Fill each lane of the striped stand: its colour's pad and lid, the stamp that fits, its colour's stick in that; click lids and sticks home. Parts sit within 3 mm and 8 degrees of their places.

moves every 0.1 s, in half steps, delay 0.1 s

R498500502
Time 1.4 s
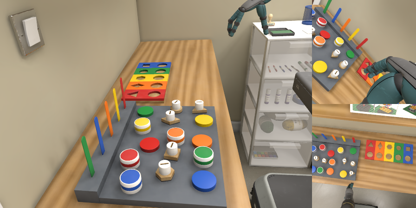C529 R569550438500600500401500513081t513490603i518589604m503590605e673498444

B504500500
B515500500
B531500501
B546500502
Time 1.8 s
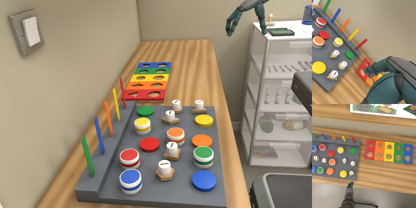C529 R566550438500600500401500513081t513490603i518589604m503590605e671498444

B556500502
B562500502
B564501501
B560501501
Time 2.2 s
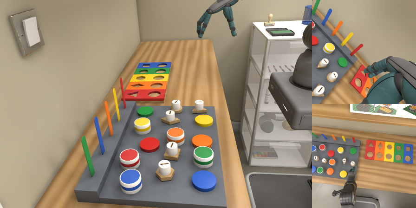C529 R543550440500600500401500512081t513490603i518589604m503590605e650498447

B552500501
B540500502
B526500501
R504498500
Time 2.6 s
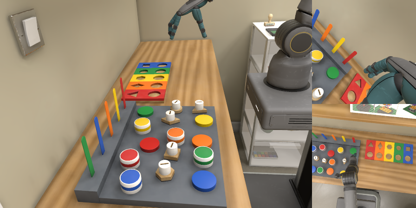C529 R523550442500600500401500512081t513490603i518589604m503590605e629498449

hold
hold
hold
hold
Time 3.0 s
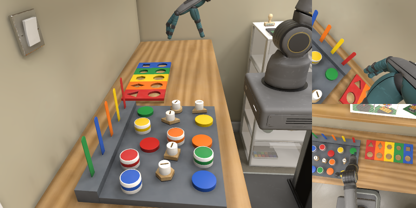C529 R523550442500600500401500512081t513490603i518589604m503590605e626498449

hold
hold
R488512480500496500500t500504501i500497501m500496500
R478524454500492500500i500495501m500495500
R461542422500486500500t500504501m500495500
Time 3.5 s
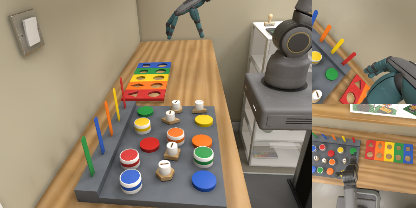C529 R522550442500600500401500512081t513490604i518588604m503589605e626498449

R451556398500482500500t500509502i500496501m500498500
R443564383500480500500t501525501i499486502m500493500
R439570375498478500500t500507501i500495501m500497500
R437570371498478500500t500516500i500489501m500493500
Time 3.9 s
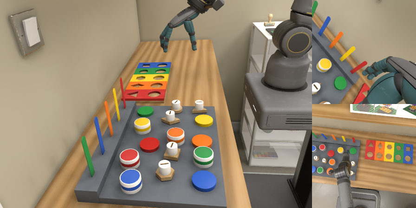C529 R516557429500600501400500504067t513502606i518580606m503583605e617496449

R437570369498478500500t499486498i500508498m500503500
R437570369498478500500i500508498m500503500
R437570369498476502500
R437572369498476502500
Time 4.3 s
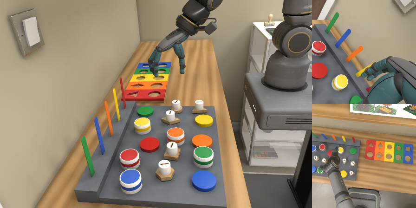C529 R507568410501600501400501493067t512502605i517580606m503582605e599497449

R437572369498476502500
R439572369498478502500
R437572371498478502500
R437572371498478502500
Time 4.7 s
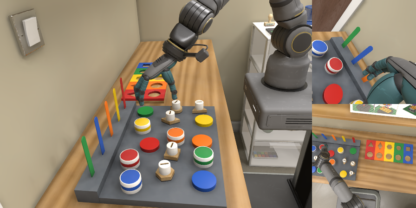C529 R498578390501600500402501481075t512495604i518583605m503583605e579504445

R437572373500478502500
R439572375500478502500
R441568379500478502500
R449560394500482502500
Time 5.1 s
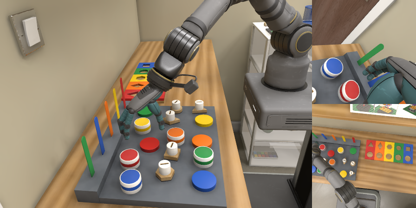C529 R489589370500600500405500470075t512495604i518583605m503583605e565518435

R457548414500484502500
R472532446
hold
hold
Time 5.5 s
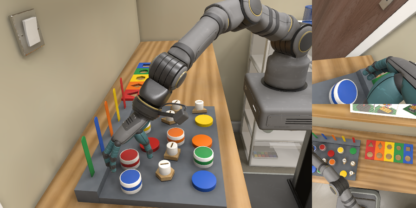C529 R483597355500600500408500462075t512495604i518583605m503583605e558534425

hold
hold
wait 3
R500496504
hold
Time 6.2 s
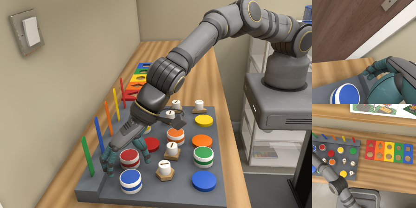C529 R482598354500600500408500461075t512495604i518583605m503583605e557536423

hold
hold
hold
R498518502t500506500i500493500m500494500
R496538504t500512500i500488500m500489500
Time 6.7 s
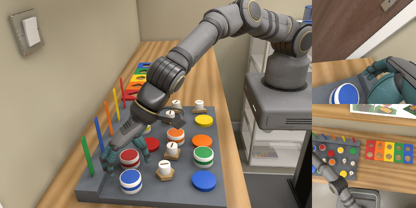C529 R482598354500600500408500461075t512496604i518583605m503583605e557536423

R496554504t500512500i500487500m500488500
R498556502t500512500i500488500m500488500
R500544502t500503500i500497500m500499500
R500530502t501509500i500494500m500497500
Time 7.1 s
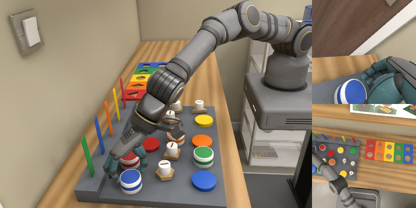C529 R481604354500600500408500461049t512508604i517569605m503570605e557538423

Rt500499500i500499500m500496500
R500508502t500506500i500495500m500497500
Rt500513498i500491499m500496499
Rt501519497i500488498m500495499
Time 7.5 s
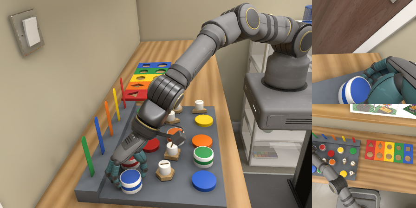C529 R481608354500600500408500461045t513509605i518567605m503567605e556540422

hold
Rt501519497i499487498m500493499
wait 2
R500474504
R500444510500504500500
R502408528500506500500
R506390554498508500500
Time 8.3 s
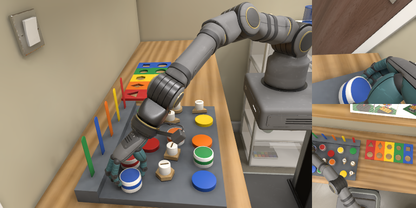C529 R481606354500600500408500461043t512511604i518566605m503567605e557539423

R513398590500510500500e523404572
R515420622500510500500
R519452644500512498500
R521476656500512498500
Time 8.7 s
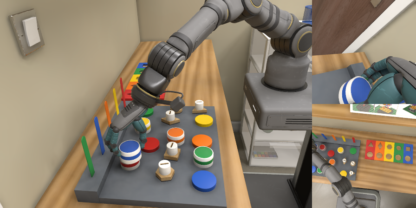C529 R482591365499600500406499465043t512511604i518566605m503567605e560526431

R521492660500512498500
R521500664500512500500
R521502664502512500500
R521502664502512500500
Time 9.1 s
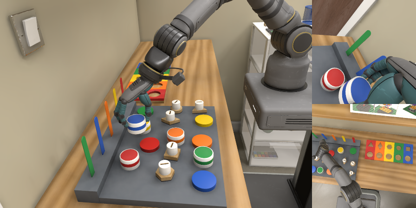C529 R485588388499600500404499471043t512511604i518566605m503567605e566513444

R521502664502512498500
R521504664500512498500
R521504664500512498500
R519504664500512500500
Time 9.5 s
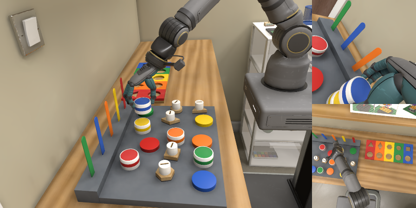C529 R487589412500600500403500477043t512511604i518566605m503567605e574507454

R519502662500510500500
R519502662500510500500e539490568
R519502662500512500500e539496570
R519504664502512500500
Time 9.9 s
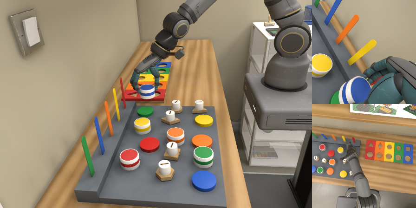C529 R490589436499600500402499482043t512511604i518566605m503567605e581504463

R521504664502512500500
R521504664500512500500
R521502664500512500500
R519502664500512500500
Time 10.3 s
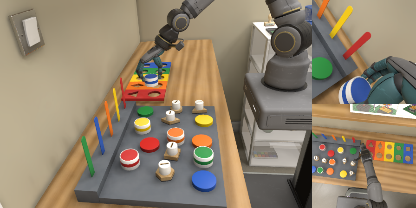C529 R493590460499600500401499488043t512511604i518566605m503567605e586504474

R519502664500512500500
R521504664500512500500
R521502664500512500500
R521504664502512500500
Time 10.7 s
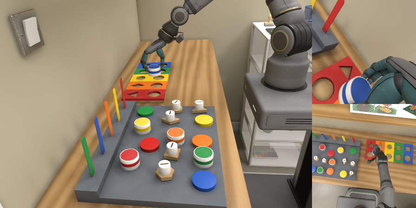C529 R495590484499600500400499494043t512511604i518566605m503567605e591507485

R519504662502512500500
R519504662502512500500e523552570
R521504662500512500500e519556568
R521504662500512500500
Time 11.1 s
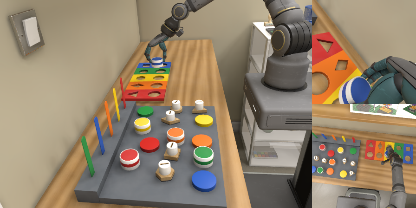C529 R498591508499600500400499500043t512511604i518566605m503567605e594514495

R521508662500512500500
R519516660502512500500
R519536650502512500500
R517556634502510500500
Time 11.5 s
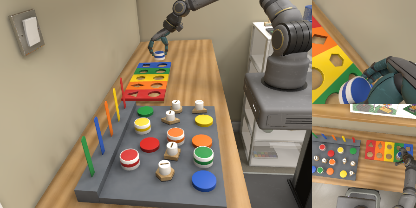C529 R500592530499600500400499505043t512511604i518566605m503567605e596523504

R513570598500508500500
R509574562500506500500
R504556528
R502534512502504500500
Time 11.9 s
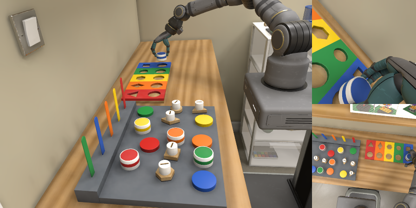C529 R502601550499600500401499511043t512511604i518566605m503567605e593534510

R500514504502502500500
hold
hold
hold
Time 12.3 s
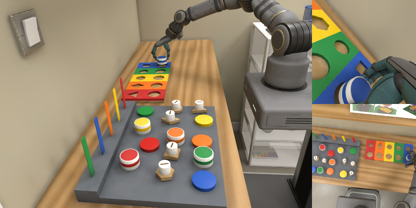C529 R503605551499600501401499512043t512511604i518566605m503567605e593536511

hold
hold
R498498498
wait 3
R500506498
R500512498t500519497i499487498m502494498
R500518498
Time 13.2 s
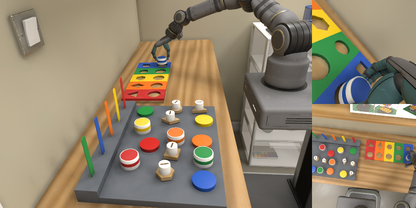C529 R502605551500600501401499512043t512511604i518566605m503567605e593536511

R500522498
R498522498
R500522498
hold
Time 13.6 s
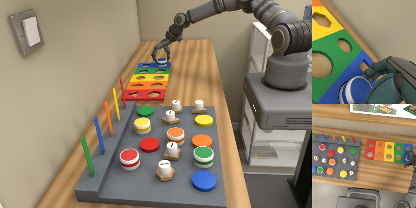C529 R502608551499600501401499512043t511511604i518566605m504567605e592537511

R500514500
Rt502519497m500494500
hold
hold
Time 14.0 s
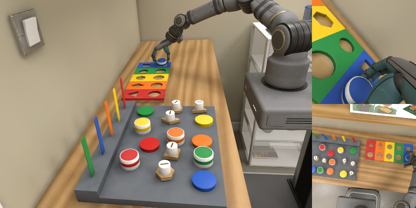C529 R502609551499600501401499512043t511511604i518566605m504567605e592537512

hold
hold
R500488500t504519497
R500474500
R500468500
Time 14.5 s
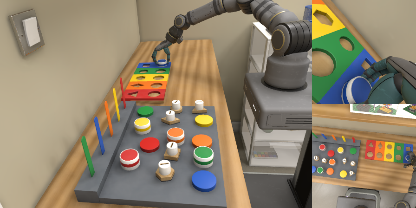C529 R502610551500600501401499512043t511511604i518566605m504567606e592538512

R500468500
R500478498
R498486500
hold
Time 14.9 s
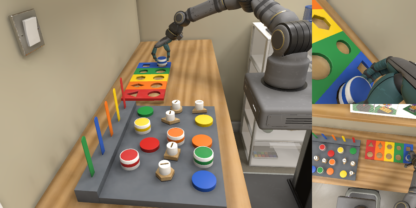C529 R503606551500600501401499512043t513511605i518566605m504567606e593536511

hold
hold
hold
R500506502494500502500
R500514504488500504500
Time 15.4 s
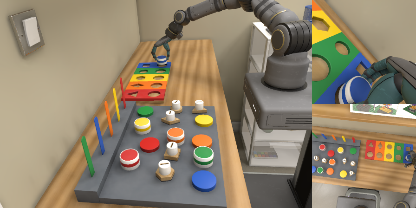C529 R502605551500600501401499512043t513511605i518566605m504567606e592535511

R502520504
R500524502t500519497
R500524500
R500522500
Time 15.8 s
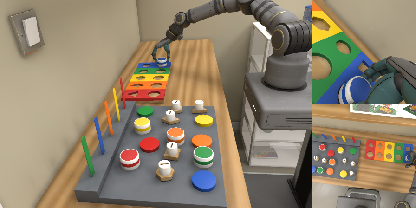C529 R502608551498600496401498512043t513511605i518566605m504567606e593539512

R500516500
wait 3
Rt501510499i499493499m500497499
R500500500t501500500i500499500m500499500
Rt500499500i500501500m500501500
Rt500499500i500502500m500502500
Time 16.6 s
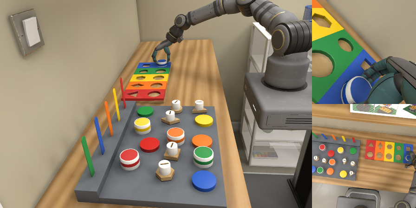C529 R502610551498600496401498512045t513509604i518567605m504567606e592540513

Rt500498500i500502500m500503500
Rt500498500i500503500m500503500
Rt500492500i500508500m500508500
R498494498t500488500i500513500m500512500
R498478496i500511500m500511500
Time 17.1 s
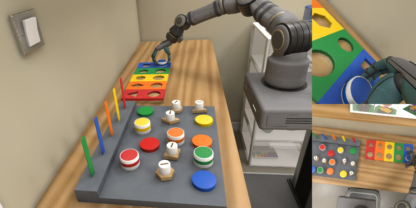C529 R502610551498600496401498512058t512504605i518574605m504574606e592540513

R498458488
R494452460e512458486
R489456426e516442478
R485470388e514430468
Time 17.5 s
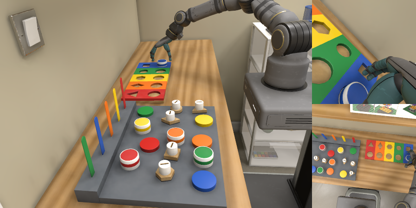C529 R502605549498600496401498512074t512496604i518583605m504583606e593537512

R483480362500500498500e506420456
R483488348
R483492342500500498500
R483496338
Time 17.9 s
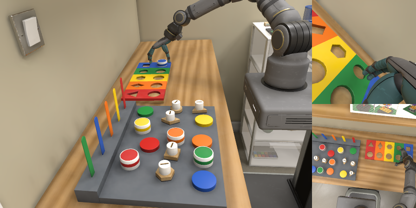C529 R500602529498600496401499512075t512496604i518583605m504583606e594526506

R483496338
R481496338500500500500
R481496338
R481496338502500500500
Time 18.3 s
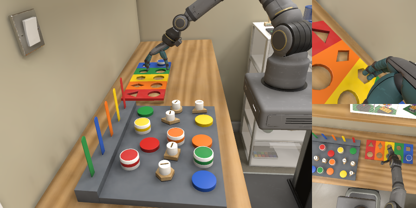C529 R497601505498600496401499512075t512496604i518583605m504583606e590515495

R483496340
R487494340
R493494340
R501494338500500498500
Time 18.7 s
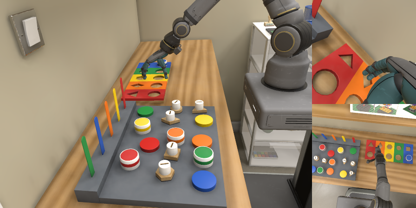C529 R495601481499600497401499512075t512496604i518583605m504583606e584507478

R509494338
R521494338
R531492340
R539492340502498500500
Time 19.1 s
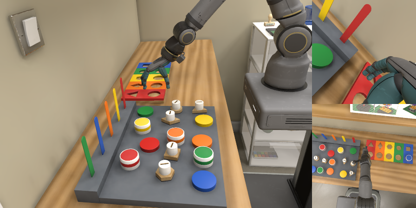C529 R497600457500600498401500512075t512496604i518583605m504583606e582502459

R545492342
R549494344
R553494344e541496432
R553494344e536500446
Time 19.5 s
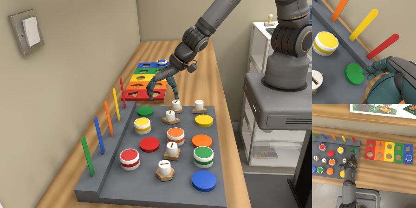C529 R504599434500600499401500512075t512496604i518583605m504583606e587501443

R553496344e530502454
R553496346
R553496346500500500500
R555496348
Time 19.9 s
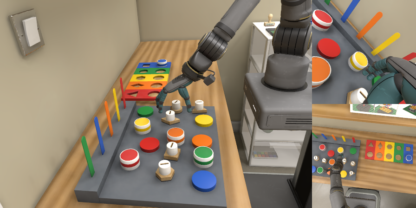C529 R512599411500600499401500512075t512496604i518583605m504583606e593501436

R553496348502500500500
R553496350
R551496356
R545496374500500498500
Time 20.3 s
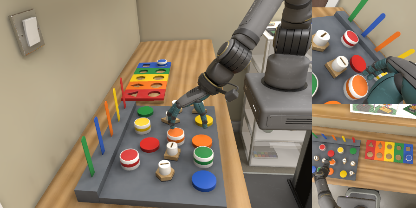C529 R520598388499600500401499512075t512496604i518583605m504583606e594503428

R537498400
R523498434
hold
hold
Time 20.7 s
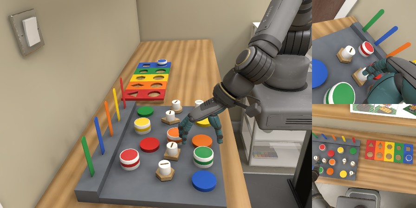C529 R525598373500600500401500512075t512496604i518583605m504583606e595506421

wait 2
R500500502
R500502502t500503500i500497500m500498500
R500518500t500509500i500491500m500493500
R500538500t500512500i500488500m500489500
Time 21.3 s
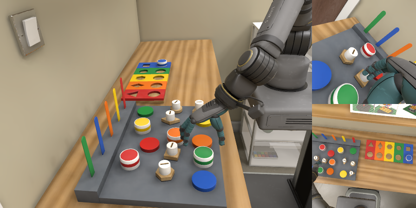C529 R526598372500600500401500512073t513496605i518582605m504583606e595506421

R500552500t500511500i500488500m500489500
R500554500t500510500i500494500m500488500
R500544502t500504500i500495500m500495500
R500530502t500504500i500496500m500495500
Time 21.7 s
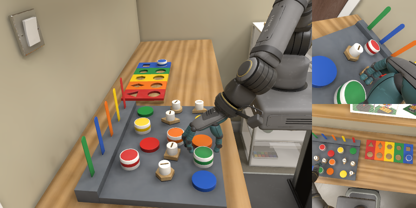C529 R526603372500600500401500512050t513508605i518569605m504571606e594509417

Rt500503500i500498500m500498499
Rt501509499i500495500m500496499
Rt501510499
Rt501512499i500493499m500495499
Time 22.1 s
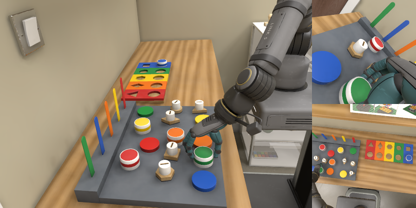C529 R526608372500600500401500512045t513510605i518568605m503567605e594510415

Rt501513499i499492499
Rt501514498i499491499m500494499
Rt501515498
hold
Rt501517498i499489499m501493499
Rt501518497i499489498
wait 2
R498476506
R496450514
R488426540
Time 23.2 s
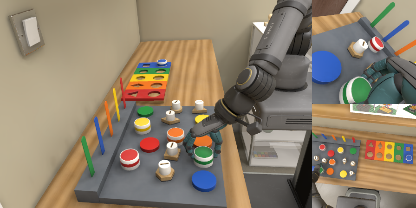C529 R526607372500600500401500512043t512511604i518567605m504567605e594510415

R481418572
R471434606
R465454630
R461476644
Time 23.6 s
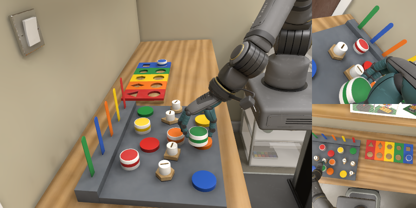C529 R523596382500600500401500512043t512511604i518567605m504567605e595504425

R459490650
R459498652
R459502652
R459502652
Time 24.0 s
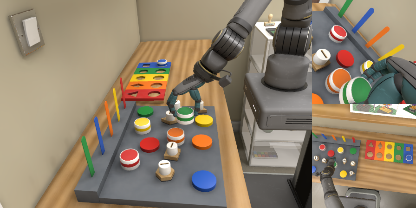C529 R517594404500600500401500512043t512511604i518567605m504567605e596500435

R459502654
R459502654
R461502654
R463502654
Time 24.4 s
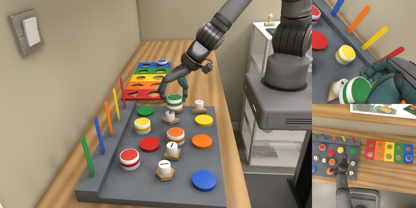C529 R510595426501600500401501512043t512511604i518567605m504567605e595498442

R465502654
R469502656
R473500658502500502500
R477500658
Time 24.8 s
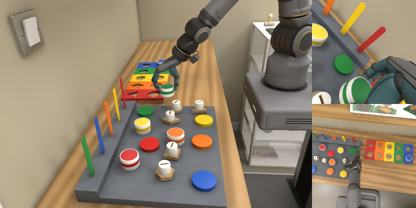C529 R505595448501600499401501512043t512511604i518567605m504567605e592498448

R483500658
R489502658e487512582
R493500660
R495500662
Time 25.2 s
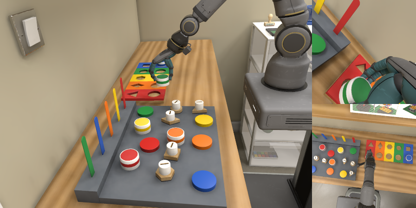C529 R502596471500600500401500512043t512511604i518567605m504567605e589500460

R495502662
R495502662
R497502660
R497504660
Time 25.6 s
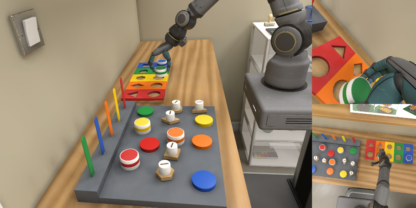C529 R501596495500600500401500512043t512511604i518567605m504567605e588503473

R497506658
R497516654
R497526644
R499540616
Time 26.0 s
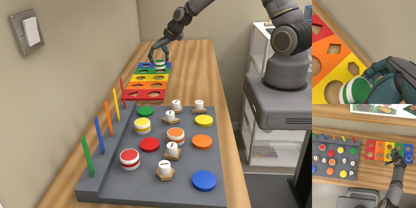C529 R500597518500600500401500512043t512511604i518567605m504567605e586509485

R501550580
R500542546
R500528522
hold
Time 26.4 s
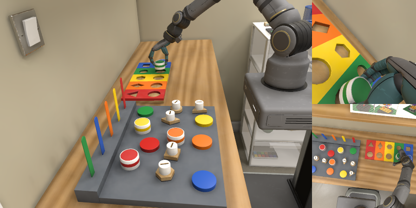C529 R500604531500600500401500512043t512511604i518567605m504567605e584518495

hold
hold
hold
R500506498502500500500
R502512498506500500500
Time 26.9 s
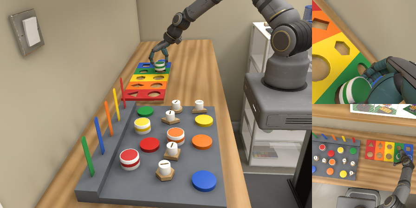C529 R500605531500600500401500512043t512511604i518567605m504567605e584519496

R502518498
R502522500
R500522500
R500522500
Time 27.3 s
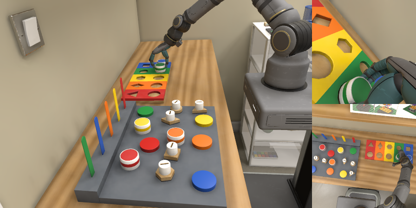C529 R500608531500600503401499512043t512511604i518567605m504567605e584519496

R500516500
hold
hold
hold
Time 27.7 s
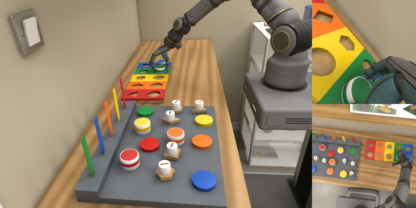C529 R500610531500600503401499512045t513510604i518567605m503567605e583520497

Rt501510499i500494499m500496499
R500500500t500499500i500499500m500499500
Ri500501500m500501500
Rt500499500i500502500m500502500
Rt500499500i500502500m500503500
Rt500498500i500503500m500503500
R498498500t500492500i500508500m500508500
R498494500t500487500i500513500m500512500
R498478496m500511500
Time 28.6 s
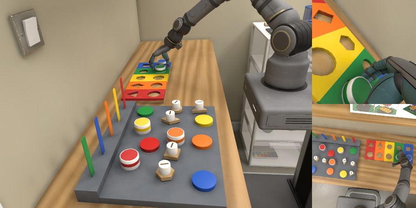C529 R500610531500600503401499512057t512504605i518574605m503574606e583520497

R498460490
R494454462
R489456428
R485468392
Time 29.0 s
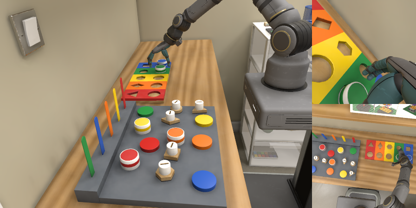C529 R500605529500600503401499512075t512495604i518583605m503583605e584518495

R481478366
R479486352498500500500
R477490346
R479494344
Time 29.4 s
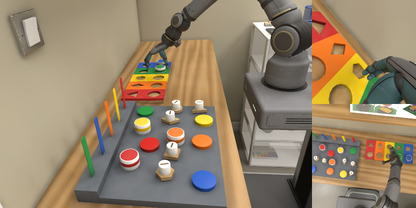C529 R497601509500600503401499512075t512495604i518583605m503583605e583511485

R479494342
R479494342
R477494342498500500500
R477492344
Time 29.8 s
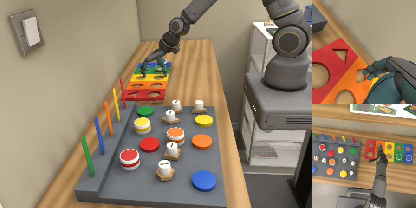C529 R494601486500600502401500512075t512495604i518583605m503583605e580506471

R477492342
R477492342
R477492340
R477492340498500500500
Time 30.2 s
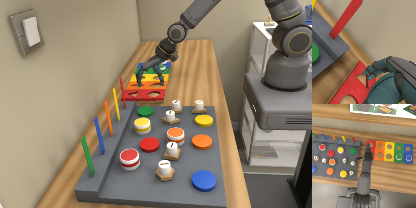C529 R491600463500600501401500512075t512495604i518583605m503583605e578504456

R477492340
R477492340
R477492340
R479494342
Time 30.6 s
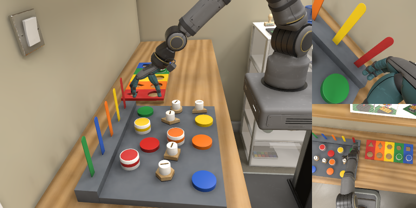C529 R488599439500600501401500513075t512495604i518583605m503583605e578506439

R481494348498498500500
R483494368
R487496394
R491496432
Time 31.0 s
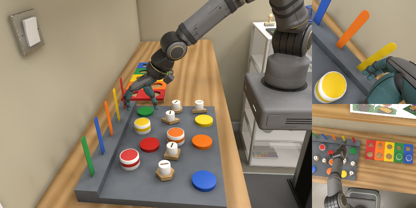C529 R485598417500600500401500512075t512495604i518583605m503583605e578511426

hold
R498498486
hold
hold
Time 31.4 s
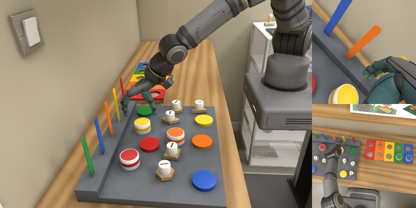C529 R484598411500600500401500512075t512495604i518583605m503583605e579513422

hold
hold
hold
R500500504
R500500506
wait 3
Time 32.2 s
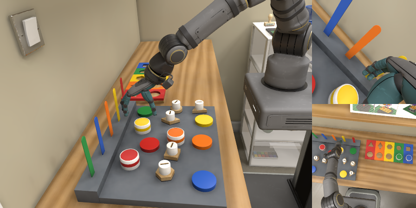C529 R484598411500600500401500512075t512495604i518583605m503583605e578513422

hold
R500518502t500506500i500493500m500495500
R502536502t500511500i500488500m500489500
R502552502t500511500i500487500m500488500
R502556502t500511500i500489500m500488500
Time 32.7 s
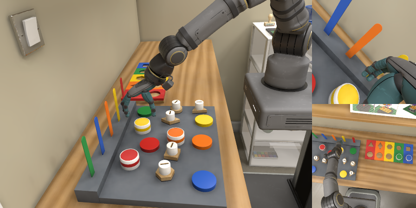C529 R484600411500600500401500512064t513501605i518576605m503578606e578514421

R502544500t500509500i500495500m500495500
R502530500t500504500i500496500m500495500
R502516502t500502500m500499500
Rt501508499i499493499m500497499
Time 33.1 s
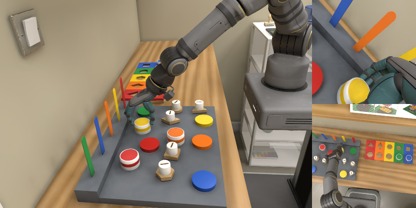C529 R485607411500600500401500512046t512509605i518567605m503568606e576517420

Rt501516498i499489499m500495499
Rt501517498i499488499
Rt501518497i499486498m500493499
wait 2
R500478510
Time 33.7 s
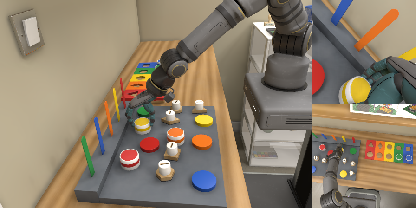C529 R485608411500600500401500512043t513511604i518566605m503566605e576517419

R502456524
R507444560500498500500
R513448598500496500500
R517464632500494500500
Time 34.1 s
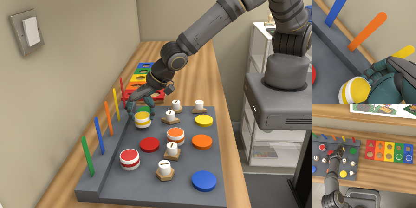C529 R485603415500600500401500511043t513510604i518566605m503566605e577514422

R521478650500494500500
R523490660500494500500
R523496662500494500500
R523500664500494500500
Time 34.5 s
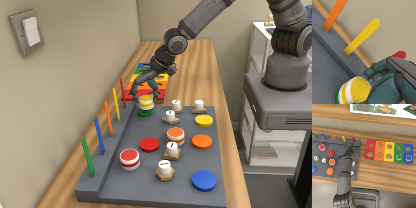C529 R488599437500600500400500508043t513510604i518566605m503566605e578507436

R521500664500494500500
R521500666
R523502666500496500500
R523502666500494500500t500518498m501494499
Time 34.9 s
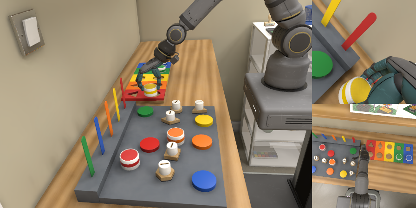C529 R491600461500600500400500505043t513510604i518566605m503566605e578504455

R523502666
R524502668500494502500
R524502668500494502500
R523504664
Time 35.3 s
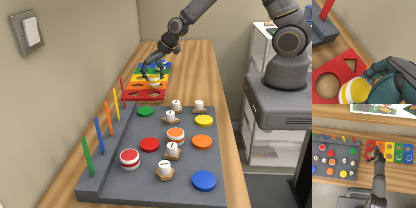C529 R494601485500600500400500502043t512510605i518566605m503566605e581506472

R521510654500496502500
R519520628500496500500
R515528596
R509524558500498500500
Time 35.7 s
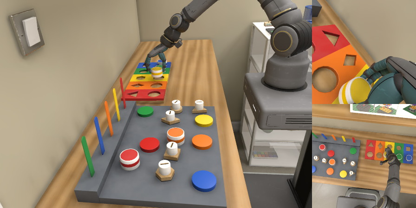C529 R497602507500600500400500500043t512510605i518566605m503566605e584511486

hold
hold
R500502504
hold
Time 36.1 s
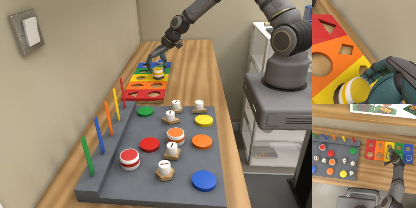C529 R497605512500600500400500499043t512510605i518566605m503566605e584515491

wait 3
R500500498
R500500496
hold
R500498498
hold
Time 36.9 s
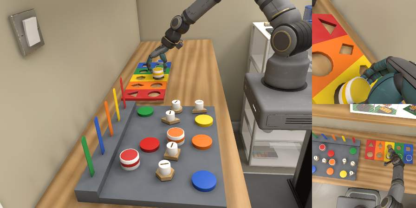C529 R497605512500600500400500499043t512510605i518566605m503566605e584515491

hold
R500506500
R500512498498500500500
R500518498t502519497
R500522498
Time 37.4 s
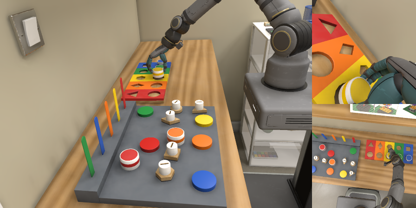C529 R497606512500600500400500499043t512510605i518566605m503566605e584515491

R500522500
R500522500
R500516500
R500510500
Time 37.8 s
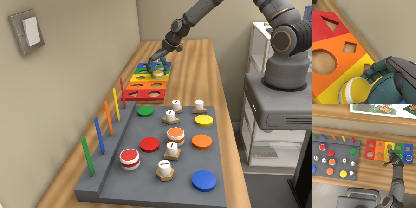C529 R497609511500600499400500499043t512510605i518565605m503566605e583517493

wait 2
Rt501514498i500490498m500496499
R500500500t500505500i500497500m500498500
Rt500499500i500501500m500501500
Rt500499500i500501500
Rt500498500i500502500m500502500
Rt500498500i500502500m500503500
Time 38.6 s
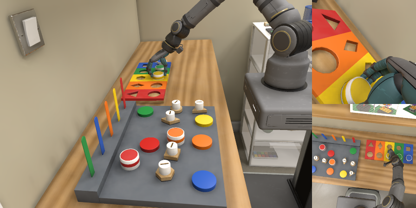C529 R497610511500600499400500499047t512508605i518568605m503568606e583517493

Rt500495500i500506500m500507500
R500496500t500491500i500511500m500511500
R500478498t501489500i500513500m501513500
R498460490
R496454464
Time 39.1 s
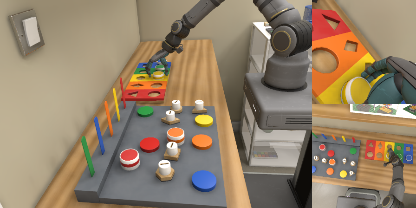C529 R497609511500600499400500499067t512499605i518578606m503579606e583517493

R493458430
R491470394
R489478370
R489486354
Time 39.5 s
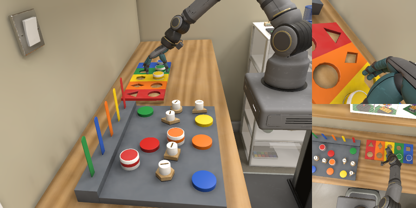C529 R497604506500600499400500499075t513495605i518583605m504583606e584512487

R489490348
R489492344
R491492344
R495492344
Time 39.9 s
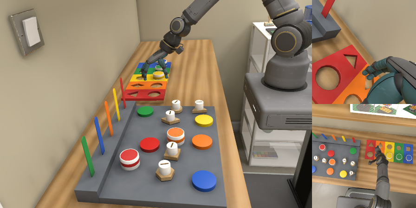C529 R495601482500600499400500499075t513495605i518583605m504583606e582506475

R501492346
R507492346500500500500
R513492344
R521492344
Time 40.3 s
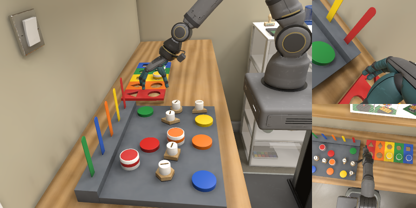C529 R495600459500600499400500499075t513495605i518583605m504583606e581503460

R527492344
R531492346
R535492346
R537492346
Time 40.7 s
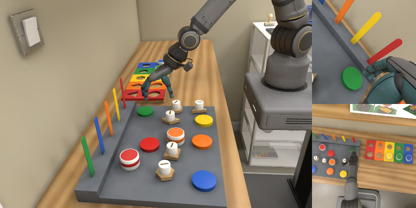C529 R499600436500600499400500499075t513495605i518583605m504583606e585502443

R539492348
R539492350
R537492358502498500500
R533494376
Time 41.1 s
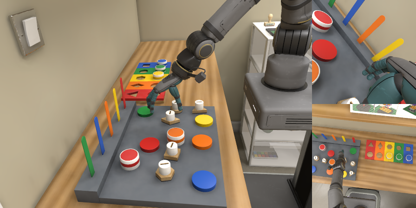C529 R505599413500600499400500499075t513495605i518583605m504583606e592504428

R527494400
R519496434
hold
hold
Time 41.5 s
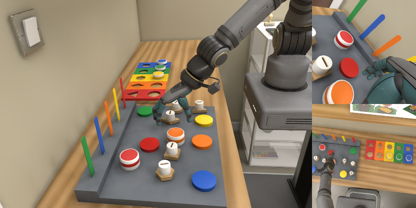C529 R509598397500600500400500499075t513495605i518583605m504583606e598507419

hold
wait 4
R498500504
hold
hold
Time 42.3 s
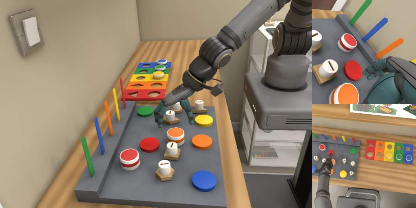C529 R510598395500600500400500499075t513495605i518583605m504583606e598507418

hold
R498518502t500502500i500498500m500498500
R498538502t500508500i500492500m500493500
R498554502t500511500i500489500m500489500
R498556502t500511500i500489500m500489500
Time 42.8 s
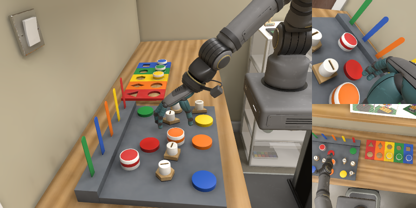C529 R510600395500600500400500499070t513498605i518579606m504581606e597508417

R500544502t500510500i500490500m500488500
R500528502t500508500i500496500m500495500
R500514502t500503500i500496500m500495500
Rt500503499m500499499
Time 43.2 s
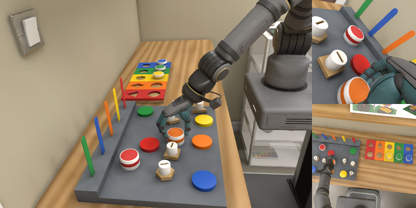C529 R510607395500600500400500499047t513509605i518568606m504568606e595511414

Rt500510499i499492499m500497499
Rt501517498i499488498m500495499
hold
Rt501518497i500486498m500493499
hold
Rt501518497
Ri499487498
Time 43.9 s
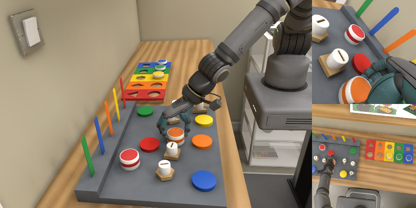C529 R510608395500600500400500498043t513510604i519566605m503566605e595511414

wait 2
R498474506
R494448516500498500500
R484426544500494500500
R473422578500492500500
R463442614500490500500
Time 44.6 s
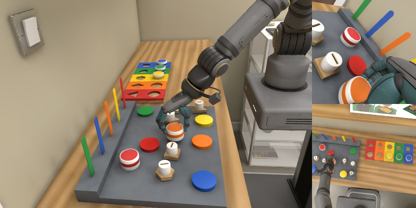C529 R509603396500600500400500498043t513510604i518566605m503566605e596509417

R455464638500490500500
R451486648500488500500
R451498652500488500500
R453504650500490502500
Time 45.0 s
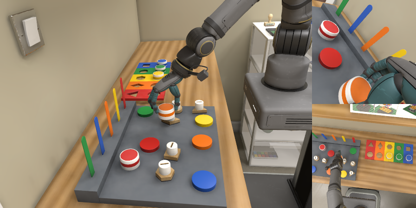C529 R503596414501600500400501492043t513510604i518566605m503566605e591502432

R457506652500490502500
R463506654500490502500
R471506660500490502500e473508610
R481508664498490500500e483512610
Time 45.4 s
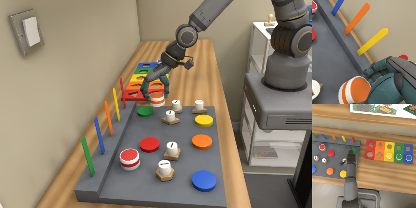C529 R496597436500600500401500487043t513510604i518566605m503566605e583502448

R490508668498488502500
R498510668500488502500
R504510670500488502500
R507512666500488502500
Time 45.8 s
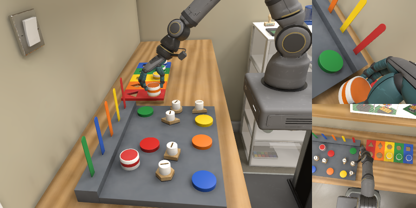C529 R494599460500600500402500481043t513510604i518566605m503566605e580504464

R509518662500490500500
R509524638500490500500
R509532608
R507530570
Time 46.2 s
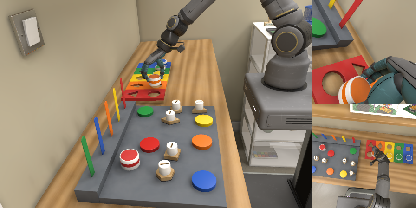C529 R494601481500600500403500476043t513510604i518566605m503566605e580508478

hold
R502510516
hold
hold
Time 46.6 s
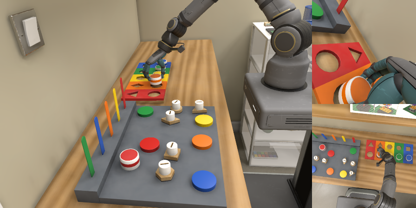C529 R495605492500600500404500474043t513510604i518566605m503566605e580512483

R500500500500498500500
hold
hold
R500506500502500500500
R500512498
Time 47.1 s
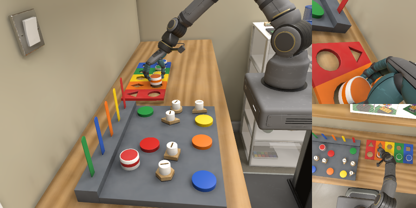C529 R495605492500600500404500473043t513510604i518566605m503566605e580512483

R500518498
R500522500
R500522500
R500522500
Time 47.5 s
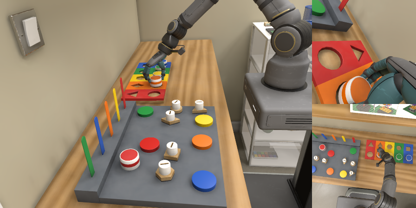C529 R495607492500600501404500473043t513510604i518566605m503566605e579513484

R500516502
R500514502
hold
R498508504500500500500
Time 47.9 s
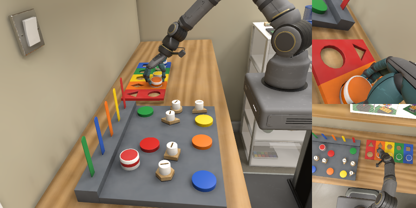C529 R495609492500600501404500473043t514510604i518566605m503565605e579514485

R498508504
hold
hold
R498494504
R498480504
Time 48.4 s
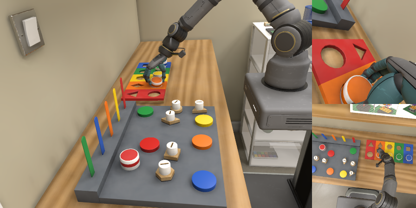C529 R495609491499600501404499473043t514509604i518566605m503565605e579514485

R498472504
R500470502
R500478500
hold
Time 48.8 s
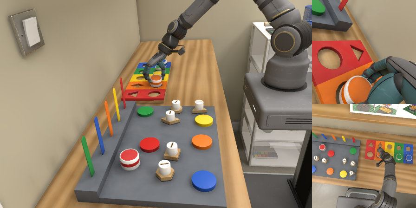C529 R495606492499600501404500473043t513510604i518566605m503565605e579512484

R500494500
hold
hold
hold
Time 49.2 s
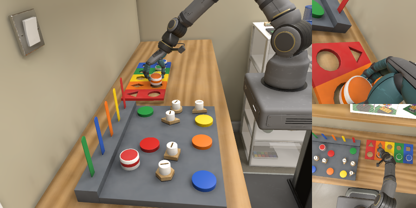C529 R495605492500600501404500473043t513510604i518566605m503565605e580512483

hold
hold
hold
R500500498
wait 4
R500502502496500498500
R498502504490500494500
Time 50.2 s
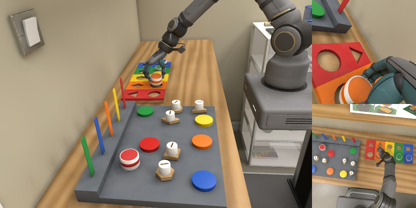C529 R495605492499600501404500473043t513510604i518566605m503565605e580511483

R498506504482500492500
R496506504476500488500
R498508506476500488500
R498506506480500490500
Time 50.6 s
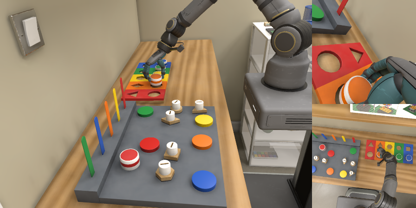C529 R495606492503600494404501473043t513510604i518566605m503565605e578513485

R498504504486500494500
hold
hold
hold
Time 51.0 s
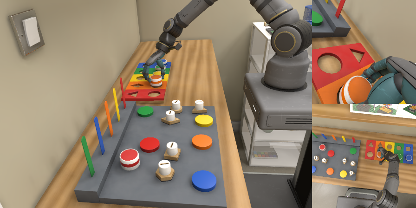C529 R495606492507599485404503473043t513510604i518566605m503565605e577516487

hold
R500502500
R500506500
R500512500
R500518500
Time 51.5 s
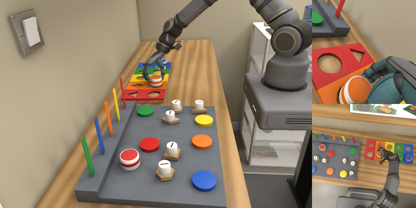C529 R495607492507599484404503473043t513510604i518566605m503565605e576516487

R500520500
R500522500
Rt502519497i498487498m501495499
hold
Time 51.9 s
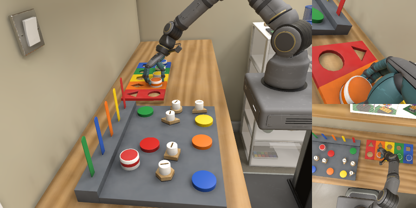C529 R495610492507598484404503473043t513510604i518566605m503565605e576518488

hold
hold
R500502500500500498500t501510499i499493499m500497499
R500500500t499500500i501500500m500499500
Rt500499500i500501500m500501500
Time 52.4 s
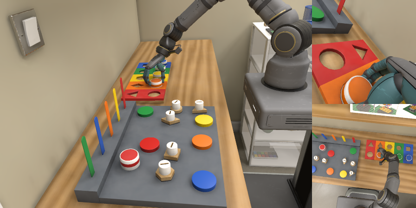C529 R495610492508598484404503473044t513509604i517566605m504566605e575518488

Rt500499500i500502500m500502500
Rt500498500i500502500m500503500
Rt500498500i500503500m500503500
Rt500492500i500508500m500509500
R500496500t500488500i500513500m500514500
R498478500t500490500i500512500m500514500
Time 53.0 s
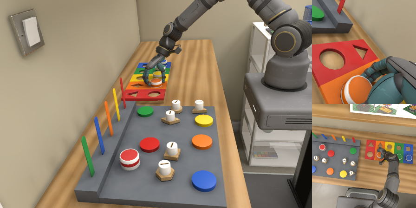C529 R495610492508598484404504473053t513505604i518571605m503571605e575518488

R498458494500498500500
R494450468502494502500t500499500i500502500m500503500
R489454434502490502500
R485466396504486502500m500499500
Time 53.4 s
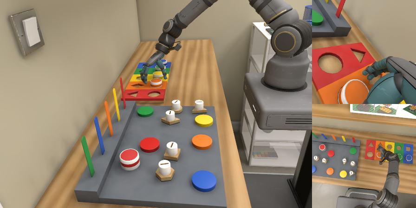C529 R495606491508598485404503472076t513495604i518583605m503584606e576516486

R481476370504484502500
R479484352504482504500
R477490344504482504500
R477492342506480504500
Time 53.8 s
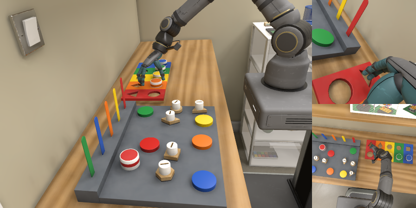C529 R492602474508599487406503465075t513496604i518583606m503583606e576512479

R477494340506480504500
R477494342506480504500
R477494342504480504500
R477494342504480504500
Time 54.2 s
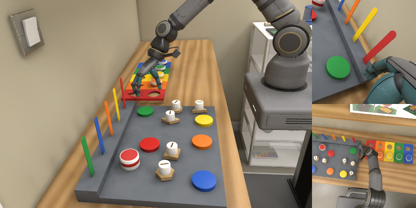C529 R489601451507599491410502456075t513496604i518583606m503583606e573510471

R477494342504480504500
R477494342504480506500
R477492342504480506500
R477494342504480506500
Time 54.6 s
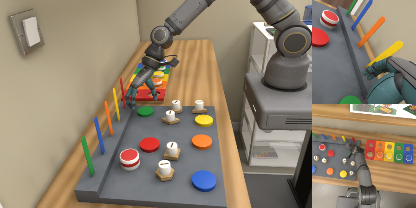C529 R486600427506600494415502447075t513496604i518583606m503583606e568511461

R477492342504480506500
R477494342504480506500
R479494344504480506500
R479494346504482506500
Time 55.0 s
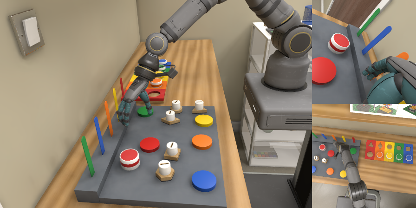C529 R482599404504600497421501438075t513496604i518583606m503583606e564515449

R479494352504482506500
R483494372502484504500
R487496396502486504500
R491496434
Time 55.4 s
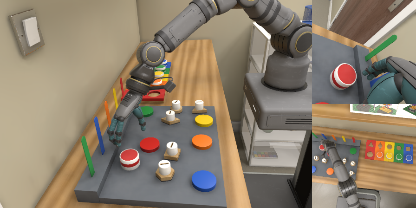C529 R479599381501600500428501431075t513496604i518583606m503583606e560523436

hold
hold
R500498498
hold
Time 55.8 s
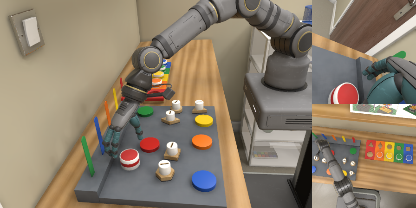C529 R478598373500600500430501428075t513496604i518583606m503583606e559527432

hold
R500518502t500506500i500495500m500495500
R502536502t500512500i500490500m500489500
R502552502t500512500i500489500m500489500
R502554502t500511500i500490500m500488500
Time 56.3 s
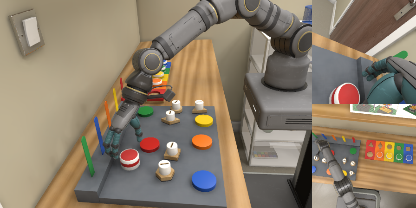C529 R478600373500600500430500428064t513501605i518578606m503578606e558527431

R500542502t500501500i500501500m500499500
R500530502t500506500i500497500m500498500
Rt500508499i500496499m500498499
Rt500509499i500494499
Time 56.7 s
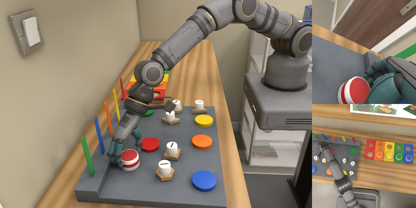C529 R479607373500600500430500428049t513509605i518572606m503571606e557530431

Rt501509499i500494499m500496499
Rt501510499i500493500m500495500
Rt501512499i500492500
Rt501513498i500491499m500495499
Rt501515498i499490499m500494499
hold
Rt501517497i499489499
hold
Rt501518497i500488499m501493499
hold
R500496502
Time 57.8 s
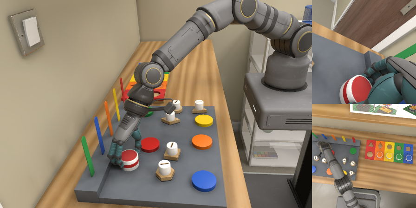C529 R479608373500600500430500428043t512512604i517569605m503568605e557531431

R502478508500502500500
R504458522500504500500
R509444558500508500500
R515446596500512500500e534428548
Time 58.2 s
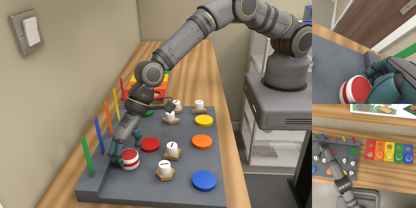C529 R479607373500600500430500429043t512512604i518568605m504568605e557529431

R521462630500516500500e539424564
R523478648500516500500
R525490658500518500500
R525498660500518500500
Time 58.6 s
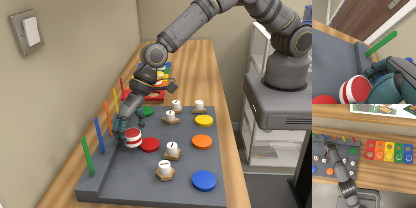C529 R481600389500600500425500434043t512512604i518568605m504568605e562519440

R527500662500518500500
R527502662500518500500
R527502662500516498500
R527504660500518498500
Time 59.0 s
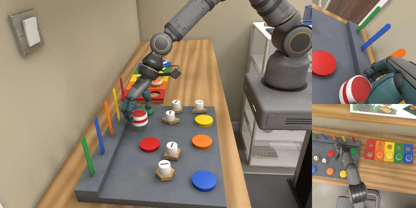C529 R484600413499600500419499441043t512512604i518568605m504568605e567512453

R527504660500516498500t502518497m500493499
R527504660502518500500
R525502662502518500500
R525504660500518500500
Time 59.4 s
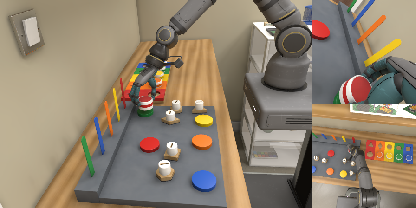C529 R488600437500600500414500448043t513512604i518568605m504568605e572509464

R525508656500516500500
R525512648500516500500
R521520622500514500500
R515526592
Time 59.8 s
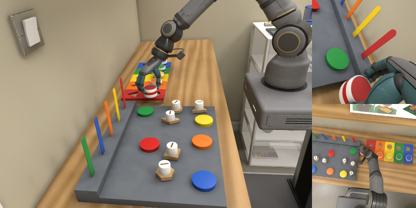C529 R491601460500600500410500456043t513512604i518568605m503568605e577509474

R509524556500506498500
hold
hold
hold
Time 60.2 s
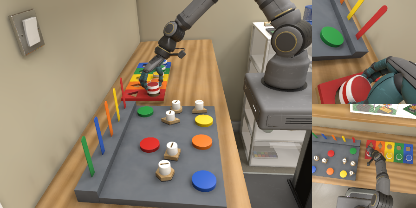C529 R493605472500600500408500460043t513512604i518568605m503568605e578511480

hold
hold
R500506500502500502500
R500512500
R502520500
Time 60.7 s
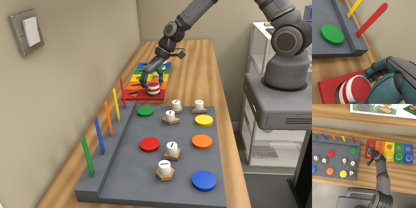C529 R493605472500600500408500460043t513512604i518568605m503568605e578511480

R500522500
R500522500
R500522500
hold
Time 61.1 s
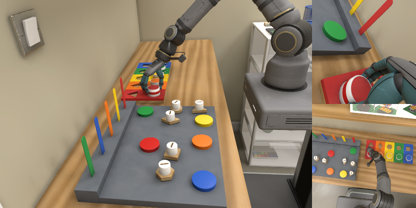C529 R493609472500600501408500460043t513512604i518568605m503568605e577512481

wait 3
Rt501509499i500494499m500497499
R500500500t501500500i500499500m500499500
Rt500499500i500501500m500501500
Rt500499500i500502500m500502500
Rt500498500i500502500m500502500
Rt500498500i500503500m500503500
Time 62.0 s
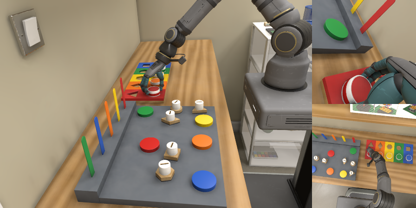C529 R493610472500600501408500460048t513510604i518571605m503570605e576513482

Rt500491500i500508500m500508500
R498494502t500487500i500513500m500513500
R500470500500502500500t500483499i500515499m500516500
R500444494t500487499m500512500
R508420470500506500500
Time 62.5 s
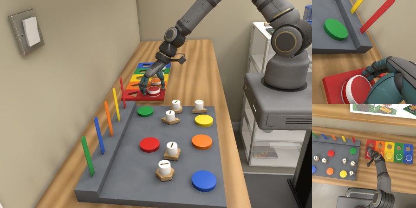C529 R493609472500600501408500460074t513497605i518585605m503583606e577513482

R515410440500510500500
R525424402500512500500
R531446374500514500500
R535472356500514500500
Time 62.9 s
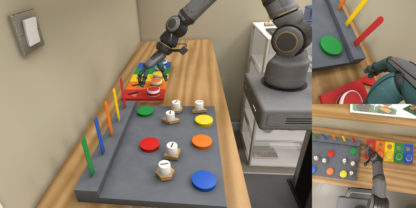C529 R495597465499600501407500464081t513490603i518589604m503589606e582505473

R537490348498514500500
R539500344498514500500
R539504344498514500500
R539504348498514500500
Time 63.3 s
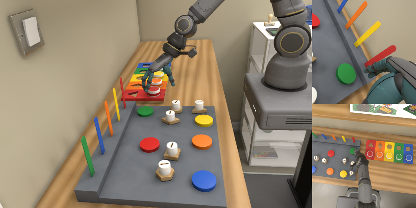C529 R501594444500600501404500471081t513490603i518589604m503589606e587500459

R537502352498512500500e521496416
R537502352498512500500e521500418
R537500350498512500500e521506416
R537502344498514500500e521512412
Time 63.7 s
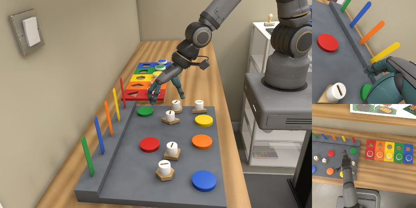C529 R506595422500600501403500478081t513490603i518589604m503589606e590499446

R539502342500514502500e523516410
R539502340500516502500
R539502340500516502500
R539502340498514502500
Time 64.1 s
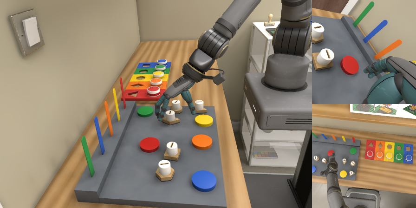C529 R512596399500600501401501485081t513490603i518589604m503589606e593501433

R541504342498514500500
R541506346498514500500
R539510350498514500500
R535516368498512500500
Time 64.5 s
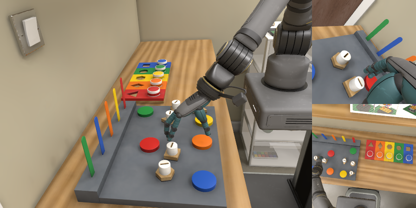C529 R518596375500600501400500492081t513490603i518589604m503589606e595506421

R529522392498510500500
R519522428
R512514460
hold
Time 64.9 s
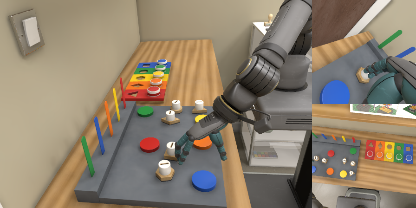C529 R523599357500600500400500498081t513490603i518589604m503589606e596514410

R502502496
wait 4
R498498504
hold
hold
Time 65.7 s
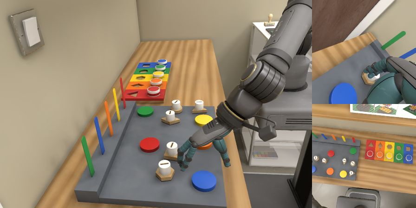C529 R524600355500600500400500498081t513490603i518589604m503589606e596515409

R498498502
R498498502
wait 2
R498522502t499508501i500496501m500497499
R498544502t499514501i500491501m500491499
R498562502t500515501i500487501m500489500
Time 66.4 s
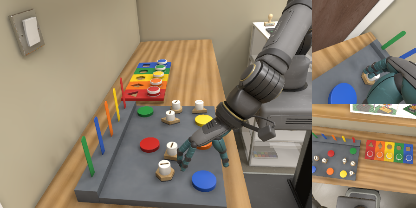C529 R524601355500600500400500499080t513494604i518586605m503587605e596515409

R498566502t500512500i500488500m500487500
R498552502t500505500i500490500m500488501
R498534502t500504500i500497500m500495500
R500518502i500501500
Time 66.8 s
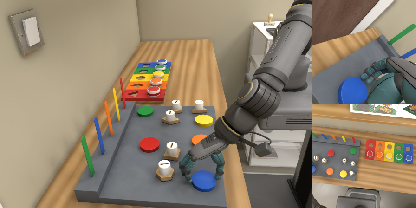C529 R523610355500600500400500498053t513507605i518571606m503572606e595519405

Rt501509500i500499500
Rt500511500i499494500m500498500
Ri499493500m500497500
Rt500510499i499492500m500496500
Rt500511499i500491500m500495500
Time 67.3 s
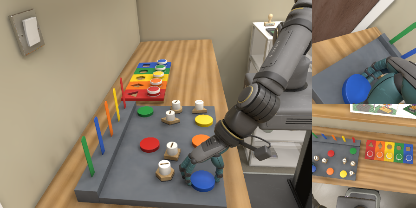C529 R524612355500600500400500498051t513509605i518573606m503573605e595520404

Rt501512498m500495499
Rt501513498i500490499m500494499
Rt501515498i499489499
hold
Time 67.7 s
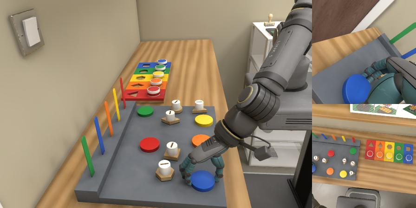C529 R523612355500600500400500498051t513509604i518573605m503572605e595520404

Rt501517498i499488499m500494499
hold
R498496502
R498472506500502500500t501518498m501494500
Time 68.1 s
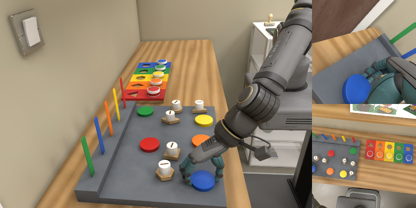C529 R523612355500600500400500498050t513509604i518572605m503572605e595520404

R496446516500504500500
R490424546500506500500
R485418582500506500500
R477434618500508500500
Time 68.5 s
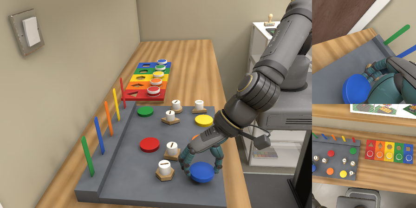C529 R523605358500600500400500500050t513509604i518572605m503572605e595517407

R473456642500508500500
R469478656500510500500
R469492660500510500500
R469498662500510500500
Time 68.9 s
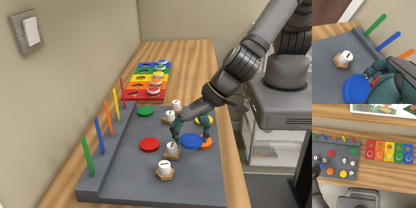C529 R518598378499600499400499504050t513509604i518572605m503572605e597508418

R469500664500508500500
R469500664502508498500
R471502664500508498500
R471502664500510500500
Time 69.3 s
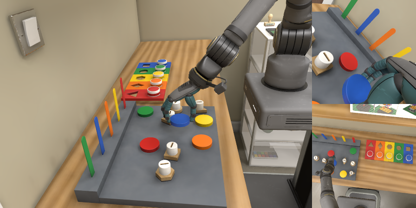C529 R513598402500600500400500509050t513509604i518572605m503572605e596503427

R469502664500510500500
R469500664500510500500
R469500664502510500500
R471500664502510500500
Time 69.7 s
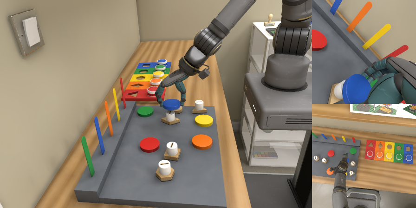C529 R509598426500600499401500514050t513509604i518572605m503572605e594500435

R473500664502510500500
R477500662500510500500
R481500662500510502500
R487500664500510502500
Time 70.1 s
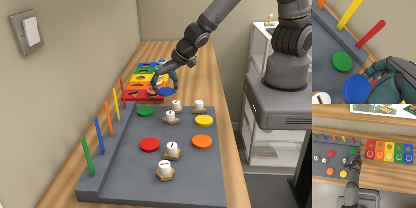C529 R504599450500600500402500519050t513509604i518572605m503572605e590500444

R492500668500510502500
R496500670500510500500
R498500672500510500500
R502500672500508500500
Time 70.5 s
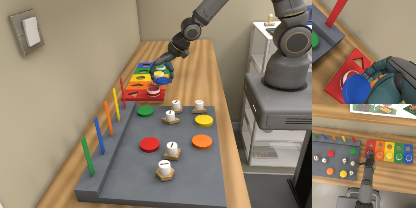C529 R503599474500600500403500523050t513509604i518572605m503572605e587500457

R502498672500508502500e505524600
R504498670500508502500e507528598
R504498670500510502500
R504500668500510502500
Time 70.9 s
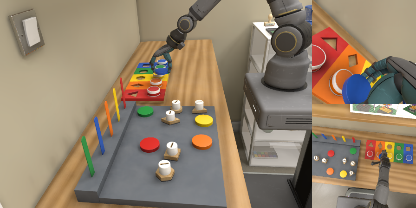C529 R502599499500600500404500527050t513509604i518572605m503572605e587503473

R504502668500510502500
R504502668500510500500
R504502668500510500500
R503504664502510500500
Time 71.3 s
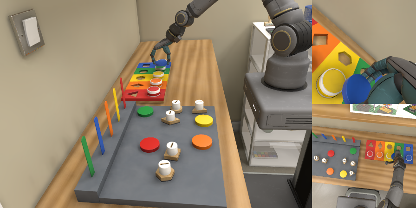C529 R502599523499600499405500532050t513509604i518572605m503572605e587510486

R503510656502508500500
R503518630502508500500
R503528600
R501526562
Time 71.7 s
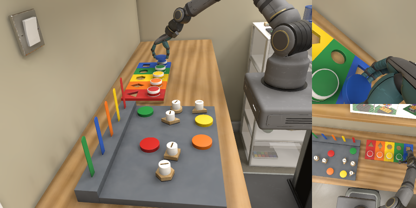C529 R502601546499600500407500536050t513509604i518572605m503572605e586519498

hold
hold
hold
hold
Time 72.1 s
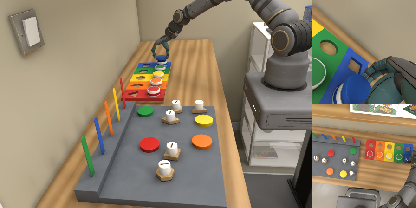C529 R502603552499600500407499537050t513509604i518572605m503572605e585525501

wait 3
R500500496
hold
hold
Rt500518497i500488499m500494499
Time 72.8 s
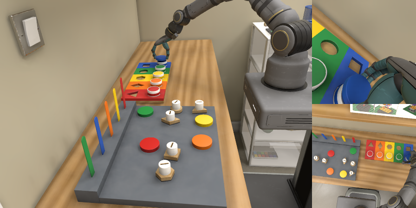C529 R502604551499600500407499537050t513509604i518572605m503572605e585525501

R500498500
hold
hold
R502502498
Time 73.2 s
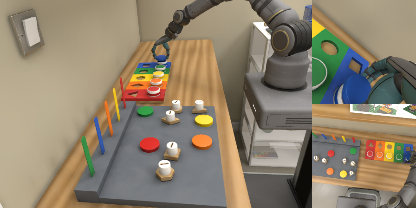C529 R502603551499600500407499537050t511509604i518572605m503572605e585524501

R504504498502500500500
R504508498
R504510500
R502516500t502517498
R500520500
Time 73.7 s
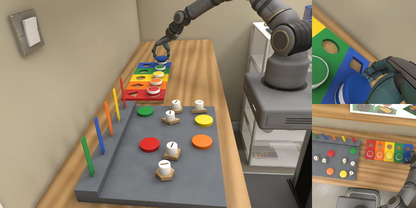C529 R503604551499600501407499537050t511509604i518572605m503572605e585524501

R500520500
R498516498i500490499m500495499
R500510498t501516498
hold
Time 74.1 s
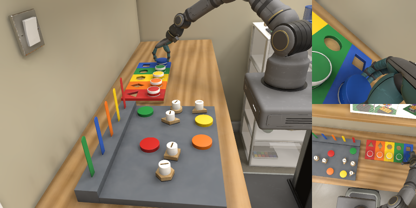C529 R503607551499600501407499537050t512509604i518572605m503572605e585525502

R500502500i499490500
hold
hold
Rt502518498i499488500m500494500
Rt502514499i499491500m500496500
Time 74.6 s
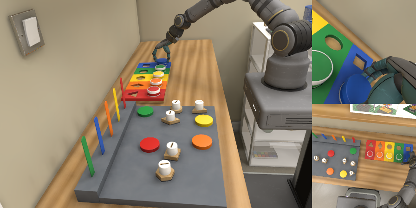C529 R503608551499600501407499537050t512509604i518572605m503572605e585526502

R500500500t500505500i500497500m500498500
R500498500t500499500i500501500m500501500
Rt500499500i500501500
Rt500498500i500502500m500502500
Rt500498500i500502500m500503500
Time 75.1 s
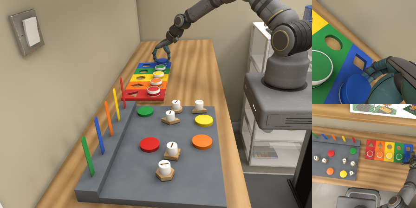C529 R503608551499600501407499537054t512507604i518574605m503574605e585526502

Rt500493500i500505500m500506500
Rt500489500i500510500m500510500
R498496498t500485499i500513499m501513500
R498482492500502500500t501488499
R496466478500506500500
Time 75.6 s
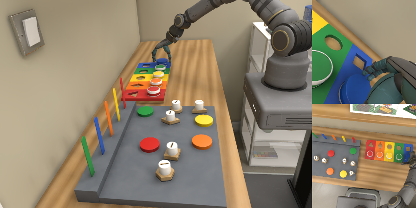C529 R503608551499600501407499537076t512496604i518585605m503584605e585525502

R489462444500514500500m500502500
R483466408500522498500
R477478376500530498500
R475486356500534498500
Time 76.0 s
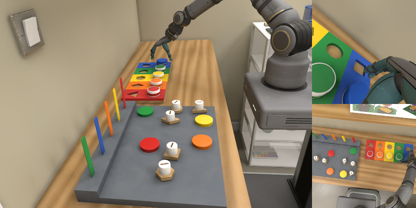C529 R502603545499600501409499542081t513489603i518589604m504589605e583520496

R475492346500536500500
R475492342500538502500
R473492340498538502500
R471492338498538502500
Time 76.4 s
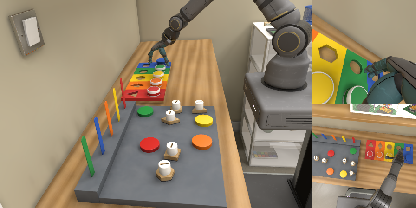C529 R499602523501600501418500557081t513489603i518589604m503589605e575510475

R471492338500538500500
R471492338500538500500
R471492338502536500500
R471492338502536502500
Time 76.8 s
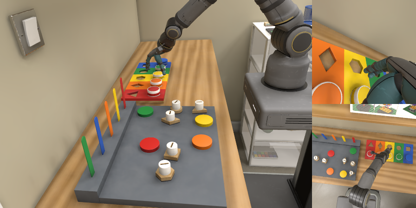C529 R495601499501600500431501572081t513489603i518589604m503590605e570509451

R471494336500536502500e505532386
R471496336500538502500e505536400
R471496336500538500500
R473498338500538500500
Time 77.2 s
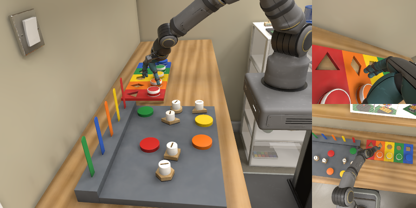C529 R491601475500600500445500584081t513489603i518589604m503590605e571513432

R473498340500536500500
R475498346500534500500
R479500366498530500500
R483500392498524500500
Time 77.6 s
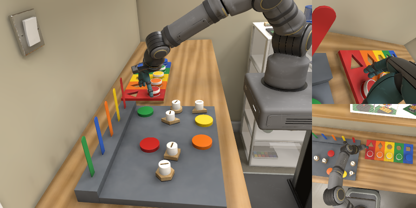C529 R487600451500600500463499593081t513489603i518589604m503590605e570520421

R489500430
hold
hold
hold
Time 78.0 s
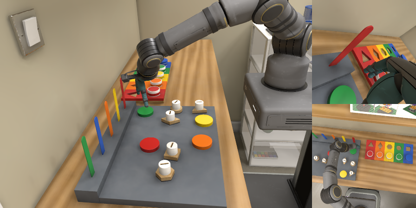C529 R485600437500600500472500596081t513489603i518589604m503590605e569526416

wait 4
R500498504
R500498506
hold
hold
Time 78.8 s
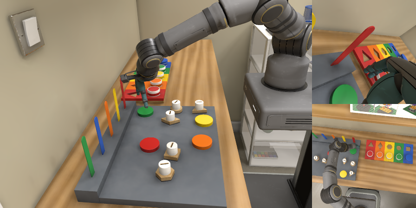C529 R485600437500600500473500596081t513489603i518589604m503590605e569526416

hold
hold
R500500502
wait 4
R504522502t500505501i499496501m500499500
R506544502t500511501i499491501m500493500
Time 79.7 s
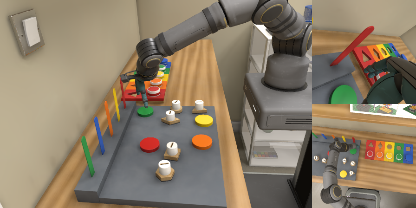C529 R485600437500600500473500596081t513489603i518589604m503590605e569526416

R506562502t500516501i500486501m500488500
R504566502t500513500i500488500m500488500
R502552502t500506500i500490500m500488500
R500536502500502500500t500506500i500496500m500494500
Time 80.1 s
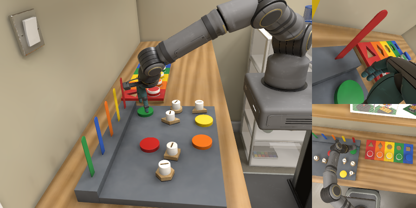C529 R486607437500600500473500596060t513504604i518575606m504579605e568529415

Ri500497500m500495500
Rt500505500m500499500
R500504502t500511500i500494500m500498500
Rt501518498i500489499m500496499
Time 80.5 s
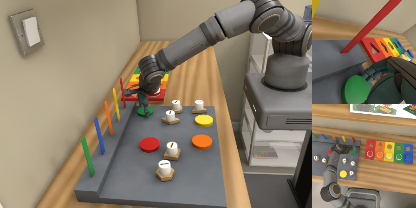C529 R486612437500600500473500596053t513506604i518572605m504572605e566531415

Rt501520498i500488499m500495499
Ri499487499m500494499
Rt501519498
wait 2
R502478508500498500500
R504458520500496500500
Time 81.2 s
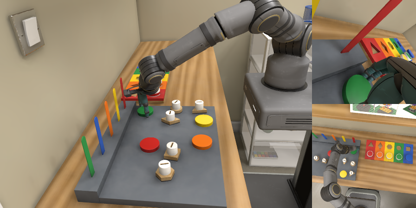C529 R486612437500600500473500596050t513508604i518571605m503571605e566531415

R508442554500494500500
R515444590500492500500
R519456622500490500500
R523470640500490498500
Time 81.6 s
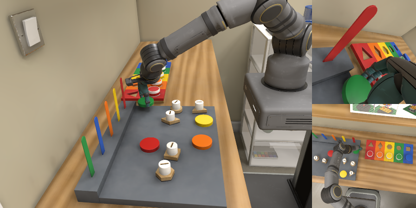C529 R487604445500600500470500595050t513508605i517571605m503571605e568526417

R525482650500488500500
R525490654500488500500
R525494654500488500500
R525494656500488500500
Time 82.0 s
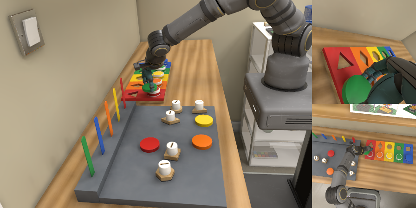C529 R490602467500600500465500593050t513508605i517571605m503571605e569519425

R525494656500490500500
R527494656500490500500
R527494654500490500500
R525494654500488500500
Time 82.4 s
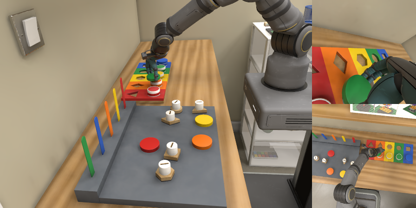C529 R493601490500600500459501591050t513508605i517571605m503571605e567515435

R525494654500488500500
R525494654500488500500
R525498650500488500500
R523502642500490500500
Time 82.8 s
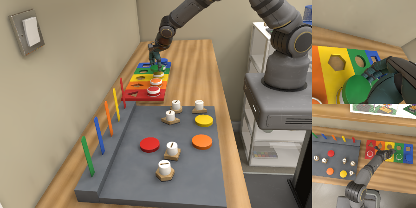C529 R496600510501600499454501589050t513508605i517571605m503571605e566513449

R519514618500492500500
R515522588500494502500
R510520554
hold
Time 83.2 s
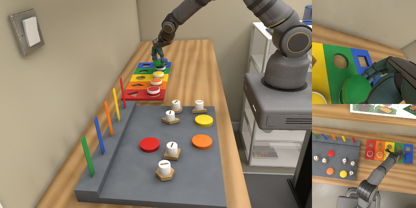C529 R499602530501600499450501587050t513508605i517571605m503571605e565515463

R502506510500498500500
hold
hold
hold
hold
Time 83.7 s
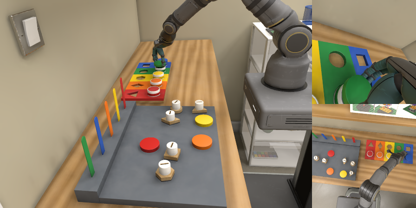C529 R500603532501600499449501586050t513508605i517571605m503571605e565516466

hold
hold
R500500498
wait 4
R502504500498500502500
R504512500498500504500
R504518500
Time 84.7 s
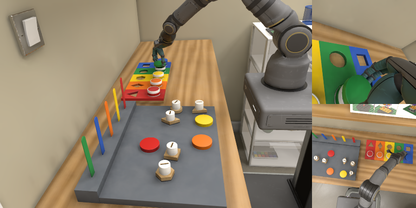C529 R500604531501600499449501586050t513508605i517571605m503571605e565516465

R502522500
R502520500
R500516500
R500512500
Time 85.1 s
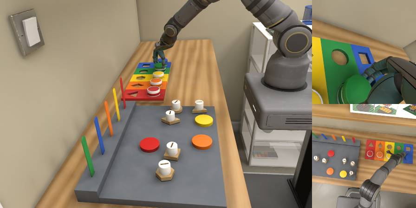C529 R500606531499600498449501586050t513508605i517571605m503571605e564516466

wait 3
R500500500t501510500i500493500m500497500
Rt501500500i500500501m500499500
Rt500499500i500501500m500501500
R500500500t500499500i500501500m500502500
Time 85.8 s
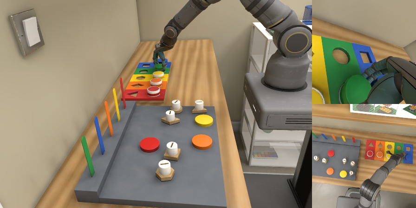C529 R500608531499600498449501586053t513507605i518572606m503572605e564517466

Rt500498500i500502500m500503500
Rt500498500i500503500m500503500
Rt500492500i500508500m500508500
R500494500t500487499i500512499m500513500
R500476498498504500500t500486498i500512498m500513500
R502456488500510500500
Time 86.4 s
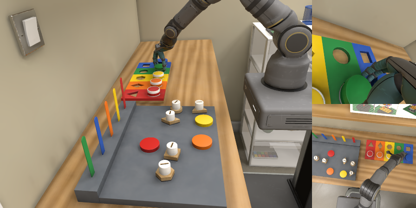C529 R500608531499600498449501586065t513501605i518579606m503579605e564517466

R506444456500520500500t500495499i500504499
R509446420500530500500
R511460384500538500500
R515474364500544500500
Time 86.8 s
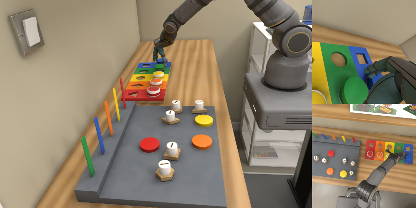C529 R500602528499600498454501589081t513489603i518589604m503589605e565514460

R515488354502546498500
R517496350502548498500
R519500348502548498500
R521502348500548498500
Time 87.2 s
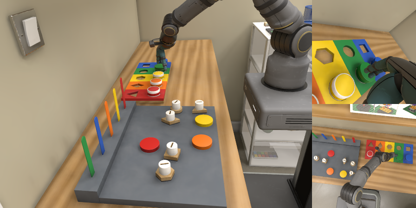C529 R503598506498600498477501597081t513489603i518589604m503589605e568513442

R527504348500548498500
R531504348500548498500
R537504350500548498500
R543504350500548498500
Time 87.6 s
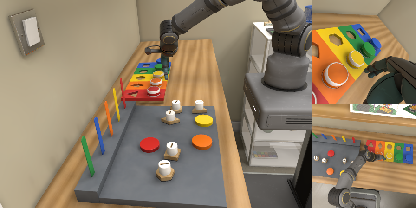C529 R507599483498600499501501600081t513489603i518589604m503589605e572514427

R549504352500548498500
R555504354500548498500
R559504355500548498500
R561504357500548498500
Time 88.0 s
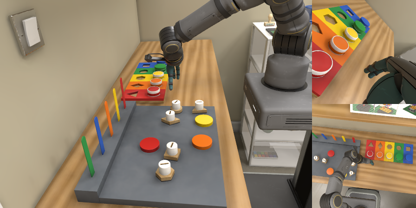C529 R514599461498600500526501597081t513489603i518589604m503589605e578516418

R563504357500548498500
R563504359498548496500
R563504361498548496500
R559504367498546496500
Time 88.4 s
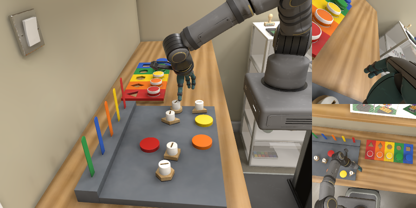C529 R523600440498600501549500587081t513489603i518589604m503589605e583517412

R551504386498540498500
R541504408498532498500
R527502440
hold
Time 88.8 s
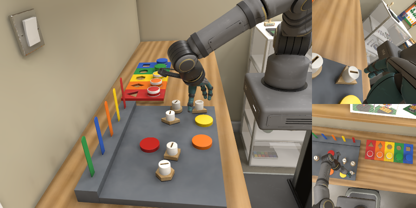C529 R531600424499600501565500576081t513489603i518589604m503589605e587519409

hold
hold
hold
hold
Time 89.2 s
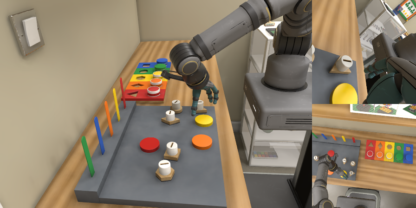C529 R533600418500600500570500572081t513489603i518589604m503589605e587520408

hold
hold
hold
R500500504
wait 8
R502522502t500504501i500497501m500499500
R504544502t500512501i500489501m500493500
R504562502t500517501i500484501m500488500
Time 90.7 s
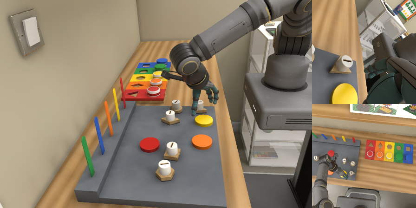C529 R534601418500600500570500572081t513490603i518589604m503589605e587520408

R502564500t500514500i500487500m500488500
R500550502t500506500i500495500m500488500
R500534502t500505500i500495500m500495500
Rm500495500
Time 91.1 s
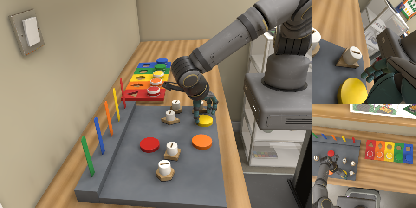C529 R534610418500600500570500572056t513506604i518573605m503576605e585524406

Rt500504500i500498500m500499500
Rt500511500i500494500m500497500
Rt501518499i500490500m500496500
Rt501519498i500488499m500495499
Rt501519497i499487499m500493499
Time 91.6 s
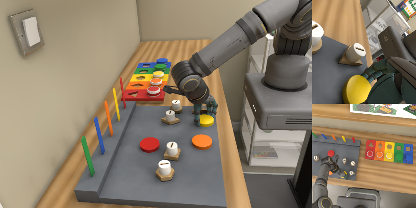C529 R534612418500600500570500572051t513509605i518572605m503573605e584524405

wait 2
R498476502500496500500t502518498
R496448506500488500500
R490414524500474500500
R482396546500464500500
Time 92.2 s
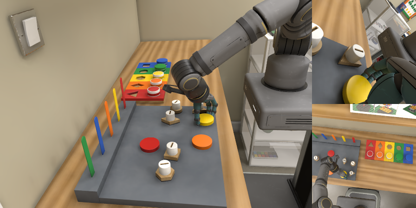C529 R534610418500600500568500573050t513509604i518571605m503572605e585523406

R471406580500456500500
R461428608500450500500
R453458630500448498500
R447482640502448498500
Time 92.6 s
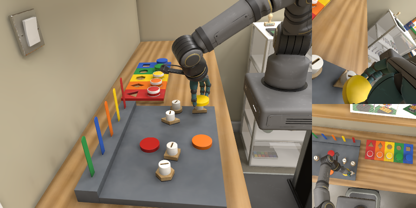C529 R531597425500600500555501583050t513509604i518571605m503572605e589515412

R445498644502448500500
R445508646502448500500
R445512646502448500500
R445512648502448500500
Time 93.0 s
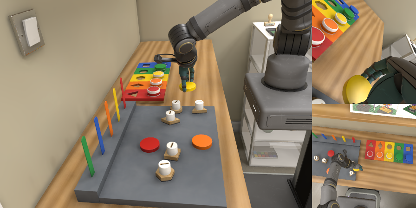C529 R522594448500600500528500596050t513509604i518571605m503572605e587511418

R445514648502446500500
R445512648500446502500
R445514648500446502500t500519498
R445512648500448502500
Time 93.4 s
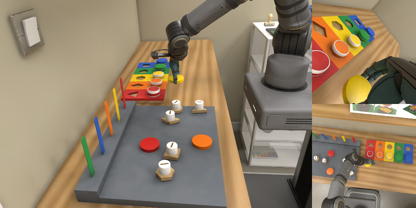C529 R514596469501600500501500600050t513509604i518571605m503572605e581510424

R445514648502448502500
R445514646502448502500
R445516644502448502500
R449520636502452502500
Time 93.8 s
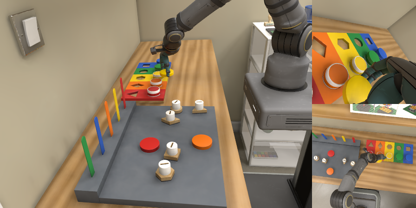C529 R505598491501600500474500597050t513509605i518571605m503572605e574510434

R457526612500460502500
R469532584500468502500
R480528552
hold
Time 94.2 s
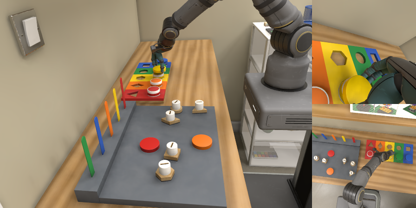C529 R498601508501600501453500588050t513509605i518571605m503572605e567512448

hold
hold
hold
hold
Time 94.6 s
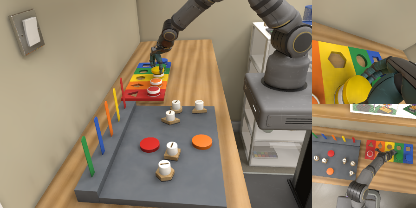C529 R497603512500600501449499586050t513509605i518571605m503572605e565513451

hold
hold
R500500498
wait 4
R502506502496500502500
R502512502492500504500
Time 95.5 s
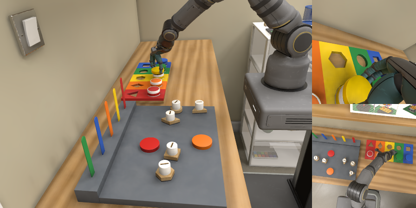C529 R497604511500600501449499586050t513509605i518571605m503572605e565513451

R502518502
R502520502
R502520500
R502518502
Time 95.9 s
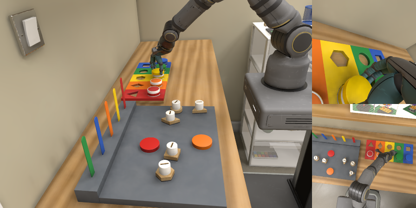C529 R497606511498600498449501586050t513509605i518571605m503572605e565514453

hold
hold
hold
R500502500t501514498i499491499m501496500
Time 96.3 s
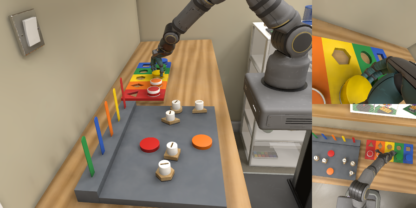C529 R497608511498600498449501586051t512508605i518572605m503572605e564514453

R500500500t500505500i500497500m500499500
Rt500499500i500501500m500501500
Rt500499500i500501500m500501500
Rt500498500i500502500m500502500
Rt500498500i500502500m500502500
Rt500494500i500505500m500505500
R500496500t500489500i500510500m500510500
R500476496500498500500t500485499i500514499m500514500
R504454486
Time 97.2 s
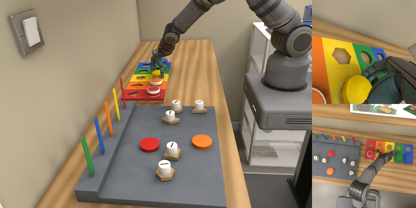C529 R497608511498600497449501586070t512498605i518581605m503581605e564514453

R512442454
R519446418500498500500m501502500
R527462382500496500500
R533478362
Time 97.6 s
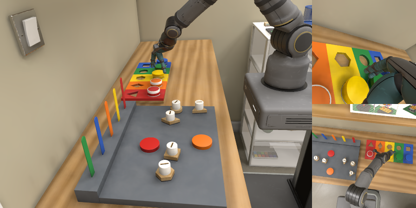C529 R499600504498600498448501586081t512490603i518589604m503589605e569510450

R537490352500494498500
R537498348
R537502346500494498500
R537504344
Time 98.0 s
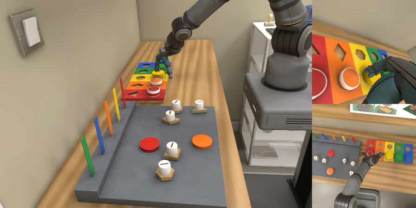C529 R504598482498600498446501584081t512490603i518589604m504590605e579506438

R537504344502496498500
R537504344502496498500
R537504344502494498500
R539504346
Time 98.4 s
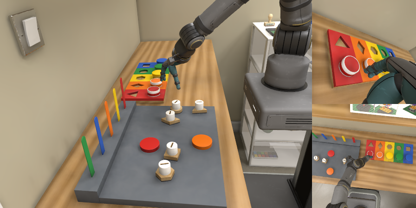C529 R510599459499600499444500583081t512490603i518589604m504590605e588505428

R539502346500494500500
R539502346
R537502344500494500500
R537504346500494498500
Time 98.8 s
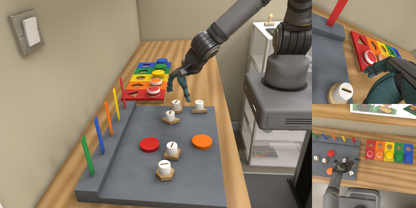C529 R515599439499600499442500582081t512490603i518589604m504590605e596505422

R537504346
R537504346500494498500
R537504348
R535504354500496498500
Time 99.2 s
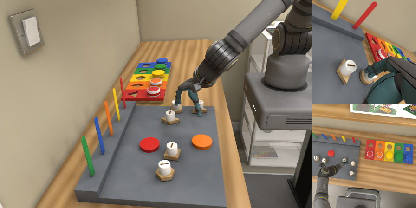C529 R522600413499600500440500580081t512490603i518589604m504590605e601508416

R531504374500496498500
R525504400
R517502434
hold
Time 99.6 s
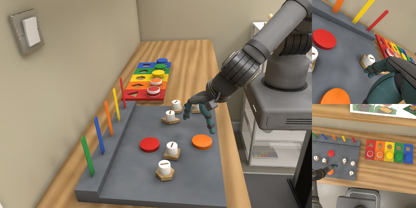C529 R527600394500600500439500579081t512490603i518589604m504590605e603513410

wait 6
R498498504
hold
hold
R500522502t500510501i500495501m500494500
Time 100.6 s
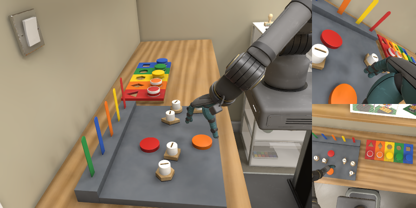C529 R528600391500600500438500579081t512490603i518589604m504590605e603514408

R502544502t500515501i500489501m500489500
R502562502t500515501i500488501m500488500
R502564502t500511500i500488500m500488500
R500550502t500505500i500490500m500489500
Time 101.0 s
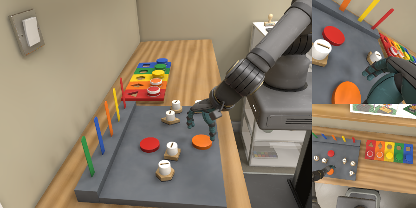C529 R528605391500600500438500579064t513503605i518579606m504580605e603516406

R500534502t500504500i500496500m500495500
Rt500501500i500501500m499500500
Rt501510500i500497500m499500500
Rt501511500i500495500m500498500
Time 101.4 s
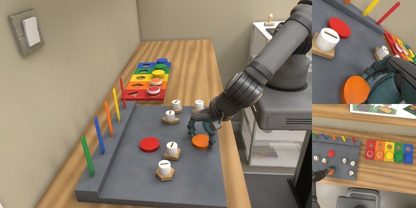C529 R528611391500600500438500579054t513506605i518573606m504572605e602519404

Ri500493500
Rt500511499i500493500m501496500
Rt500512499i499492500
Rt500513499i499491500
Rt500514498m500495499
Rt500515498i499490499
Rt501516498i499489499
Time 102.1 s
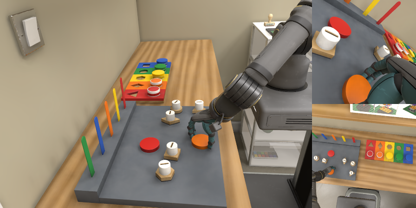C529 R528612391500600500438500579051t513509605i518572606m503572605e602519404

Rt501517498m501494499
Rt501518497i500488499
hold
hold
R498476506
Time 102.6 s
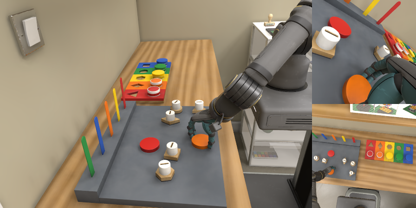C529 R528612391500600500438500579050t512509604i518572605m504572605e602519404

R494450514
R486426540
R477420572
R467434604
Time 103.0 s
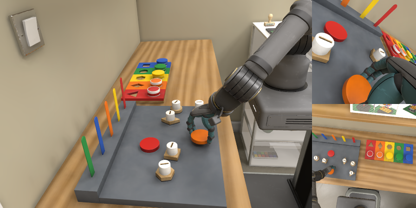C529 R527607392500600500438500579050t512509604i519571605m504572605e602516406

R461456628
R455476642
R453490648
R453498652
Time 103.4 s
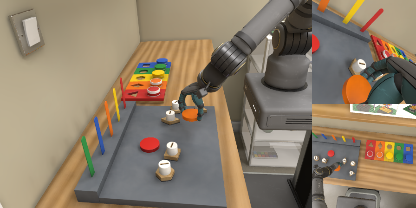C529 R522598409500600500438500579050t512509604i519571605m504572605e601509415

R453502652
R455502652
R455502652
R453502652500500502500
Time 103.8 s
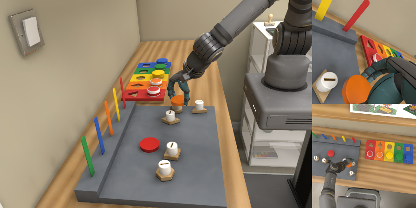C529 R514598431500600500438500579050t512509604i519571605m504572605e596506421

R453502652
R453502652t502518498i498489499
R453502652
R453500652
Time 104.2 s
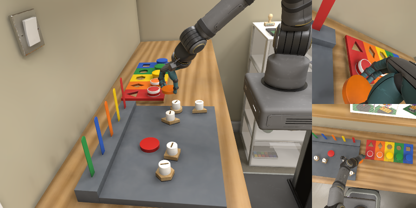C529 R507599453500600500438500579050t512509604i518572605m504572605e588505427

R453502652
R455506648502500502500
R457510640
R465520616
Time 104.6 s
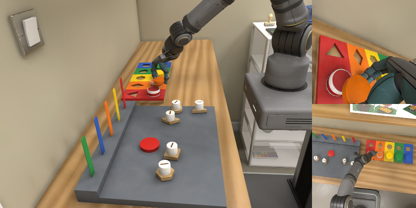C529 R500599475500600500438500579050t513509604i517572605m504572605e579507435

R475526588
R484524552
hold
hold
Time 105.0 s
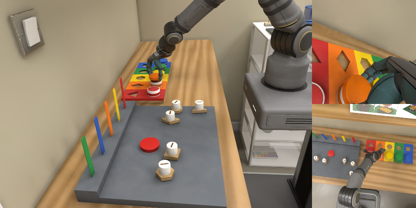C529 R495602490500600500438499579050t513509604i517572605m504572605e571510442

R500502506
hold
hold
R502504500
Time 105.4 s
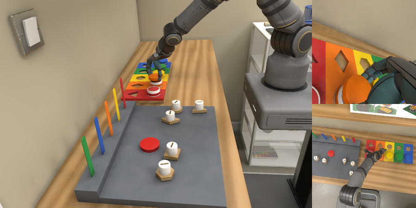C529 R495603492499600501438499579050t513509604i517572605m504572605e570511443

R502506500
R502506500
R502504502
Rt500518498
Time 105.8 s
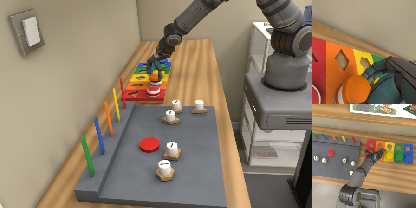C529 R495604492499600501438499579050t513509604i517572605m504572605e569511442

hold
hold
hold
hold
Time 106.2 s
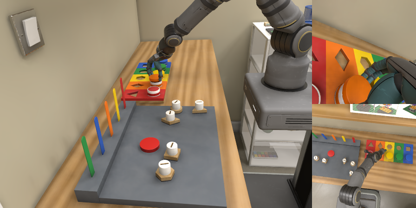C529 R495604492499600501438499579050t512509604i517572605m504572605e569511442

R500500500
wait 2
R500504500
R500506498
R500512498
R500516500
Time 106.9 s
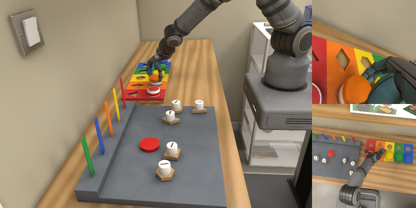C529 R495605492499600501438499579050t512509604i517572605m504572605e569511442

R500518502
R500516502
R500512502
R500506500
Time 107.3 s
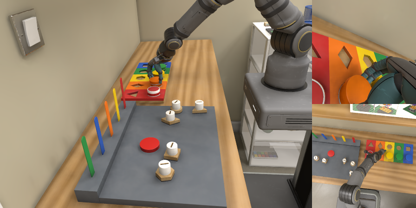C529 R495607492499600501438499579050t512509604i517572605m504572605e568513442

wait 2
R500500500t500509500i500494500m500497500
Rt500499500i500499500m500499500
Ri500501500m500501500
Rt500499500i500502500m500502500
Rt500498500i500502500m500502500
R500498502t500497500i500503500m500503500
R500498502t500491500i500508500m500508500
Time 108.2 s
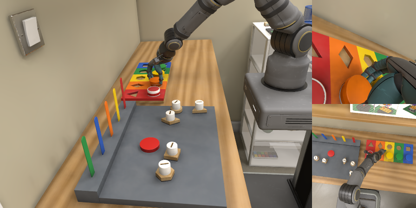C529 R495608491499600501438499579055t512506604i518574605m503574605e568513441

R500494502t500487500i500512500m500513500
R500476496t501486499i500512499m500512500
R500456484m500508500
R498444450
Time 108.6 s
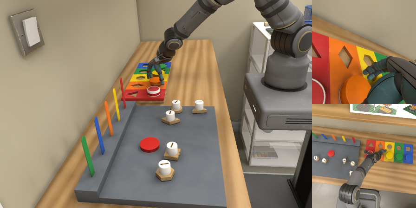C529 R495607491499600501438499579081t512493604i518587605m503586605e568512442

R495446414
R491462378
R491478358
R491492346
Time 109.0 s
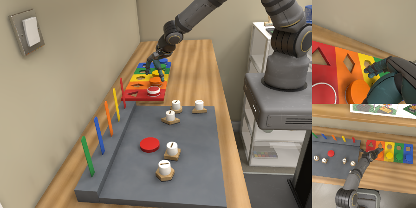C529 R495599482499600500438499579081t513490603i518589604m503590605e574509437

R491498342
R491502340
R491504340
R491504340
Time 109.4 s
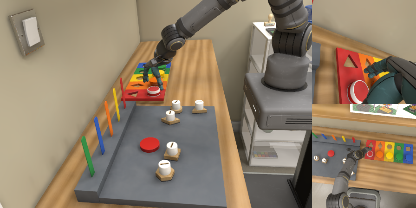C529 R493598458499600501438499579081t513490603i518589604m503590605e578510427

R491504340
R491504340
R491504340498500498500
R491506340
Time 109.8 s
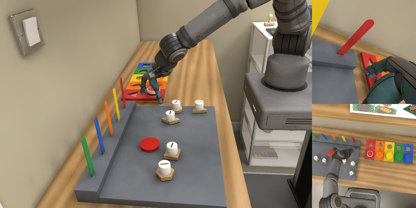C529 R492599434499600501438499579081t513490603i518589604m503590605e580515418

R491506342
R491506344
R493504350
R495504370
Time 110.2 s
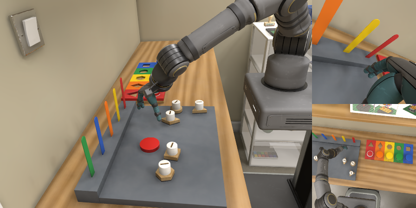C529 R491600410500600500439500579081t513489603i518589604m503590605e579522411

R495502396
R497502432
hold
hold
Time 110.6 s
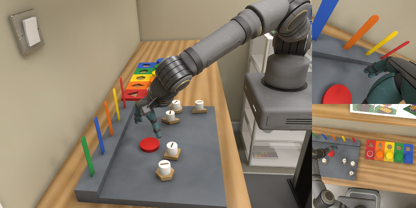C529 R490600393500600500438500579081t513489603i518589604m503590605e577530406

hold
hold
hold
R500522502t500510501i500495501m500494500
R502544502t500516501i500489501m500489500
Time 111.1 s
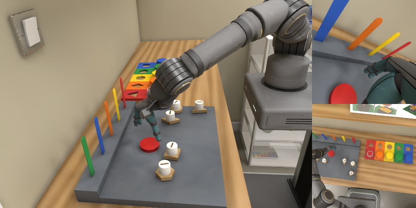C529 R490600391500600500438500579081t513489603i518589604m503590605e576531406

R502562502t500515501i500488501m500488500
R502564502t500511500i500489500m500488500
R500552502i500490500m500489500
R500534502i500496500m500495500
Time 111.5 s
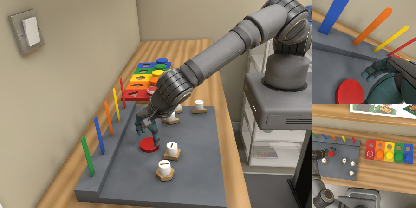C529 R491608391500600500438500579058t513506605i518576606m503577605e575534404

R500518502i500501500m500499500
Rt500509500i500498500m500499500
Rt500511500i500495500
Rt500511500i500494500m500497500
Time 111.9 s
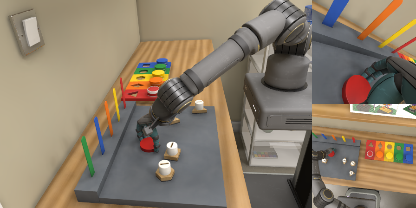C529 R491612391500600500438500579053t513507604i518573606m503572605e575536404

Rt500511499i500493500m500496500
Rt500512499i500492500
Rt500513499
Rt501514498i499491499m500495499
Rt501515498i499490499
Rt501517497i499489499m500494499
hold
Rt501519498i500489500m501494500
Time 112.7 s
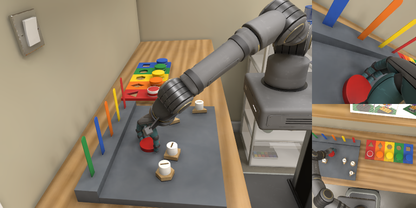C529 R491612391500600500438500579051t513509604i517572605m503572605e575536404

R500498504
R500486510
R500470524
R501462556
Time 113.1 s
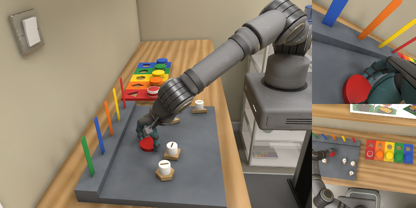C529 R491611391500600500438500579050t513510605i518573606m504573605e575536404

R503462588
R505468618
R505476636
R505480646
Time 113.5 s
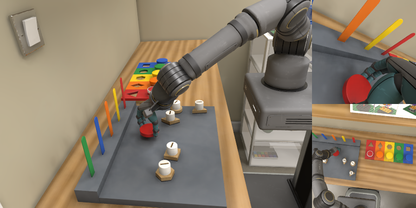C529 R491606403500600500438500579050t513510605i518573606m504573605e577528407

R507484650
R507484652
R507486650
R505486650
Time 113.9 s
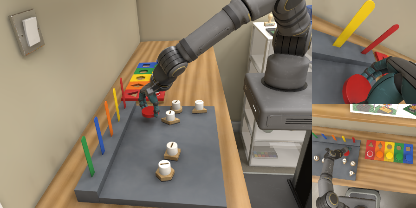C529 R491603425500600500438500579050t513510605i518573606m504573605e578520414

R505486650
R507486652
R507488652
R507492646
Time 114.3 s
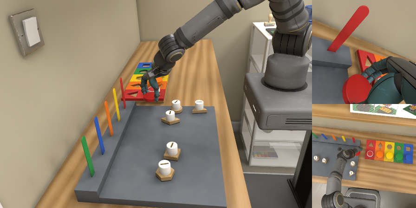C529 R492602445500600500438500579050t513510605i518573606m504573605e577514422

R505496638
R505508614
R503518584
R502518552
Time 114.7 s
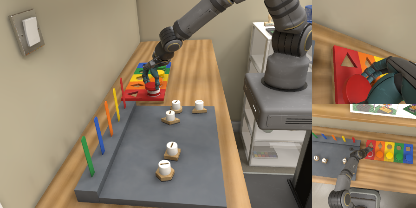C529 R492601467500600500438500579050t513510605i518573606m504573605e574511430

hold
hold
hold
hold
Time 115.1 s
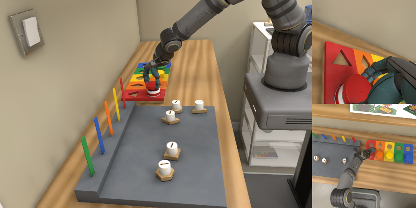C529 R493603472500600500438500579050t513510605i518573606m504573605e572512432

hold
R502506500502500502500
R504514500502500504500
R504520500t502518497i499487499m500493499
R502524500
R502522502
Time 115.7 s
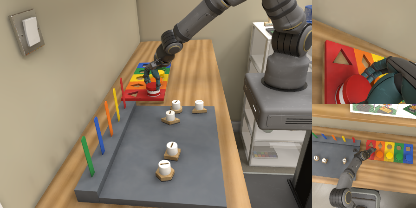C529 R493605472499600501438499579050t513510605i518573606m504573605e572513431

R500518502
hold
hold
hold
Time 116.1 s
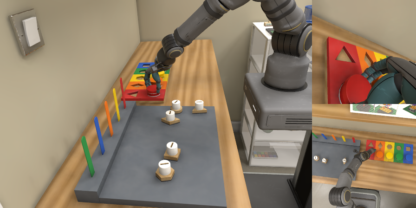C529 R493608472498600501438498579050t514509604i518572605m503572605e571514430

R500502500t501514499i500491500m500495500
R500500500t500505500i500497500m500498500
Rt500499500i500501500m500501500
Rt500499500i500501500m500501500
Rt500498500i500502500m500502500
Rt500498500i500502500m500503500
Rt500493500i500505500m500506500
R500498502t500492500i500506500
R500490502t499494500i500503500m500502500
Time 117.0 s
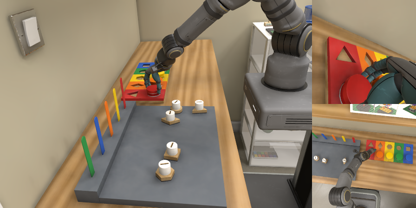C529 R493608472498600501438498579062t514503605i518578606m503578605e571514430

R500482502
R500472502i500499500
R500466502
R500472502
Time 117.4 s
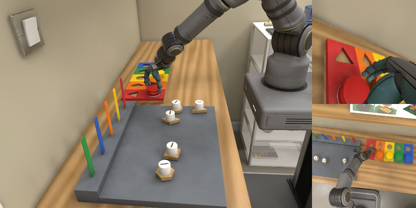C529 R493605472498600501438498579067t513499605i518579606m503579605e572513430

hold
hold
hold
hold
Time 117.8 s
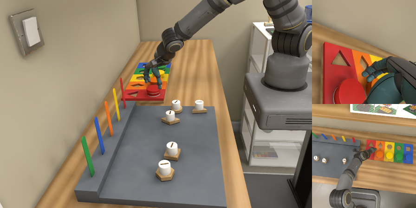C529 R493602472498600501438498579067t513499605i518579606m503579605e573512431

R502500526t500503500i500498500m500497500
R506500554500502500500t500508500i500493500m500492500
R511500592500504500500t500512500i500489500m500488500
R515498620500506498500t500511500i500489500m500488500
R517498640500506498500t500511500i500489500m500488500
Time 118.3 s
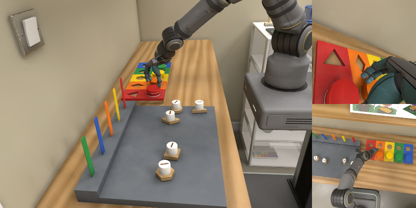C529 R494603477498600501439498579054t513506605i518572606m503572605e572511434

R517498650498508500500t500510500i500488500m500488500
R519498654498508500500t500510500i500487500m500488500
R519498656500508500500t500510500i500487500m500488500
R521498656500506500500t500511500i500493500m500494500
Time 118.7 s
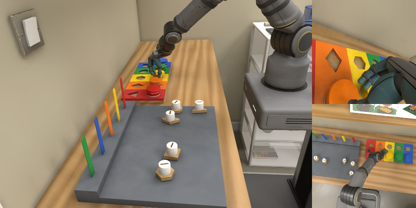C529 R496602498499600500442499581026t513518605i518558606m503557606e569511445

R519498656500506500500t500504499i500497499m500499499
R519498656500508500500t500505498i500494498m500496498
R519498656500508500500t500502500i500498500m500498500
R521500654500508500500t500501500i500499500m501500500
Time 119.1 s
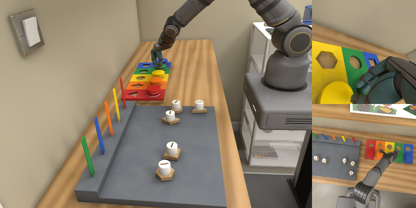C529 R498602521500600500445500583011t513527604i518550605m503550605e567513460

R521500646500506500500t500507498i499496498m500499499
R517500628500506500500t500501500i500501500m500500501
R515498602t500501500i500499500m500499500
R509498566t500506498i500496499m500498499
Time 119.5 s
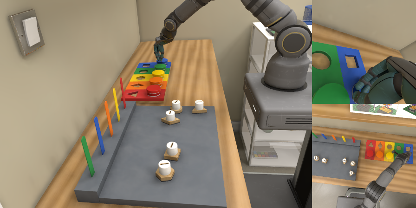C529 R501602543500600500448500585003t513531603i517546604m503549604e566518474

R506498536t501514495i499491497m500495498
Rt501514495i499491497
Rt500494503i501505502m500502502
R500500502t500493503m500504502
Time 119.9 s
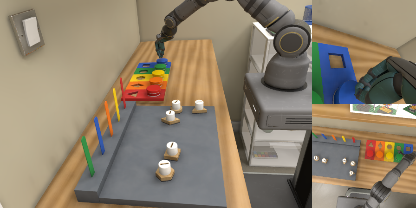C529 R502602552500600500449500586000t513537602i517544604m503545603e566520480

Ri501504501
R500502500
R502516498
R504532498
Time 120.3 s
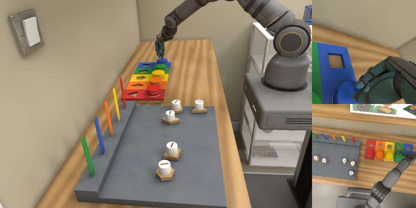C529 R502602552500600500449500586005t513531604i518548605m503549605e566520480

R504540498
R502538498
R502534498
R502530500
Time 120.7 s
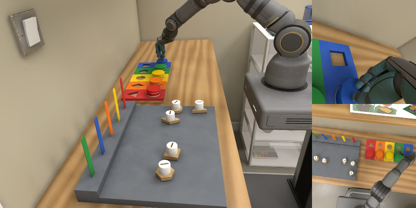C529 R502605552499600501449499586006t512530604i518548605m503548605e566521480

R502510500
R500490494
R496480462
R491476422
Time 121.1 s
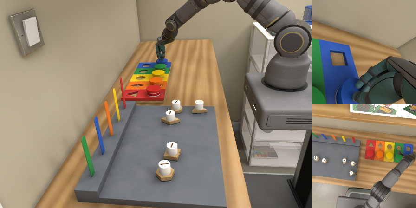C529 R502605552499600501449499586006t513530604i518549605m503549605e566521480

R485478390
R485494380
R489514408
R493530444
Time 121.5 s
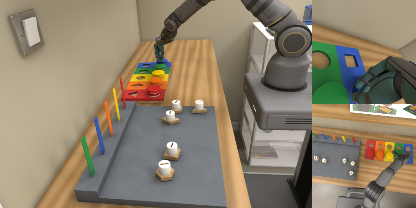C529 R501602539500600500449500586006t512530604i518549605m503549605e566516471

R498538476
R500538492
R500534496
R500528498
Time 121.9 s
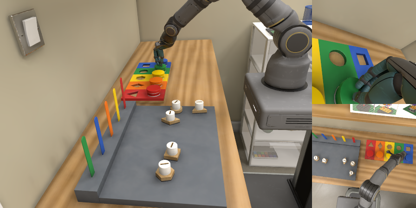C529 R500605532499600501449499586006t512531604i518549605m503549605e564516466

R500510498
R498488492
R494480460t501499501
R489476422t501498501m500499500
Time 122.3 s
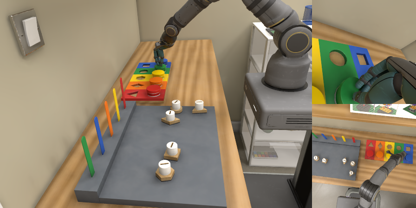C529 R500605532499600500449499586006t512531604i518550605m503549605e564516466

R485480392t500499500
R485496382
R487516408t500501500
R492530446
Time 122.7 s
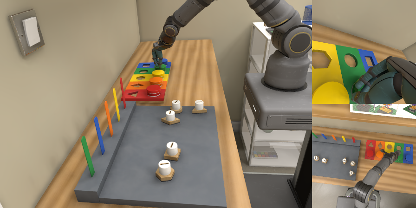C529 R498602519500600500449500586006t513529605i518549605m503548605e566513456

R498536478
R500536494
R502534498
R500530500t501499500
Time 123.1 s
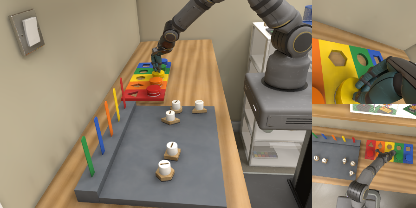C529 R498605512499600500449499586005t512531605i518549605m503548605e565514452

R500510500t501498500m500501500
R500488494
R496480462
R489474424
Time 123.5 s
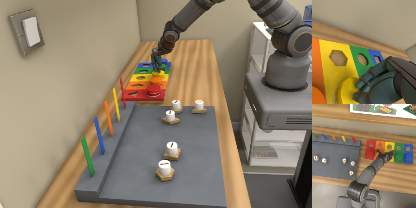C529 R498605512499600500449499586005t512531604i518549605m503549605e565514452

R485480392
R483494382e515494436
R487516408t500501500e504504450
R493532444
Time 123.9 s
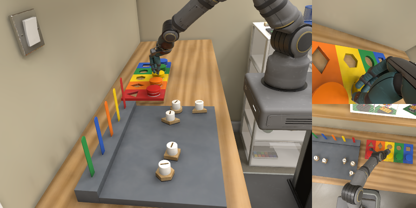C529 R496602499500600500449500586007t513530604i518549605m503549605e568512444

R498538476
R500536492
R500534498t500499500
R500530500m500499500
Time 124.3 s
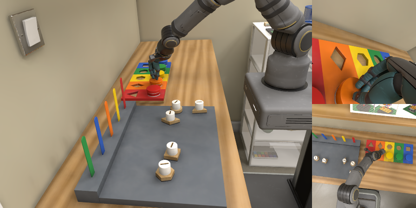C529 R495605492499600501449499586005t512531604i518549605m503549605e567513440

R500508500t501498501
R500488492t501500500i500499500
R496478460t501506498i499495498m500498499
R489474422t502513495i499490496m500496498
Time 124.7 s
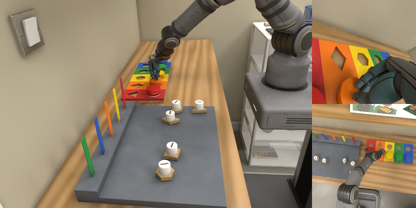C529 R495605492499600500449499586005t512531604i518549605m503549605e567513440

R487480392t500498501i500501501m500501501
R485496382m500502501
R489516410
R493532444i500501500
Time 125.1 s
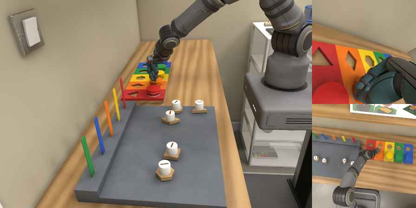C529 R494602479500600500449500586002t513533604i517547605m503548605e571513433

R498538478
R498536494
R500532498
R500528498
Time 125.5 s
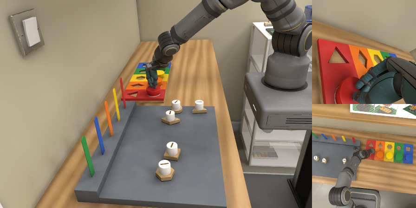C529 R493605472499600501449499586005t512531604i517549605m503549605e570515430

R500508498
R500490498t501498501
R500484498i501500500m500500501
hold
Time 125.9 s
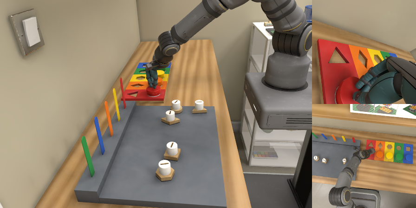C529 R493605472499600500449499586005t512531604i517549605m503549605e570515430

Rt500499500
hold
Rt500501499m500500499
Rt500501500
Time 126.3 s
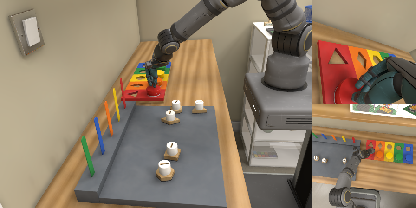C529 R493603472500600500449500586007t513529605i518549605m503549606e571514430

R500498498t500498500i499502500m500503500
R502488480t500492500i499508500m500508500
R506478454t500486500i500513500m500513500
R511474416500496500500t500483500i500517500m500516500
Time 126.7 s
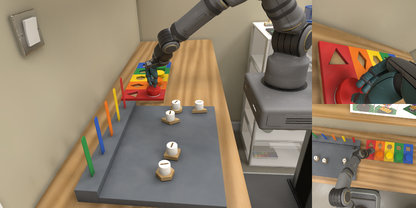C529 R493602471500600500449500586015t513526605i517553605m503554605e572513430

R515478384t500483500i500517500m500517500
R517484362500494500500
R519488350500494500500m500506500
R521492346498494500500
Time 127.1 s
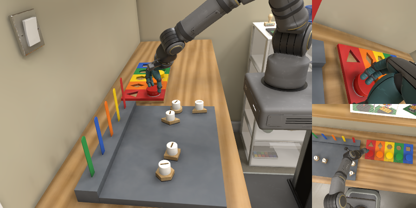C529 R495599454500600500447499585051t513508605i518572605m503572605e577512425

R521494344498494500500
R521496344498494500500
R521494344500494498500
R521494344500492498500
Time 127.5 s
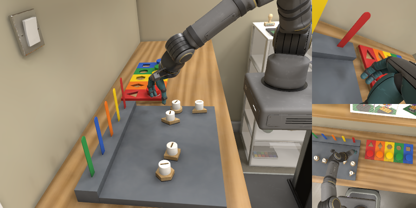C529 R499598431499600500444500583053t513507605i518573605m503573605e583512418

R521494344
R521496344500492500500
R521496344
R521496348500494500500
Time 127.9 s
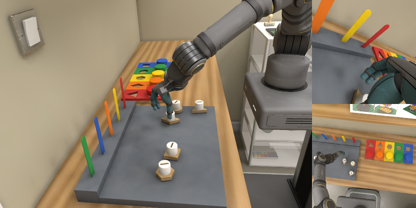C529 R502597407500600500441500581053t513507605i518573605m503573605e586516412

R521496354498494500500
R519496372498494500500
R515496398
R509498434
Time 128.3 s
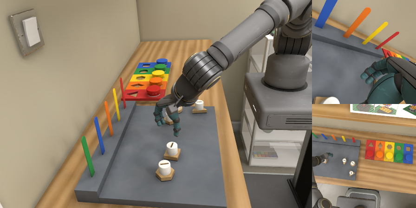C529 R505597385500600500439500579053t513507605i518573605m503573605e587523405

hold
hold
hold
hold
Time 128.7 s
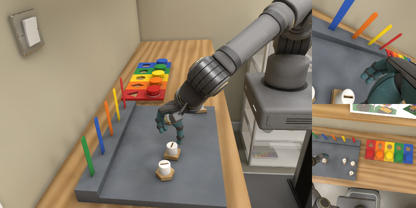C529 R506597379500600500439500579053t513507605i518573605m503573605e586526403

hold
R500518502t500506500i500494500m500494500
R502536500t500512500i500489500m500489500
R502552500t500512500i500488500m500488500
R500554500t500511500i500488500m500488500
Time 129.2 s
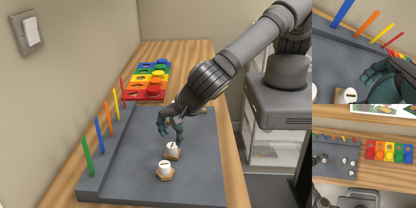C529 R506600379500600500438500579039t513514605i518565605m503565605e586527403

R500544502t500500499i500499500m500499500
R500528502t500506499i500495499m500497499
R500516504t500499500i500499500m500496500
Rt500505499i500495499m500496499
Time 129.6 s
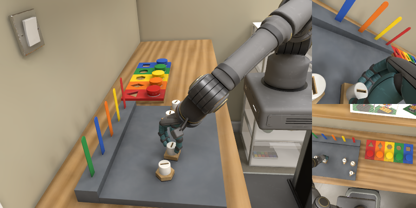C529 R506606379500600500438500579026t513520604i518558605m503559605e585530401

Rt501511497i500492498m500496499
Rt501514496i500491497
Rt501511497i500493498
Ri499492499m500497499
hold
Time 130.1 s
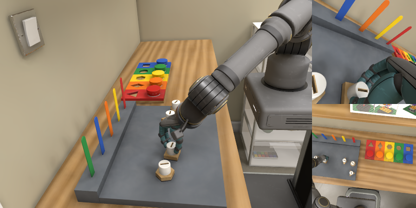C529 R506607379500600500438500579022t513521604i518556605m503556605e585530401

Ri499492498
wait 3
R500494502t501512498
R498474504500498500500m501497499
R496448514t501513497i500492498
R490428542500496500500i500491498m501496499
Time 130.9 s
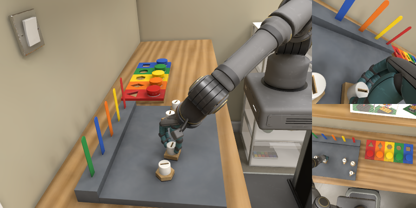C529 R506606379500600500438500579022t513521604i517556605m503556605e585530401

R483422574m500496499
R475436608500496500500
R469458632500496500500t501513496
R465480648500496500500t501515496i499489497
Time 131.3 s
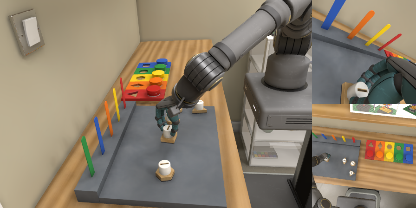C529 R504596387499600500437500578022t513521604i518556605m503556605e587522406

R465494652500494500500t501516495m500495498
R463502656
R465504654500494500500
R463506656
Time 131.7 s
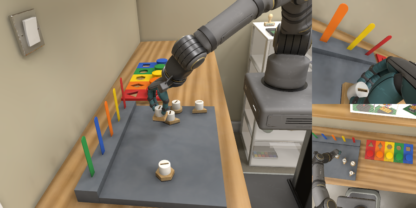C529 R499593409499600500435500576022t513522604i518556605m503556605e586514414

R463506656502494500500
R463506656
R463504656502494500500
R465504656
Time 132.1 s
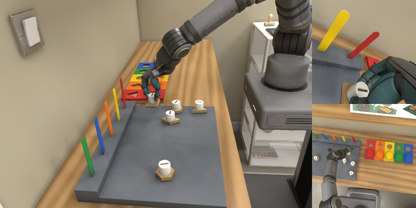C529 R494594429500600500433500574022t513522604i518556605m503556605e582511421

R467504656500494500500
R471506656
R473506658500494500500
R477506658
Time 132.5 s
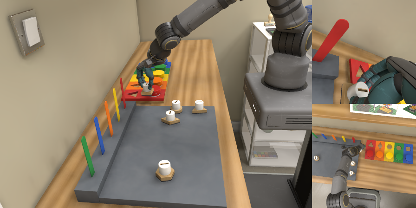C529 R487595455500600500431500572022t513522604i518556605m503556605e576511429

R481506658500496502500
R487506660500496502500
R491506660500494502500
R495506660
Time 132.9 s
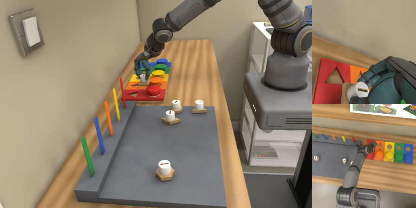C529 R484596478500600500429500571022t513522604i518556605m503556605e570511440

R497504660500494502500
R497504660
R499506660500496500500
R499506662500496500500
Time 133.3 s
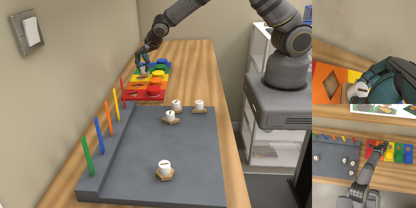C529 R483597501500600500427500569022t513522604i518556605m503556605e566513455

R499506660500494500500
R499506660
R499506660500494502500
R499510656
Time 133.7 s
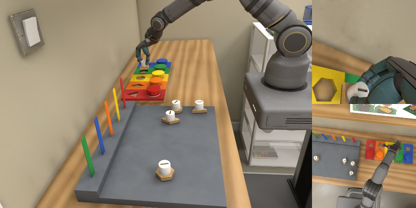C529 R482598525500600500425500567022t513522604i518556605m503556605e563519472

R499514648500496502500
R501522622
R501528590502496502500
R502524554
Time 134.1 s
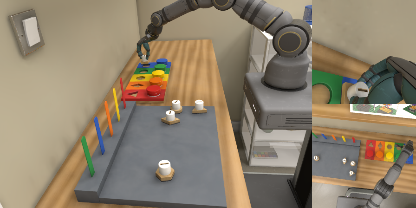C529 R481600547500600500424500565022t513522604i518556605m503556605e563531487

hold
hold
hold
hold
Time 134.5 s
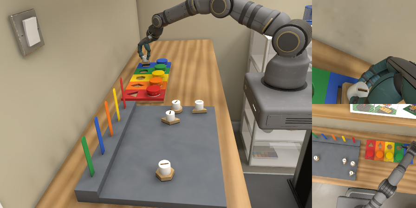C529 R481604554499600500423499564022t513522604i518556605m503556605e562537491

hold
R500502500498502504500
R502506498498502506500
hold
hold
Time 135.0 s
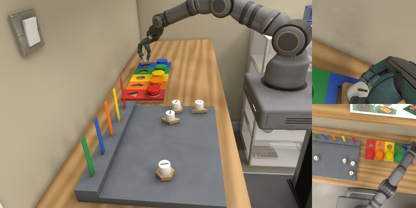C529 R481604554498600500424498564022t513522604i518556605m503556605e563537491

hold
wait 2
R502502500500498500500t501515496i499488496
R502506500
R502512500
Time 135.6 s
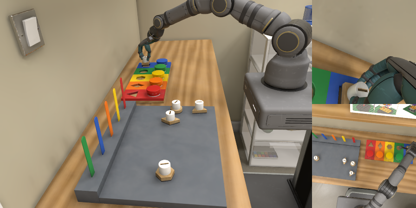C529 R482605554497600500424498565022t513522604i518556605m503556605e563536491

R500518500
R500520500
R500520500
R500514500
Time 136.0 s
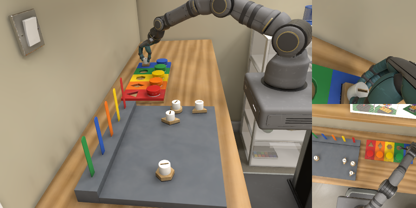C529 R482606554497600500423498564022t513521604i517556605m503556605e563537492

hold
R500504500
hold
hold
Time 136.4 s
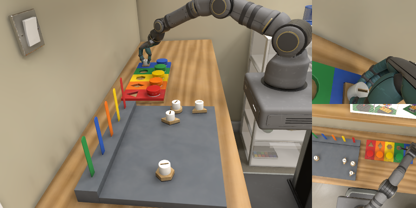C529 R482609554497600500423498564022t513521604i517556605m503556605e563538492

R500500500t500508498i500494498m500498499
R500498500t500499500i500499500m500499500
Ri500501500m500501500
Rt500499500i500501500m500502500
Rt500498500i500502500m500503500
Rt500497500i500503500m500503500
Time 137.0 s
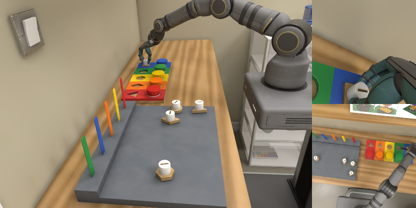C529 R482609554497600500423498564026t513519604i517558605m503558605e563538492

Rt500492500i500509500m500508500
R500496500t500487500i500513500m500513500
R500476498t500490500i500511500
R496456492m501507500
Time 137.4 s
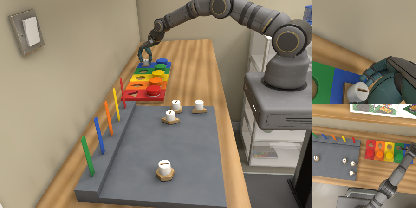C529 R482608554497600500423498564046t513510604i518569605m503568605e563538492

R486448466
R475454434
R475468394498502498500
R483480366
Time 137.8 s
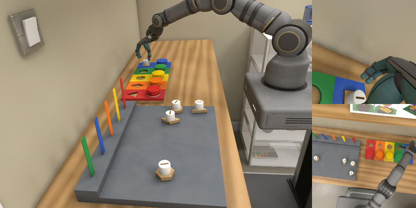C529 R480602549497600500423498564053t513506604i518572605m504572605e563534489

R501488348500504498500
R517492342
R529492340500504498500
R537492342
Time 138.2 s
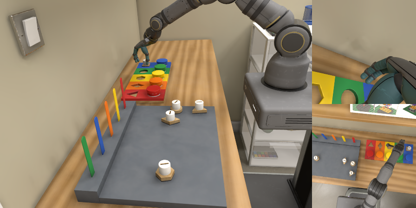C529 R480600526497600500424498565053t513506604i518572605m504572605e563522476

R539494342
R541494342500504498500
R541494342
R541494340500504498500
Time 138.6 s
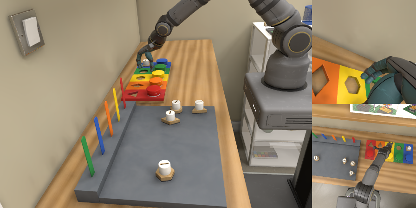C529 R485599503498600500425498566053t513506604i518572605m504572605e567512459

R541494342
R541494340500502498500
R543494342500504498500
R547494342
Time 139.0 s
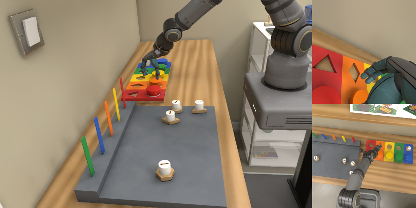C529 R492598479498600500426499568053t513506604i518572605m504572605e573508442

R555494344498504498500
R563494347
R571494355500502498500
R575496365500502498500
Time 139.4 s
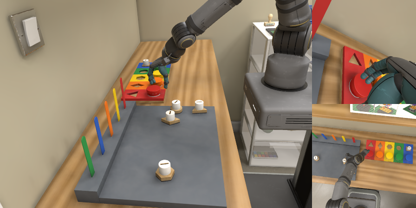C529 R500597456499600500428499569053t513506604i518572605m504572605e584506429

R571496385
R561498409500502498500
R543498444e538492498
R524498470
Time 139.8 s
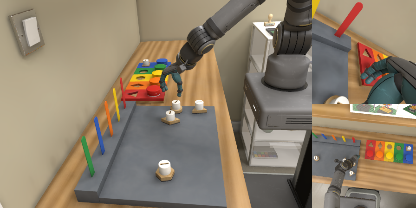C529 R510597440499600500428499570053t513506604i518572605m504572605e595505423

hold
hold
hold
hold
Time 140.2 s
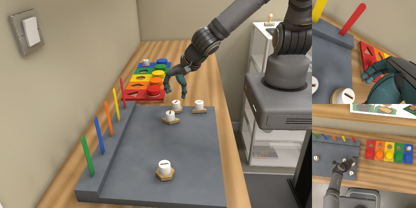C529 R513596437500600500429500570053t513506604i518572605m504572605e598504423

R498520502t500504500i500498500m500497500
R498538502t500510500i500492500m500492500
R498554504t500513500i500488500m500488500
R500556502t500512500i500488500m500488500
R500544504t500510500i500489500m500489500
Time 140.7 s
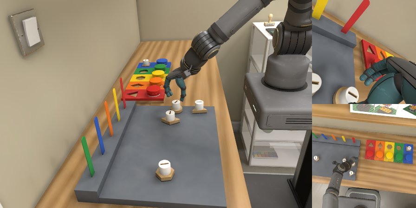C529 R513601436500600500428500570038t513514604i518565606m504565605e596506421

R500530502t500502500i500497500m500499500
Rt501508498i500494498m500498499
Rt501515496i500491497m500497498
Rt501513497i500492498
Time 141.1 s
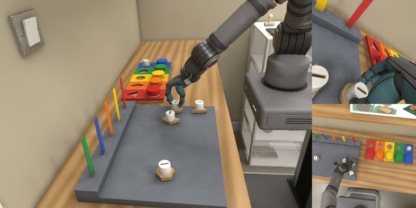C529 R513606437500600500429500570025t513521604i518558605m504558605e594509417

Rt501511497
hold
Rt501513497i499491498m500496500
Rt502515496i499490497m500495499
Ri499489497
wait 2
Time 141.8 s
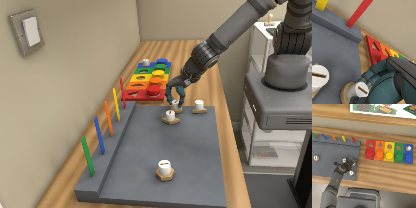C529 R513606437500600500429500570022t513522604i518557605m503557605e594509417

hold
R500498502
R498480508500498500500
R494458518500496500500
R484446548500492500500
R473446582500488500500
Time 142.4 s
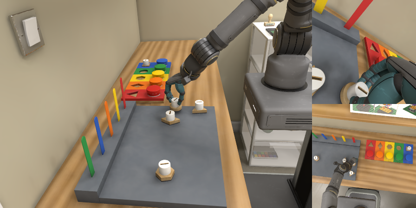C529 R512603438499600500428499569022t513522604i518557605m503557605e594508419

R463460614500484500500
R457474632500484500500
R453484642500482500500
R453490644500482500500
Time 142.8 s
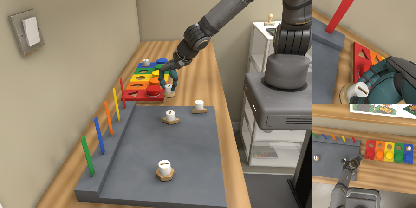C529 R508598451500600500423500564022t513522604i518557605m503557605e592503428

R451494646500482500500
R453494648502482502500
R451496648502482502500
R453496650502482502500
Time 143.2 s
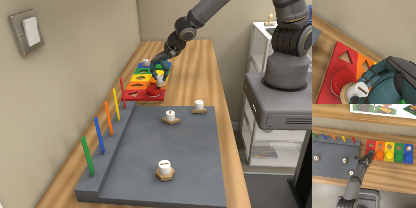C529 R499597474500600500417500556022t513522604i518557605m503557605e583503441

R453496650500482502500
R453496652500482502500
R453494650500482502500
R453494650500482502500
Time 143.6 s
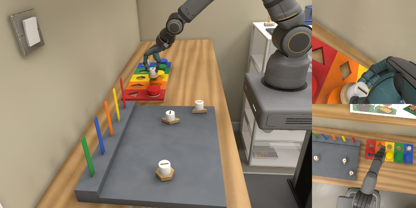C529 R492596495500600501412500547022t513522604i518557605m503557605e577505458

R455496648500482502500
R455500648500484502500t501516495
R457510644500484502500
R461522634500484502500
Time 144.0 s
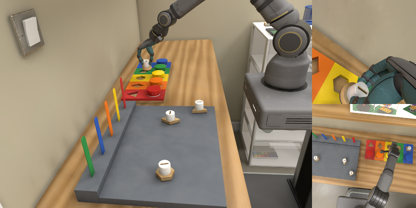C529 R485596514500600501408500540022t513522604i518557605m503557605e573512476

R469538604500486502500
R481546572500490502500
R488538540
R496524518
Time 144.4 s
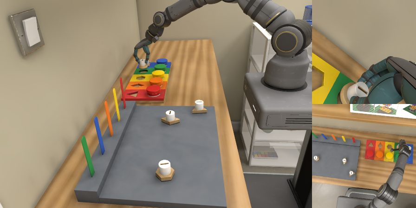C529 R479601532500600500405500533022t513522604i518557605m503557605e569525489

hold
hold
hold
hold
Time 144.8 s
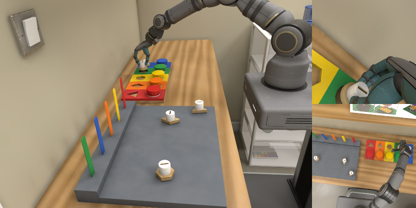C529 R479604534499600501405499532022t513522604i518557605m503557605e568528491

hold
hold
hold
R498498498500498500500
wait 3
R502506500t500515496
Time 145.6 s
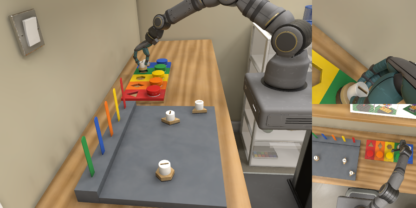C529 R479603534499600501405499531022t513522604i518557605m503557605e568528491

R502512500500498502500
R504518500
R502522500
R502524500498498500500
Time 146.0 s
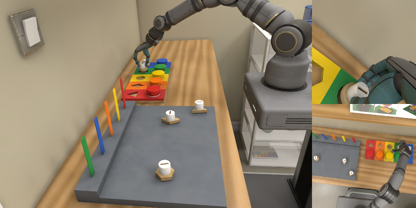C529 R479605534498600501405498531022t512522604i518557605m503557605e568529492

R500522500
R500516500
R500508500500500500500
R500504500
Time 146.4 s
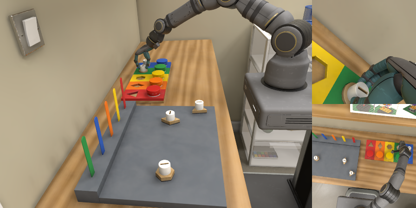C529 R479608534499600500405499530022t512522604i518557605m503557605e568530493

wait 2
R500500500t501508498i500495499m500497499
R500498500t501500500i500499500m500499500
Rt500499500i500501500m500501500
Rt500499500i500502500m500502500
Rt500498500i500502500m500503500
Rt500497500i500503500m500503500
Rt500491500i500508500m500508500
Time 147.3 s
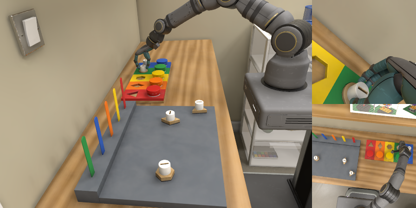C529 R479608534499600500405499530027t512520604i518559605m503559605e568530493

R500496500t501487500i500513500m500512500
R500474500500498500500
R502448494500494500500i500506500
R506422472500488500500
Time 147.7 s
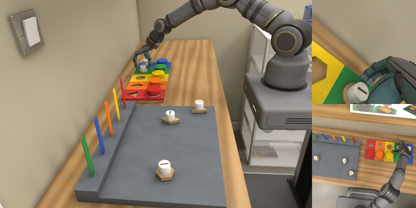C529 R479608534499600500405499530049t512509604i518571605m503570605e568530493

R513410444500482500500
R521420408500476500500
R529440380500472500500
R533466362500470498500
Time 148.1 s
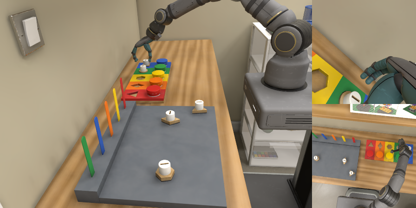C529 R481596527498600500403498523053t513506604i518572605m503572605e573522490

R537484352500468498500
R537496350500468498500
R537500348500470498500
R537502348498470498500
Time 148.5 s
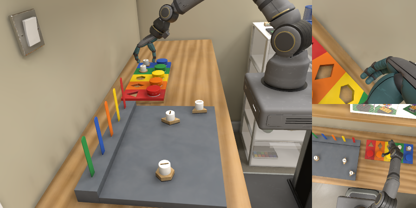C529 R486592507499600500400498507053t513506604i518572605m503572605e580512484

R537502348500470498500
R537502350498468500500
R537502350500468500500
R537502350498468500500
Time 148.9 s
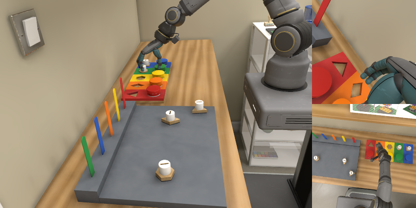C529 R492592484499600500400499492053t513506604i518572605m503572605e585506477

R535502348500470498500
R531502348500470498500
R527500346500470498500
R523500346498470500500
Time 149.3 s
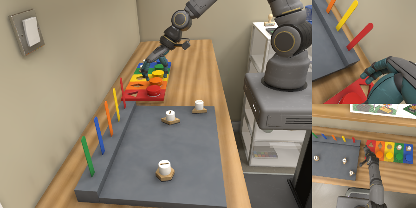C529 R497592461499600500403499476053t513506604i518572605m503572605e588502471

R519500344498468500500
R513502346498468500500
R507502344500468500500
R503502344500470500500
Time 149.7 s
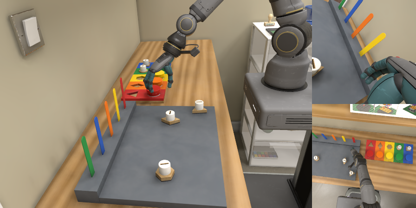C529 R501592438499600500408499461053t513506604i518572605m503572605e587501465

R501502344500470500500
R499500344500470500500
R499502344500470498500
R497500344500470500500
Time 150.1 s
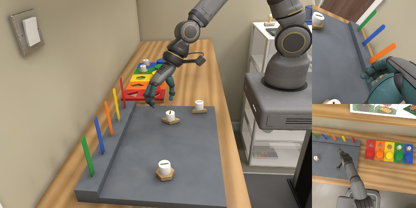C529 R501593415499600500415499447053t513506604i518572605m503572605e582502458

R499502344500470500500
R497500344498470500500
R499502344498470500500
R499504348498470500500
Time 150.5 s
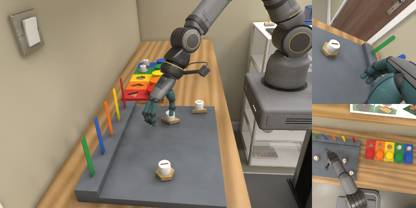C529 R501593391500600500425500434053t513506604i518572605m503572605e575506449

R499508356500470500500
R499514378500474500500
R499520404500480500500
R499518440
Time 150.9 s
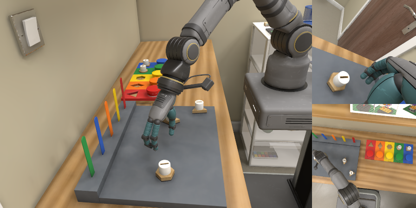C529 R501594369500600500436501423053t513506604i518572605m503572605e567513439

hold
R500504490498496502500
R500500498
hold
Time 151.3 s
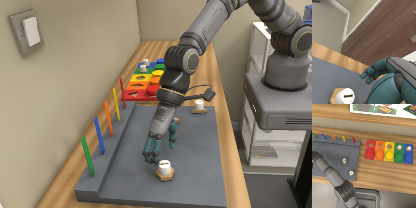C529 R501597361500600501440501420053t513506604i518572605m503572605e565517435

R500498502500500500500
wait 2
R500518502t500504500i500498500m500497500
R500536502t500510500i500492500m500492500
R500552502t500513500i500488500m500488500
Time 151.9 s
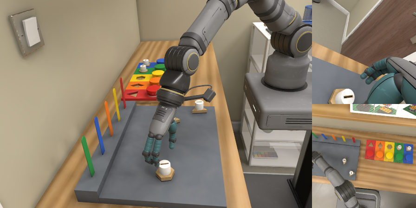C529 R501597361500600500440500420052t513507604i518572605m503572605e565517435

R500554502t500512500i500488500m500488500
R500544502t500510500i500489500m500489500
R500530502t500501500i500498500m500499500
Rt500504499i500497499m500500499
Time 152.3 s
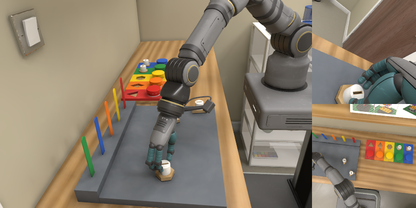C529 R501604361500600500440500420026t513520604i518558606m503558605e563520434

Rt500506498
Rt501510498i500493498m500496499
Rt501510498i500493498
Rt501510498i499492498m500496499
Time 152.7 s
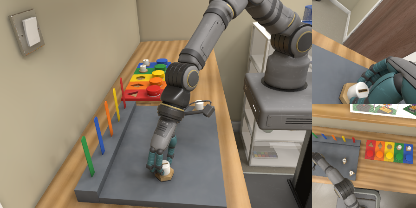C529 R501606361500600500440500420024t513521604i518557605m503558604e562521434

Rt501511497
hold
Rt501511498
hold
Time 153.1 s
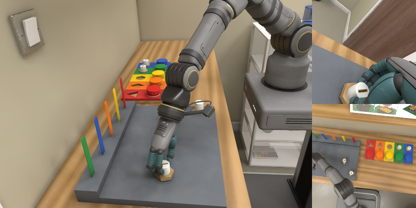C529 R501607361500600500440500420023t513522604i518556605m503557605e562521434

hold
hold
hold
hold
R500500504
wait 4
R498498504t501511497i500492498m501496499
R498484512500504500500t501513496i500491498m501495499
R496470526500510500500t501515496i500490498
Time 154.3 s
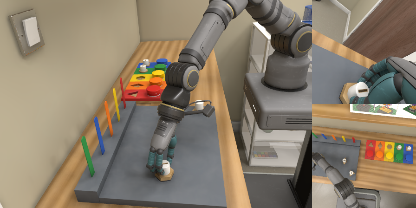C529 R501606362500600500440500420022t513522604i518557605m503557605e562521434

R491462560498522500500t500510498i499493499m500496499
R487466594498534500500i499493498
R481474624500542500500
R479482642500548500500t501511497
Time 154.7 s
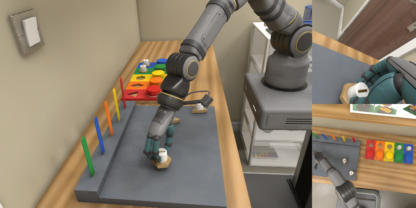C529 R500602370500600500432500427023t512522604i518556605m503557605e565517436

R477488650500550500500
R477490656500552500500
R477492658500552500500t501512497m501495498
R477492658500552498500t501511497
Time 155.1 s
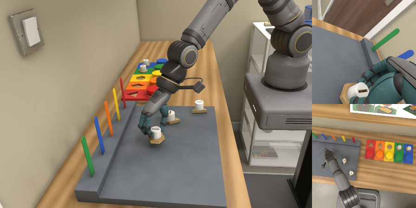C529 R496600392500600500415500447022t512522604i518556605m503557605e572509442

R477492656500552500500i500492498
R477494656500552498500i500493498
R477494656500552500500m500496499
R477492658500552500500t501512497
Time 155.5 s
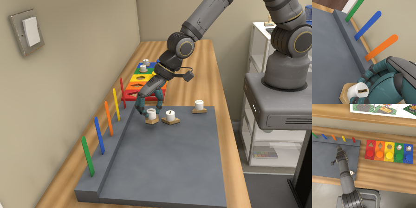C529 R492599415500600499404500471022t512521604i518556605m504557605e576506445

R477492658502552500500
R477492658502552500500t502512497
R477494656502552500500t502511497
R477494656500554500500
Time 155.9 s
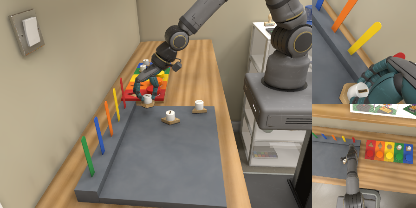C529 R489598438500600499400500498022t513522604i518556605m503557605e578505447

R477494656500554500500t501513497i499492498m500495498
R477494656500552500500t501511497i499493498
R477494658500552500500
R477494658500552500500m501496499
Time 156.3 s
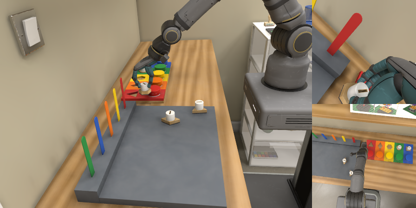C529 R485597461500600499403500525022t513522604i518556605m503557605e575506449

R477492656500552500500
R477494656502552500500
R477494656502552500500
R477498656502552500500
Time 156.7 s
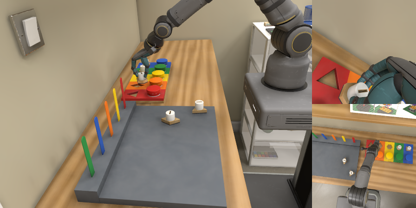C529 R481597484500600499413501550022t513522604i518556605m504557605e570509452

R477506652500552500500m500495498
R479518640500548500500
R483534612500540500500i499494499
R489546578502532502500t500513497i499493498
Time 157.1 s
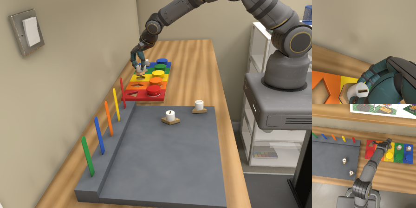C529 R478597504500600499427501569022t513521604i518556605m503557605e562517456

R494540544502520502500t500514496i500491498m500495498
Rt500511498i500493499m500496499
hold
Ri499494498
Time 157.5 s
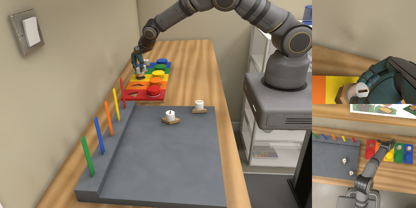C529 R476603514500600500438500578022t513522604i518556605m503557605e556524459

Rt501511497
hold
hold
hold
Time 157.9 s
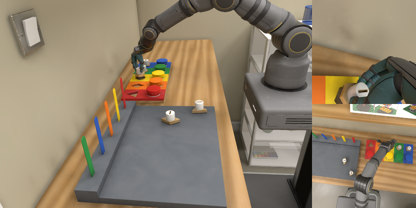C529 R476603514500600500438500578022t513522604i518556605m503557605e556524459

R500502500500498498500
R502506500500496498500
hold
hold
hold
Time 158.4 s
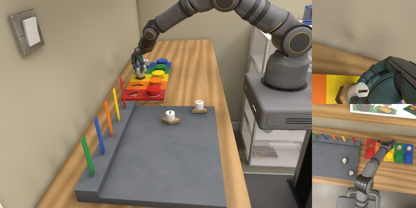C529 R476604514500600500437500577022t513522604i518556605m503557605e556524459

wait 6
R500502498
R500506498
R500512498
R502518500
R502520500
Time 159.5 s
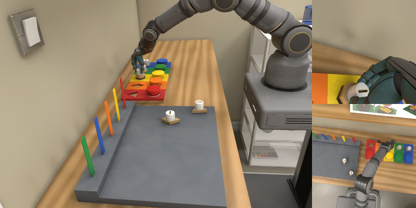C529 R476605514500600500436500577022t513522604i518556605m503557605e556525459

R502522500
Rt500510498m501495498
hold
hold
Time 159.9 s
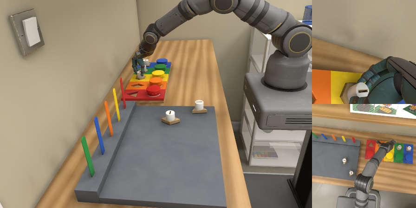C529 R477608514500600500436500577022t513522604i518556605m503557605e555526459

hold
Rt500508498i500496499m500496499
R500498500t500503500i500499500m500499500
Rt500499500i500501500m500501500
Rt500499500i500501500m500501500
Rt500498500i500502500m500502500
Rt500498500i500502500m500502500
Rt500494500i500505500m500506500
R500496502t500489500i500511500m500511500
R500478500t500488500i500512500m500511500
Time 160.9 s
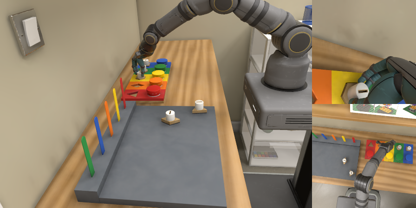C529 R477608514500600500436500577030t513518605i518560605m503561605e555526459

R496458496m500508500
R486450474
R476454448
R475468414
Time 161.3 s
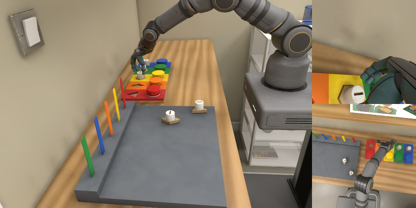C529 R476605514500600500436500577052t513507605i518571605m503572605e556524458

R485478388
R503486368
R519492358
R533492354
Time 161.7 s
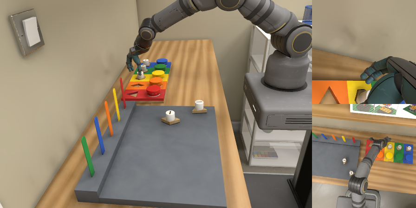C529 R473600501500600500436500577054t513506605i518572605m503572605e558522450

R541494354500502500500
R543492356
R545494356
R545494356
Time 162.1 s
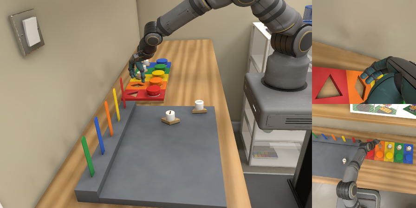C529 R479599477500600500437500577054t513506605i518572605m503572605e564517436

R547494356
R549492358500502500500
R553494358
R559494361
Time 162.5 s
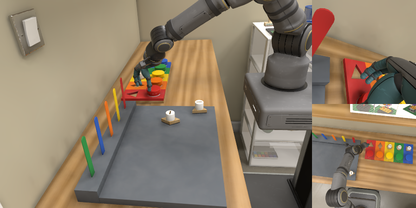C529 R486598455500600500437500578054t513506605i518572605m503572605e573515425

R567494365e566486459
R573494373
R577494383
R571494403
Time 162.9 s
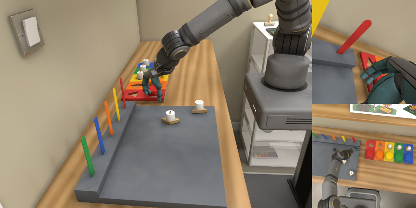C529 R495597435499600500438500578054t513506605i518572605m503572605e583513418

R561496425
R542498454500502498500
hold
hold
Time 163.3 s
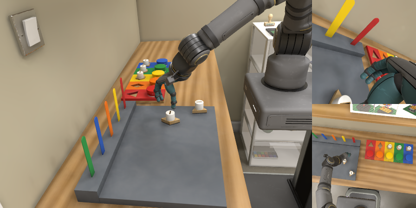C529 R505596421499600500438499578054t513506605i518572605m503572605e591511415

hold
hold
hold
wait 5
R500518502t500506500i500494500m500494500
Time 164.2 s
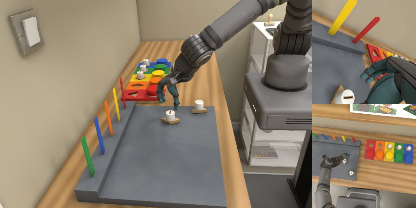C529 R507597420500600500438500579054t513506605i518572605m503572605e592511415

R502538500t500511500i500488500m500489500
R502552500t500512500i500488500m500488500
R502556502t500511500i500488500m500488500
R500544504t500510500i500495500m500495500
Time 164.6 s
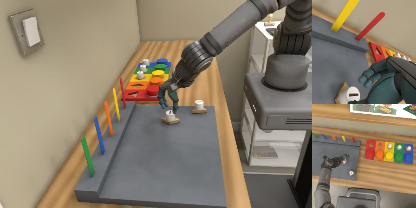C529 R507602420500600500438500579032t513516605i518561605m503561605e591513413

R500530502t500503500i500495500m500495500
R500516502t500501499i500498499m500499499
Rt500506498i499494499m500497499
Rt501513496i499492497m500496498
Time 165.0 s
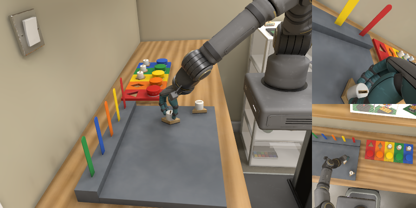C529 R507606420500600500438500579024t513519605i518556605m503557605e590515411

Rt501515496i499491498
Rt501516496i500490497m500495499
hold
Rt500516496i500489497m500494499
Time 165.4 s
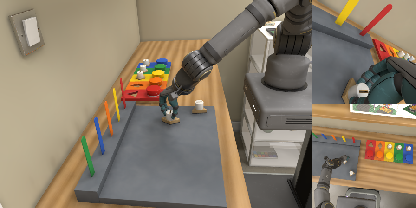C529 R507607420500600500438500579022t513521604i518555605m503556605e590516411

hold
hold
hold
R498478508
R492458520
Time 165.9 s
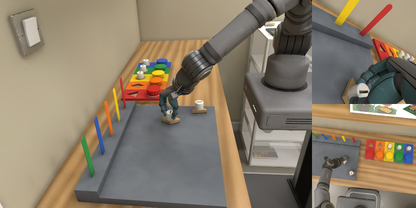C529 R507606420500600500438500579021t513521604i519554605m503556605e590516411

R478444548500498500500
R465444580
R453458610
R445472630502498500500
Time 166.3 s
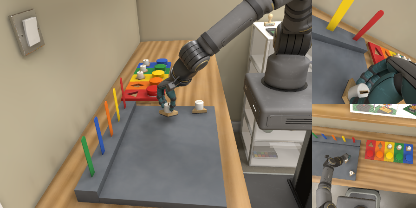C529 R505600425500600500438500578021t512521604i519554605m503556605e589512415

R441484639502496498500
R439490641t502516495m501493497
R439494643
R437496643502498500500
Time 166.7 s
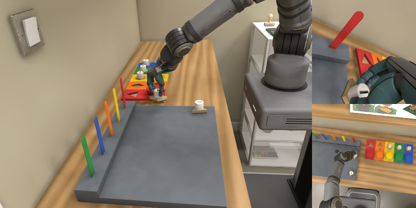C529 R496597444501600501437500577021t512521604i519554605m503556605e582511422

R439496645502496500500
R439496643
R439498645502496500500
R439502643
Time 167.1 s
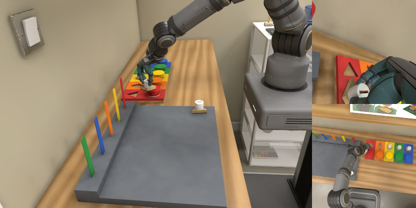C529 R486596465502600502436500576021t513521604i519554605m503556605e572513430

R441510639502498500500
R445522628502498500500
R459536600502498500500
R471546570
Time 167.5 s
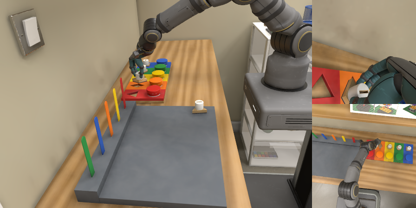C529 R477597485502600503435499576021t513521604i519554605m503556605e562518441

R484540538
hold
hold
hold
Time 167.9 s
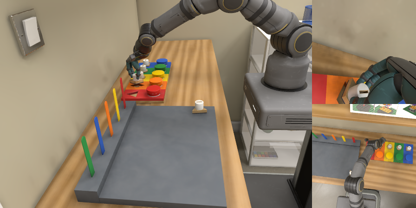C529 R473603494503600503434499575021t513521604i519554605m503556605e557523446

hold
R502502502502500500500
R502506500
R502506500502500502500
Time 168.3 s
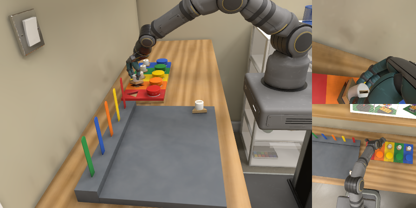C529 R473604494502600504434499575021t513521604i519554605m503556605e557524446

hold
hold
hold
Rt503516496i498490497
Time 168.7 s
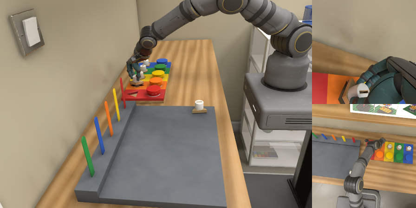C529 R473605494502600504434498575021t513521604i519554605m503556605e557524446

hold
hold
hold
hold
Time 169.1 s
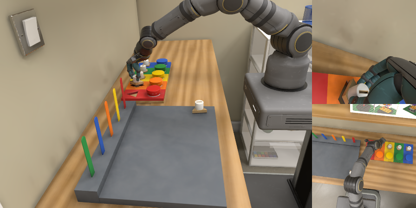C529 R473605494501600505434498575021t514521604i517554605m503556605e557524446

R502500500
hold
Rt500516496
hold
hold
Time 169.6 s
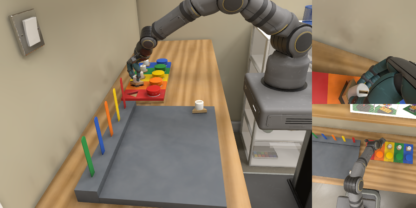C529 R474605494502600505434498575021t514521604i517554605m503556605e557524445

R500500502498492500500
R500502502496484498500
R500504504496484498500
R500504502
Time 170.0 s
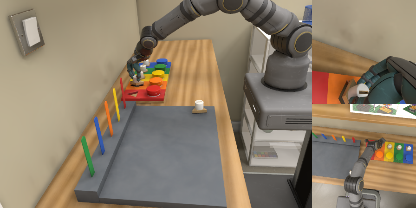C529 R474605494502600504432498573021t514521604i517554605m503556605e557523446

R500510500
R500514500
R500520500
R500520502t500516495
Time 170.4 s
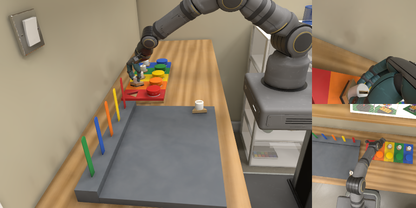C529 R474606494502600503429499570021t514521604i517554605m503556605e557523448

R500516502
hold
hold
hold
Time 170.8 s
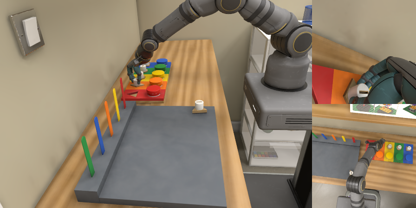C529 R474609494502600503429499570021t513521604i517554605m503556605e556524448

R502500500t499512497i500493498m501496499
R502498500t500504499i500498499m500498499
Rt500499500i500501500m500501500
Rt500499500i500501500m500501500
Rt500498500i500502500m500502500
Rt500498500i500502500m500502500
Rt500495500i500507500m500506500
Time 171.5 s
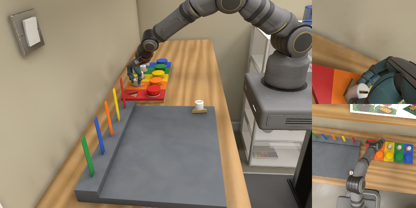C529 R474609494502600503429499570026t513519604i518557605m503558605e556524448

R500496502t500490500i500512500m500511500
R500476500t500488500i500514500m500513500
R498456498500502502500m500509500
R494448482500506502500
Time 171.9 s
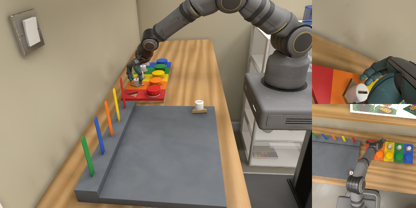C529 R474607494502600503429500570048t513509604i518570605m503570605e557524448

R494452464500512502500t500499500
R511466440498518500500
R533478420498522500500
R561486403498526500500
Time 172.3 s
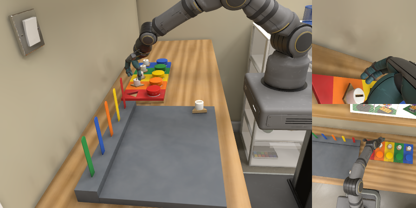C529 R474600488501600502433499574054t513506604i518572605m503572605e559521445

R581490395500528500500
R595492391500530500500
R601492391500532500500
R605492391498532500500
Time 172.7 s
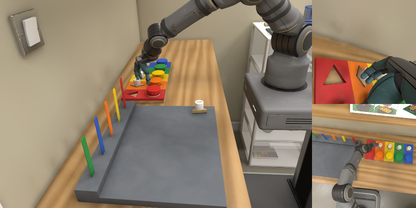C529 R484599475501600502442499582053t513506604i518572605m503572605e567517433

R607492393498534500500
R609492395498534500500
R611494397500532500500
R613494399500532500500
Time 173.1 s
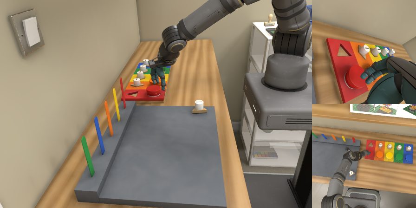C529 R501598457501600501459500591053t513506604i518572605m503572605e580512422

R615494403500532500500
R617494411498532500500
R615496421498530500500
R603496435500526500500
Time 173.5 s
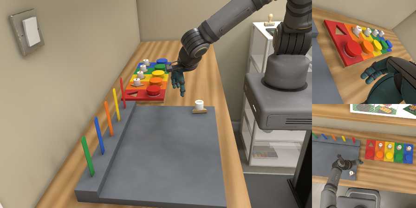C529 R519597443500600500474500597053t513506604i518572605m503572605e593509418

R586498449500522498500
R558498467
R532498484500508498500
hold
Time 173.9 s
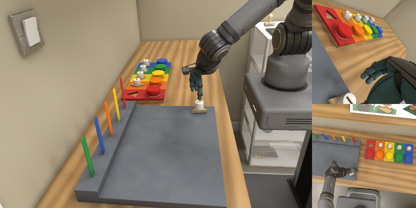C529 R531597435500600500485500599053t513506604i518572605m503572605e602506419

hold
R500500502
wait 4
R498500502
hold
hold
hold
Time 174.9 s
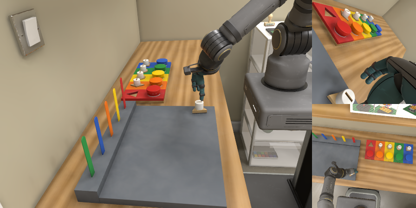C529 R532597435500600500486500599053t513506604i518572605m503572605e603506419

R500518502t500506500i500494500m500494500
R502538502t500512500i500489500m500489500
R502552502t500512500i500488500m500488500
R500556502t500511500i500488500m500488500
R500544502t500509500i500495500m500495500
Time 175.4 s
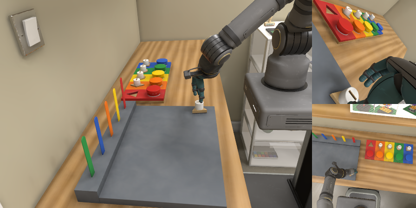C529 R532601434500600500486500599035t513515604i518563605m503563605e602508416

R500530502t499503500i500495500m500495500
Rt500501499m500499499
Rt501508498i500493498m500497499
Rt502515496i499490497m500496499
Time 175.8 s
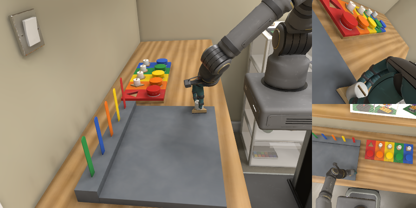C529 R532606434500600500486500599025t513520605i518557606m503557605e600510413

Rt501516496i499489497m500496499
Rt501517495i499488496m500494498
hold
hold
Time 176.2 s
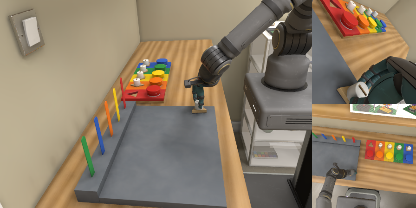C529 R532607434500600500486500599022t513521604i517556605m503556605e600510413

hold
R498498502
R494486504500496500500
R488474508500490500500
R470466520500476500500
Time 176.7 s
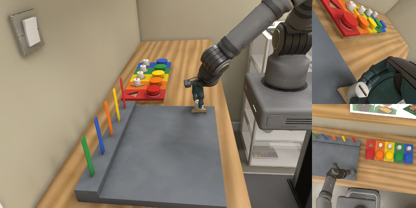C529 R532606435500600500485500599022t513521604i517556605m503555605e600510413

R454468534500464500500
R436474545500456500500
R428480553500450500500
R422484555500448500500
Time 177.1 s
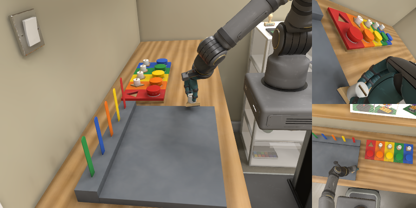C529 R525601439500600500468500595022t513521604i517556605m503555605e599507417

R420486555500446500500
R420490555500446500500
R420490555500446500500
R421492557500446502500
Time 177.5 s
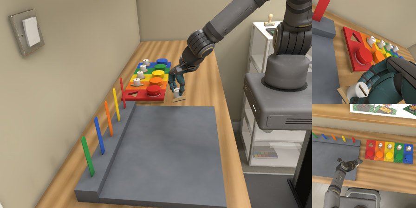C529 R515600446501600500446500584022t513521604i517556605m503555605e594506422

R421492557500446502500
R419492557500446502500
R421492557500446500500
R419490557500446500500
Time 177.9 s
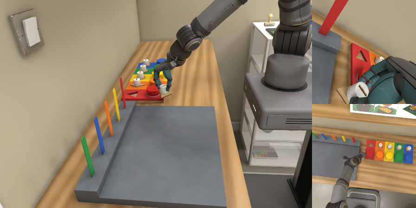C529 R502599454501600500423500564022t513521604i517556605m503555605e587505429

R419490557500444500500
R419490559500444502500
R421492559500444502500
R421494559500446502500
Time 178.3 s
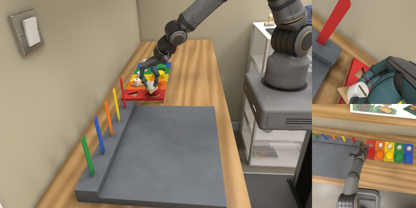C529 R490598462502600501408501539022t513521604i517556605m503555605e578505441

R421498559500446502500
R423508557498448502500
R430518553498450502500
R446530540498458502500
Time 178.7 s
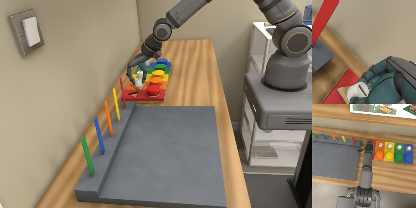C529 R478598470501600502401501512022t513521604i517556605m503555605e571509459

R466536528498466502500
R482530516
hold
hold
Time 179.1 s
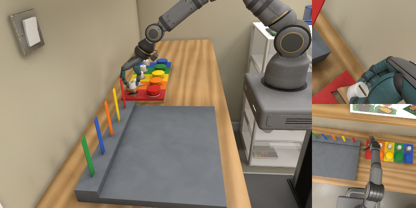C529 R472603474500600501400500495022t513521604i517556605m503555605e566517472

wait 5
R502500500
hold
hold
hold
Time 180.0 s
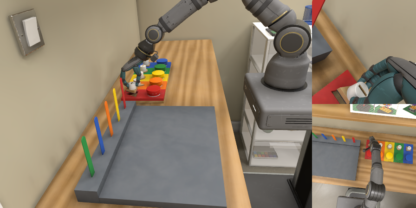C529 R472604475500600501400500494022t513521604i517556605m503555605e566517473

R500506500500496500500
R502512500498494498500
R502520500
R502522500
R500524500500498500500
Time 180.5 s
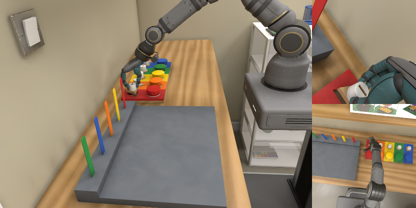C529 R472605474500600501400500492022t513521604i517556605m503555605e565518474

R500522500
R500518500
R500510500
hold
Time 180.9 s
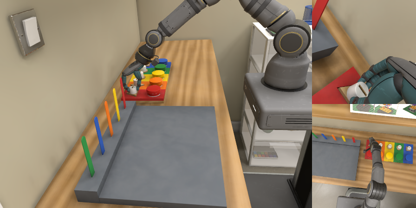C529 R472608474500600501400501492022t513521604i517556605m503555605e564520475

hold
R500500502t501509498i500494498m501498499
Rt500499500i500499500m500499500
R500498500i500501500m500501500
Rt500499500i500502500m500502500
Rt500499500i500502500m500503500
Rt500498500i500503500m500503500
Rt500492500i500508500m500509500
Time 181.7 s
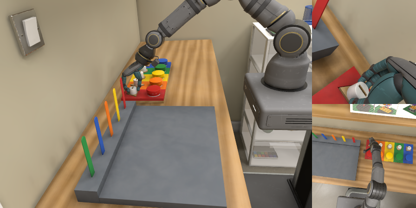C529 R472609474500600501400500492026t513519604i517558605m503557605e564520475

R500496502
R500478500
R500458494t500498500i500502500
R496444470500504502500m501501500
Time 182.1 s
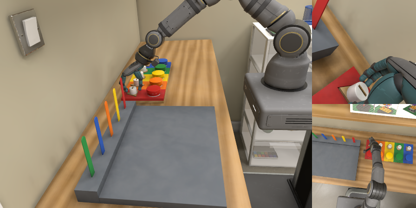C529 R472608474500600501400501492041t513512604i518566605m503566605e564520475

R493438440500506504500
R489440408500508506500
R487442382498510508500
R483444368498510510500
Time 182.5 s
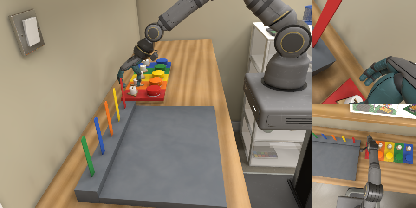C529 R471600468499600501400499494043t512511604i518567605m504567605e566515469

R483446360498512510500
R483448358500512510500
R483448356500512510500
R483448356500512510500
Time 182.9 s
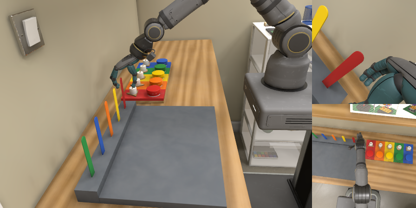C529 R469592448494600500400494500043t512511604i518567605m504567605e568511454

R481446356500512510500
R481448356500510510500
R483448356500510510500
R483450358500510510500
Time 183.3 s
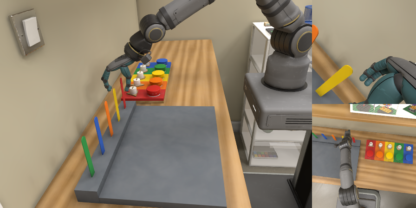C529 R466584426490599501401490506043t512511604i518567605m504567605e570512439

R485452364500510508500
R487460382500510508500
R489468406500508506500
R493478440
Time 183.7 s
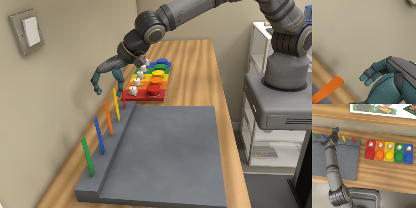C529 R464577406485599501402485511043t512511604i518567605m504567605e570516428

hold
hold
hold
hold
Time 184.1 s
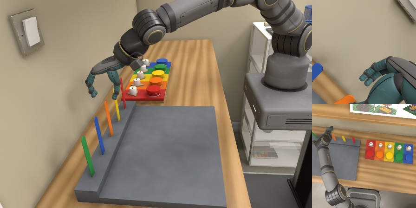C529 R463575398484599502402484513043t512511604i518567605m504567605e569519424

hold
hold
hold
R498498504
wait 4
B500504500
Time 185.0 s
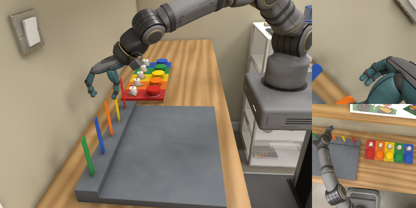C529 R463574398484599502402484513043t512511604i518567605m504567605e569519424

B499517500
B498533500
B497543500
B497542500
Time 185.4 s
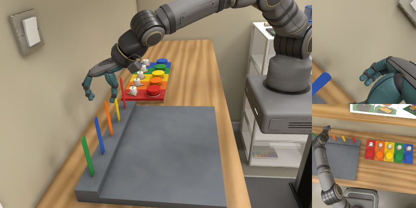C529 R462574390484599501402484513043t512511604i518567605m504567605e569519418

B497532500
hold
hold
hold
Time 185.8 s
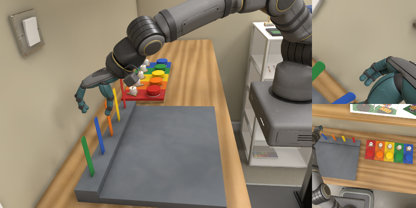C529 R462575378484599502402484513043t513511604i518567605m504567605e568519405

hold
hold
hold
hold
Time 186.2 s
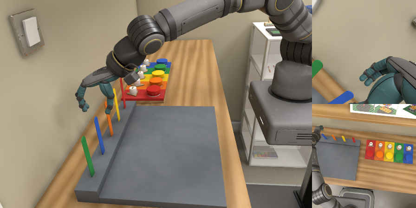C529 R462574379484599502402484513043t513511604i518567605m504567605e568519405

R492524502t500504500i500497500m500497500
R486548502t500505500i500495500m500496500
R484570502t500505500m500496500
R488572504t500504500i500495500m500496500
R496558504t500504500i500495500m500496500
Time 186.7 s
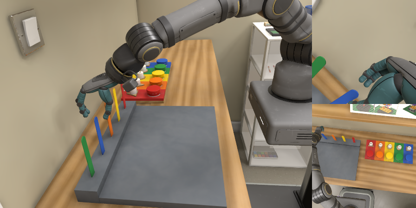C529 R461580379484599502402484513035t513515604i518563605m504563605e567522404

R500538502t500504500i500495500m500496500
R500520502t500504500i500495500m500496500
Rt500504500i500495500m500496500
Rt500504500i500495500m500496500
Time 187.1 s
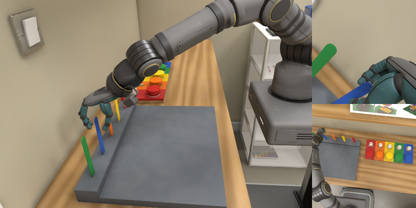C529 R460587379484599502402484513025t513520604i517557605m504559605e565524403

Rt500504500i500495500m500496500
Rt500504500i500495500m500496500
Rt500504500i500495500m500496500
Rt500504500i500495500m500496500
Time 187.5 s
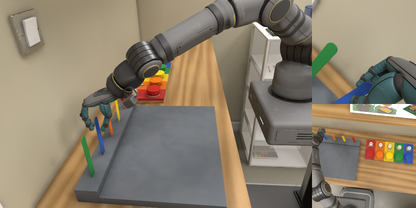C529 R460588380484599502402484513015t513524604i517551605m504554605e565524403

Rt500504500i500495500m500496500
Rt500504500i500495500m500496500
Rt500505500i500495500m500496500
Rt500505500m500496500
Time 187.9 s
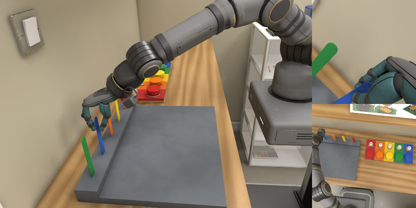C529 R460588379484599502402484513005t513529604i518545606m504549605e565524403

Rt500505500m500496500
Rt500500499m500496500
Rt501511496i499491497m500498499
Rt504532482i497477487m500491494
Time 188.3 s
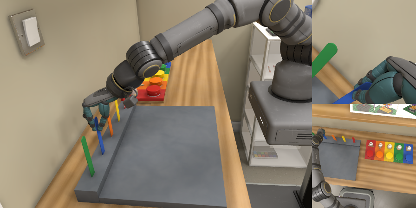C529 R460587379484599502402484513000t513532605i518544606m504545605e565524403

Rt508546464i496466476m501485490
Rt510547457i496464471m501484488
Rt510546458i495464471m502484489
R500494502
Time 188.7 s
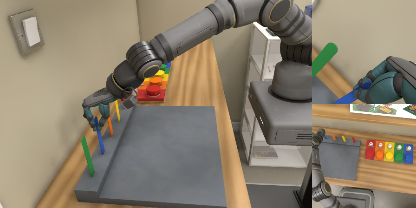C529 R460588379484599502402484513000t513534604i518542605m503543604e565524403

R500472502t510545459
R502442502
R502404504
R508376510
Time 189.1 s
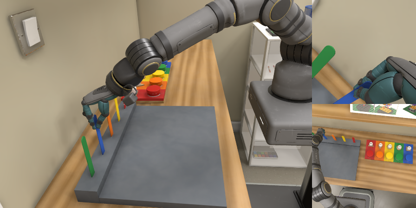C529 R460585379484599502402484513000t513535603i518542605m503543604e566524403

R518368526
R534376544
R553412574
R567450599
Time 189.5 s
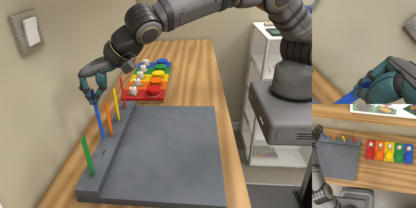C529 R462567382484599502402483513000t513535603i518542605m503543604e569517408

R567484623
R561502639
R549510652
R539514656
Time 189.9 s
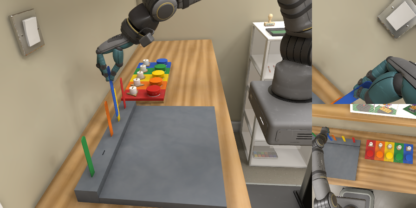C529 R471561398483599502402483513000t513535603i518542605m503543604e579506416

R531516660
R525516660
R521514660502498500500
R521514660t509545460i495463470
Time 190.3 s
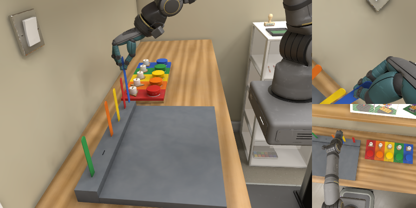C529 R475563418483599501402483513000t513535603i518542605m503543604e585501426

R521514660
R521514662500500500500
R519514662
R519514662
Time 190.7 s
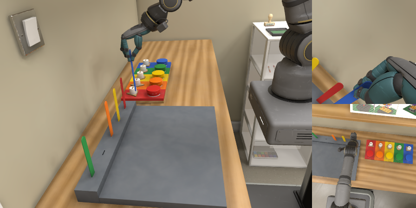C529 R479565445484599502402483512000t513535603i518542605m503543604e586500434

R521516662
R521516662
R517514662
R511514662
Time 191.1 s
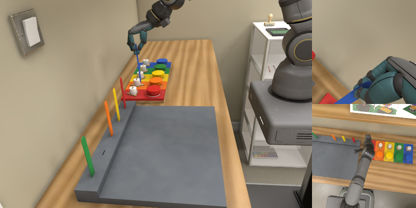C529 R481568469484599502402484512000t513535603i518542605m503543604e585501443

R501514662
R491514660
R481514656
R471514648
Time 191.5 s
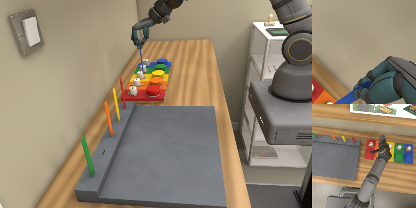C529 R482570492484599501402484512000t513535603i518542605m503543604e580506454

R467512626
R469510602
R479506566
hold
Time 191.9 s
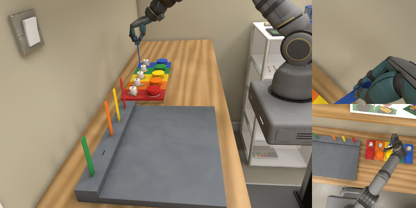C529 R477572513484599501402484512000t513535603i518542605m503543604e572517465

hold
hold
hold
R498500500i495463469
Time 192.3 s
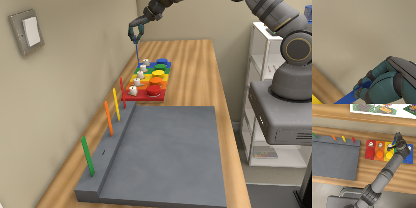C529 R476572517484599502402484512000t513535603i518542605m503543604e570521467

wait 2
B500499500
B500491500
B501477500
B502461500
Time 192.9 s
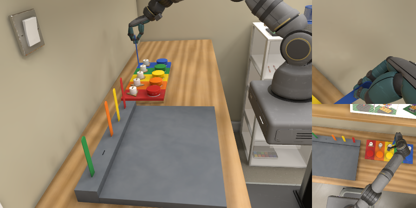C529 R476572518484599502402483512000t513535603i518542605m503543604e570521468

B502448501
B502441501
B502441501
B502447500
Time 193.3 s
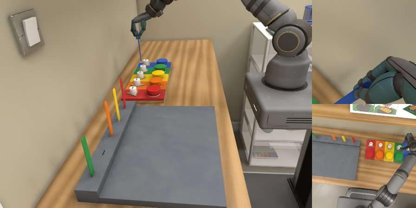C529 R477572540483599502402483512000t513535603i518542605m503543604e571521487

B502459500
B501474500
hold
hold
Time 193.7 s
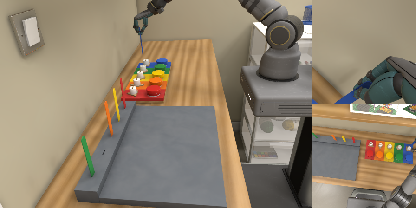C529 R478573555484599501402483512000t513535603i518541605m503543604e573521504

Ri495462468
hold
hold
hold
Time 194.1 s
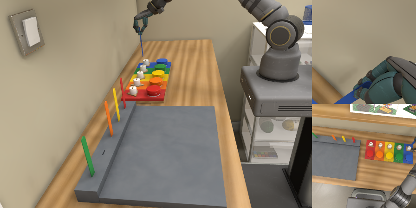C529 R478572554483599502402483512000t513535603i518542605m503543604e573521505

hold
R512508500500510506500
R524518500498520512500
R528520500498520512500
R520516498
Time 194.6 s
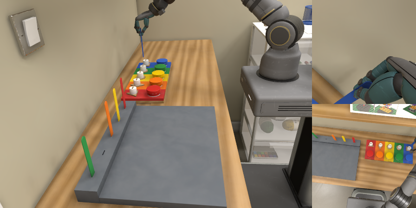C529 R480574554480598502403480517000t513535603i518542605m503543604e574519504

R510510498
R502508500
R500510500
R500512500
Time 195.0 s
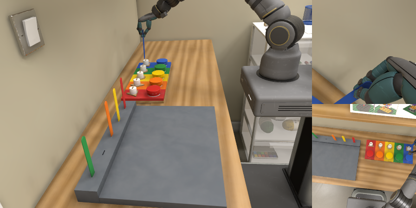C529 R482575554478598503405478521000t513535603i518541605m503543604e577516503

R500512500
R500512500
hold
hold
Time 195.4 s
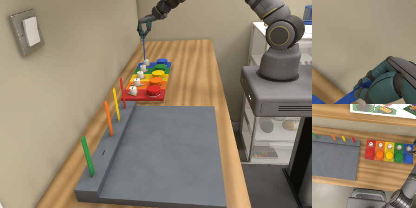C529 R482577554478598503405478521000t513535603i518541605m503543604e577516504

hold
R500500500
R500492500
R500484500
R498480500
R500482500
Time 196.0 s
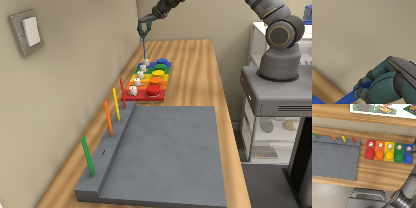C529 R482576554478598503405478521000t513535603i518541605m503543604e577516504

Rt509545461i496462467
R500494500
hold
hold
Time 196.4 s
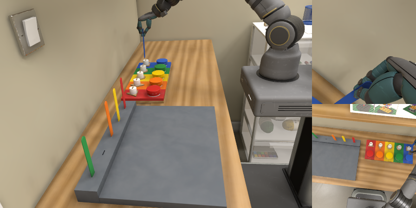C529 R482574554478598503405478521000t513535603i518541605m503543604e577516503

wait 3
R500500498
hold
hold
R498500498
hold
hold
R500500500
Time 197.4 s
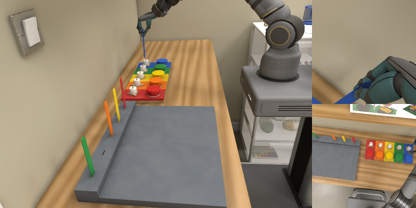C529 R482574554478598503405478521000t513535603i518541605m503543604e577516503

hold
R500502500498498498500
R502504502494492494500
R502506502494490494500
R500506502
R500506502498494498500i496461466
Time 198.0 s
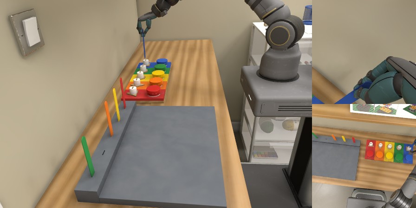C529 R482575554480598500404480519000t513535603i518541605m503543604e576517504

R500506500
R500508500
R500510500
R500512498
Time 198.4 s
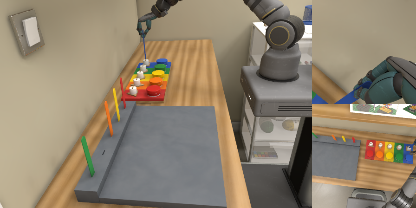C529 R482576554481598499403481517000t513535603i518541605m503543604e576518505

R500512500
R500510500
hold
hold
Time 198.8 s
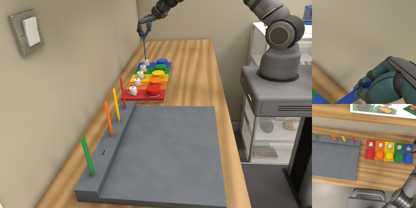C529 R482578554481598499403481516000t513535603i518541605m503543604e576518505

hold
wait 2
R498506500
R498514500
R498526500
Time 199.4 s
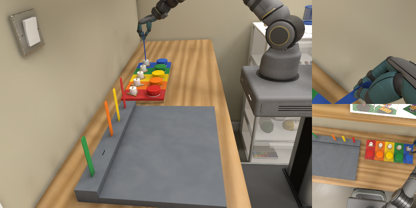C529 R482578554481598499403481517000t513535603i518541605m503543604e576518505

R500538500
R500540500
Rt509544462i496461465
R498518502498500498500
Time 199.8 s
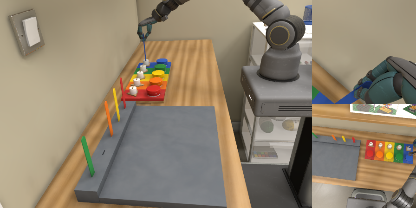C529 R482581554480598499403481517000t513535603i518542605m503543604e576519506

R498502500
R498500500
R498500500
hold
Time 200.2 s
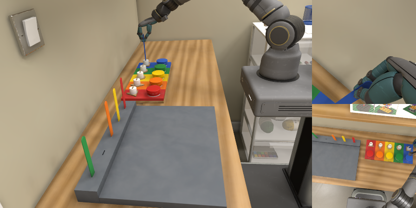C529 R482581554481598498403481517000t513535603i518541605m503543604e575519506

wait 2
Rt504527485i498477486m501491495
Rt500501500i500499500m500499500
Rt500499500i500501500m500501500
Rt500499500i500502500m500502500
Rt500499499i500502499m500502499
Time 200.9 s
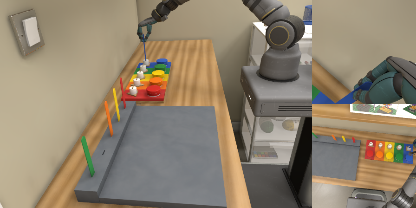C529 R482581554481598498403482517000t512532604i518543606m503544604e575519506

Rt500499499i500503500m500503500
Rt501494500i500513499m500509501
Rt501488500i500524498m500513501
Rt501490501i500517498m501510501
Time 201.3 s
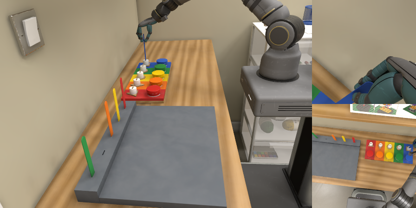C529 R482581554481598498403482517009t513527604i517548606m503550604e575519506

Rt500494501i500507500
Ri500498501
hold
R500484500t500501500
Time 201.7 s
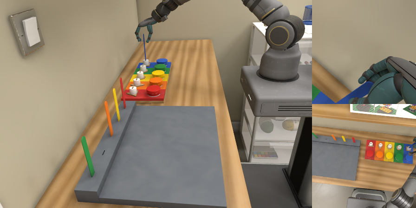C529 R482581554481598498403482517027t513519605i517560605m504558605e575519506

R500460500
R502426498
R504394492
R512384474
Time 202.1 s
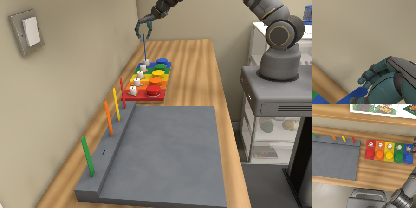C529 R482575554481598498403482517026t513520605i517558605m504558605e576518505

R523398444502500498500
R533430412
R537466382
R533494364
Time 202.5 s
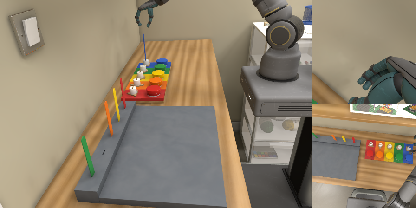C529 R485561546481598499403482517026t513520605i517558605m504558605e580511499

R521510352
R509516346500498498500
R497518344
R489520344502498498500
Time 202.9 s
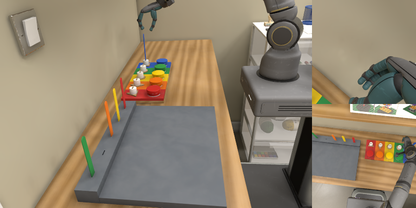C529 R488561527482598499403482517026t513520605i517558605m504558605e589502487

R483518344
R479518344502498500500
R479518344
R479518344500498500500
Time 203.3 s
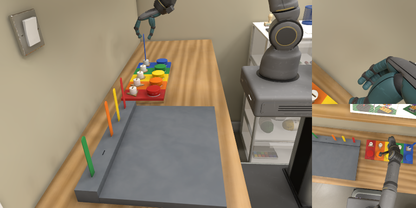C529 R486564501482598501403483516026t513520605i517558605m504558605e592499479

R479518344
R477516344500498500500
R477518344
R477518344
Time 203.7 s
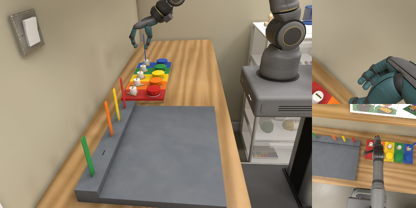C529 R483567477483598501403483515026t513520605i517558605m504558605e592499472

R479518344
R477516344502500500500
R473518344
R465518346
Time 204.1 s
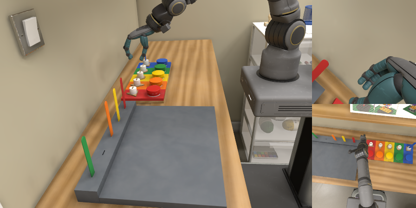C529 R481570457483599501403483514026t513520605i517558605m504558605e588501464

R455518350500498500500
R445516356500498500500
R437516365
R435516381
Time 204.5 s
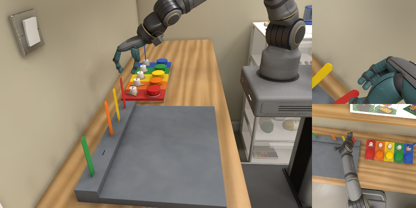C529 R474572432483599502402483514025t513520605i517558605m504558605e581507453

R439514403500500500500
R453510430
R470504460
R486502482
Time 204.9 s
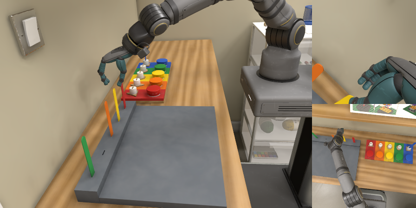C529 R465575417484599503402484514025t513520605i517558605m504558605e571518445

hold
hold
hold
R500498502
B500503500
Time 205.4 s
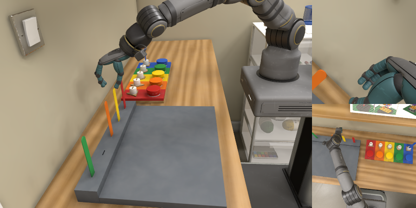C529 R464575415483599502402483514025t513520605i517558605m504558605e569520444

B500513500
B499527500
B499541500
B498552499
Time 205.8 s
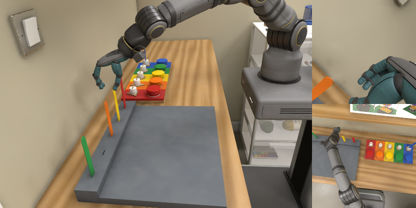C529 R464575409483599502402483514025t513520605i517558605m504558605e569520439

B498561499
B498566499
B499566500
B499563499
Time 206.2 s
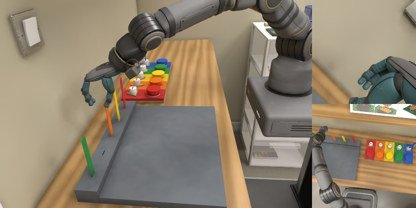C529 R462575384483599502402483514025t513520605i517558605m504558605e567520416

B499556499
B498547499
B499534500
B499520500
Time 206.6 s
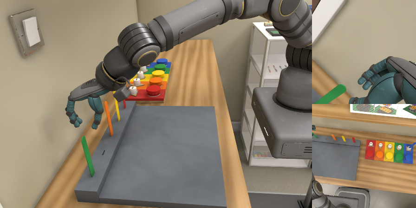C529 R459575363483599502402483514025t513520605i517558605m504558605e565520393

hold
hold
hold
hold
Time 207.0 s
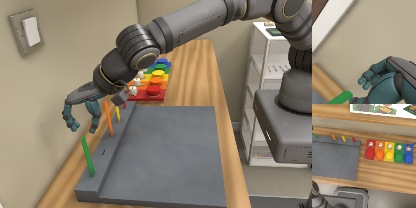C529 R459575360483599502402483514025t513520605i517558605m504558605e564520388

hold
hold
hold
R494524502500498500500t500503500i500498500m500498500
R488548500500496500500t500506500i500495500m500495500
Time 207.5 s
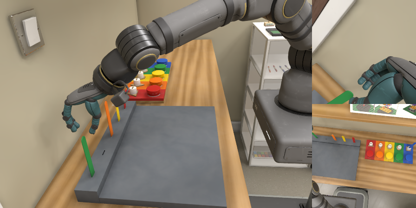C529 R459575360483599502402483514025t513520605i517558605m504558605e564520388

R486568500i500495500
R490570500t500505500i500495500m500495500
R496556502t500505500i500495500m500495500
R500536502t500505500i500495500m500495500
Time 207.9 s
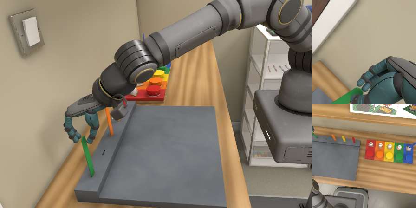C529 R457583360483599502402483512015t513526605i517553605m504553605e562523387

R500518502t500505500i500494500m500495500
Rt500505500i500494500m500495500
R500502502t500505500i500494500m500495500
Rt499505500i500495500m500495500
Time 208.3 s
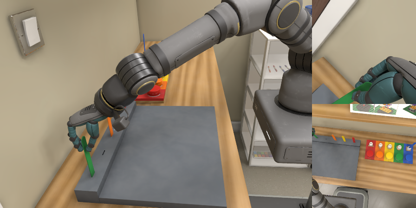C529 R457587360483599502402483512003t513531605i517547606m504547605e562525386

Rt501511495i500492496m500497498
Rt504532481i498478487m500490494
Rt509545462i497468476m501484489
Rt510546457i497466473m502482487
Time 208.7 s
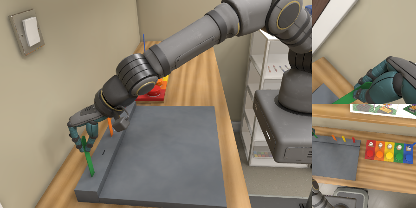C529 R457588360483599502402483512000t513535604i518543605m503544605e562525386

Ri496465473m503481487
Rt510545458
Rt509544459i497465472
hold
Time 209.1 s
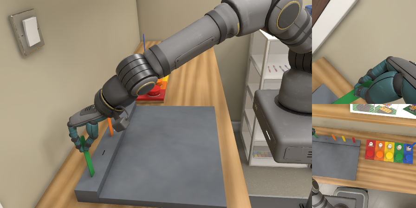C529 R457588360483599502402483512000t514537603i518544605m503544605e562525386

R500498504
hold
R502498504
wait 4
R500494502
R500472502
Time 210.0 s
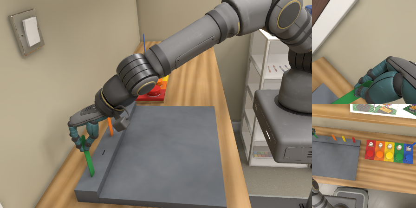C529 R457588360483599502402483512000t513537603i518544605m503544605e562525386

R500442502
R502404506
R508376510
R520366526
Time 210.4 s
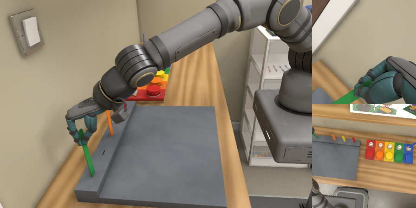C529 R457581360483599502402483512000t513537603i518544605m503544605e563523387

R534374544
R555410572
R567450599
R569484623t509544460i497464471
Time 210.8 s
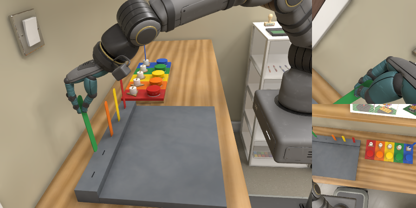C529 R461563365483599502402483512000t513537603i518544605m503544605e568514393

R563502639
R553512650
R543514656
R533516658
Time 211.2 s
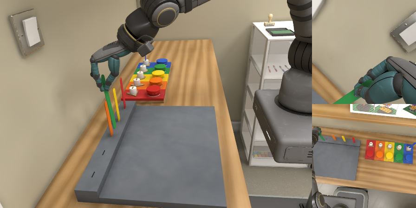C529 R471561384483599502402483512000t513537603i518544605m503544605e579504402

R527514658
R525514660
R523514660
R523514662
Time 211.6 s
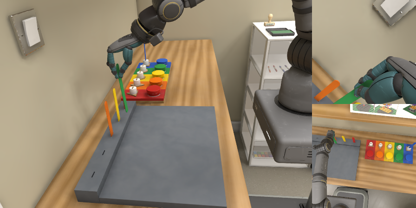C529 R475564407483599502402483512000t513537603i518544605m503544605e584500411

R523514660
R523514660
R523514660
R523514662
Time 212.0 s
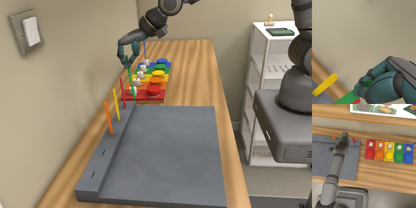C529 R478566428483599502402483512000t513537603i518544605m503544605e585500418

R523514662
R519514662
R515514662
R505514662t509544461m502480486
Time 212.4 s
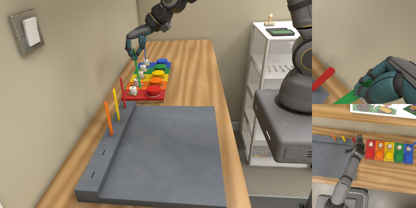C529 R481568451484599502402484512000t513537603i518544605m503544605e584501427

R495516660
R483516656
R473514648
R469512628
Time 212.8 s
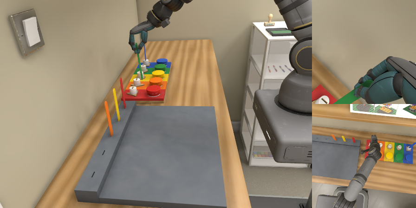C529 R481570478484599502402484512000t514537603i518544605m503544605e579507438

R471510602
R481506566
R488502536
hold
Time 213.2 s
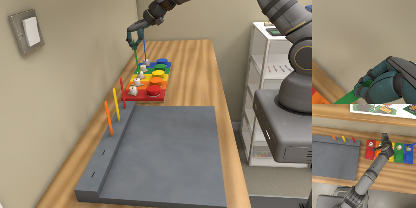C529 R476572495484599502402484512000t514537603i518544605m503544604e571517448

hold
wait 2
R500500500
hold
Rt508543462i497463470 B500496500
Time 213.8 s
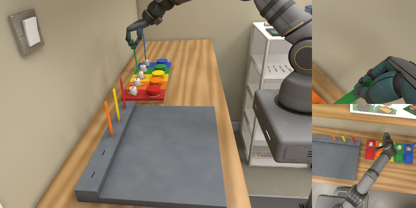C529 R475572497483599502402483512000t514537603i518544605m503544604e571518449

B500485500
B500469499
B500453499
B500443499
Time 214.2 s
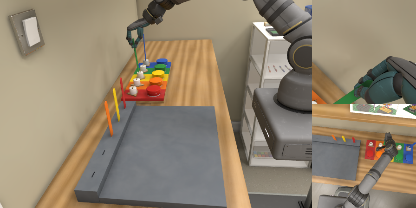C529 R476572502483599502402483512000t513537603i518544605m503544604e571518454

B500440499
B500443499
B500452499
B500466499
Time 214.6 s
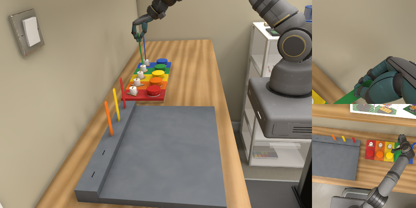C529 R479572526483599502402483513000t513537603i518544605m503544604e574518478

B500483499
hold
hold
hold
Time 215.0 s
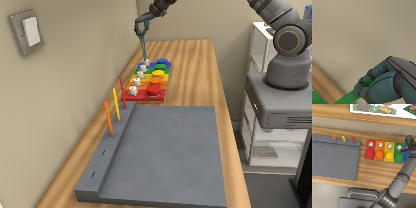C529 R481572536483599502402483513000t513537603i518544605m503544604e575518487

hold
hold
hold
R498506496500494504500
R498514494498488506500
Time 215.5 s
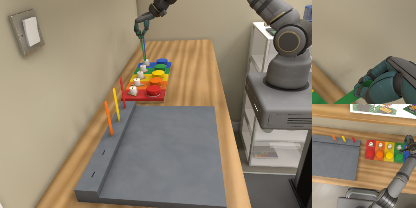C529 R481572535483599502402483513000t513537603i518544605m503544604e575518487

R498520492498482508500
R498520492498480510500
hold
R498508496
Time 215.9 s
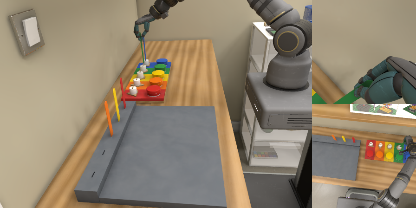C529 R480574534480598500402480506000t513537603i518544605m503544604e576519489

hold
hold
hold
hold
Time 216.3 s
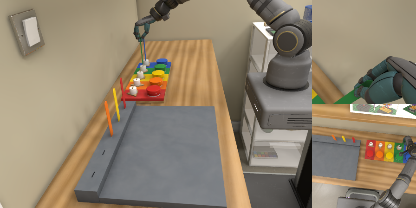C529 R480575534478598499403478502000t513537603i518544605m503544604e577520490

hold
R500500498
Rt508543463i497463469
hold
R498500498
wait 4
R500502502498502500500
R502506502
R502510504
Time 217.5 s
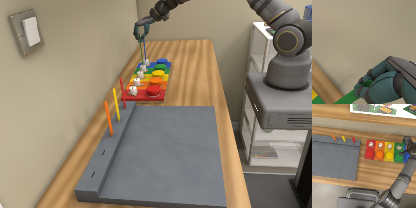C529 R480576533478598499403478503000t513537603i518544605m503544604e577520490

R500512502500502500500
R500512500
R500512500
hold
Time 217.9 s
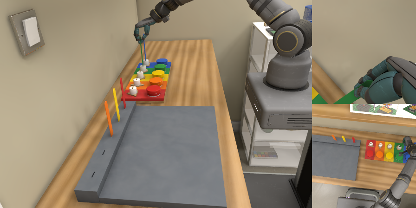C529 R480577534478598499403478504000t513537603i518544605m503544604e577520491

hold
hold
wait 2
Rt507543464i497463468m501480485
R498502500
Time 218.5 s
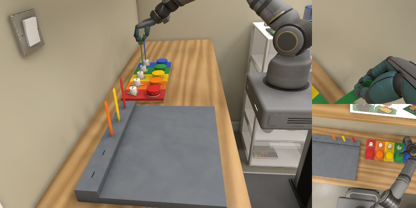C529 R480578534478597499403478504000t513537603i518544605m503544604e577520491

hold
hold
R500502500
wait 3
R498508500500504500500
R498514500500508500500
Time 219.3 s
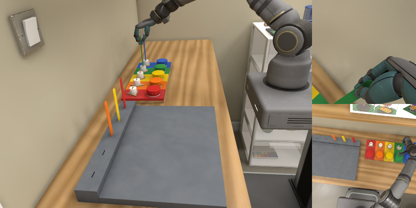C529 R480578534478597499403478504000t513536603i518543605m504544604e577520491

R498528500
R500540500
R498540500
hold
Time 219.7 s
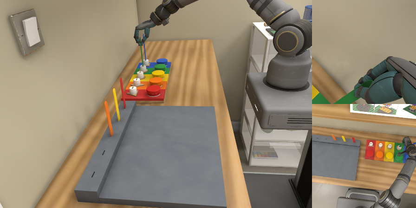C529 R480580534477597500403477507000t513536603i518543605m504544604e577520491

R500520500t510545458i497465473m501482489
R500504500
R500502502
hold
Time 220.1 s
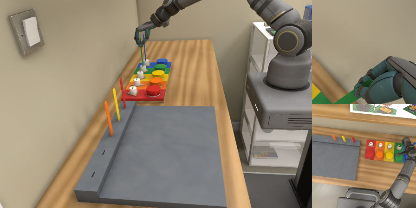C529 R480581534477597500403477507000t514537603i518544605m503544605e577520491

hold
R500502500
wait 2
Rt506538472i497471481m501485491
Rt501515493i499489495m501495497
Rt500499500i500501500m499500500
Rt500499500i500501500m499501500
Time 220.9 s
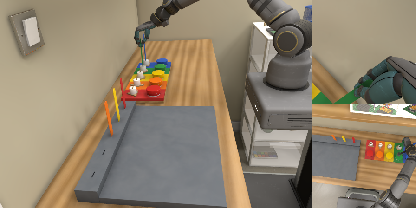C529 R480581534477597500403478507000t513537603i518545606m504545605e577520491

Rt500499500i500501500m499501500
Rt500499500i500502500m500502500
Rt500495500i500505500m500506500
Rt500487500i500511499m501511500
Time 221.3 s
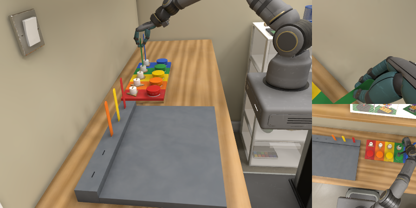C529 R480582534478597499403478507001t513534604i518547606m503547605e577520491

Rt500487501i500511500m501510500
Ri500507500
Rm500503500
hold
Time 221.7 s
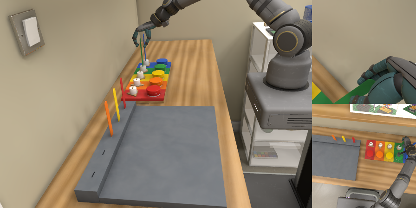C529 R480582534478597499403478507022t513523604i518557606m504557605e577520491

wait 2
R500496500
R500474500
R498448500
R498414494
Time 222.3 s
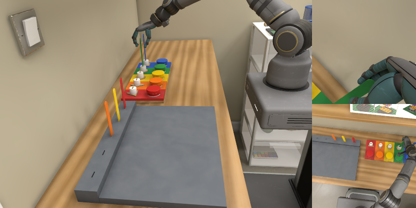C529 R480581534478597499403478507026t513520605i518558606m503559605e577520491

R496392480500502498500
R494394450
R487410414
R485442384500502498500
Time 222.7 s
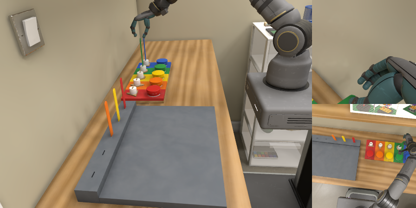C529 R479567531478598500403478508026t513520605i518558606m503559605e577516486

R481468364500502498500
R481492354
R481504350500502498500
R481510348500502498500
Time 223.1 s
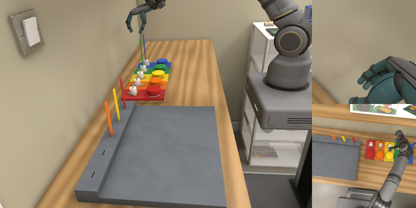C529 R477560513479598500403479509026t513520605i518558606m503559605e580509476

R481512346
R481512348500502498500
R479510348
R479510348500502498500
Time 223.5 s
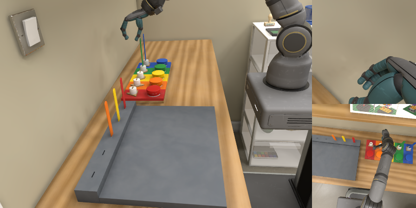C529 R474562490480598501403480510026t513520605i518558606m503559605e582504466

R479510348
R481512348502502498500
R481512348500502498500
R481512348500502498500
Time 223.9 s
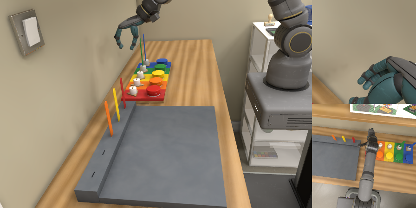C529 R472564471481598501402481511026t513520605i518558606m503559605e581503456

R479512346500502498500
R479512346500502498500
R479514348500502498500
R481522354500502498500
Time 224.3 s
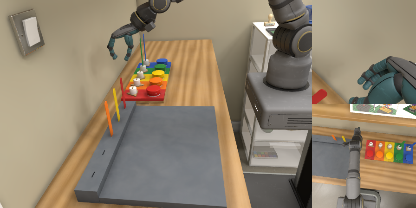C529 R469566445482598502402482512026t513520605i518558606m503559605e579505446

R483532364
R485542390
R489548422500502500500
R494538456
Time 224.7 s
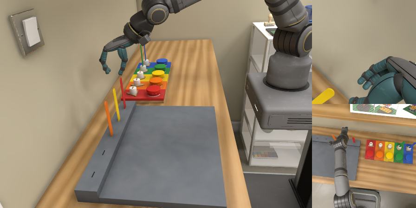C529 R466570424483599502402483512026t513520605i518558606m503559605e576510435

R498524480
R500510494500500500500
hold
hold
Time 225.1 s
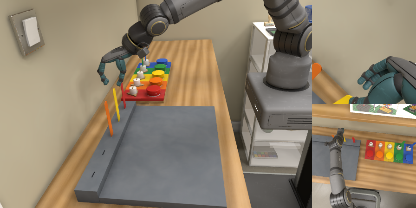C529 R466575418483599502402483513026t513520605i518558606m503559605e574513431

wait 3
R500498502
R500496504
hold
hold
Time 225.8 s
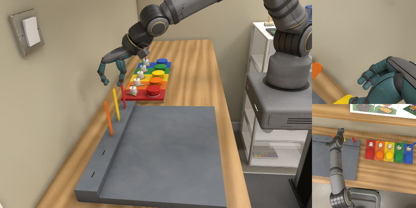C529 R466575418484599502402483513026t513520605i518558606m503559605e574513431

hold
hold
R498524504500498500500t499507500i500494500m500495500
R498548508
R498570508i500494500m500495500
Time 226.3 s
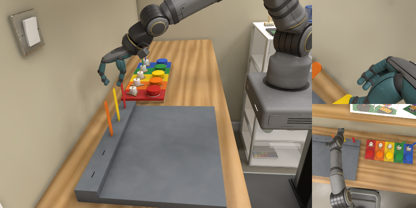C529 R466576419483599502402483513020t513523605i518556606m503556605e574513431

R498572506t500505500i500493500m500495500
R498556504t500505500i500494500m500495500
R500538502t500505500i500493500m500495500
Rt500505500i500493500m500495500
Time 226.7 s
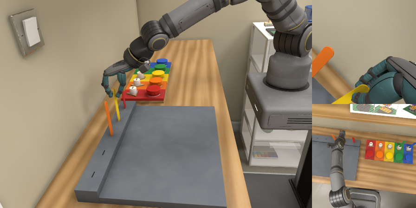C529 R465586419484599502402483512007t513529605i518548606m503550605e572515430

R500508502t500505500i500494499m500495500
R500502502t500505500m500494500
Rt501511496i499491497m500497498
Rt505533481i497479489m501491494
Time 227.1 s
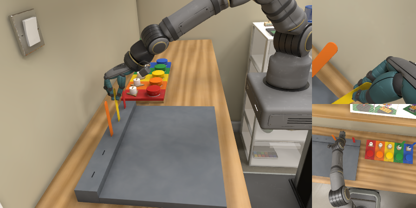C529 R465587419484599502402483512000t512532606i518543606m503544606e571516429

Rt509547461i496468477m501485489
Rt511548455i495464472m501483489
Ri495463471m500482488
Rt510546457
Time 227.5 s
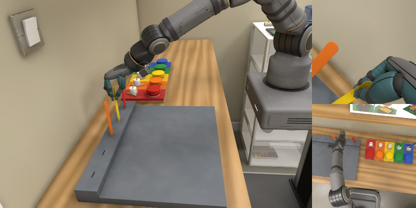C529 R465588419484599502402484512000t513536604i518542606m504544604e571516429

hold
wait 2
R500494502
R500472502
R500442502
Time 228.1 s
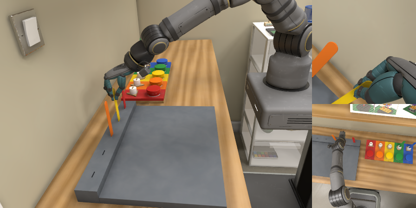C529 R465588419484599502402483512000t513536604i518542606m504544604e571516429

R502402504
R506374508
R518366518
R534374530
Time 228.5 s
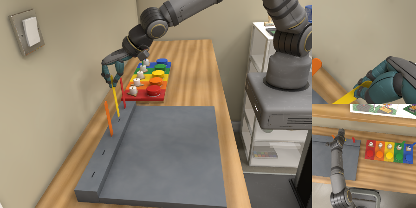C529 R466574420483599502402483512000t513536604i518542606m504544604e573513432

R555412556
R567452581
R569486609
R561506631
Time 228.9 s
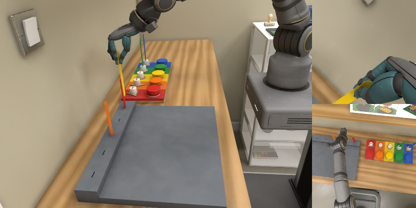C529 R473561428483599502402483512000t513536604i518542606m504544604e582505438

R547514646
R537518656
R529518658
R525520660
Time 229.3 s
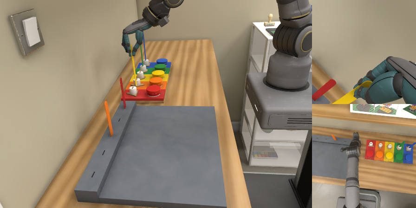C529 R479562446483599502402483512000t513536604i518542606m504544604e589500447

R523520660
R521518662
R519518662
R517518662
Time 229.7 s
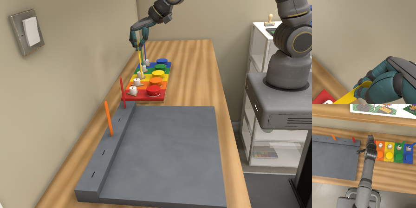C529 R483566472484599502402484512000t513536604i518542606m504544604e590500455

R509518662
R499518660
R479518652
R461520640i495463470m501483489
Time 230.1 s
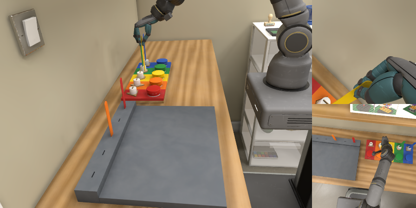C529 R484568496484599502402484512000t513536604i518542606m504544604e586502463

R457530608
R463536576e446548542
R476532544
hold
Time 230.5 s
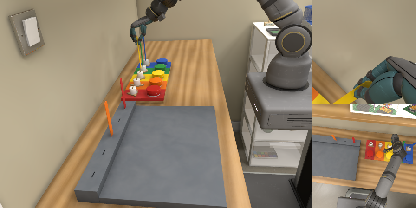C529 R478573512484599502402484512000t512536604i518542606m503544604e577509472

hold
hold
hold
hold
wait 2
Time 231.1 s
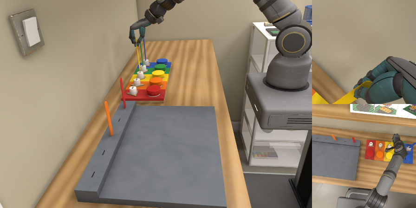C529 R477575514484599502402483512000t512536604i518542605m503544604e575511474

R500500498
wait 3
R500498500
hold
hold
R500502502496506500500
R500504504492512502500
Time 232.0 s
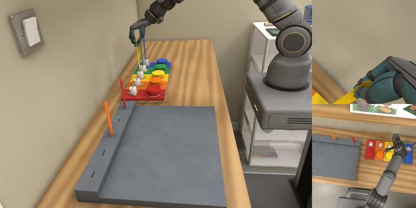C529 R477575514484599502402483512000t512535604i518542605m503544604e575511474

R500508504492514502500
R500510502
R500512502
R500514500
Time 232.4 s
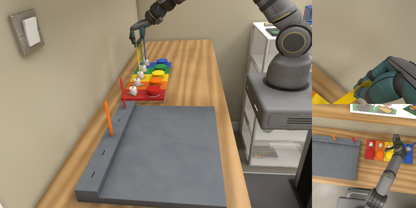C529 R477575514483599500403483518000t512535604i518542605m503544604e575511473

R500514500
R500512500
hold
hold
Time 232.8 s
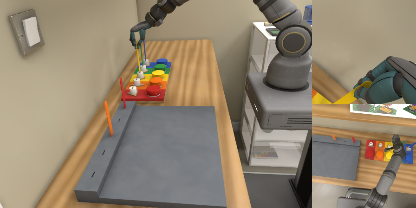C529 R477577514483598500403483519000t512535604i518542605m503544604e575512474

hold
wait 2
R500508500500498500500
R502514502
R502528502
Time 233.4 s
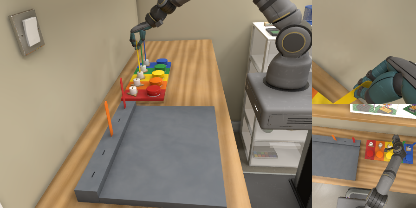C529 R477578514483598500403483519000t512535604i518542605m503544604e574512474

R502538502
R500540500
R500532500498498498500
R498520500498498498500
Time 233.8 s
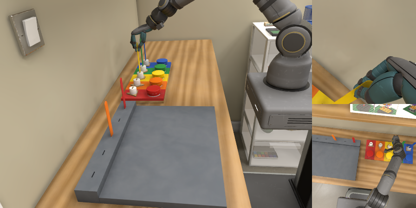C529 R477581514482598500403482518000t512536603i518542606m503544604e574512475

R500500500
R498498500
hold
hold
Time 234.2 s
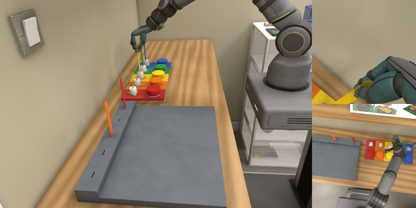C529 R477581514483598499403483518000t512536603i518543606m503544604e574512475

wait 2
Rt504529484i497478489m501490495
Rt500501500i500499500m500499500
R500500500t500499500i500501500m500501500
Rt500499500i500502500m500502500
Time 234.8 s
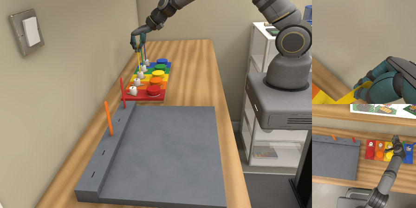C529 R477581514483598499403483518000t512534604i518544606m503545605e574512475

Rt501500499i500502500m500502500
Rt501499499i500503500m500503500
Rt501493499i500513499m500508500
Rt501487500i500520497m500513500
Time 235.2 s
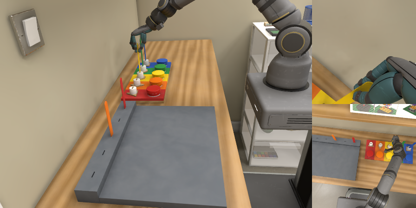C529 R477581514483598499403483518002t512531604i518544606m503548605e574512475

Ri500515497m500509500
Rt500494501i500507500
Ri500500501
Ri500498501
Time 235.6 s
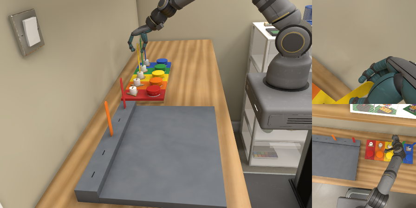C529 R477581514483598499403483518027t513520604i518561605m503558605e574512475

R500486500
R500462500
R500426498
R498394494
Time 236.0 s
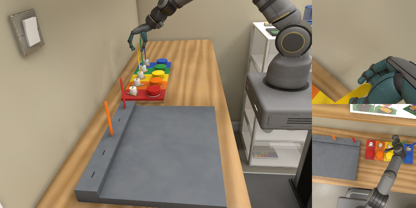C529 R477580514483598499403483518026t513520605i518559605m503558605e574512475

R496378476
R494378448
R489400414502498500500
R485436384
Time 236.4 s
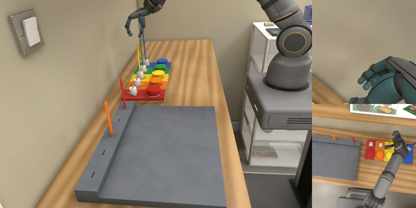C529 R476562510483598499403483517026t513520605i518559605m503558605e577509471

R481470366
R479498354
R477514350502498498500
R477520348
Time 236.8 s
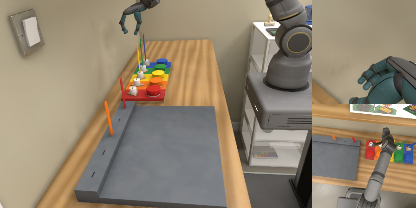C529 R474556491483598500403483517026t513520605i518559605m503558605e580505462

R479524348
R479524348
R479526348500498500500
R479526348
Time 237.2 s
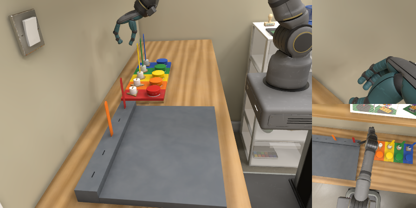C529 R471560468483599501403484516026t513520605i518559605m503558605e581504454

R479526348500498500500
R479526350502498500500
R479526350
R479526350e479532420
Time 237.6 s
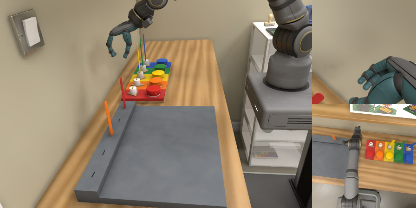C529 R468564445484599501402484515026t513520605i518559605m503558605e579506444

R479526348
R479526348502498500500
R479526350
R479528356
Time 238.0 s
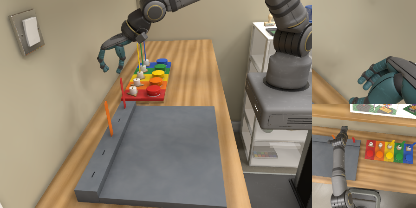C529 R465568423484599502402484514026t513520605i518559605m503558605e576511433

R483532372
R485536394
R491532426
hold
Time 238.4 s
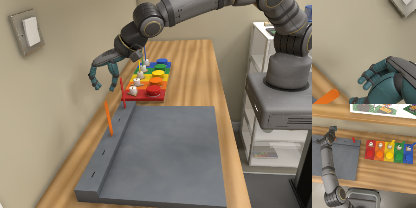C529 R463573403484599502402484514026t513520605i518559605m503558605e572519423

R498510482
R500502496500498500500
hold
hold
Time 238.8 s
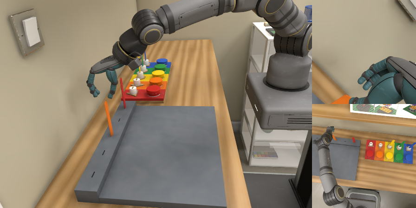C529 R462575399484599502402484513026t513520605i518559605m503558605e570522421

hold
R502524500t500506500i500496500m500496500
R502548500500498500500
R502568500i500495500m500496500
R502570502t500505500i500495500m500495500
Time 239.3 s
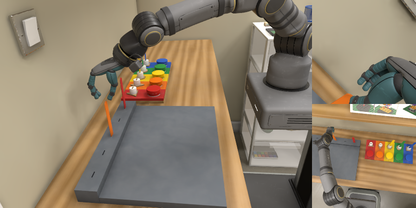C529 R462577399484599502402484513019t513524605i518556605m503555605e570523420

R500554502t500505500i500495500
R500536502t500505500i500495500m500495500
R500520502t500505500i500495500m500495500
Rt500505500i500495500m500495500
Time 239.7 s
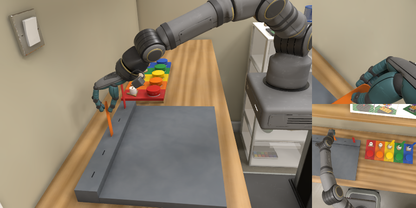C529 R463586399484599502402484512010t513529605i518551605m503551605e570525419

Rt500505500i500495500m500495500
Rt500505500i500495500m500495500
Rt501511495i499493497m501497498
Rt504532481i498480488m501491494
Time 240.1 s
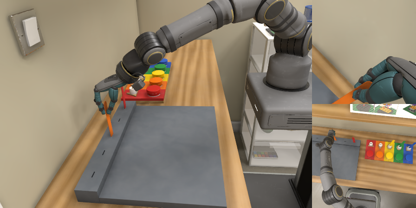C529 R463588399484599502402484512000t513533605i518546606m503545606e569526418

Rt508545462i497470478m502484489
Rt510546457i497467474m501482488
Rt510545458i497466474m502481487
hold
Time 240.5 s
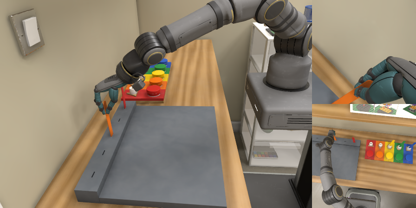C529 R463588399484599502402484512000t514538603i518545605m503545605e569526418

Rt509544459
hold
hold
R500496504
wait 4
R500492502
R500470502
R500440502
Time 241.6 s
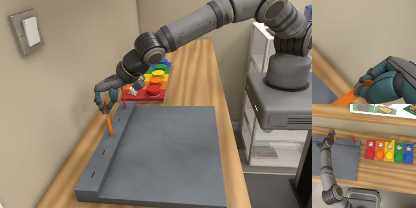C529 R463587399484599502402484512000t514537603i518545605m503545605e570526418

R502404508
R506378518
R518374546
R531386576
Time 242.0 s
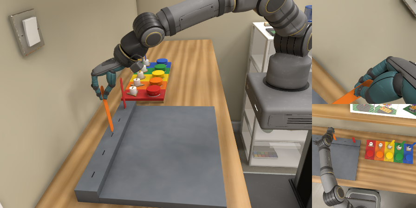C529 R463577400484599502402483512000t514538603i518545605m503545605e571522421

R543420608
R551454630
R555486644
R557504649
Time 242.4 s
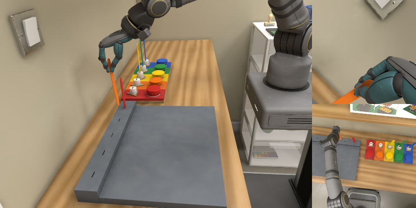C529 R468562416483599502402483512000t514538603i518545605m503545605e577511429

R553514652t508543460i497466473m501480487
R545518656
R535518656
R525518658
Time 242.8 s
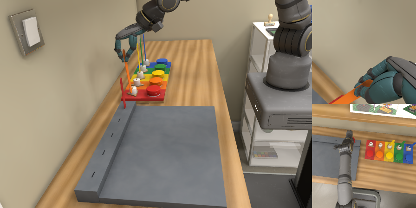C529 R476564438484599502402483512000t514538603i518545605m504545605e585503439

R515518660
R505518660
R497518662
R491518660
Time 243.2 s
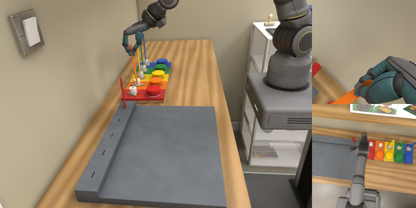C529 R478567462484599502402484512000t514538603i518545605m504545605e586501449

R487522658
R487524650
R489532626
R493536594
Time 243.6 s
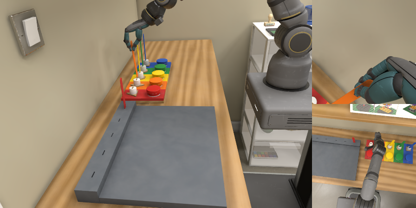C529 R476569482484599502402484512000t514538603i518545605m504545605e581504459

R497530558
hold
hold
hold
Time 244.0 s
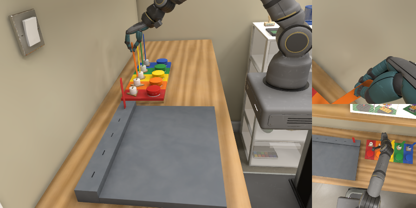C529 R475574494484599502402484512000t514538603i518545605m504545605e578507465

hold
Rt508543461m501480486
hold
hold
R500500500
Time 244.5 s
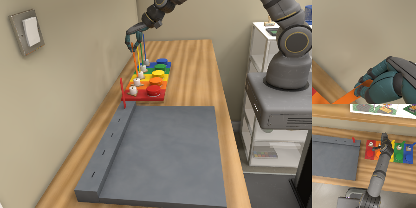C529 R475574494484599502402484512000t514538603i518545605m503545605e577507465

hold
R500500498
hold
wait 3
R500504504498494506500
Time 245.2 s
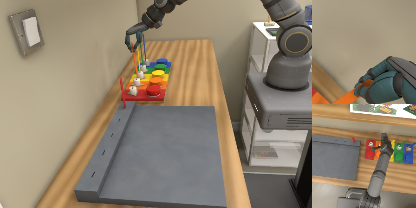C529 R475574494484599502402484512000t514538603i518545605m503545604e577507465

R502506506498488512500
R502508506
R502506504
R500506502
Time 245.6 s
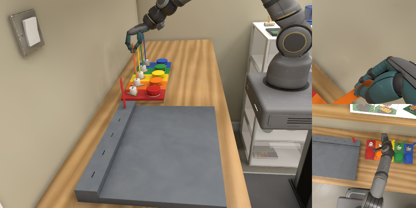C529 R475575494479598501402479508000t514538603i518545605m503545604e579507468

R500508500t507543462
R500510500
R500510500e496502498
R500512502e496502500
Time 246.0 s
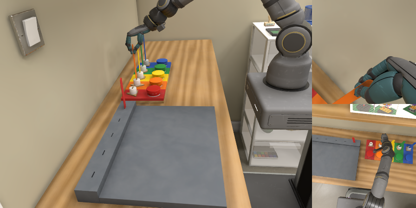C529 R475577494479598500403479507000t513538603i518545605m503545605e579507470

R500512502e496502500
R500508500e498502502
hold
hold
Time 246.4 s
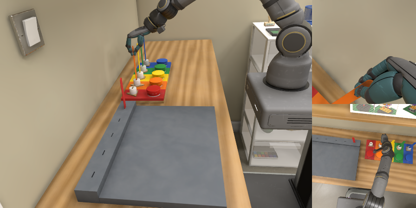C529 R475578494479598500403479507000t513538603i518545605m503545605e578507470

hold
R500506500
R500514500
R500528500
R500538500
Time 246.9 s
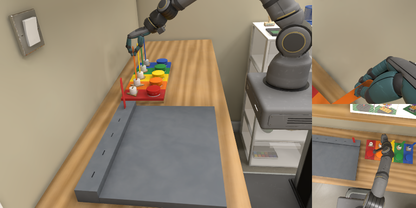C529 R475578494478598501403478507000t513538603i518545605m503545605e578508470

R500536502
R500530500
R500512500
R500500500t508542463
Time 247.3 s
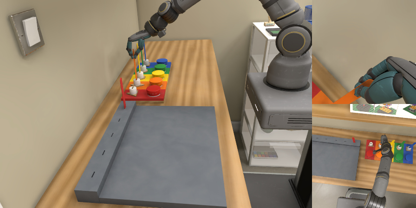C529 R475581494478597501403478507000t513538603i518545605m503545604e578508472

R498498500t510544458i497466474m501482488
hold
hold
R500500502
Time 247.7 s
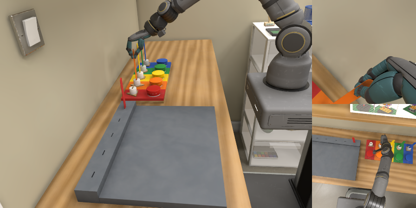C529 R475581494478598501403478507000t514538603i518545605m504545604e578508471

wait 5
R498502502
hold
hold
hold
Rt505537472i498473483m501486492
R500502500t501515494i499490496m500495498
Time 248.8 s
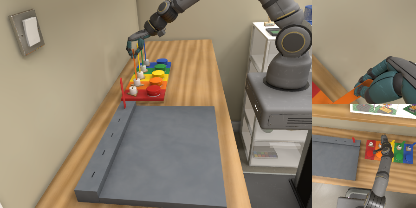C529 R475581494478598500403479507000t514538603i518545605m504545604e578508471

Rt500499500i500501500m501500500
Rt501499500i500501500m501501500
Rt501499499i500501499m501502499
Rt501499499i500501499m500502499
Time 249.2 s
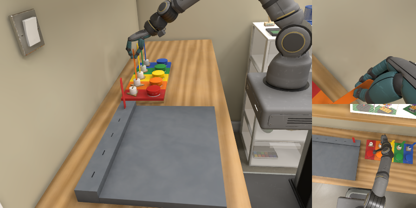C529 R475581494479598500403479507000t514535604i518547606m504547605e578508471

Rt500494500i500505500m500506500
Rt499485501i500512500m500511501
hold
Rt499491501i500506500
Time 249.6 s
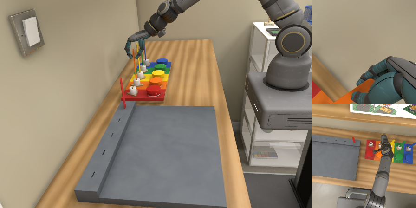C529 R475582494479598500403479507016t514526604i518555605m504555605e578508471

hold
hold
R500496500m499500500
R500476500
R500450500
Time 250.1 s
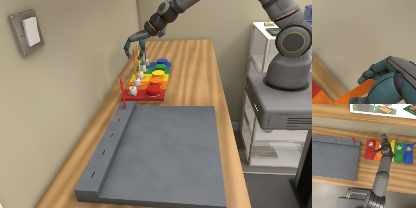C529 R475581494479598500403479507026t513520605i518559605m504559605e578508471

R498420496
R498400488
R494406460500502498500
R489424430
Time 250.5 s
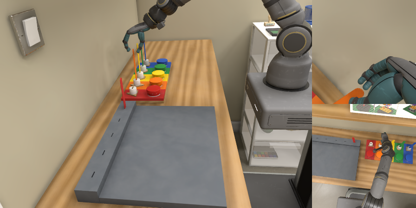C529 R475574494478598500403478507026t513520605i518559605m503558605e580506468

R485460398500504496500
R481490376
R479516364500504496500
R479530362500504498500
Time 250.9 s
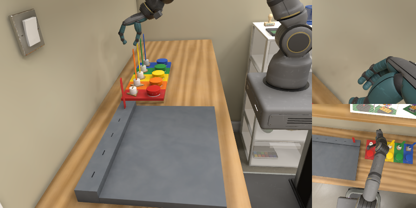C529 R474564484480598501402480508026t513520605i518559605m503558605e581504460

R479538360500506496500
R479540362
R479538364500504496500
R481536370500504498500
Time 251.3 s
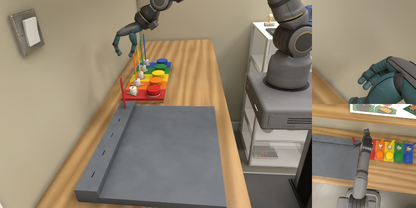C529 R470569461482598501402482511026t513520605i518559605m503558605e579505450

R483530388500504498500
R487524410
R491516442
hold
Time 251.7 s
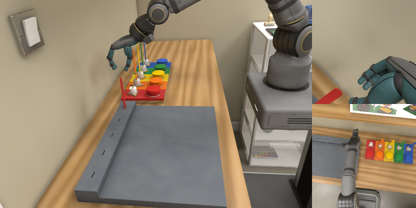C529 R468574443483599502402483513026t513520605i518559605m503558605e577508440

hold
hold
hold
hold
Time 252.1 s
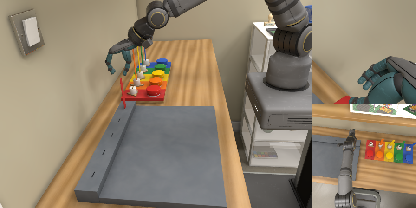C529 R468575439483599502402483513026t513520605i518559605m503558605e576509437

hold
hold
hold
R500498504
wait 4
R502524502t500506500i500496500m500495500
R504548502
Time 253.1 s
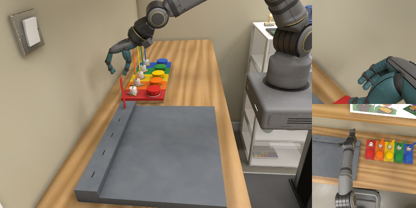C529 R468575439483599502402483513026t513520605i518559605m503558605e576509438

R504568502i500496500m500494500
R502570502t500505500i500496500m500494500
R502556502500498500500t499505500i500496500m500494500
R500538502t499505500i500495500m500494500
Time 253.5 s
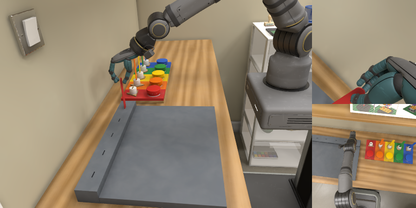C529 R468583439483599502402483513014t513526605i518554605m503552606e574510437

R500520502t500505500i500495500m500494500
Rt500505500i500495500m500494500
Rt500505500i500495500
Rt500503500i500495500m500498499
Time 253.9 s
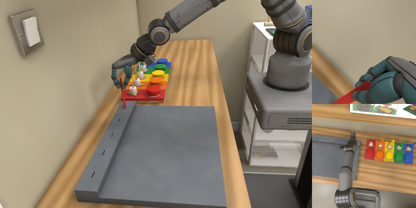C529 R468587439483599502402483512001t513532605i518548605m503544606e572512437

Rt500500499i500495500
R500500502t503523489i499487494m501490495
Rt507541472i498475483m502484490
Rt510549455i497468473m502479486
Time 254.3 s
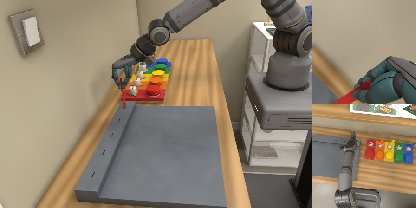C529 R468588439483599502402483512000t513534604i518543605m503543605e572512437

Rt510548456i497468474
Rt510547457m502479486
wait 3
R500494502
R500472502
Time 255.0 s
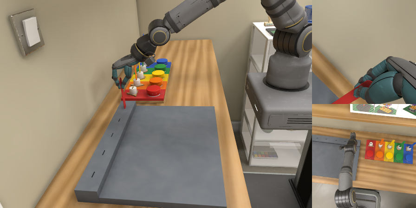C529 R468588439483599502402483512000t514536604i518543605m503543606e572512437

R500442502
R502404506
R502378516e534472512
R506378544e534470526
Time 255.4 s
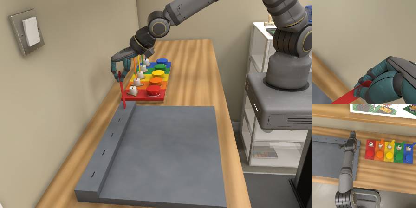C529 R468579439483599502402483512000t514536604i518544605m504543606e574510438

R511398576
R515442610t507546458
R517484632
R517520642t497538465i498465472m501489492
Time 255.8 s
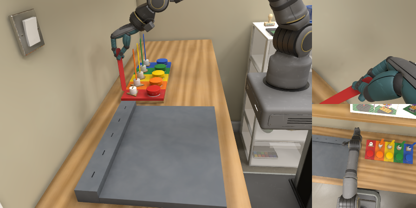C529 R469565450483599502402483512000t527556593i517536601m505528597e579506442

R517540640t494511491i499489491m500501501
R515550616t494510493i499493496m500503503
R513552586t494510492
R508540552t493511490i499490493
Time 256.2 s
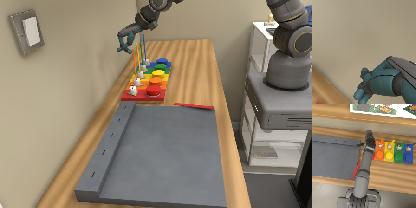C529 R472571470484599502402483512000t528566586i516526595m505525595e579505452

Rt491509492i499488490
Rt491508494i499487489m500499500
Rt490504496i499490492m500501501
Rt490501499i499494497m500503502
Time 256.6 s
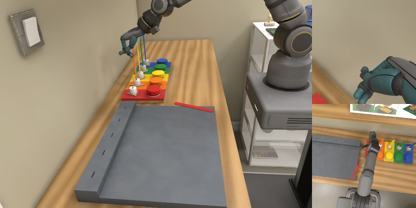C529 R472574474483599502402483512000t529566587i516527595m505526596e577506456

Rt489497501i499498500m499505503
Rt491495502i499500502m499505503
Rt490491505i499508506m500502500
Rt488473513i499527509m501498490
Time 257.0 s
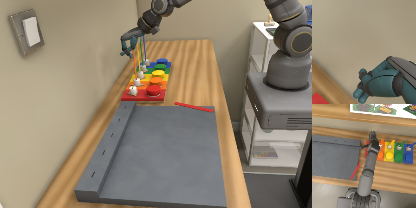C529 R472575474483599502402483512000t529560588i516530599m504531599e577506456

Rt490448515i497547506m501499476
Rt490440512i498547501m501505469
Rt492451503i497534497m500509477
Rt495470497i498518496m500507489
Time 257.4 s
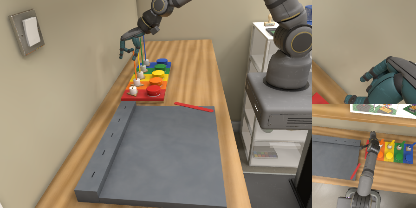C529 R472575474483599502402483512031t519510604i514576608m505531569e577506456

Rt495487498i498510497
Rt497493499m500501499
Rt497499500i500503499
Rt500499501
hold
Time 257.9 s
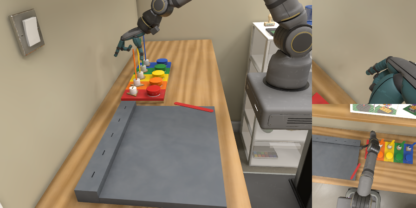C529 R472575474483599502402483512060t514490602i512589604m505536563e577506456

hold
R520508506500490498500t500503501i501494502
R542518512500480496500t499509499i500488497
R574528521500466494500t499515494i500484491
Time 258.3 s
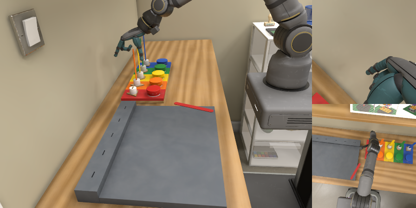C529 R472575474484599502402483511060t514490603i512588604m505536563e578505456

R596536525500456494500t499516488i500487487
R610540529500448494500t500513488i501490490
R616542529502444494500t500510492i501490495
R618544529502442494500t500509497i501491499
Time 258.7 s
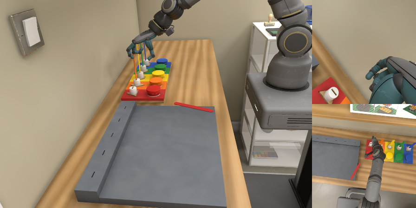C529 R485580478487599499401487493031t513509594i513569593m505536563e585503465

R618546529502442492500t500505499i500497499m500500499
R620546529502442492500t501515496i502488495m500500498
R620546529502444492500t500501500i500498500m500500499
R622546529502444492500t500499500m500500501
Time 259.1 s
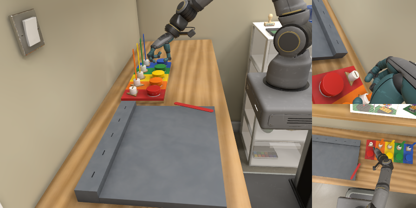C529 R500586482490599497406490467020t513516590i514561591m505536562e591501470

R622548529502444492500t500499500i500498500m500500501
R622548529504442492500t501499501i500502501
R620548529504442492500
R620546529506444492500t500499501
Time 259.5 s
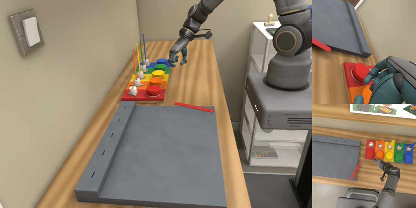C529 R520594487495600497421494439014t514520590i514557590m505536562e594501473

R616544527504446492500
R602540523504452494500
R582532519504460494500
R554522512
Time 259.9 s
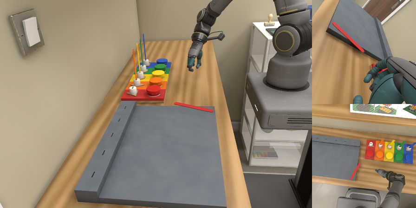C529 R538600491498600499441498419016t514519591i514560592m505536562e596502476

hold
hold
hold
R500500502
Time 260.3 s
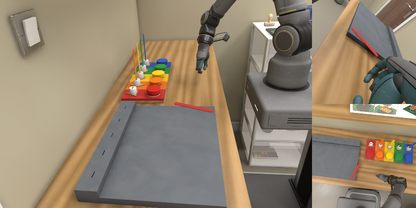C529 R545603492500600500450500413016t514519591i514560592m505536562e596502478

hold
B500501500
B500507500
B500519501
B500534501
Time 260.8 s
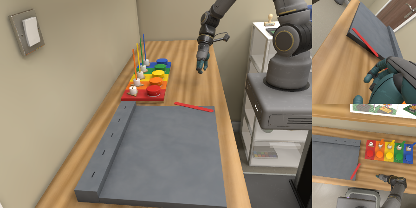C529 R545603492500600500450500413016t514519591i514560592m505536562e596502477

B500548502
B500558502
B500564502
B500566502
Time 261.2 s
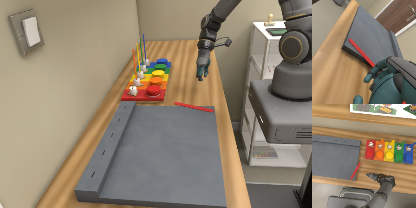C529 R542603471500600500451500413016t514519591i514560592m505536562e594502460

B500565502
B499561502
B499553501
B500541501
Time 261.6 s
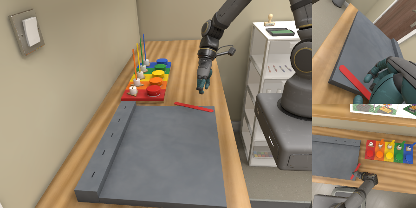C529 R539603445500600500451500413016t514519591i514560592m505536562e590502434

B500527501
B500513501
hold
hold
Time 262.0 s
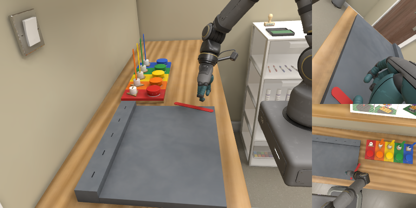C529 R538603435500600500451500413016t514519591i514560592m505536562e589503421

hold
hold
R496516504
R494534508500502500500
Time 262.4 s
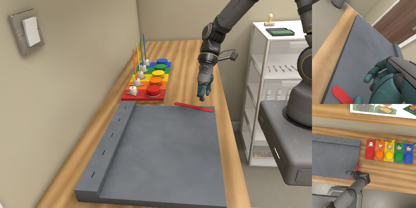C529 R538603436500600500451500413016t514519591i514560592m505536562e589502421

R494550508
R496556504
R498550502
R498542500
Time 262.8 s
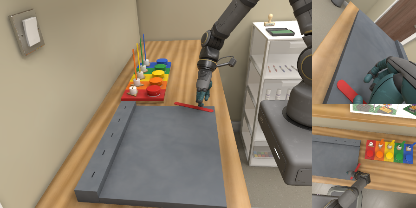C529 R537610436500600500451500413016t514519591i514560592m505536562e587505425

R498534500
R498528500
hold
R500510500
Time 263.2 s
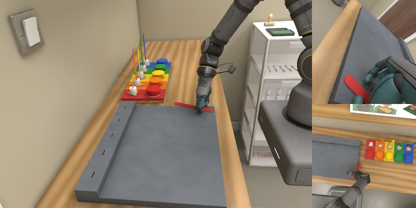C529 R537615436500600500451500413016t514519591i514560592m505536562e585508429

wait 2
Rt500503500i500498501
Rt500505500i500496501
hold
Ri501495501
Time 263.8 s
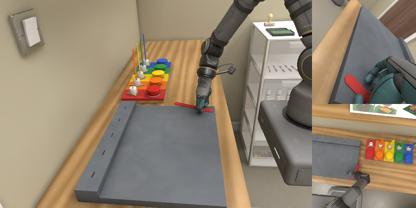C529 R537615436500600500450500413013t514522591i514559591m505536562e584508429

Rt501502500
Ri501495500
Rt500502500
Rt500502500i500495500
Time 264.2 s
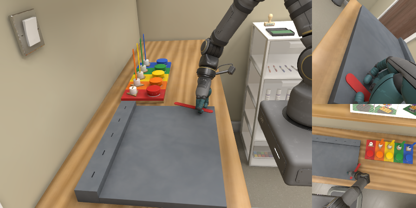C529 R537615436500600500450500413009t515525591i515556591m505536562e584508429

Rt500502500
Rt500502500i500496501
Ri500496501
Rt500502500i500496501
Rt500499499i500499499
Rt500501499i500498499m500500498
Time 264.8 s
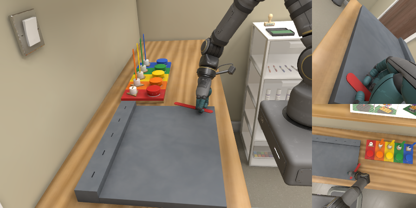C529 R537615436500600500450500413006t514526591i515553592m505536562e584508429

Rm500500497
Ri500497500
Rm500500497
hold
Rm500500497
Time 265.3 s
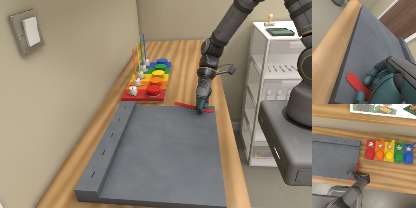C529 R537616436500600500450500413006t514526590i515553591m505536558e584508429

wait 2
R500496502
R500488502
R500480502
R500476502t501503499m500501499
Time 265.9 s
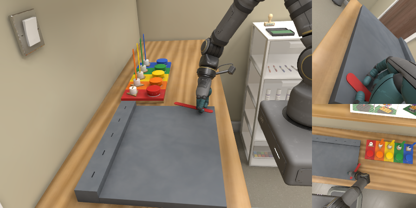C529 R537615436500600500450500413006t514526590i515553591m505536556e585508429

R500480500
hold
Ri500497499
hold
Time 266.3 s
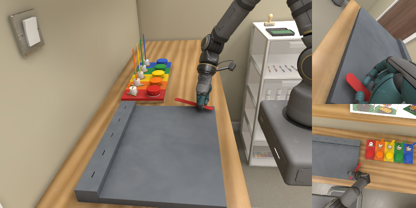C529 R537612437500600500451500413006t515526590i515552592m505537555e586506427

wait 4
R498500500
hold
hold
R500492500t500505498i501495498
R500484500t500506497i501494497m500500499
R500478500t500507497m500500498
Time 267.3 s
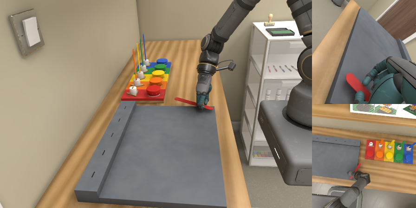C529 R537612436500600500451500413006t515526591i515552592m505537555e586506427

R500476500
R500482500
hold
hold
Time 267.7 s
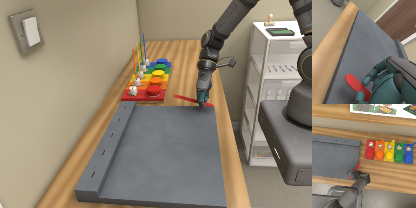C529 R537609436500600500451500413006t514526591i515552592m505537553e587505425

R498498500
hold
hold
R498486500500508500500
R494474502500516500500
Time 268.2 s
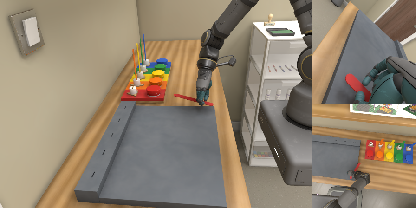C529 R537608436500600500450500413006t514526591i515552592m505537553e587505425

R486466506500528500500
R478466508500540500500
R470470512500548500500
R466472512500554500500
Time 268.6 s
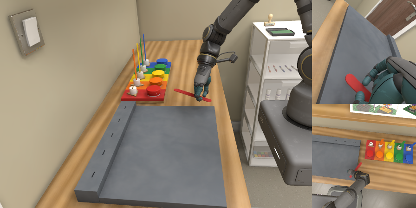C529 R535604437500600500439500421006t514526591i515552592m505537553e589503422

R462474512500556500500
R462476514500556500500
R460478514500556502500
R460480514500556502500
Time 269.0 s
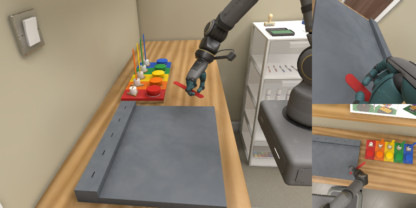C529 R530600439501600500421501439006t514526591i515552592m505537553e591501418

R460480514500556502500
R460480514500556500500
R458480514500556500500
R458480514500556500500
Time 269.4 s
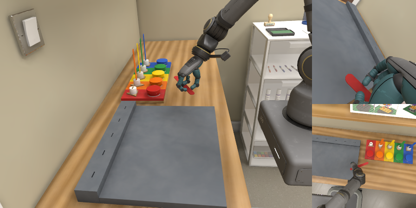C529 R524597441500600500406500467006t514526591i515552592m505537553e592499414

R458480514500556502500
R458480516500556502500
R460480516500556502500
R460480516500556500500
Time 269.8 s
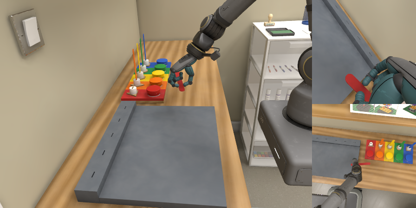C529 R517594443500600500400500496006t514526591i515552592m505537553e592498411

R460480516500556500500
R460478516500556500500
R458478516500556500500
R460476516500556502500
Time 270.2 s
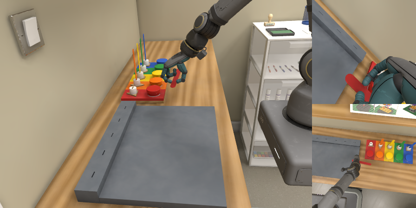C529 R512591445501600500403501524006t514526591i515552592m505537553e591498409

R458476516500558502500
R460476516500558502500
R460476516500558502500
R462474518502558500500
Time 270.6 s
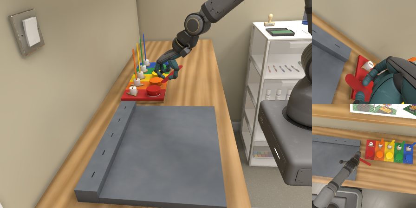C529 R506588447501600499414501551006t514526591i515552592m505537553e588499405

R462472518502558500500
R462472520502558500500
R464472520502558502500
R464472520502558502500
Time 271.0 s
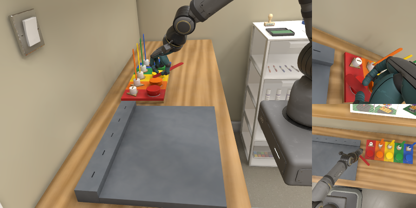C529 R500584450501600499432501574006t514526591i515552592m505537553e582500400

R466472518502556500500
R466472518502556500500
R466472518500556500500
R466472518500556500500
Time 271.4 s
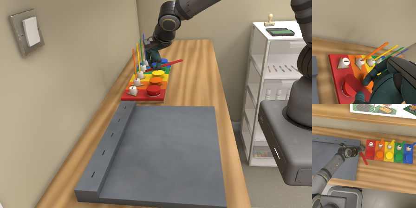C529 R495580453500600500457500590006t514526591i515552592m505537553e574504396

R466472518500556500500
R468472518500556500500
R470472520500554500500
R472472518500552500500
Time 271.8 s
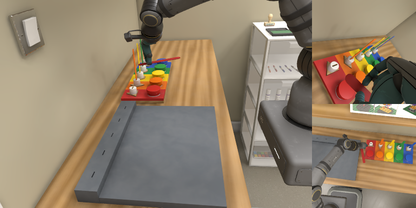C529 R490576456500600500485500599006t514526591i515552592m505537553e566509395

R476476516500544500500
R480482512500536500500
R486488508500524500500
hold
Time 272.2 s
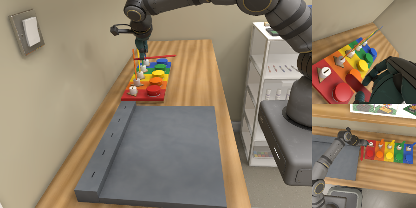C529 R487572458500600500508500600006t514526591i515552592m505537553e558516396

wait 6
R502498502
hold
hold
hold
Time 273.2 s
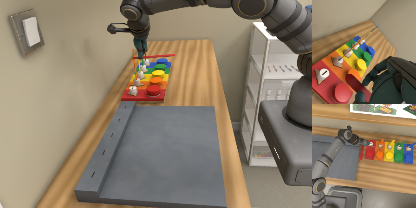C529 R486572458500600500511500599006t514526591i515552592m505537553e556518397

R496498506504502514500
R494496512506502530500
R490494516508502542500
R490494518508502548500
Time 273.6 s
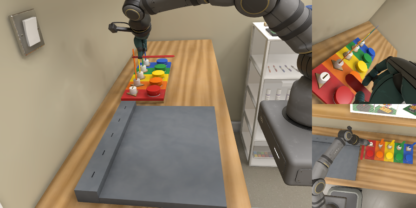C529 R485571459493600502512499599006t514526591i515552592m505537553e557517396

R488494518508502550500
R488496518508502552500
R488496520508502552500
R488498520508502552500
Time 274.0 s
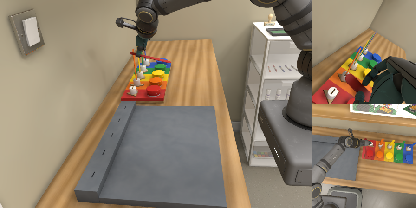C529 R483571462467594506513499599006t514526591i515552592m505537553e562512394

R488500520508502550500
R488502518508502550500
R488504518508502550500t501506498m500501499
R488504518508502550500
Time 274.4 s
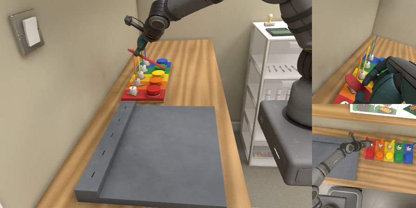C529 R480570465444582510515498599006t514526591i515552592m505537553e565510391

R486506520510502552500
R486506520510502552500
R486508520510502552500
R486508520508502552500
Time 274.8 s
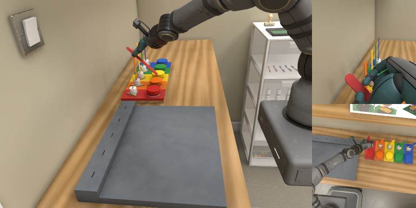C529 R477571468425564514517498599007t515526591i515552591m505538552e562513385

R486510520508502552500
R484512520508502550500
R484514520510502550500
R484514520510502550500e448612468
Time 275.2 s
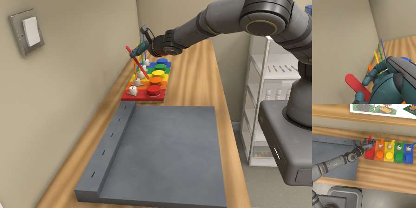C529 R475572471411542517518499598007t515526591i515552591m505538552e555523378

R484516520510502552500
R484518518510502552500
R486518518508502552500
R488520516508502550500
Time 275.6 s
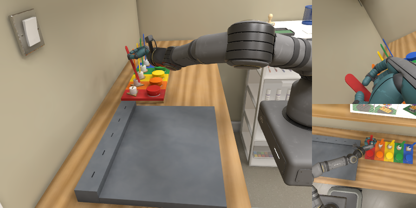C529 R472573474403517519519499598007t515526591i515552591m505538552e548540374

R492520510506502536500
R496518506
R500512504502500510500
hold
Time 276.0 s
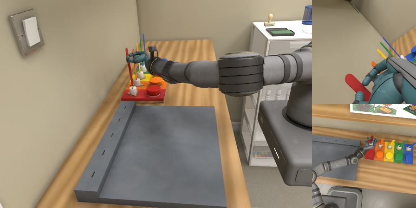C529 R470575475402498520520500598007t515526591i515552591m505538552e545555373

R500502502500500502500
hold
hold
hold
R504504502506492504500e498512504
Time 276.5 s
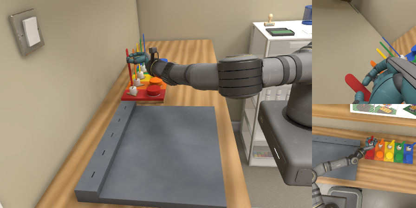C529 R471576475402497520520500598007t515526591i515552591m505538552e544556374

R508506502510484506500
R508510502510484506500
R506510500
hold
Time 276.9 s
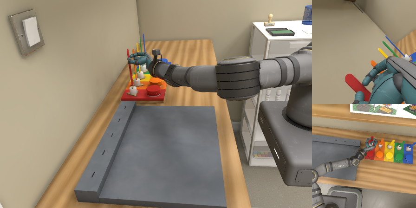C529 R471577475401494514514496599007t515526591i515552591m505538552e544558375

hold
hold
hold
R500502502
R498504502
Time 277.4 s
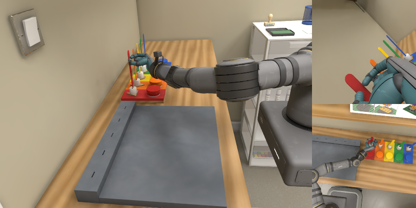C529 R472578475401493512513496599007t515526591i515552591m505538552e544559375

R498508502
R500510500e500514498
R500510500
R500506500
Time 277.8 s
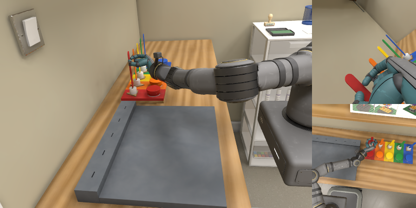C529 R471579475401493513513496599007t515526591i515552591m505538552e543560376

hold
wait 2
R500502502
R500504500t501507497
hold
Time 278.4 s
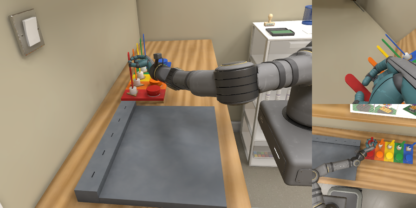C529 R471579475401493512513496599007t515526591i515552591m505538552e543561375

hold
hold
R500502502
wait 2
R500504502t501511494i502491495m500499501
R500506500t502516491i503486492
R500510500
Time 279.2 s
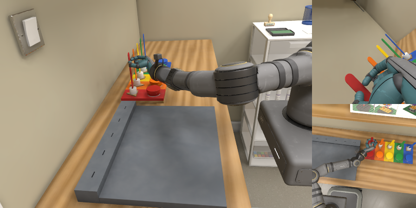C529 R471580475401493512513496599007t515526591i515552591m505538552e543561375

R500516500
R500520502m500500499
R500524502
R500520502
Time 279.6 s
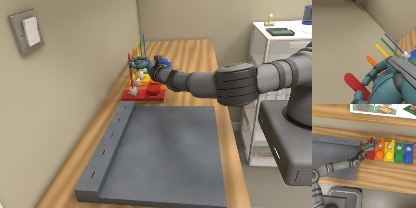C529 R471581475401493512513496599006t516526591i515552591m505537553e543562376

R500518502
hold
R498512502
hold
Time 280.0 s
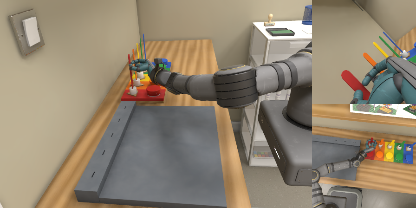C529 R471583475401493512513495599006t517526591i515552591m505537552e543564376

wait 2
Rt499509496i501492496
Rt499500500i500499500
Rt500499500i500501500
Rt500498500i500502500
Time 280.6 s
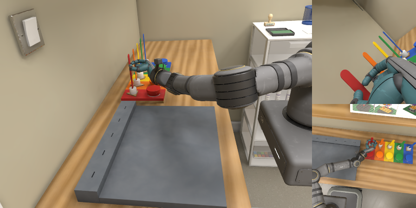C529 R471584475401493512513495599006t517526591i515552591m505537552e543564376

Rt500497500i500503500
Rt498493500i499507500m500499504
Rt498492500i499509500m500500505
Rt498493500i499507500m500501506
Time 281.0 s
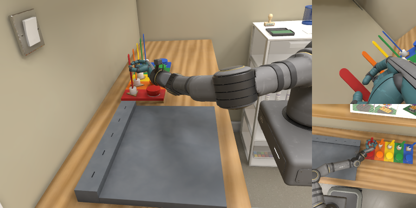C529 R471584475401493512513496599011t517523591i515555591m505537553e543564376

Rt498496499i499504500m500500505
Rm500500504
R508498500m500499503
R520498498
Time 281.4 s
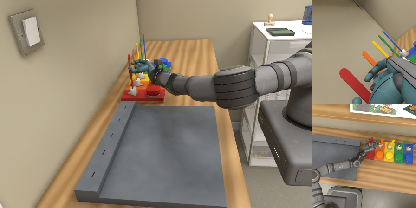C529 R471584475401493512513496599021t514516590i514562591m505537560e543564376

R538488496e506492482
R554472494m500500501
R558444493
R554414494
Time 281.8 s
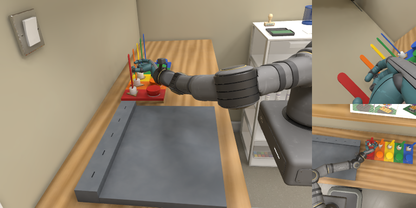C529 R476583475401493512513496599021t514516590i514563591m505536562e544563374

R542412496e514432478
R528434498
hold
hold
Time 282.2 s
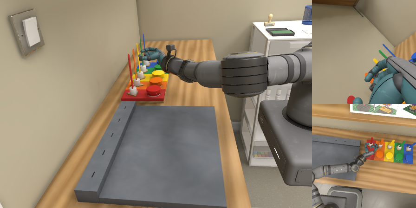C529 R482572474401493513513496599021t514516590i514563591m505536562e546554371

hold
hold
hold
Rt500500502i500501502
Rt500496507i500506508m499501510
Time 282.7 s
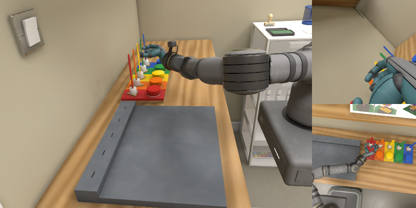C529 R483570474401493512513496599021t514516590i514563592m505536562e546552370

Rt501487513i501516513m499511529
Rt501478511i503521510m498537539
Rt501478506i504516505m499549531
Rt498486501i502507501m499541514
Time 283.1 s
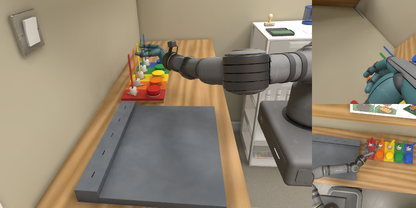C529 R483570474401493512513496599058t515499604i515583605m504557599e546552370

Ri502504499m500523502
hold
hold
hold
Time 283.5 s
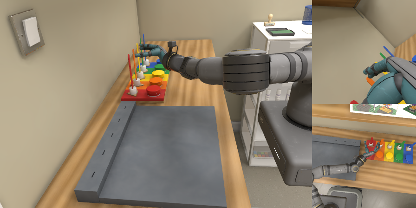C529 R483570474401493512513496599081t513490603i517586605m503589605e546552370

R504490496498500484500t500510501i500496500m500495500
R508484492496500470500t500515501i500491500m500489500
R512476490494500456500t500515501i500492500m500488500
R516476490492500448500t500512500i500495499m500488500
R514476490492500446500t500512500i500493499m500488500e544386504
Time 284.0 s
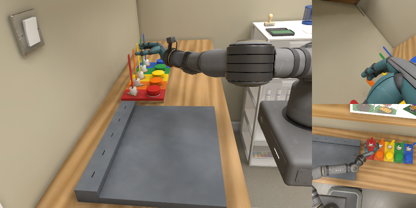C529 R484568473401504513512496599063t513503605i517577606m504580605e548546370

R514478492490502446500t500506500i500491499m500488500e552384512
R512480492492502446500t500505500i500490500m500490500e560384521
R512480494492502446500t500503500i500495500m500495500e570380537
R510482494491500444500t500503500i500495500m500497500e583376557
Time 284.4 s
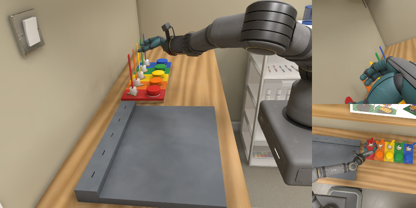C529 R486566471406531512512497599042t513512605i517567605m504566605e555529371

R508484494491500444500t500501500i500498500
R506486496491500444500t501510498i500492499m500495499
R502482498494500446500t500502500i500498500m500499500
R500472498494500448500t500499500i501500500
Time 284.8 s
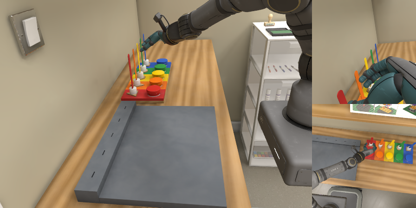C529 R488566470419558511512498599033t513517604i517562605m504562605e567511381

R500466498496498450500
R500468494496490452500i500502500m500501500
R498480492494480454500t500499500
R494490494494470456500
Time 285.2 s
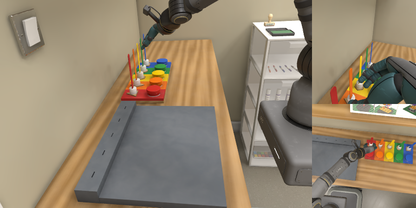C529 R489563470437577510511497599033t513516604i518562605m504562605e578502398

R492494498496462458500
R492496498498460460500
R492496500500460462500
R490496500504460462500
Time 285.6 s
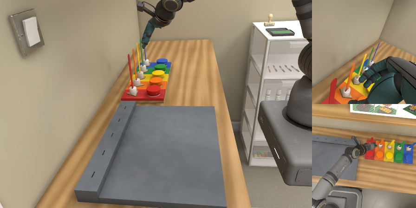C529 R488562469455589499495498600034t513516604i518563605m504562605e578502403

R488498502506460462500
R486498502508460462500
R486500502510462464500
R484500502512462464500
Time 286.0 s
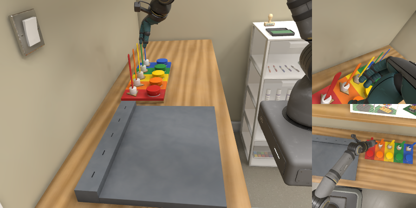C529 R487562469474596494474499597034t513516604i518563605m504562605e575504407

R482502502512460464500
R480502504512458470500
R480504504512456476500
R480504506510452486500
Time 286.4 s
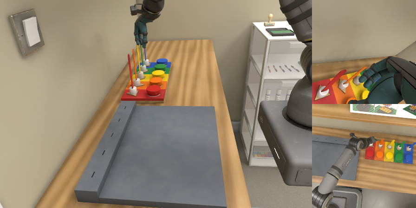C529 R486562469493600497455500589034t513516604i518563605m504562605e571507410

R482504506506450492500
R480506508502448496500
R478506508500446498500
R476506510500446500500
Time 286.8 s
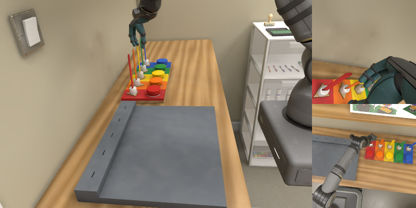C529 R483563470500600500437500578034t513516604i518563605m504562605e570509413

R474508510500446500500
R474508512500446502500
R472508512500446502500
R470510512500446502500
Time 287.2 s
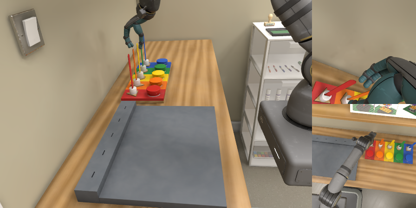C529 R479564471501600500416501555034t513516604i518563605m504562605e570511420

R468510512500446500500
R468510514500446500500
R468510514500448500500
R476508512500460502500
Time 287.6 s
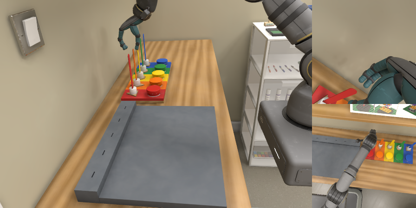C529 R475565473501600500404501529034t513516604i518563605m504562605e567517427

hold
hold
hold
hold
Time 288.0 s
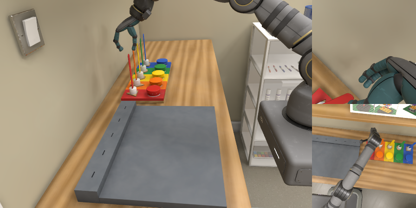C529 R472566474500600500401500513034t513516604i518563605m504562605e564524432

hold
hold
hold
hold
R500498498
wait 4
R500512500500500508500t500505500i500495500m500495500
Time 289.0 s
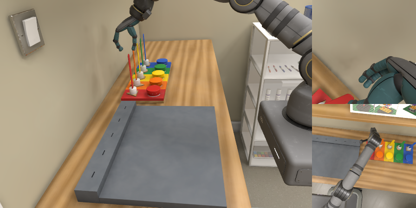C529 R472566474500600500401500512034t513516604i518563605m504562605e564524432

R504526502502500518500
R506536502502500526500t500505500i500495500m500495500
R508542504504500528500t500504500i500495500m500495500
R506550502504500522500t500504500i500495500m500495500
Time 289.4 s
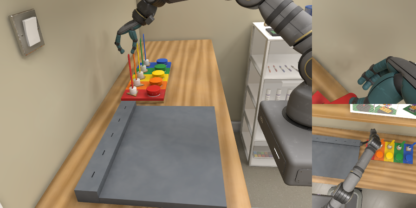C529 R472570474491600501401491512024t513521604i517558605m504557605e567521433

R504556500t500504500i500495500m500495500
R502550500t500504500i500495500m500495500
R502536500t500504500i500495500m500495500
R500520500t500504500i500495500m500495500
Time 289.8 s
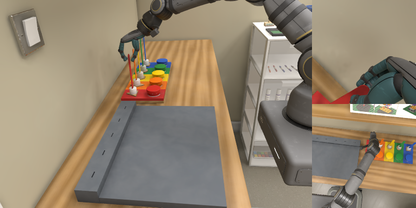C529 R472577474484599502402484512013t513525604i517551605m504551605e572519434

Rt499504500i500494500m500495500
Rt499504500i500494500m500495500
Rt500505500i500494500m500494500
Rt500505500
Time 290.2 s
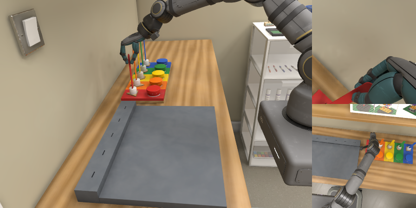C529 R472579475484599502402484512003t513530605i518545606m504545606e572520435

Rt500505500
Rt502521491i499485493m500493496
Rt506538474i497472482m501486490
Rt510547456i497464471m502480485
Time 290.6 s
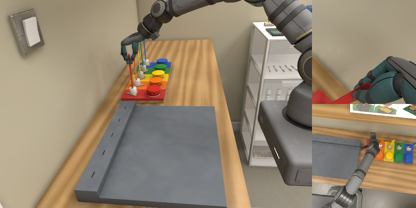C529 R472579475484599502402484512000t512533605i516542605m503542606e572520435

Rt510545458m502481486
Rt510546458i496464471m502480486
Rt509545459
hold
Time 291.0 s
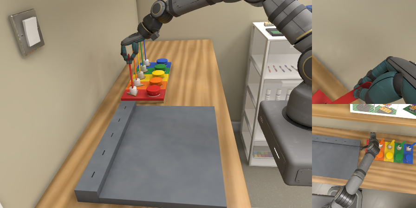C529 R472579475484599502402484512000t514535603i518542605m503542605e572520435

hold
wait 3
R500500500500494500500
R500504500500490500500
R500518500
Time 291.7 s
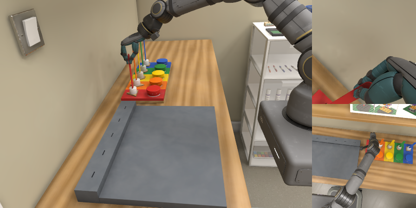C529 R472579474484599502402483511000t514535603i518542605m503542605e572520435

R500530500
R500534498
hold
R498520500
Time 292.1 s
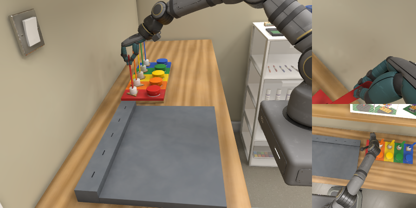C529 R472581474483598502402483508000t514535603i518542605m503542605e572521437

R500502500
R498500500
hold
hold
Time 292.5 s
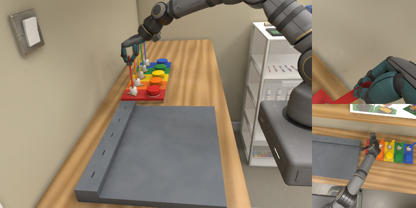C529 R472581474483599502402483507000t514535603i518542605m503542605e572521437

hold
Rt506539471i496471481m501485490
Rt501515493i499489495m500495497
Rt500499500i500501500m500501500
Rt500499500m500501500
R500502500t500499500i498502500m500502500
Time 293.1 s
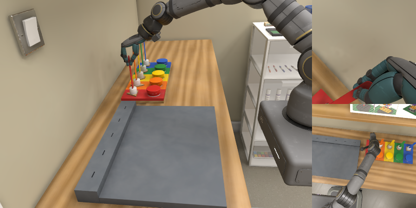C529 R472581474483599502402483507000t514533604i520543606m503543605e572521437

Rt500499500i499502500m500502500
Rt500495500i500506500m500507500
Rt499489500i500512499m500512500
Rt499485501i500516500m500515500
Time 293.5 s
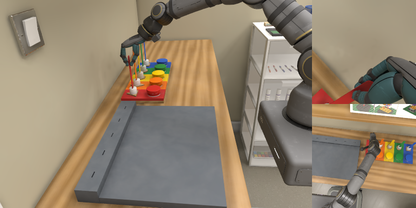C529 R472581474484599502402484507003t514531604i518546606m503546605e572521437

Rt499483501i500517500m500517500
Rt500482500i500517500m500518500
Rt500485500i500515500m500515500
Rt500491500
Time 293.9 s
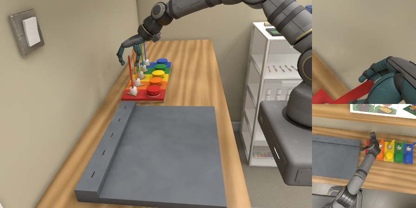C529 R472581474484599502402483507041t513512605i518566606m503566605e572521437

hold
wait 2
R500496500
R500476500
R500454500
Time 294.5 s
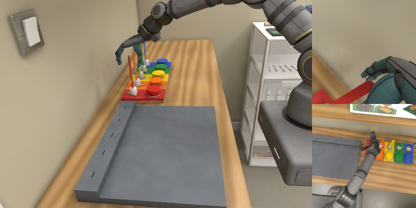C529 R472581474484599502402483507060t513503605i518576606m503575605e572521437

R502434502
R510428504498502498500
R536440510498506496500
R564458519498510492500
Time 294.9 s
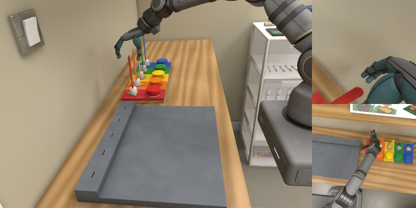C529 R472574475484599502402484508060t513503605i518576606m503575605e572519435

R596476529498514488500
R616490535498516486500
R628500539498518486500
R634504539498518486500
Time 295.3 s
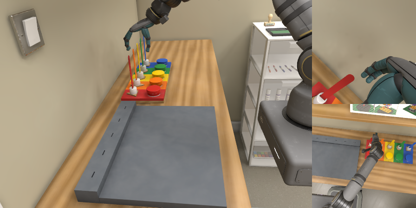C529 R484568478488599501402488514060t513503605i518576606m503575605e579513433

R632506539498518486500
R626506537496516486500
R608506533496514486500
R586506527496512490500
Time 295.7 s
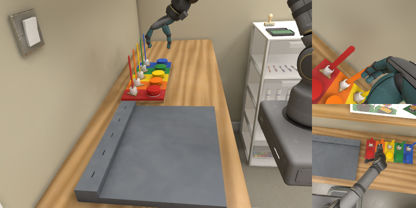C529 R501569484494600502403494522060t513503605i518576606m503575605e588507429

R556504517498508492500
hold
hold
hold
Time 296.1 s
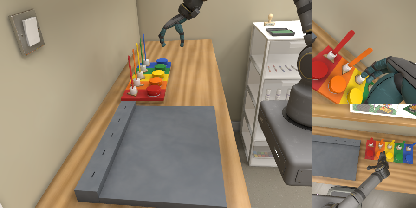C529 R515570488499600500404499528060t513503605i518576606m503575605e592505427

hold
hold
hold
hold
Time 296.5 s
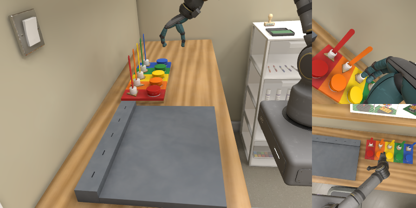C529 R515570488500600500404500528060t513503605i518576606m503575605e592505427

hold
hold
hold
hold
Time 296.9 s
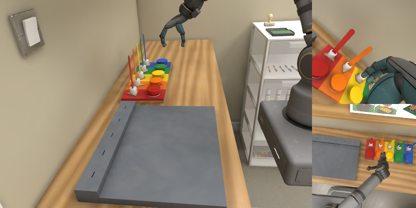C529 R515570488500600500404500528060t513503605i518576606m503575605e592505427

done
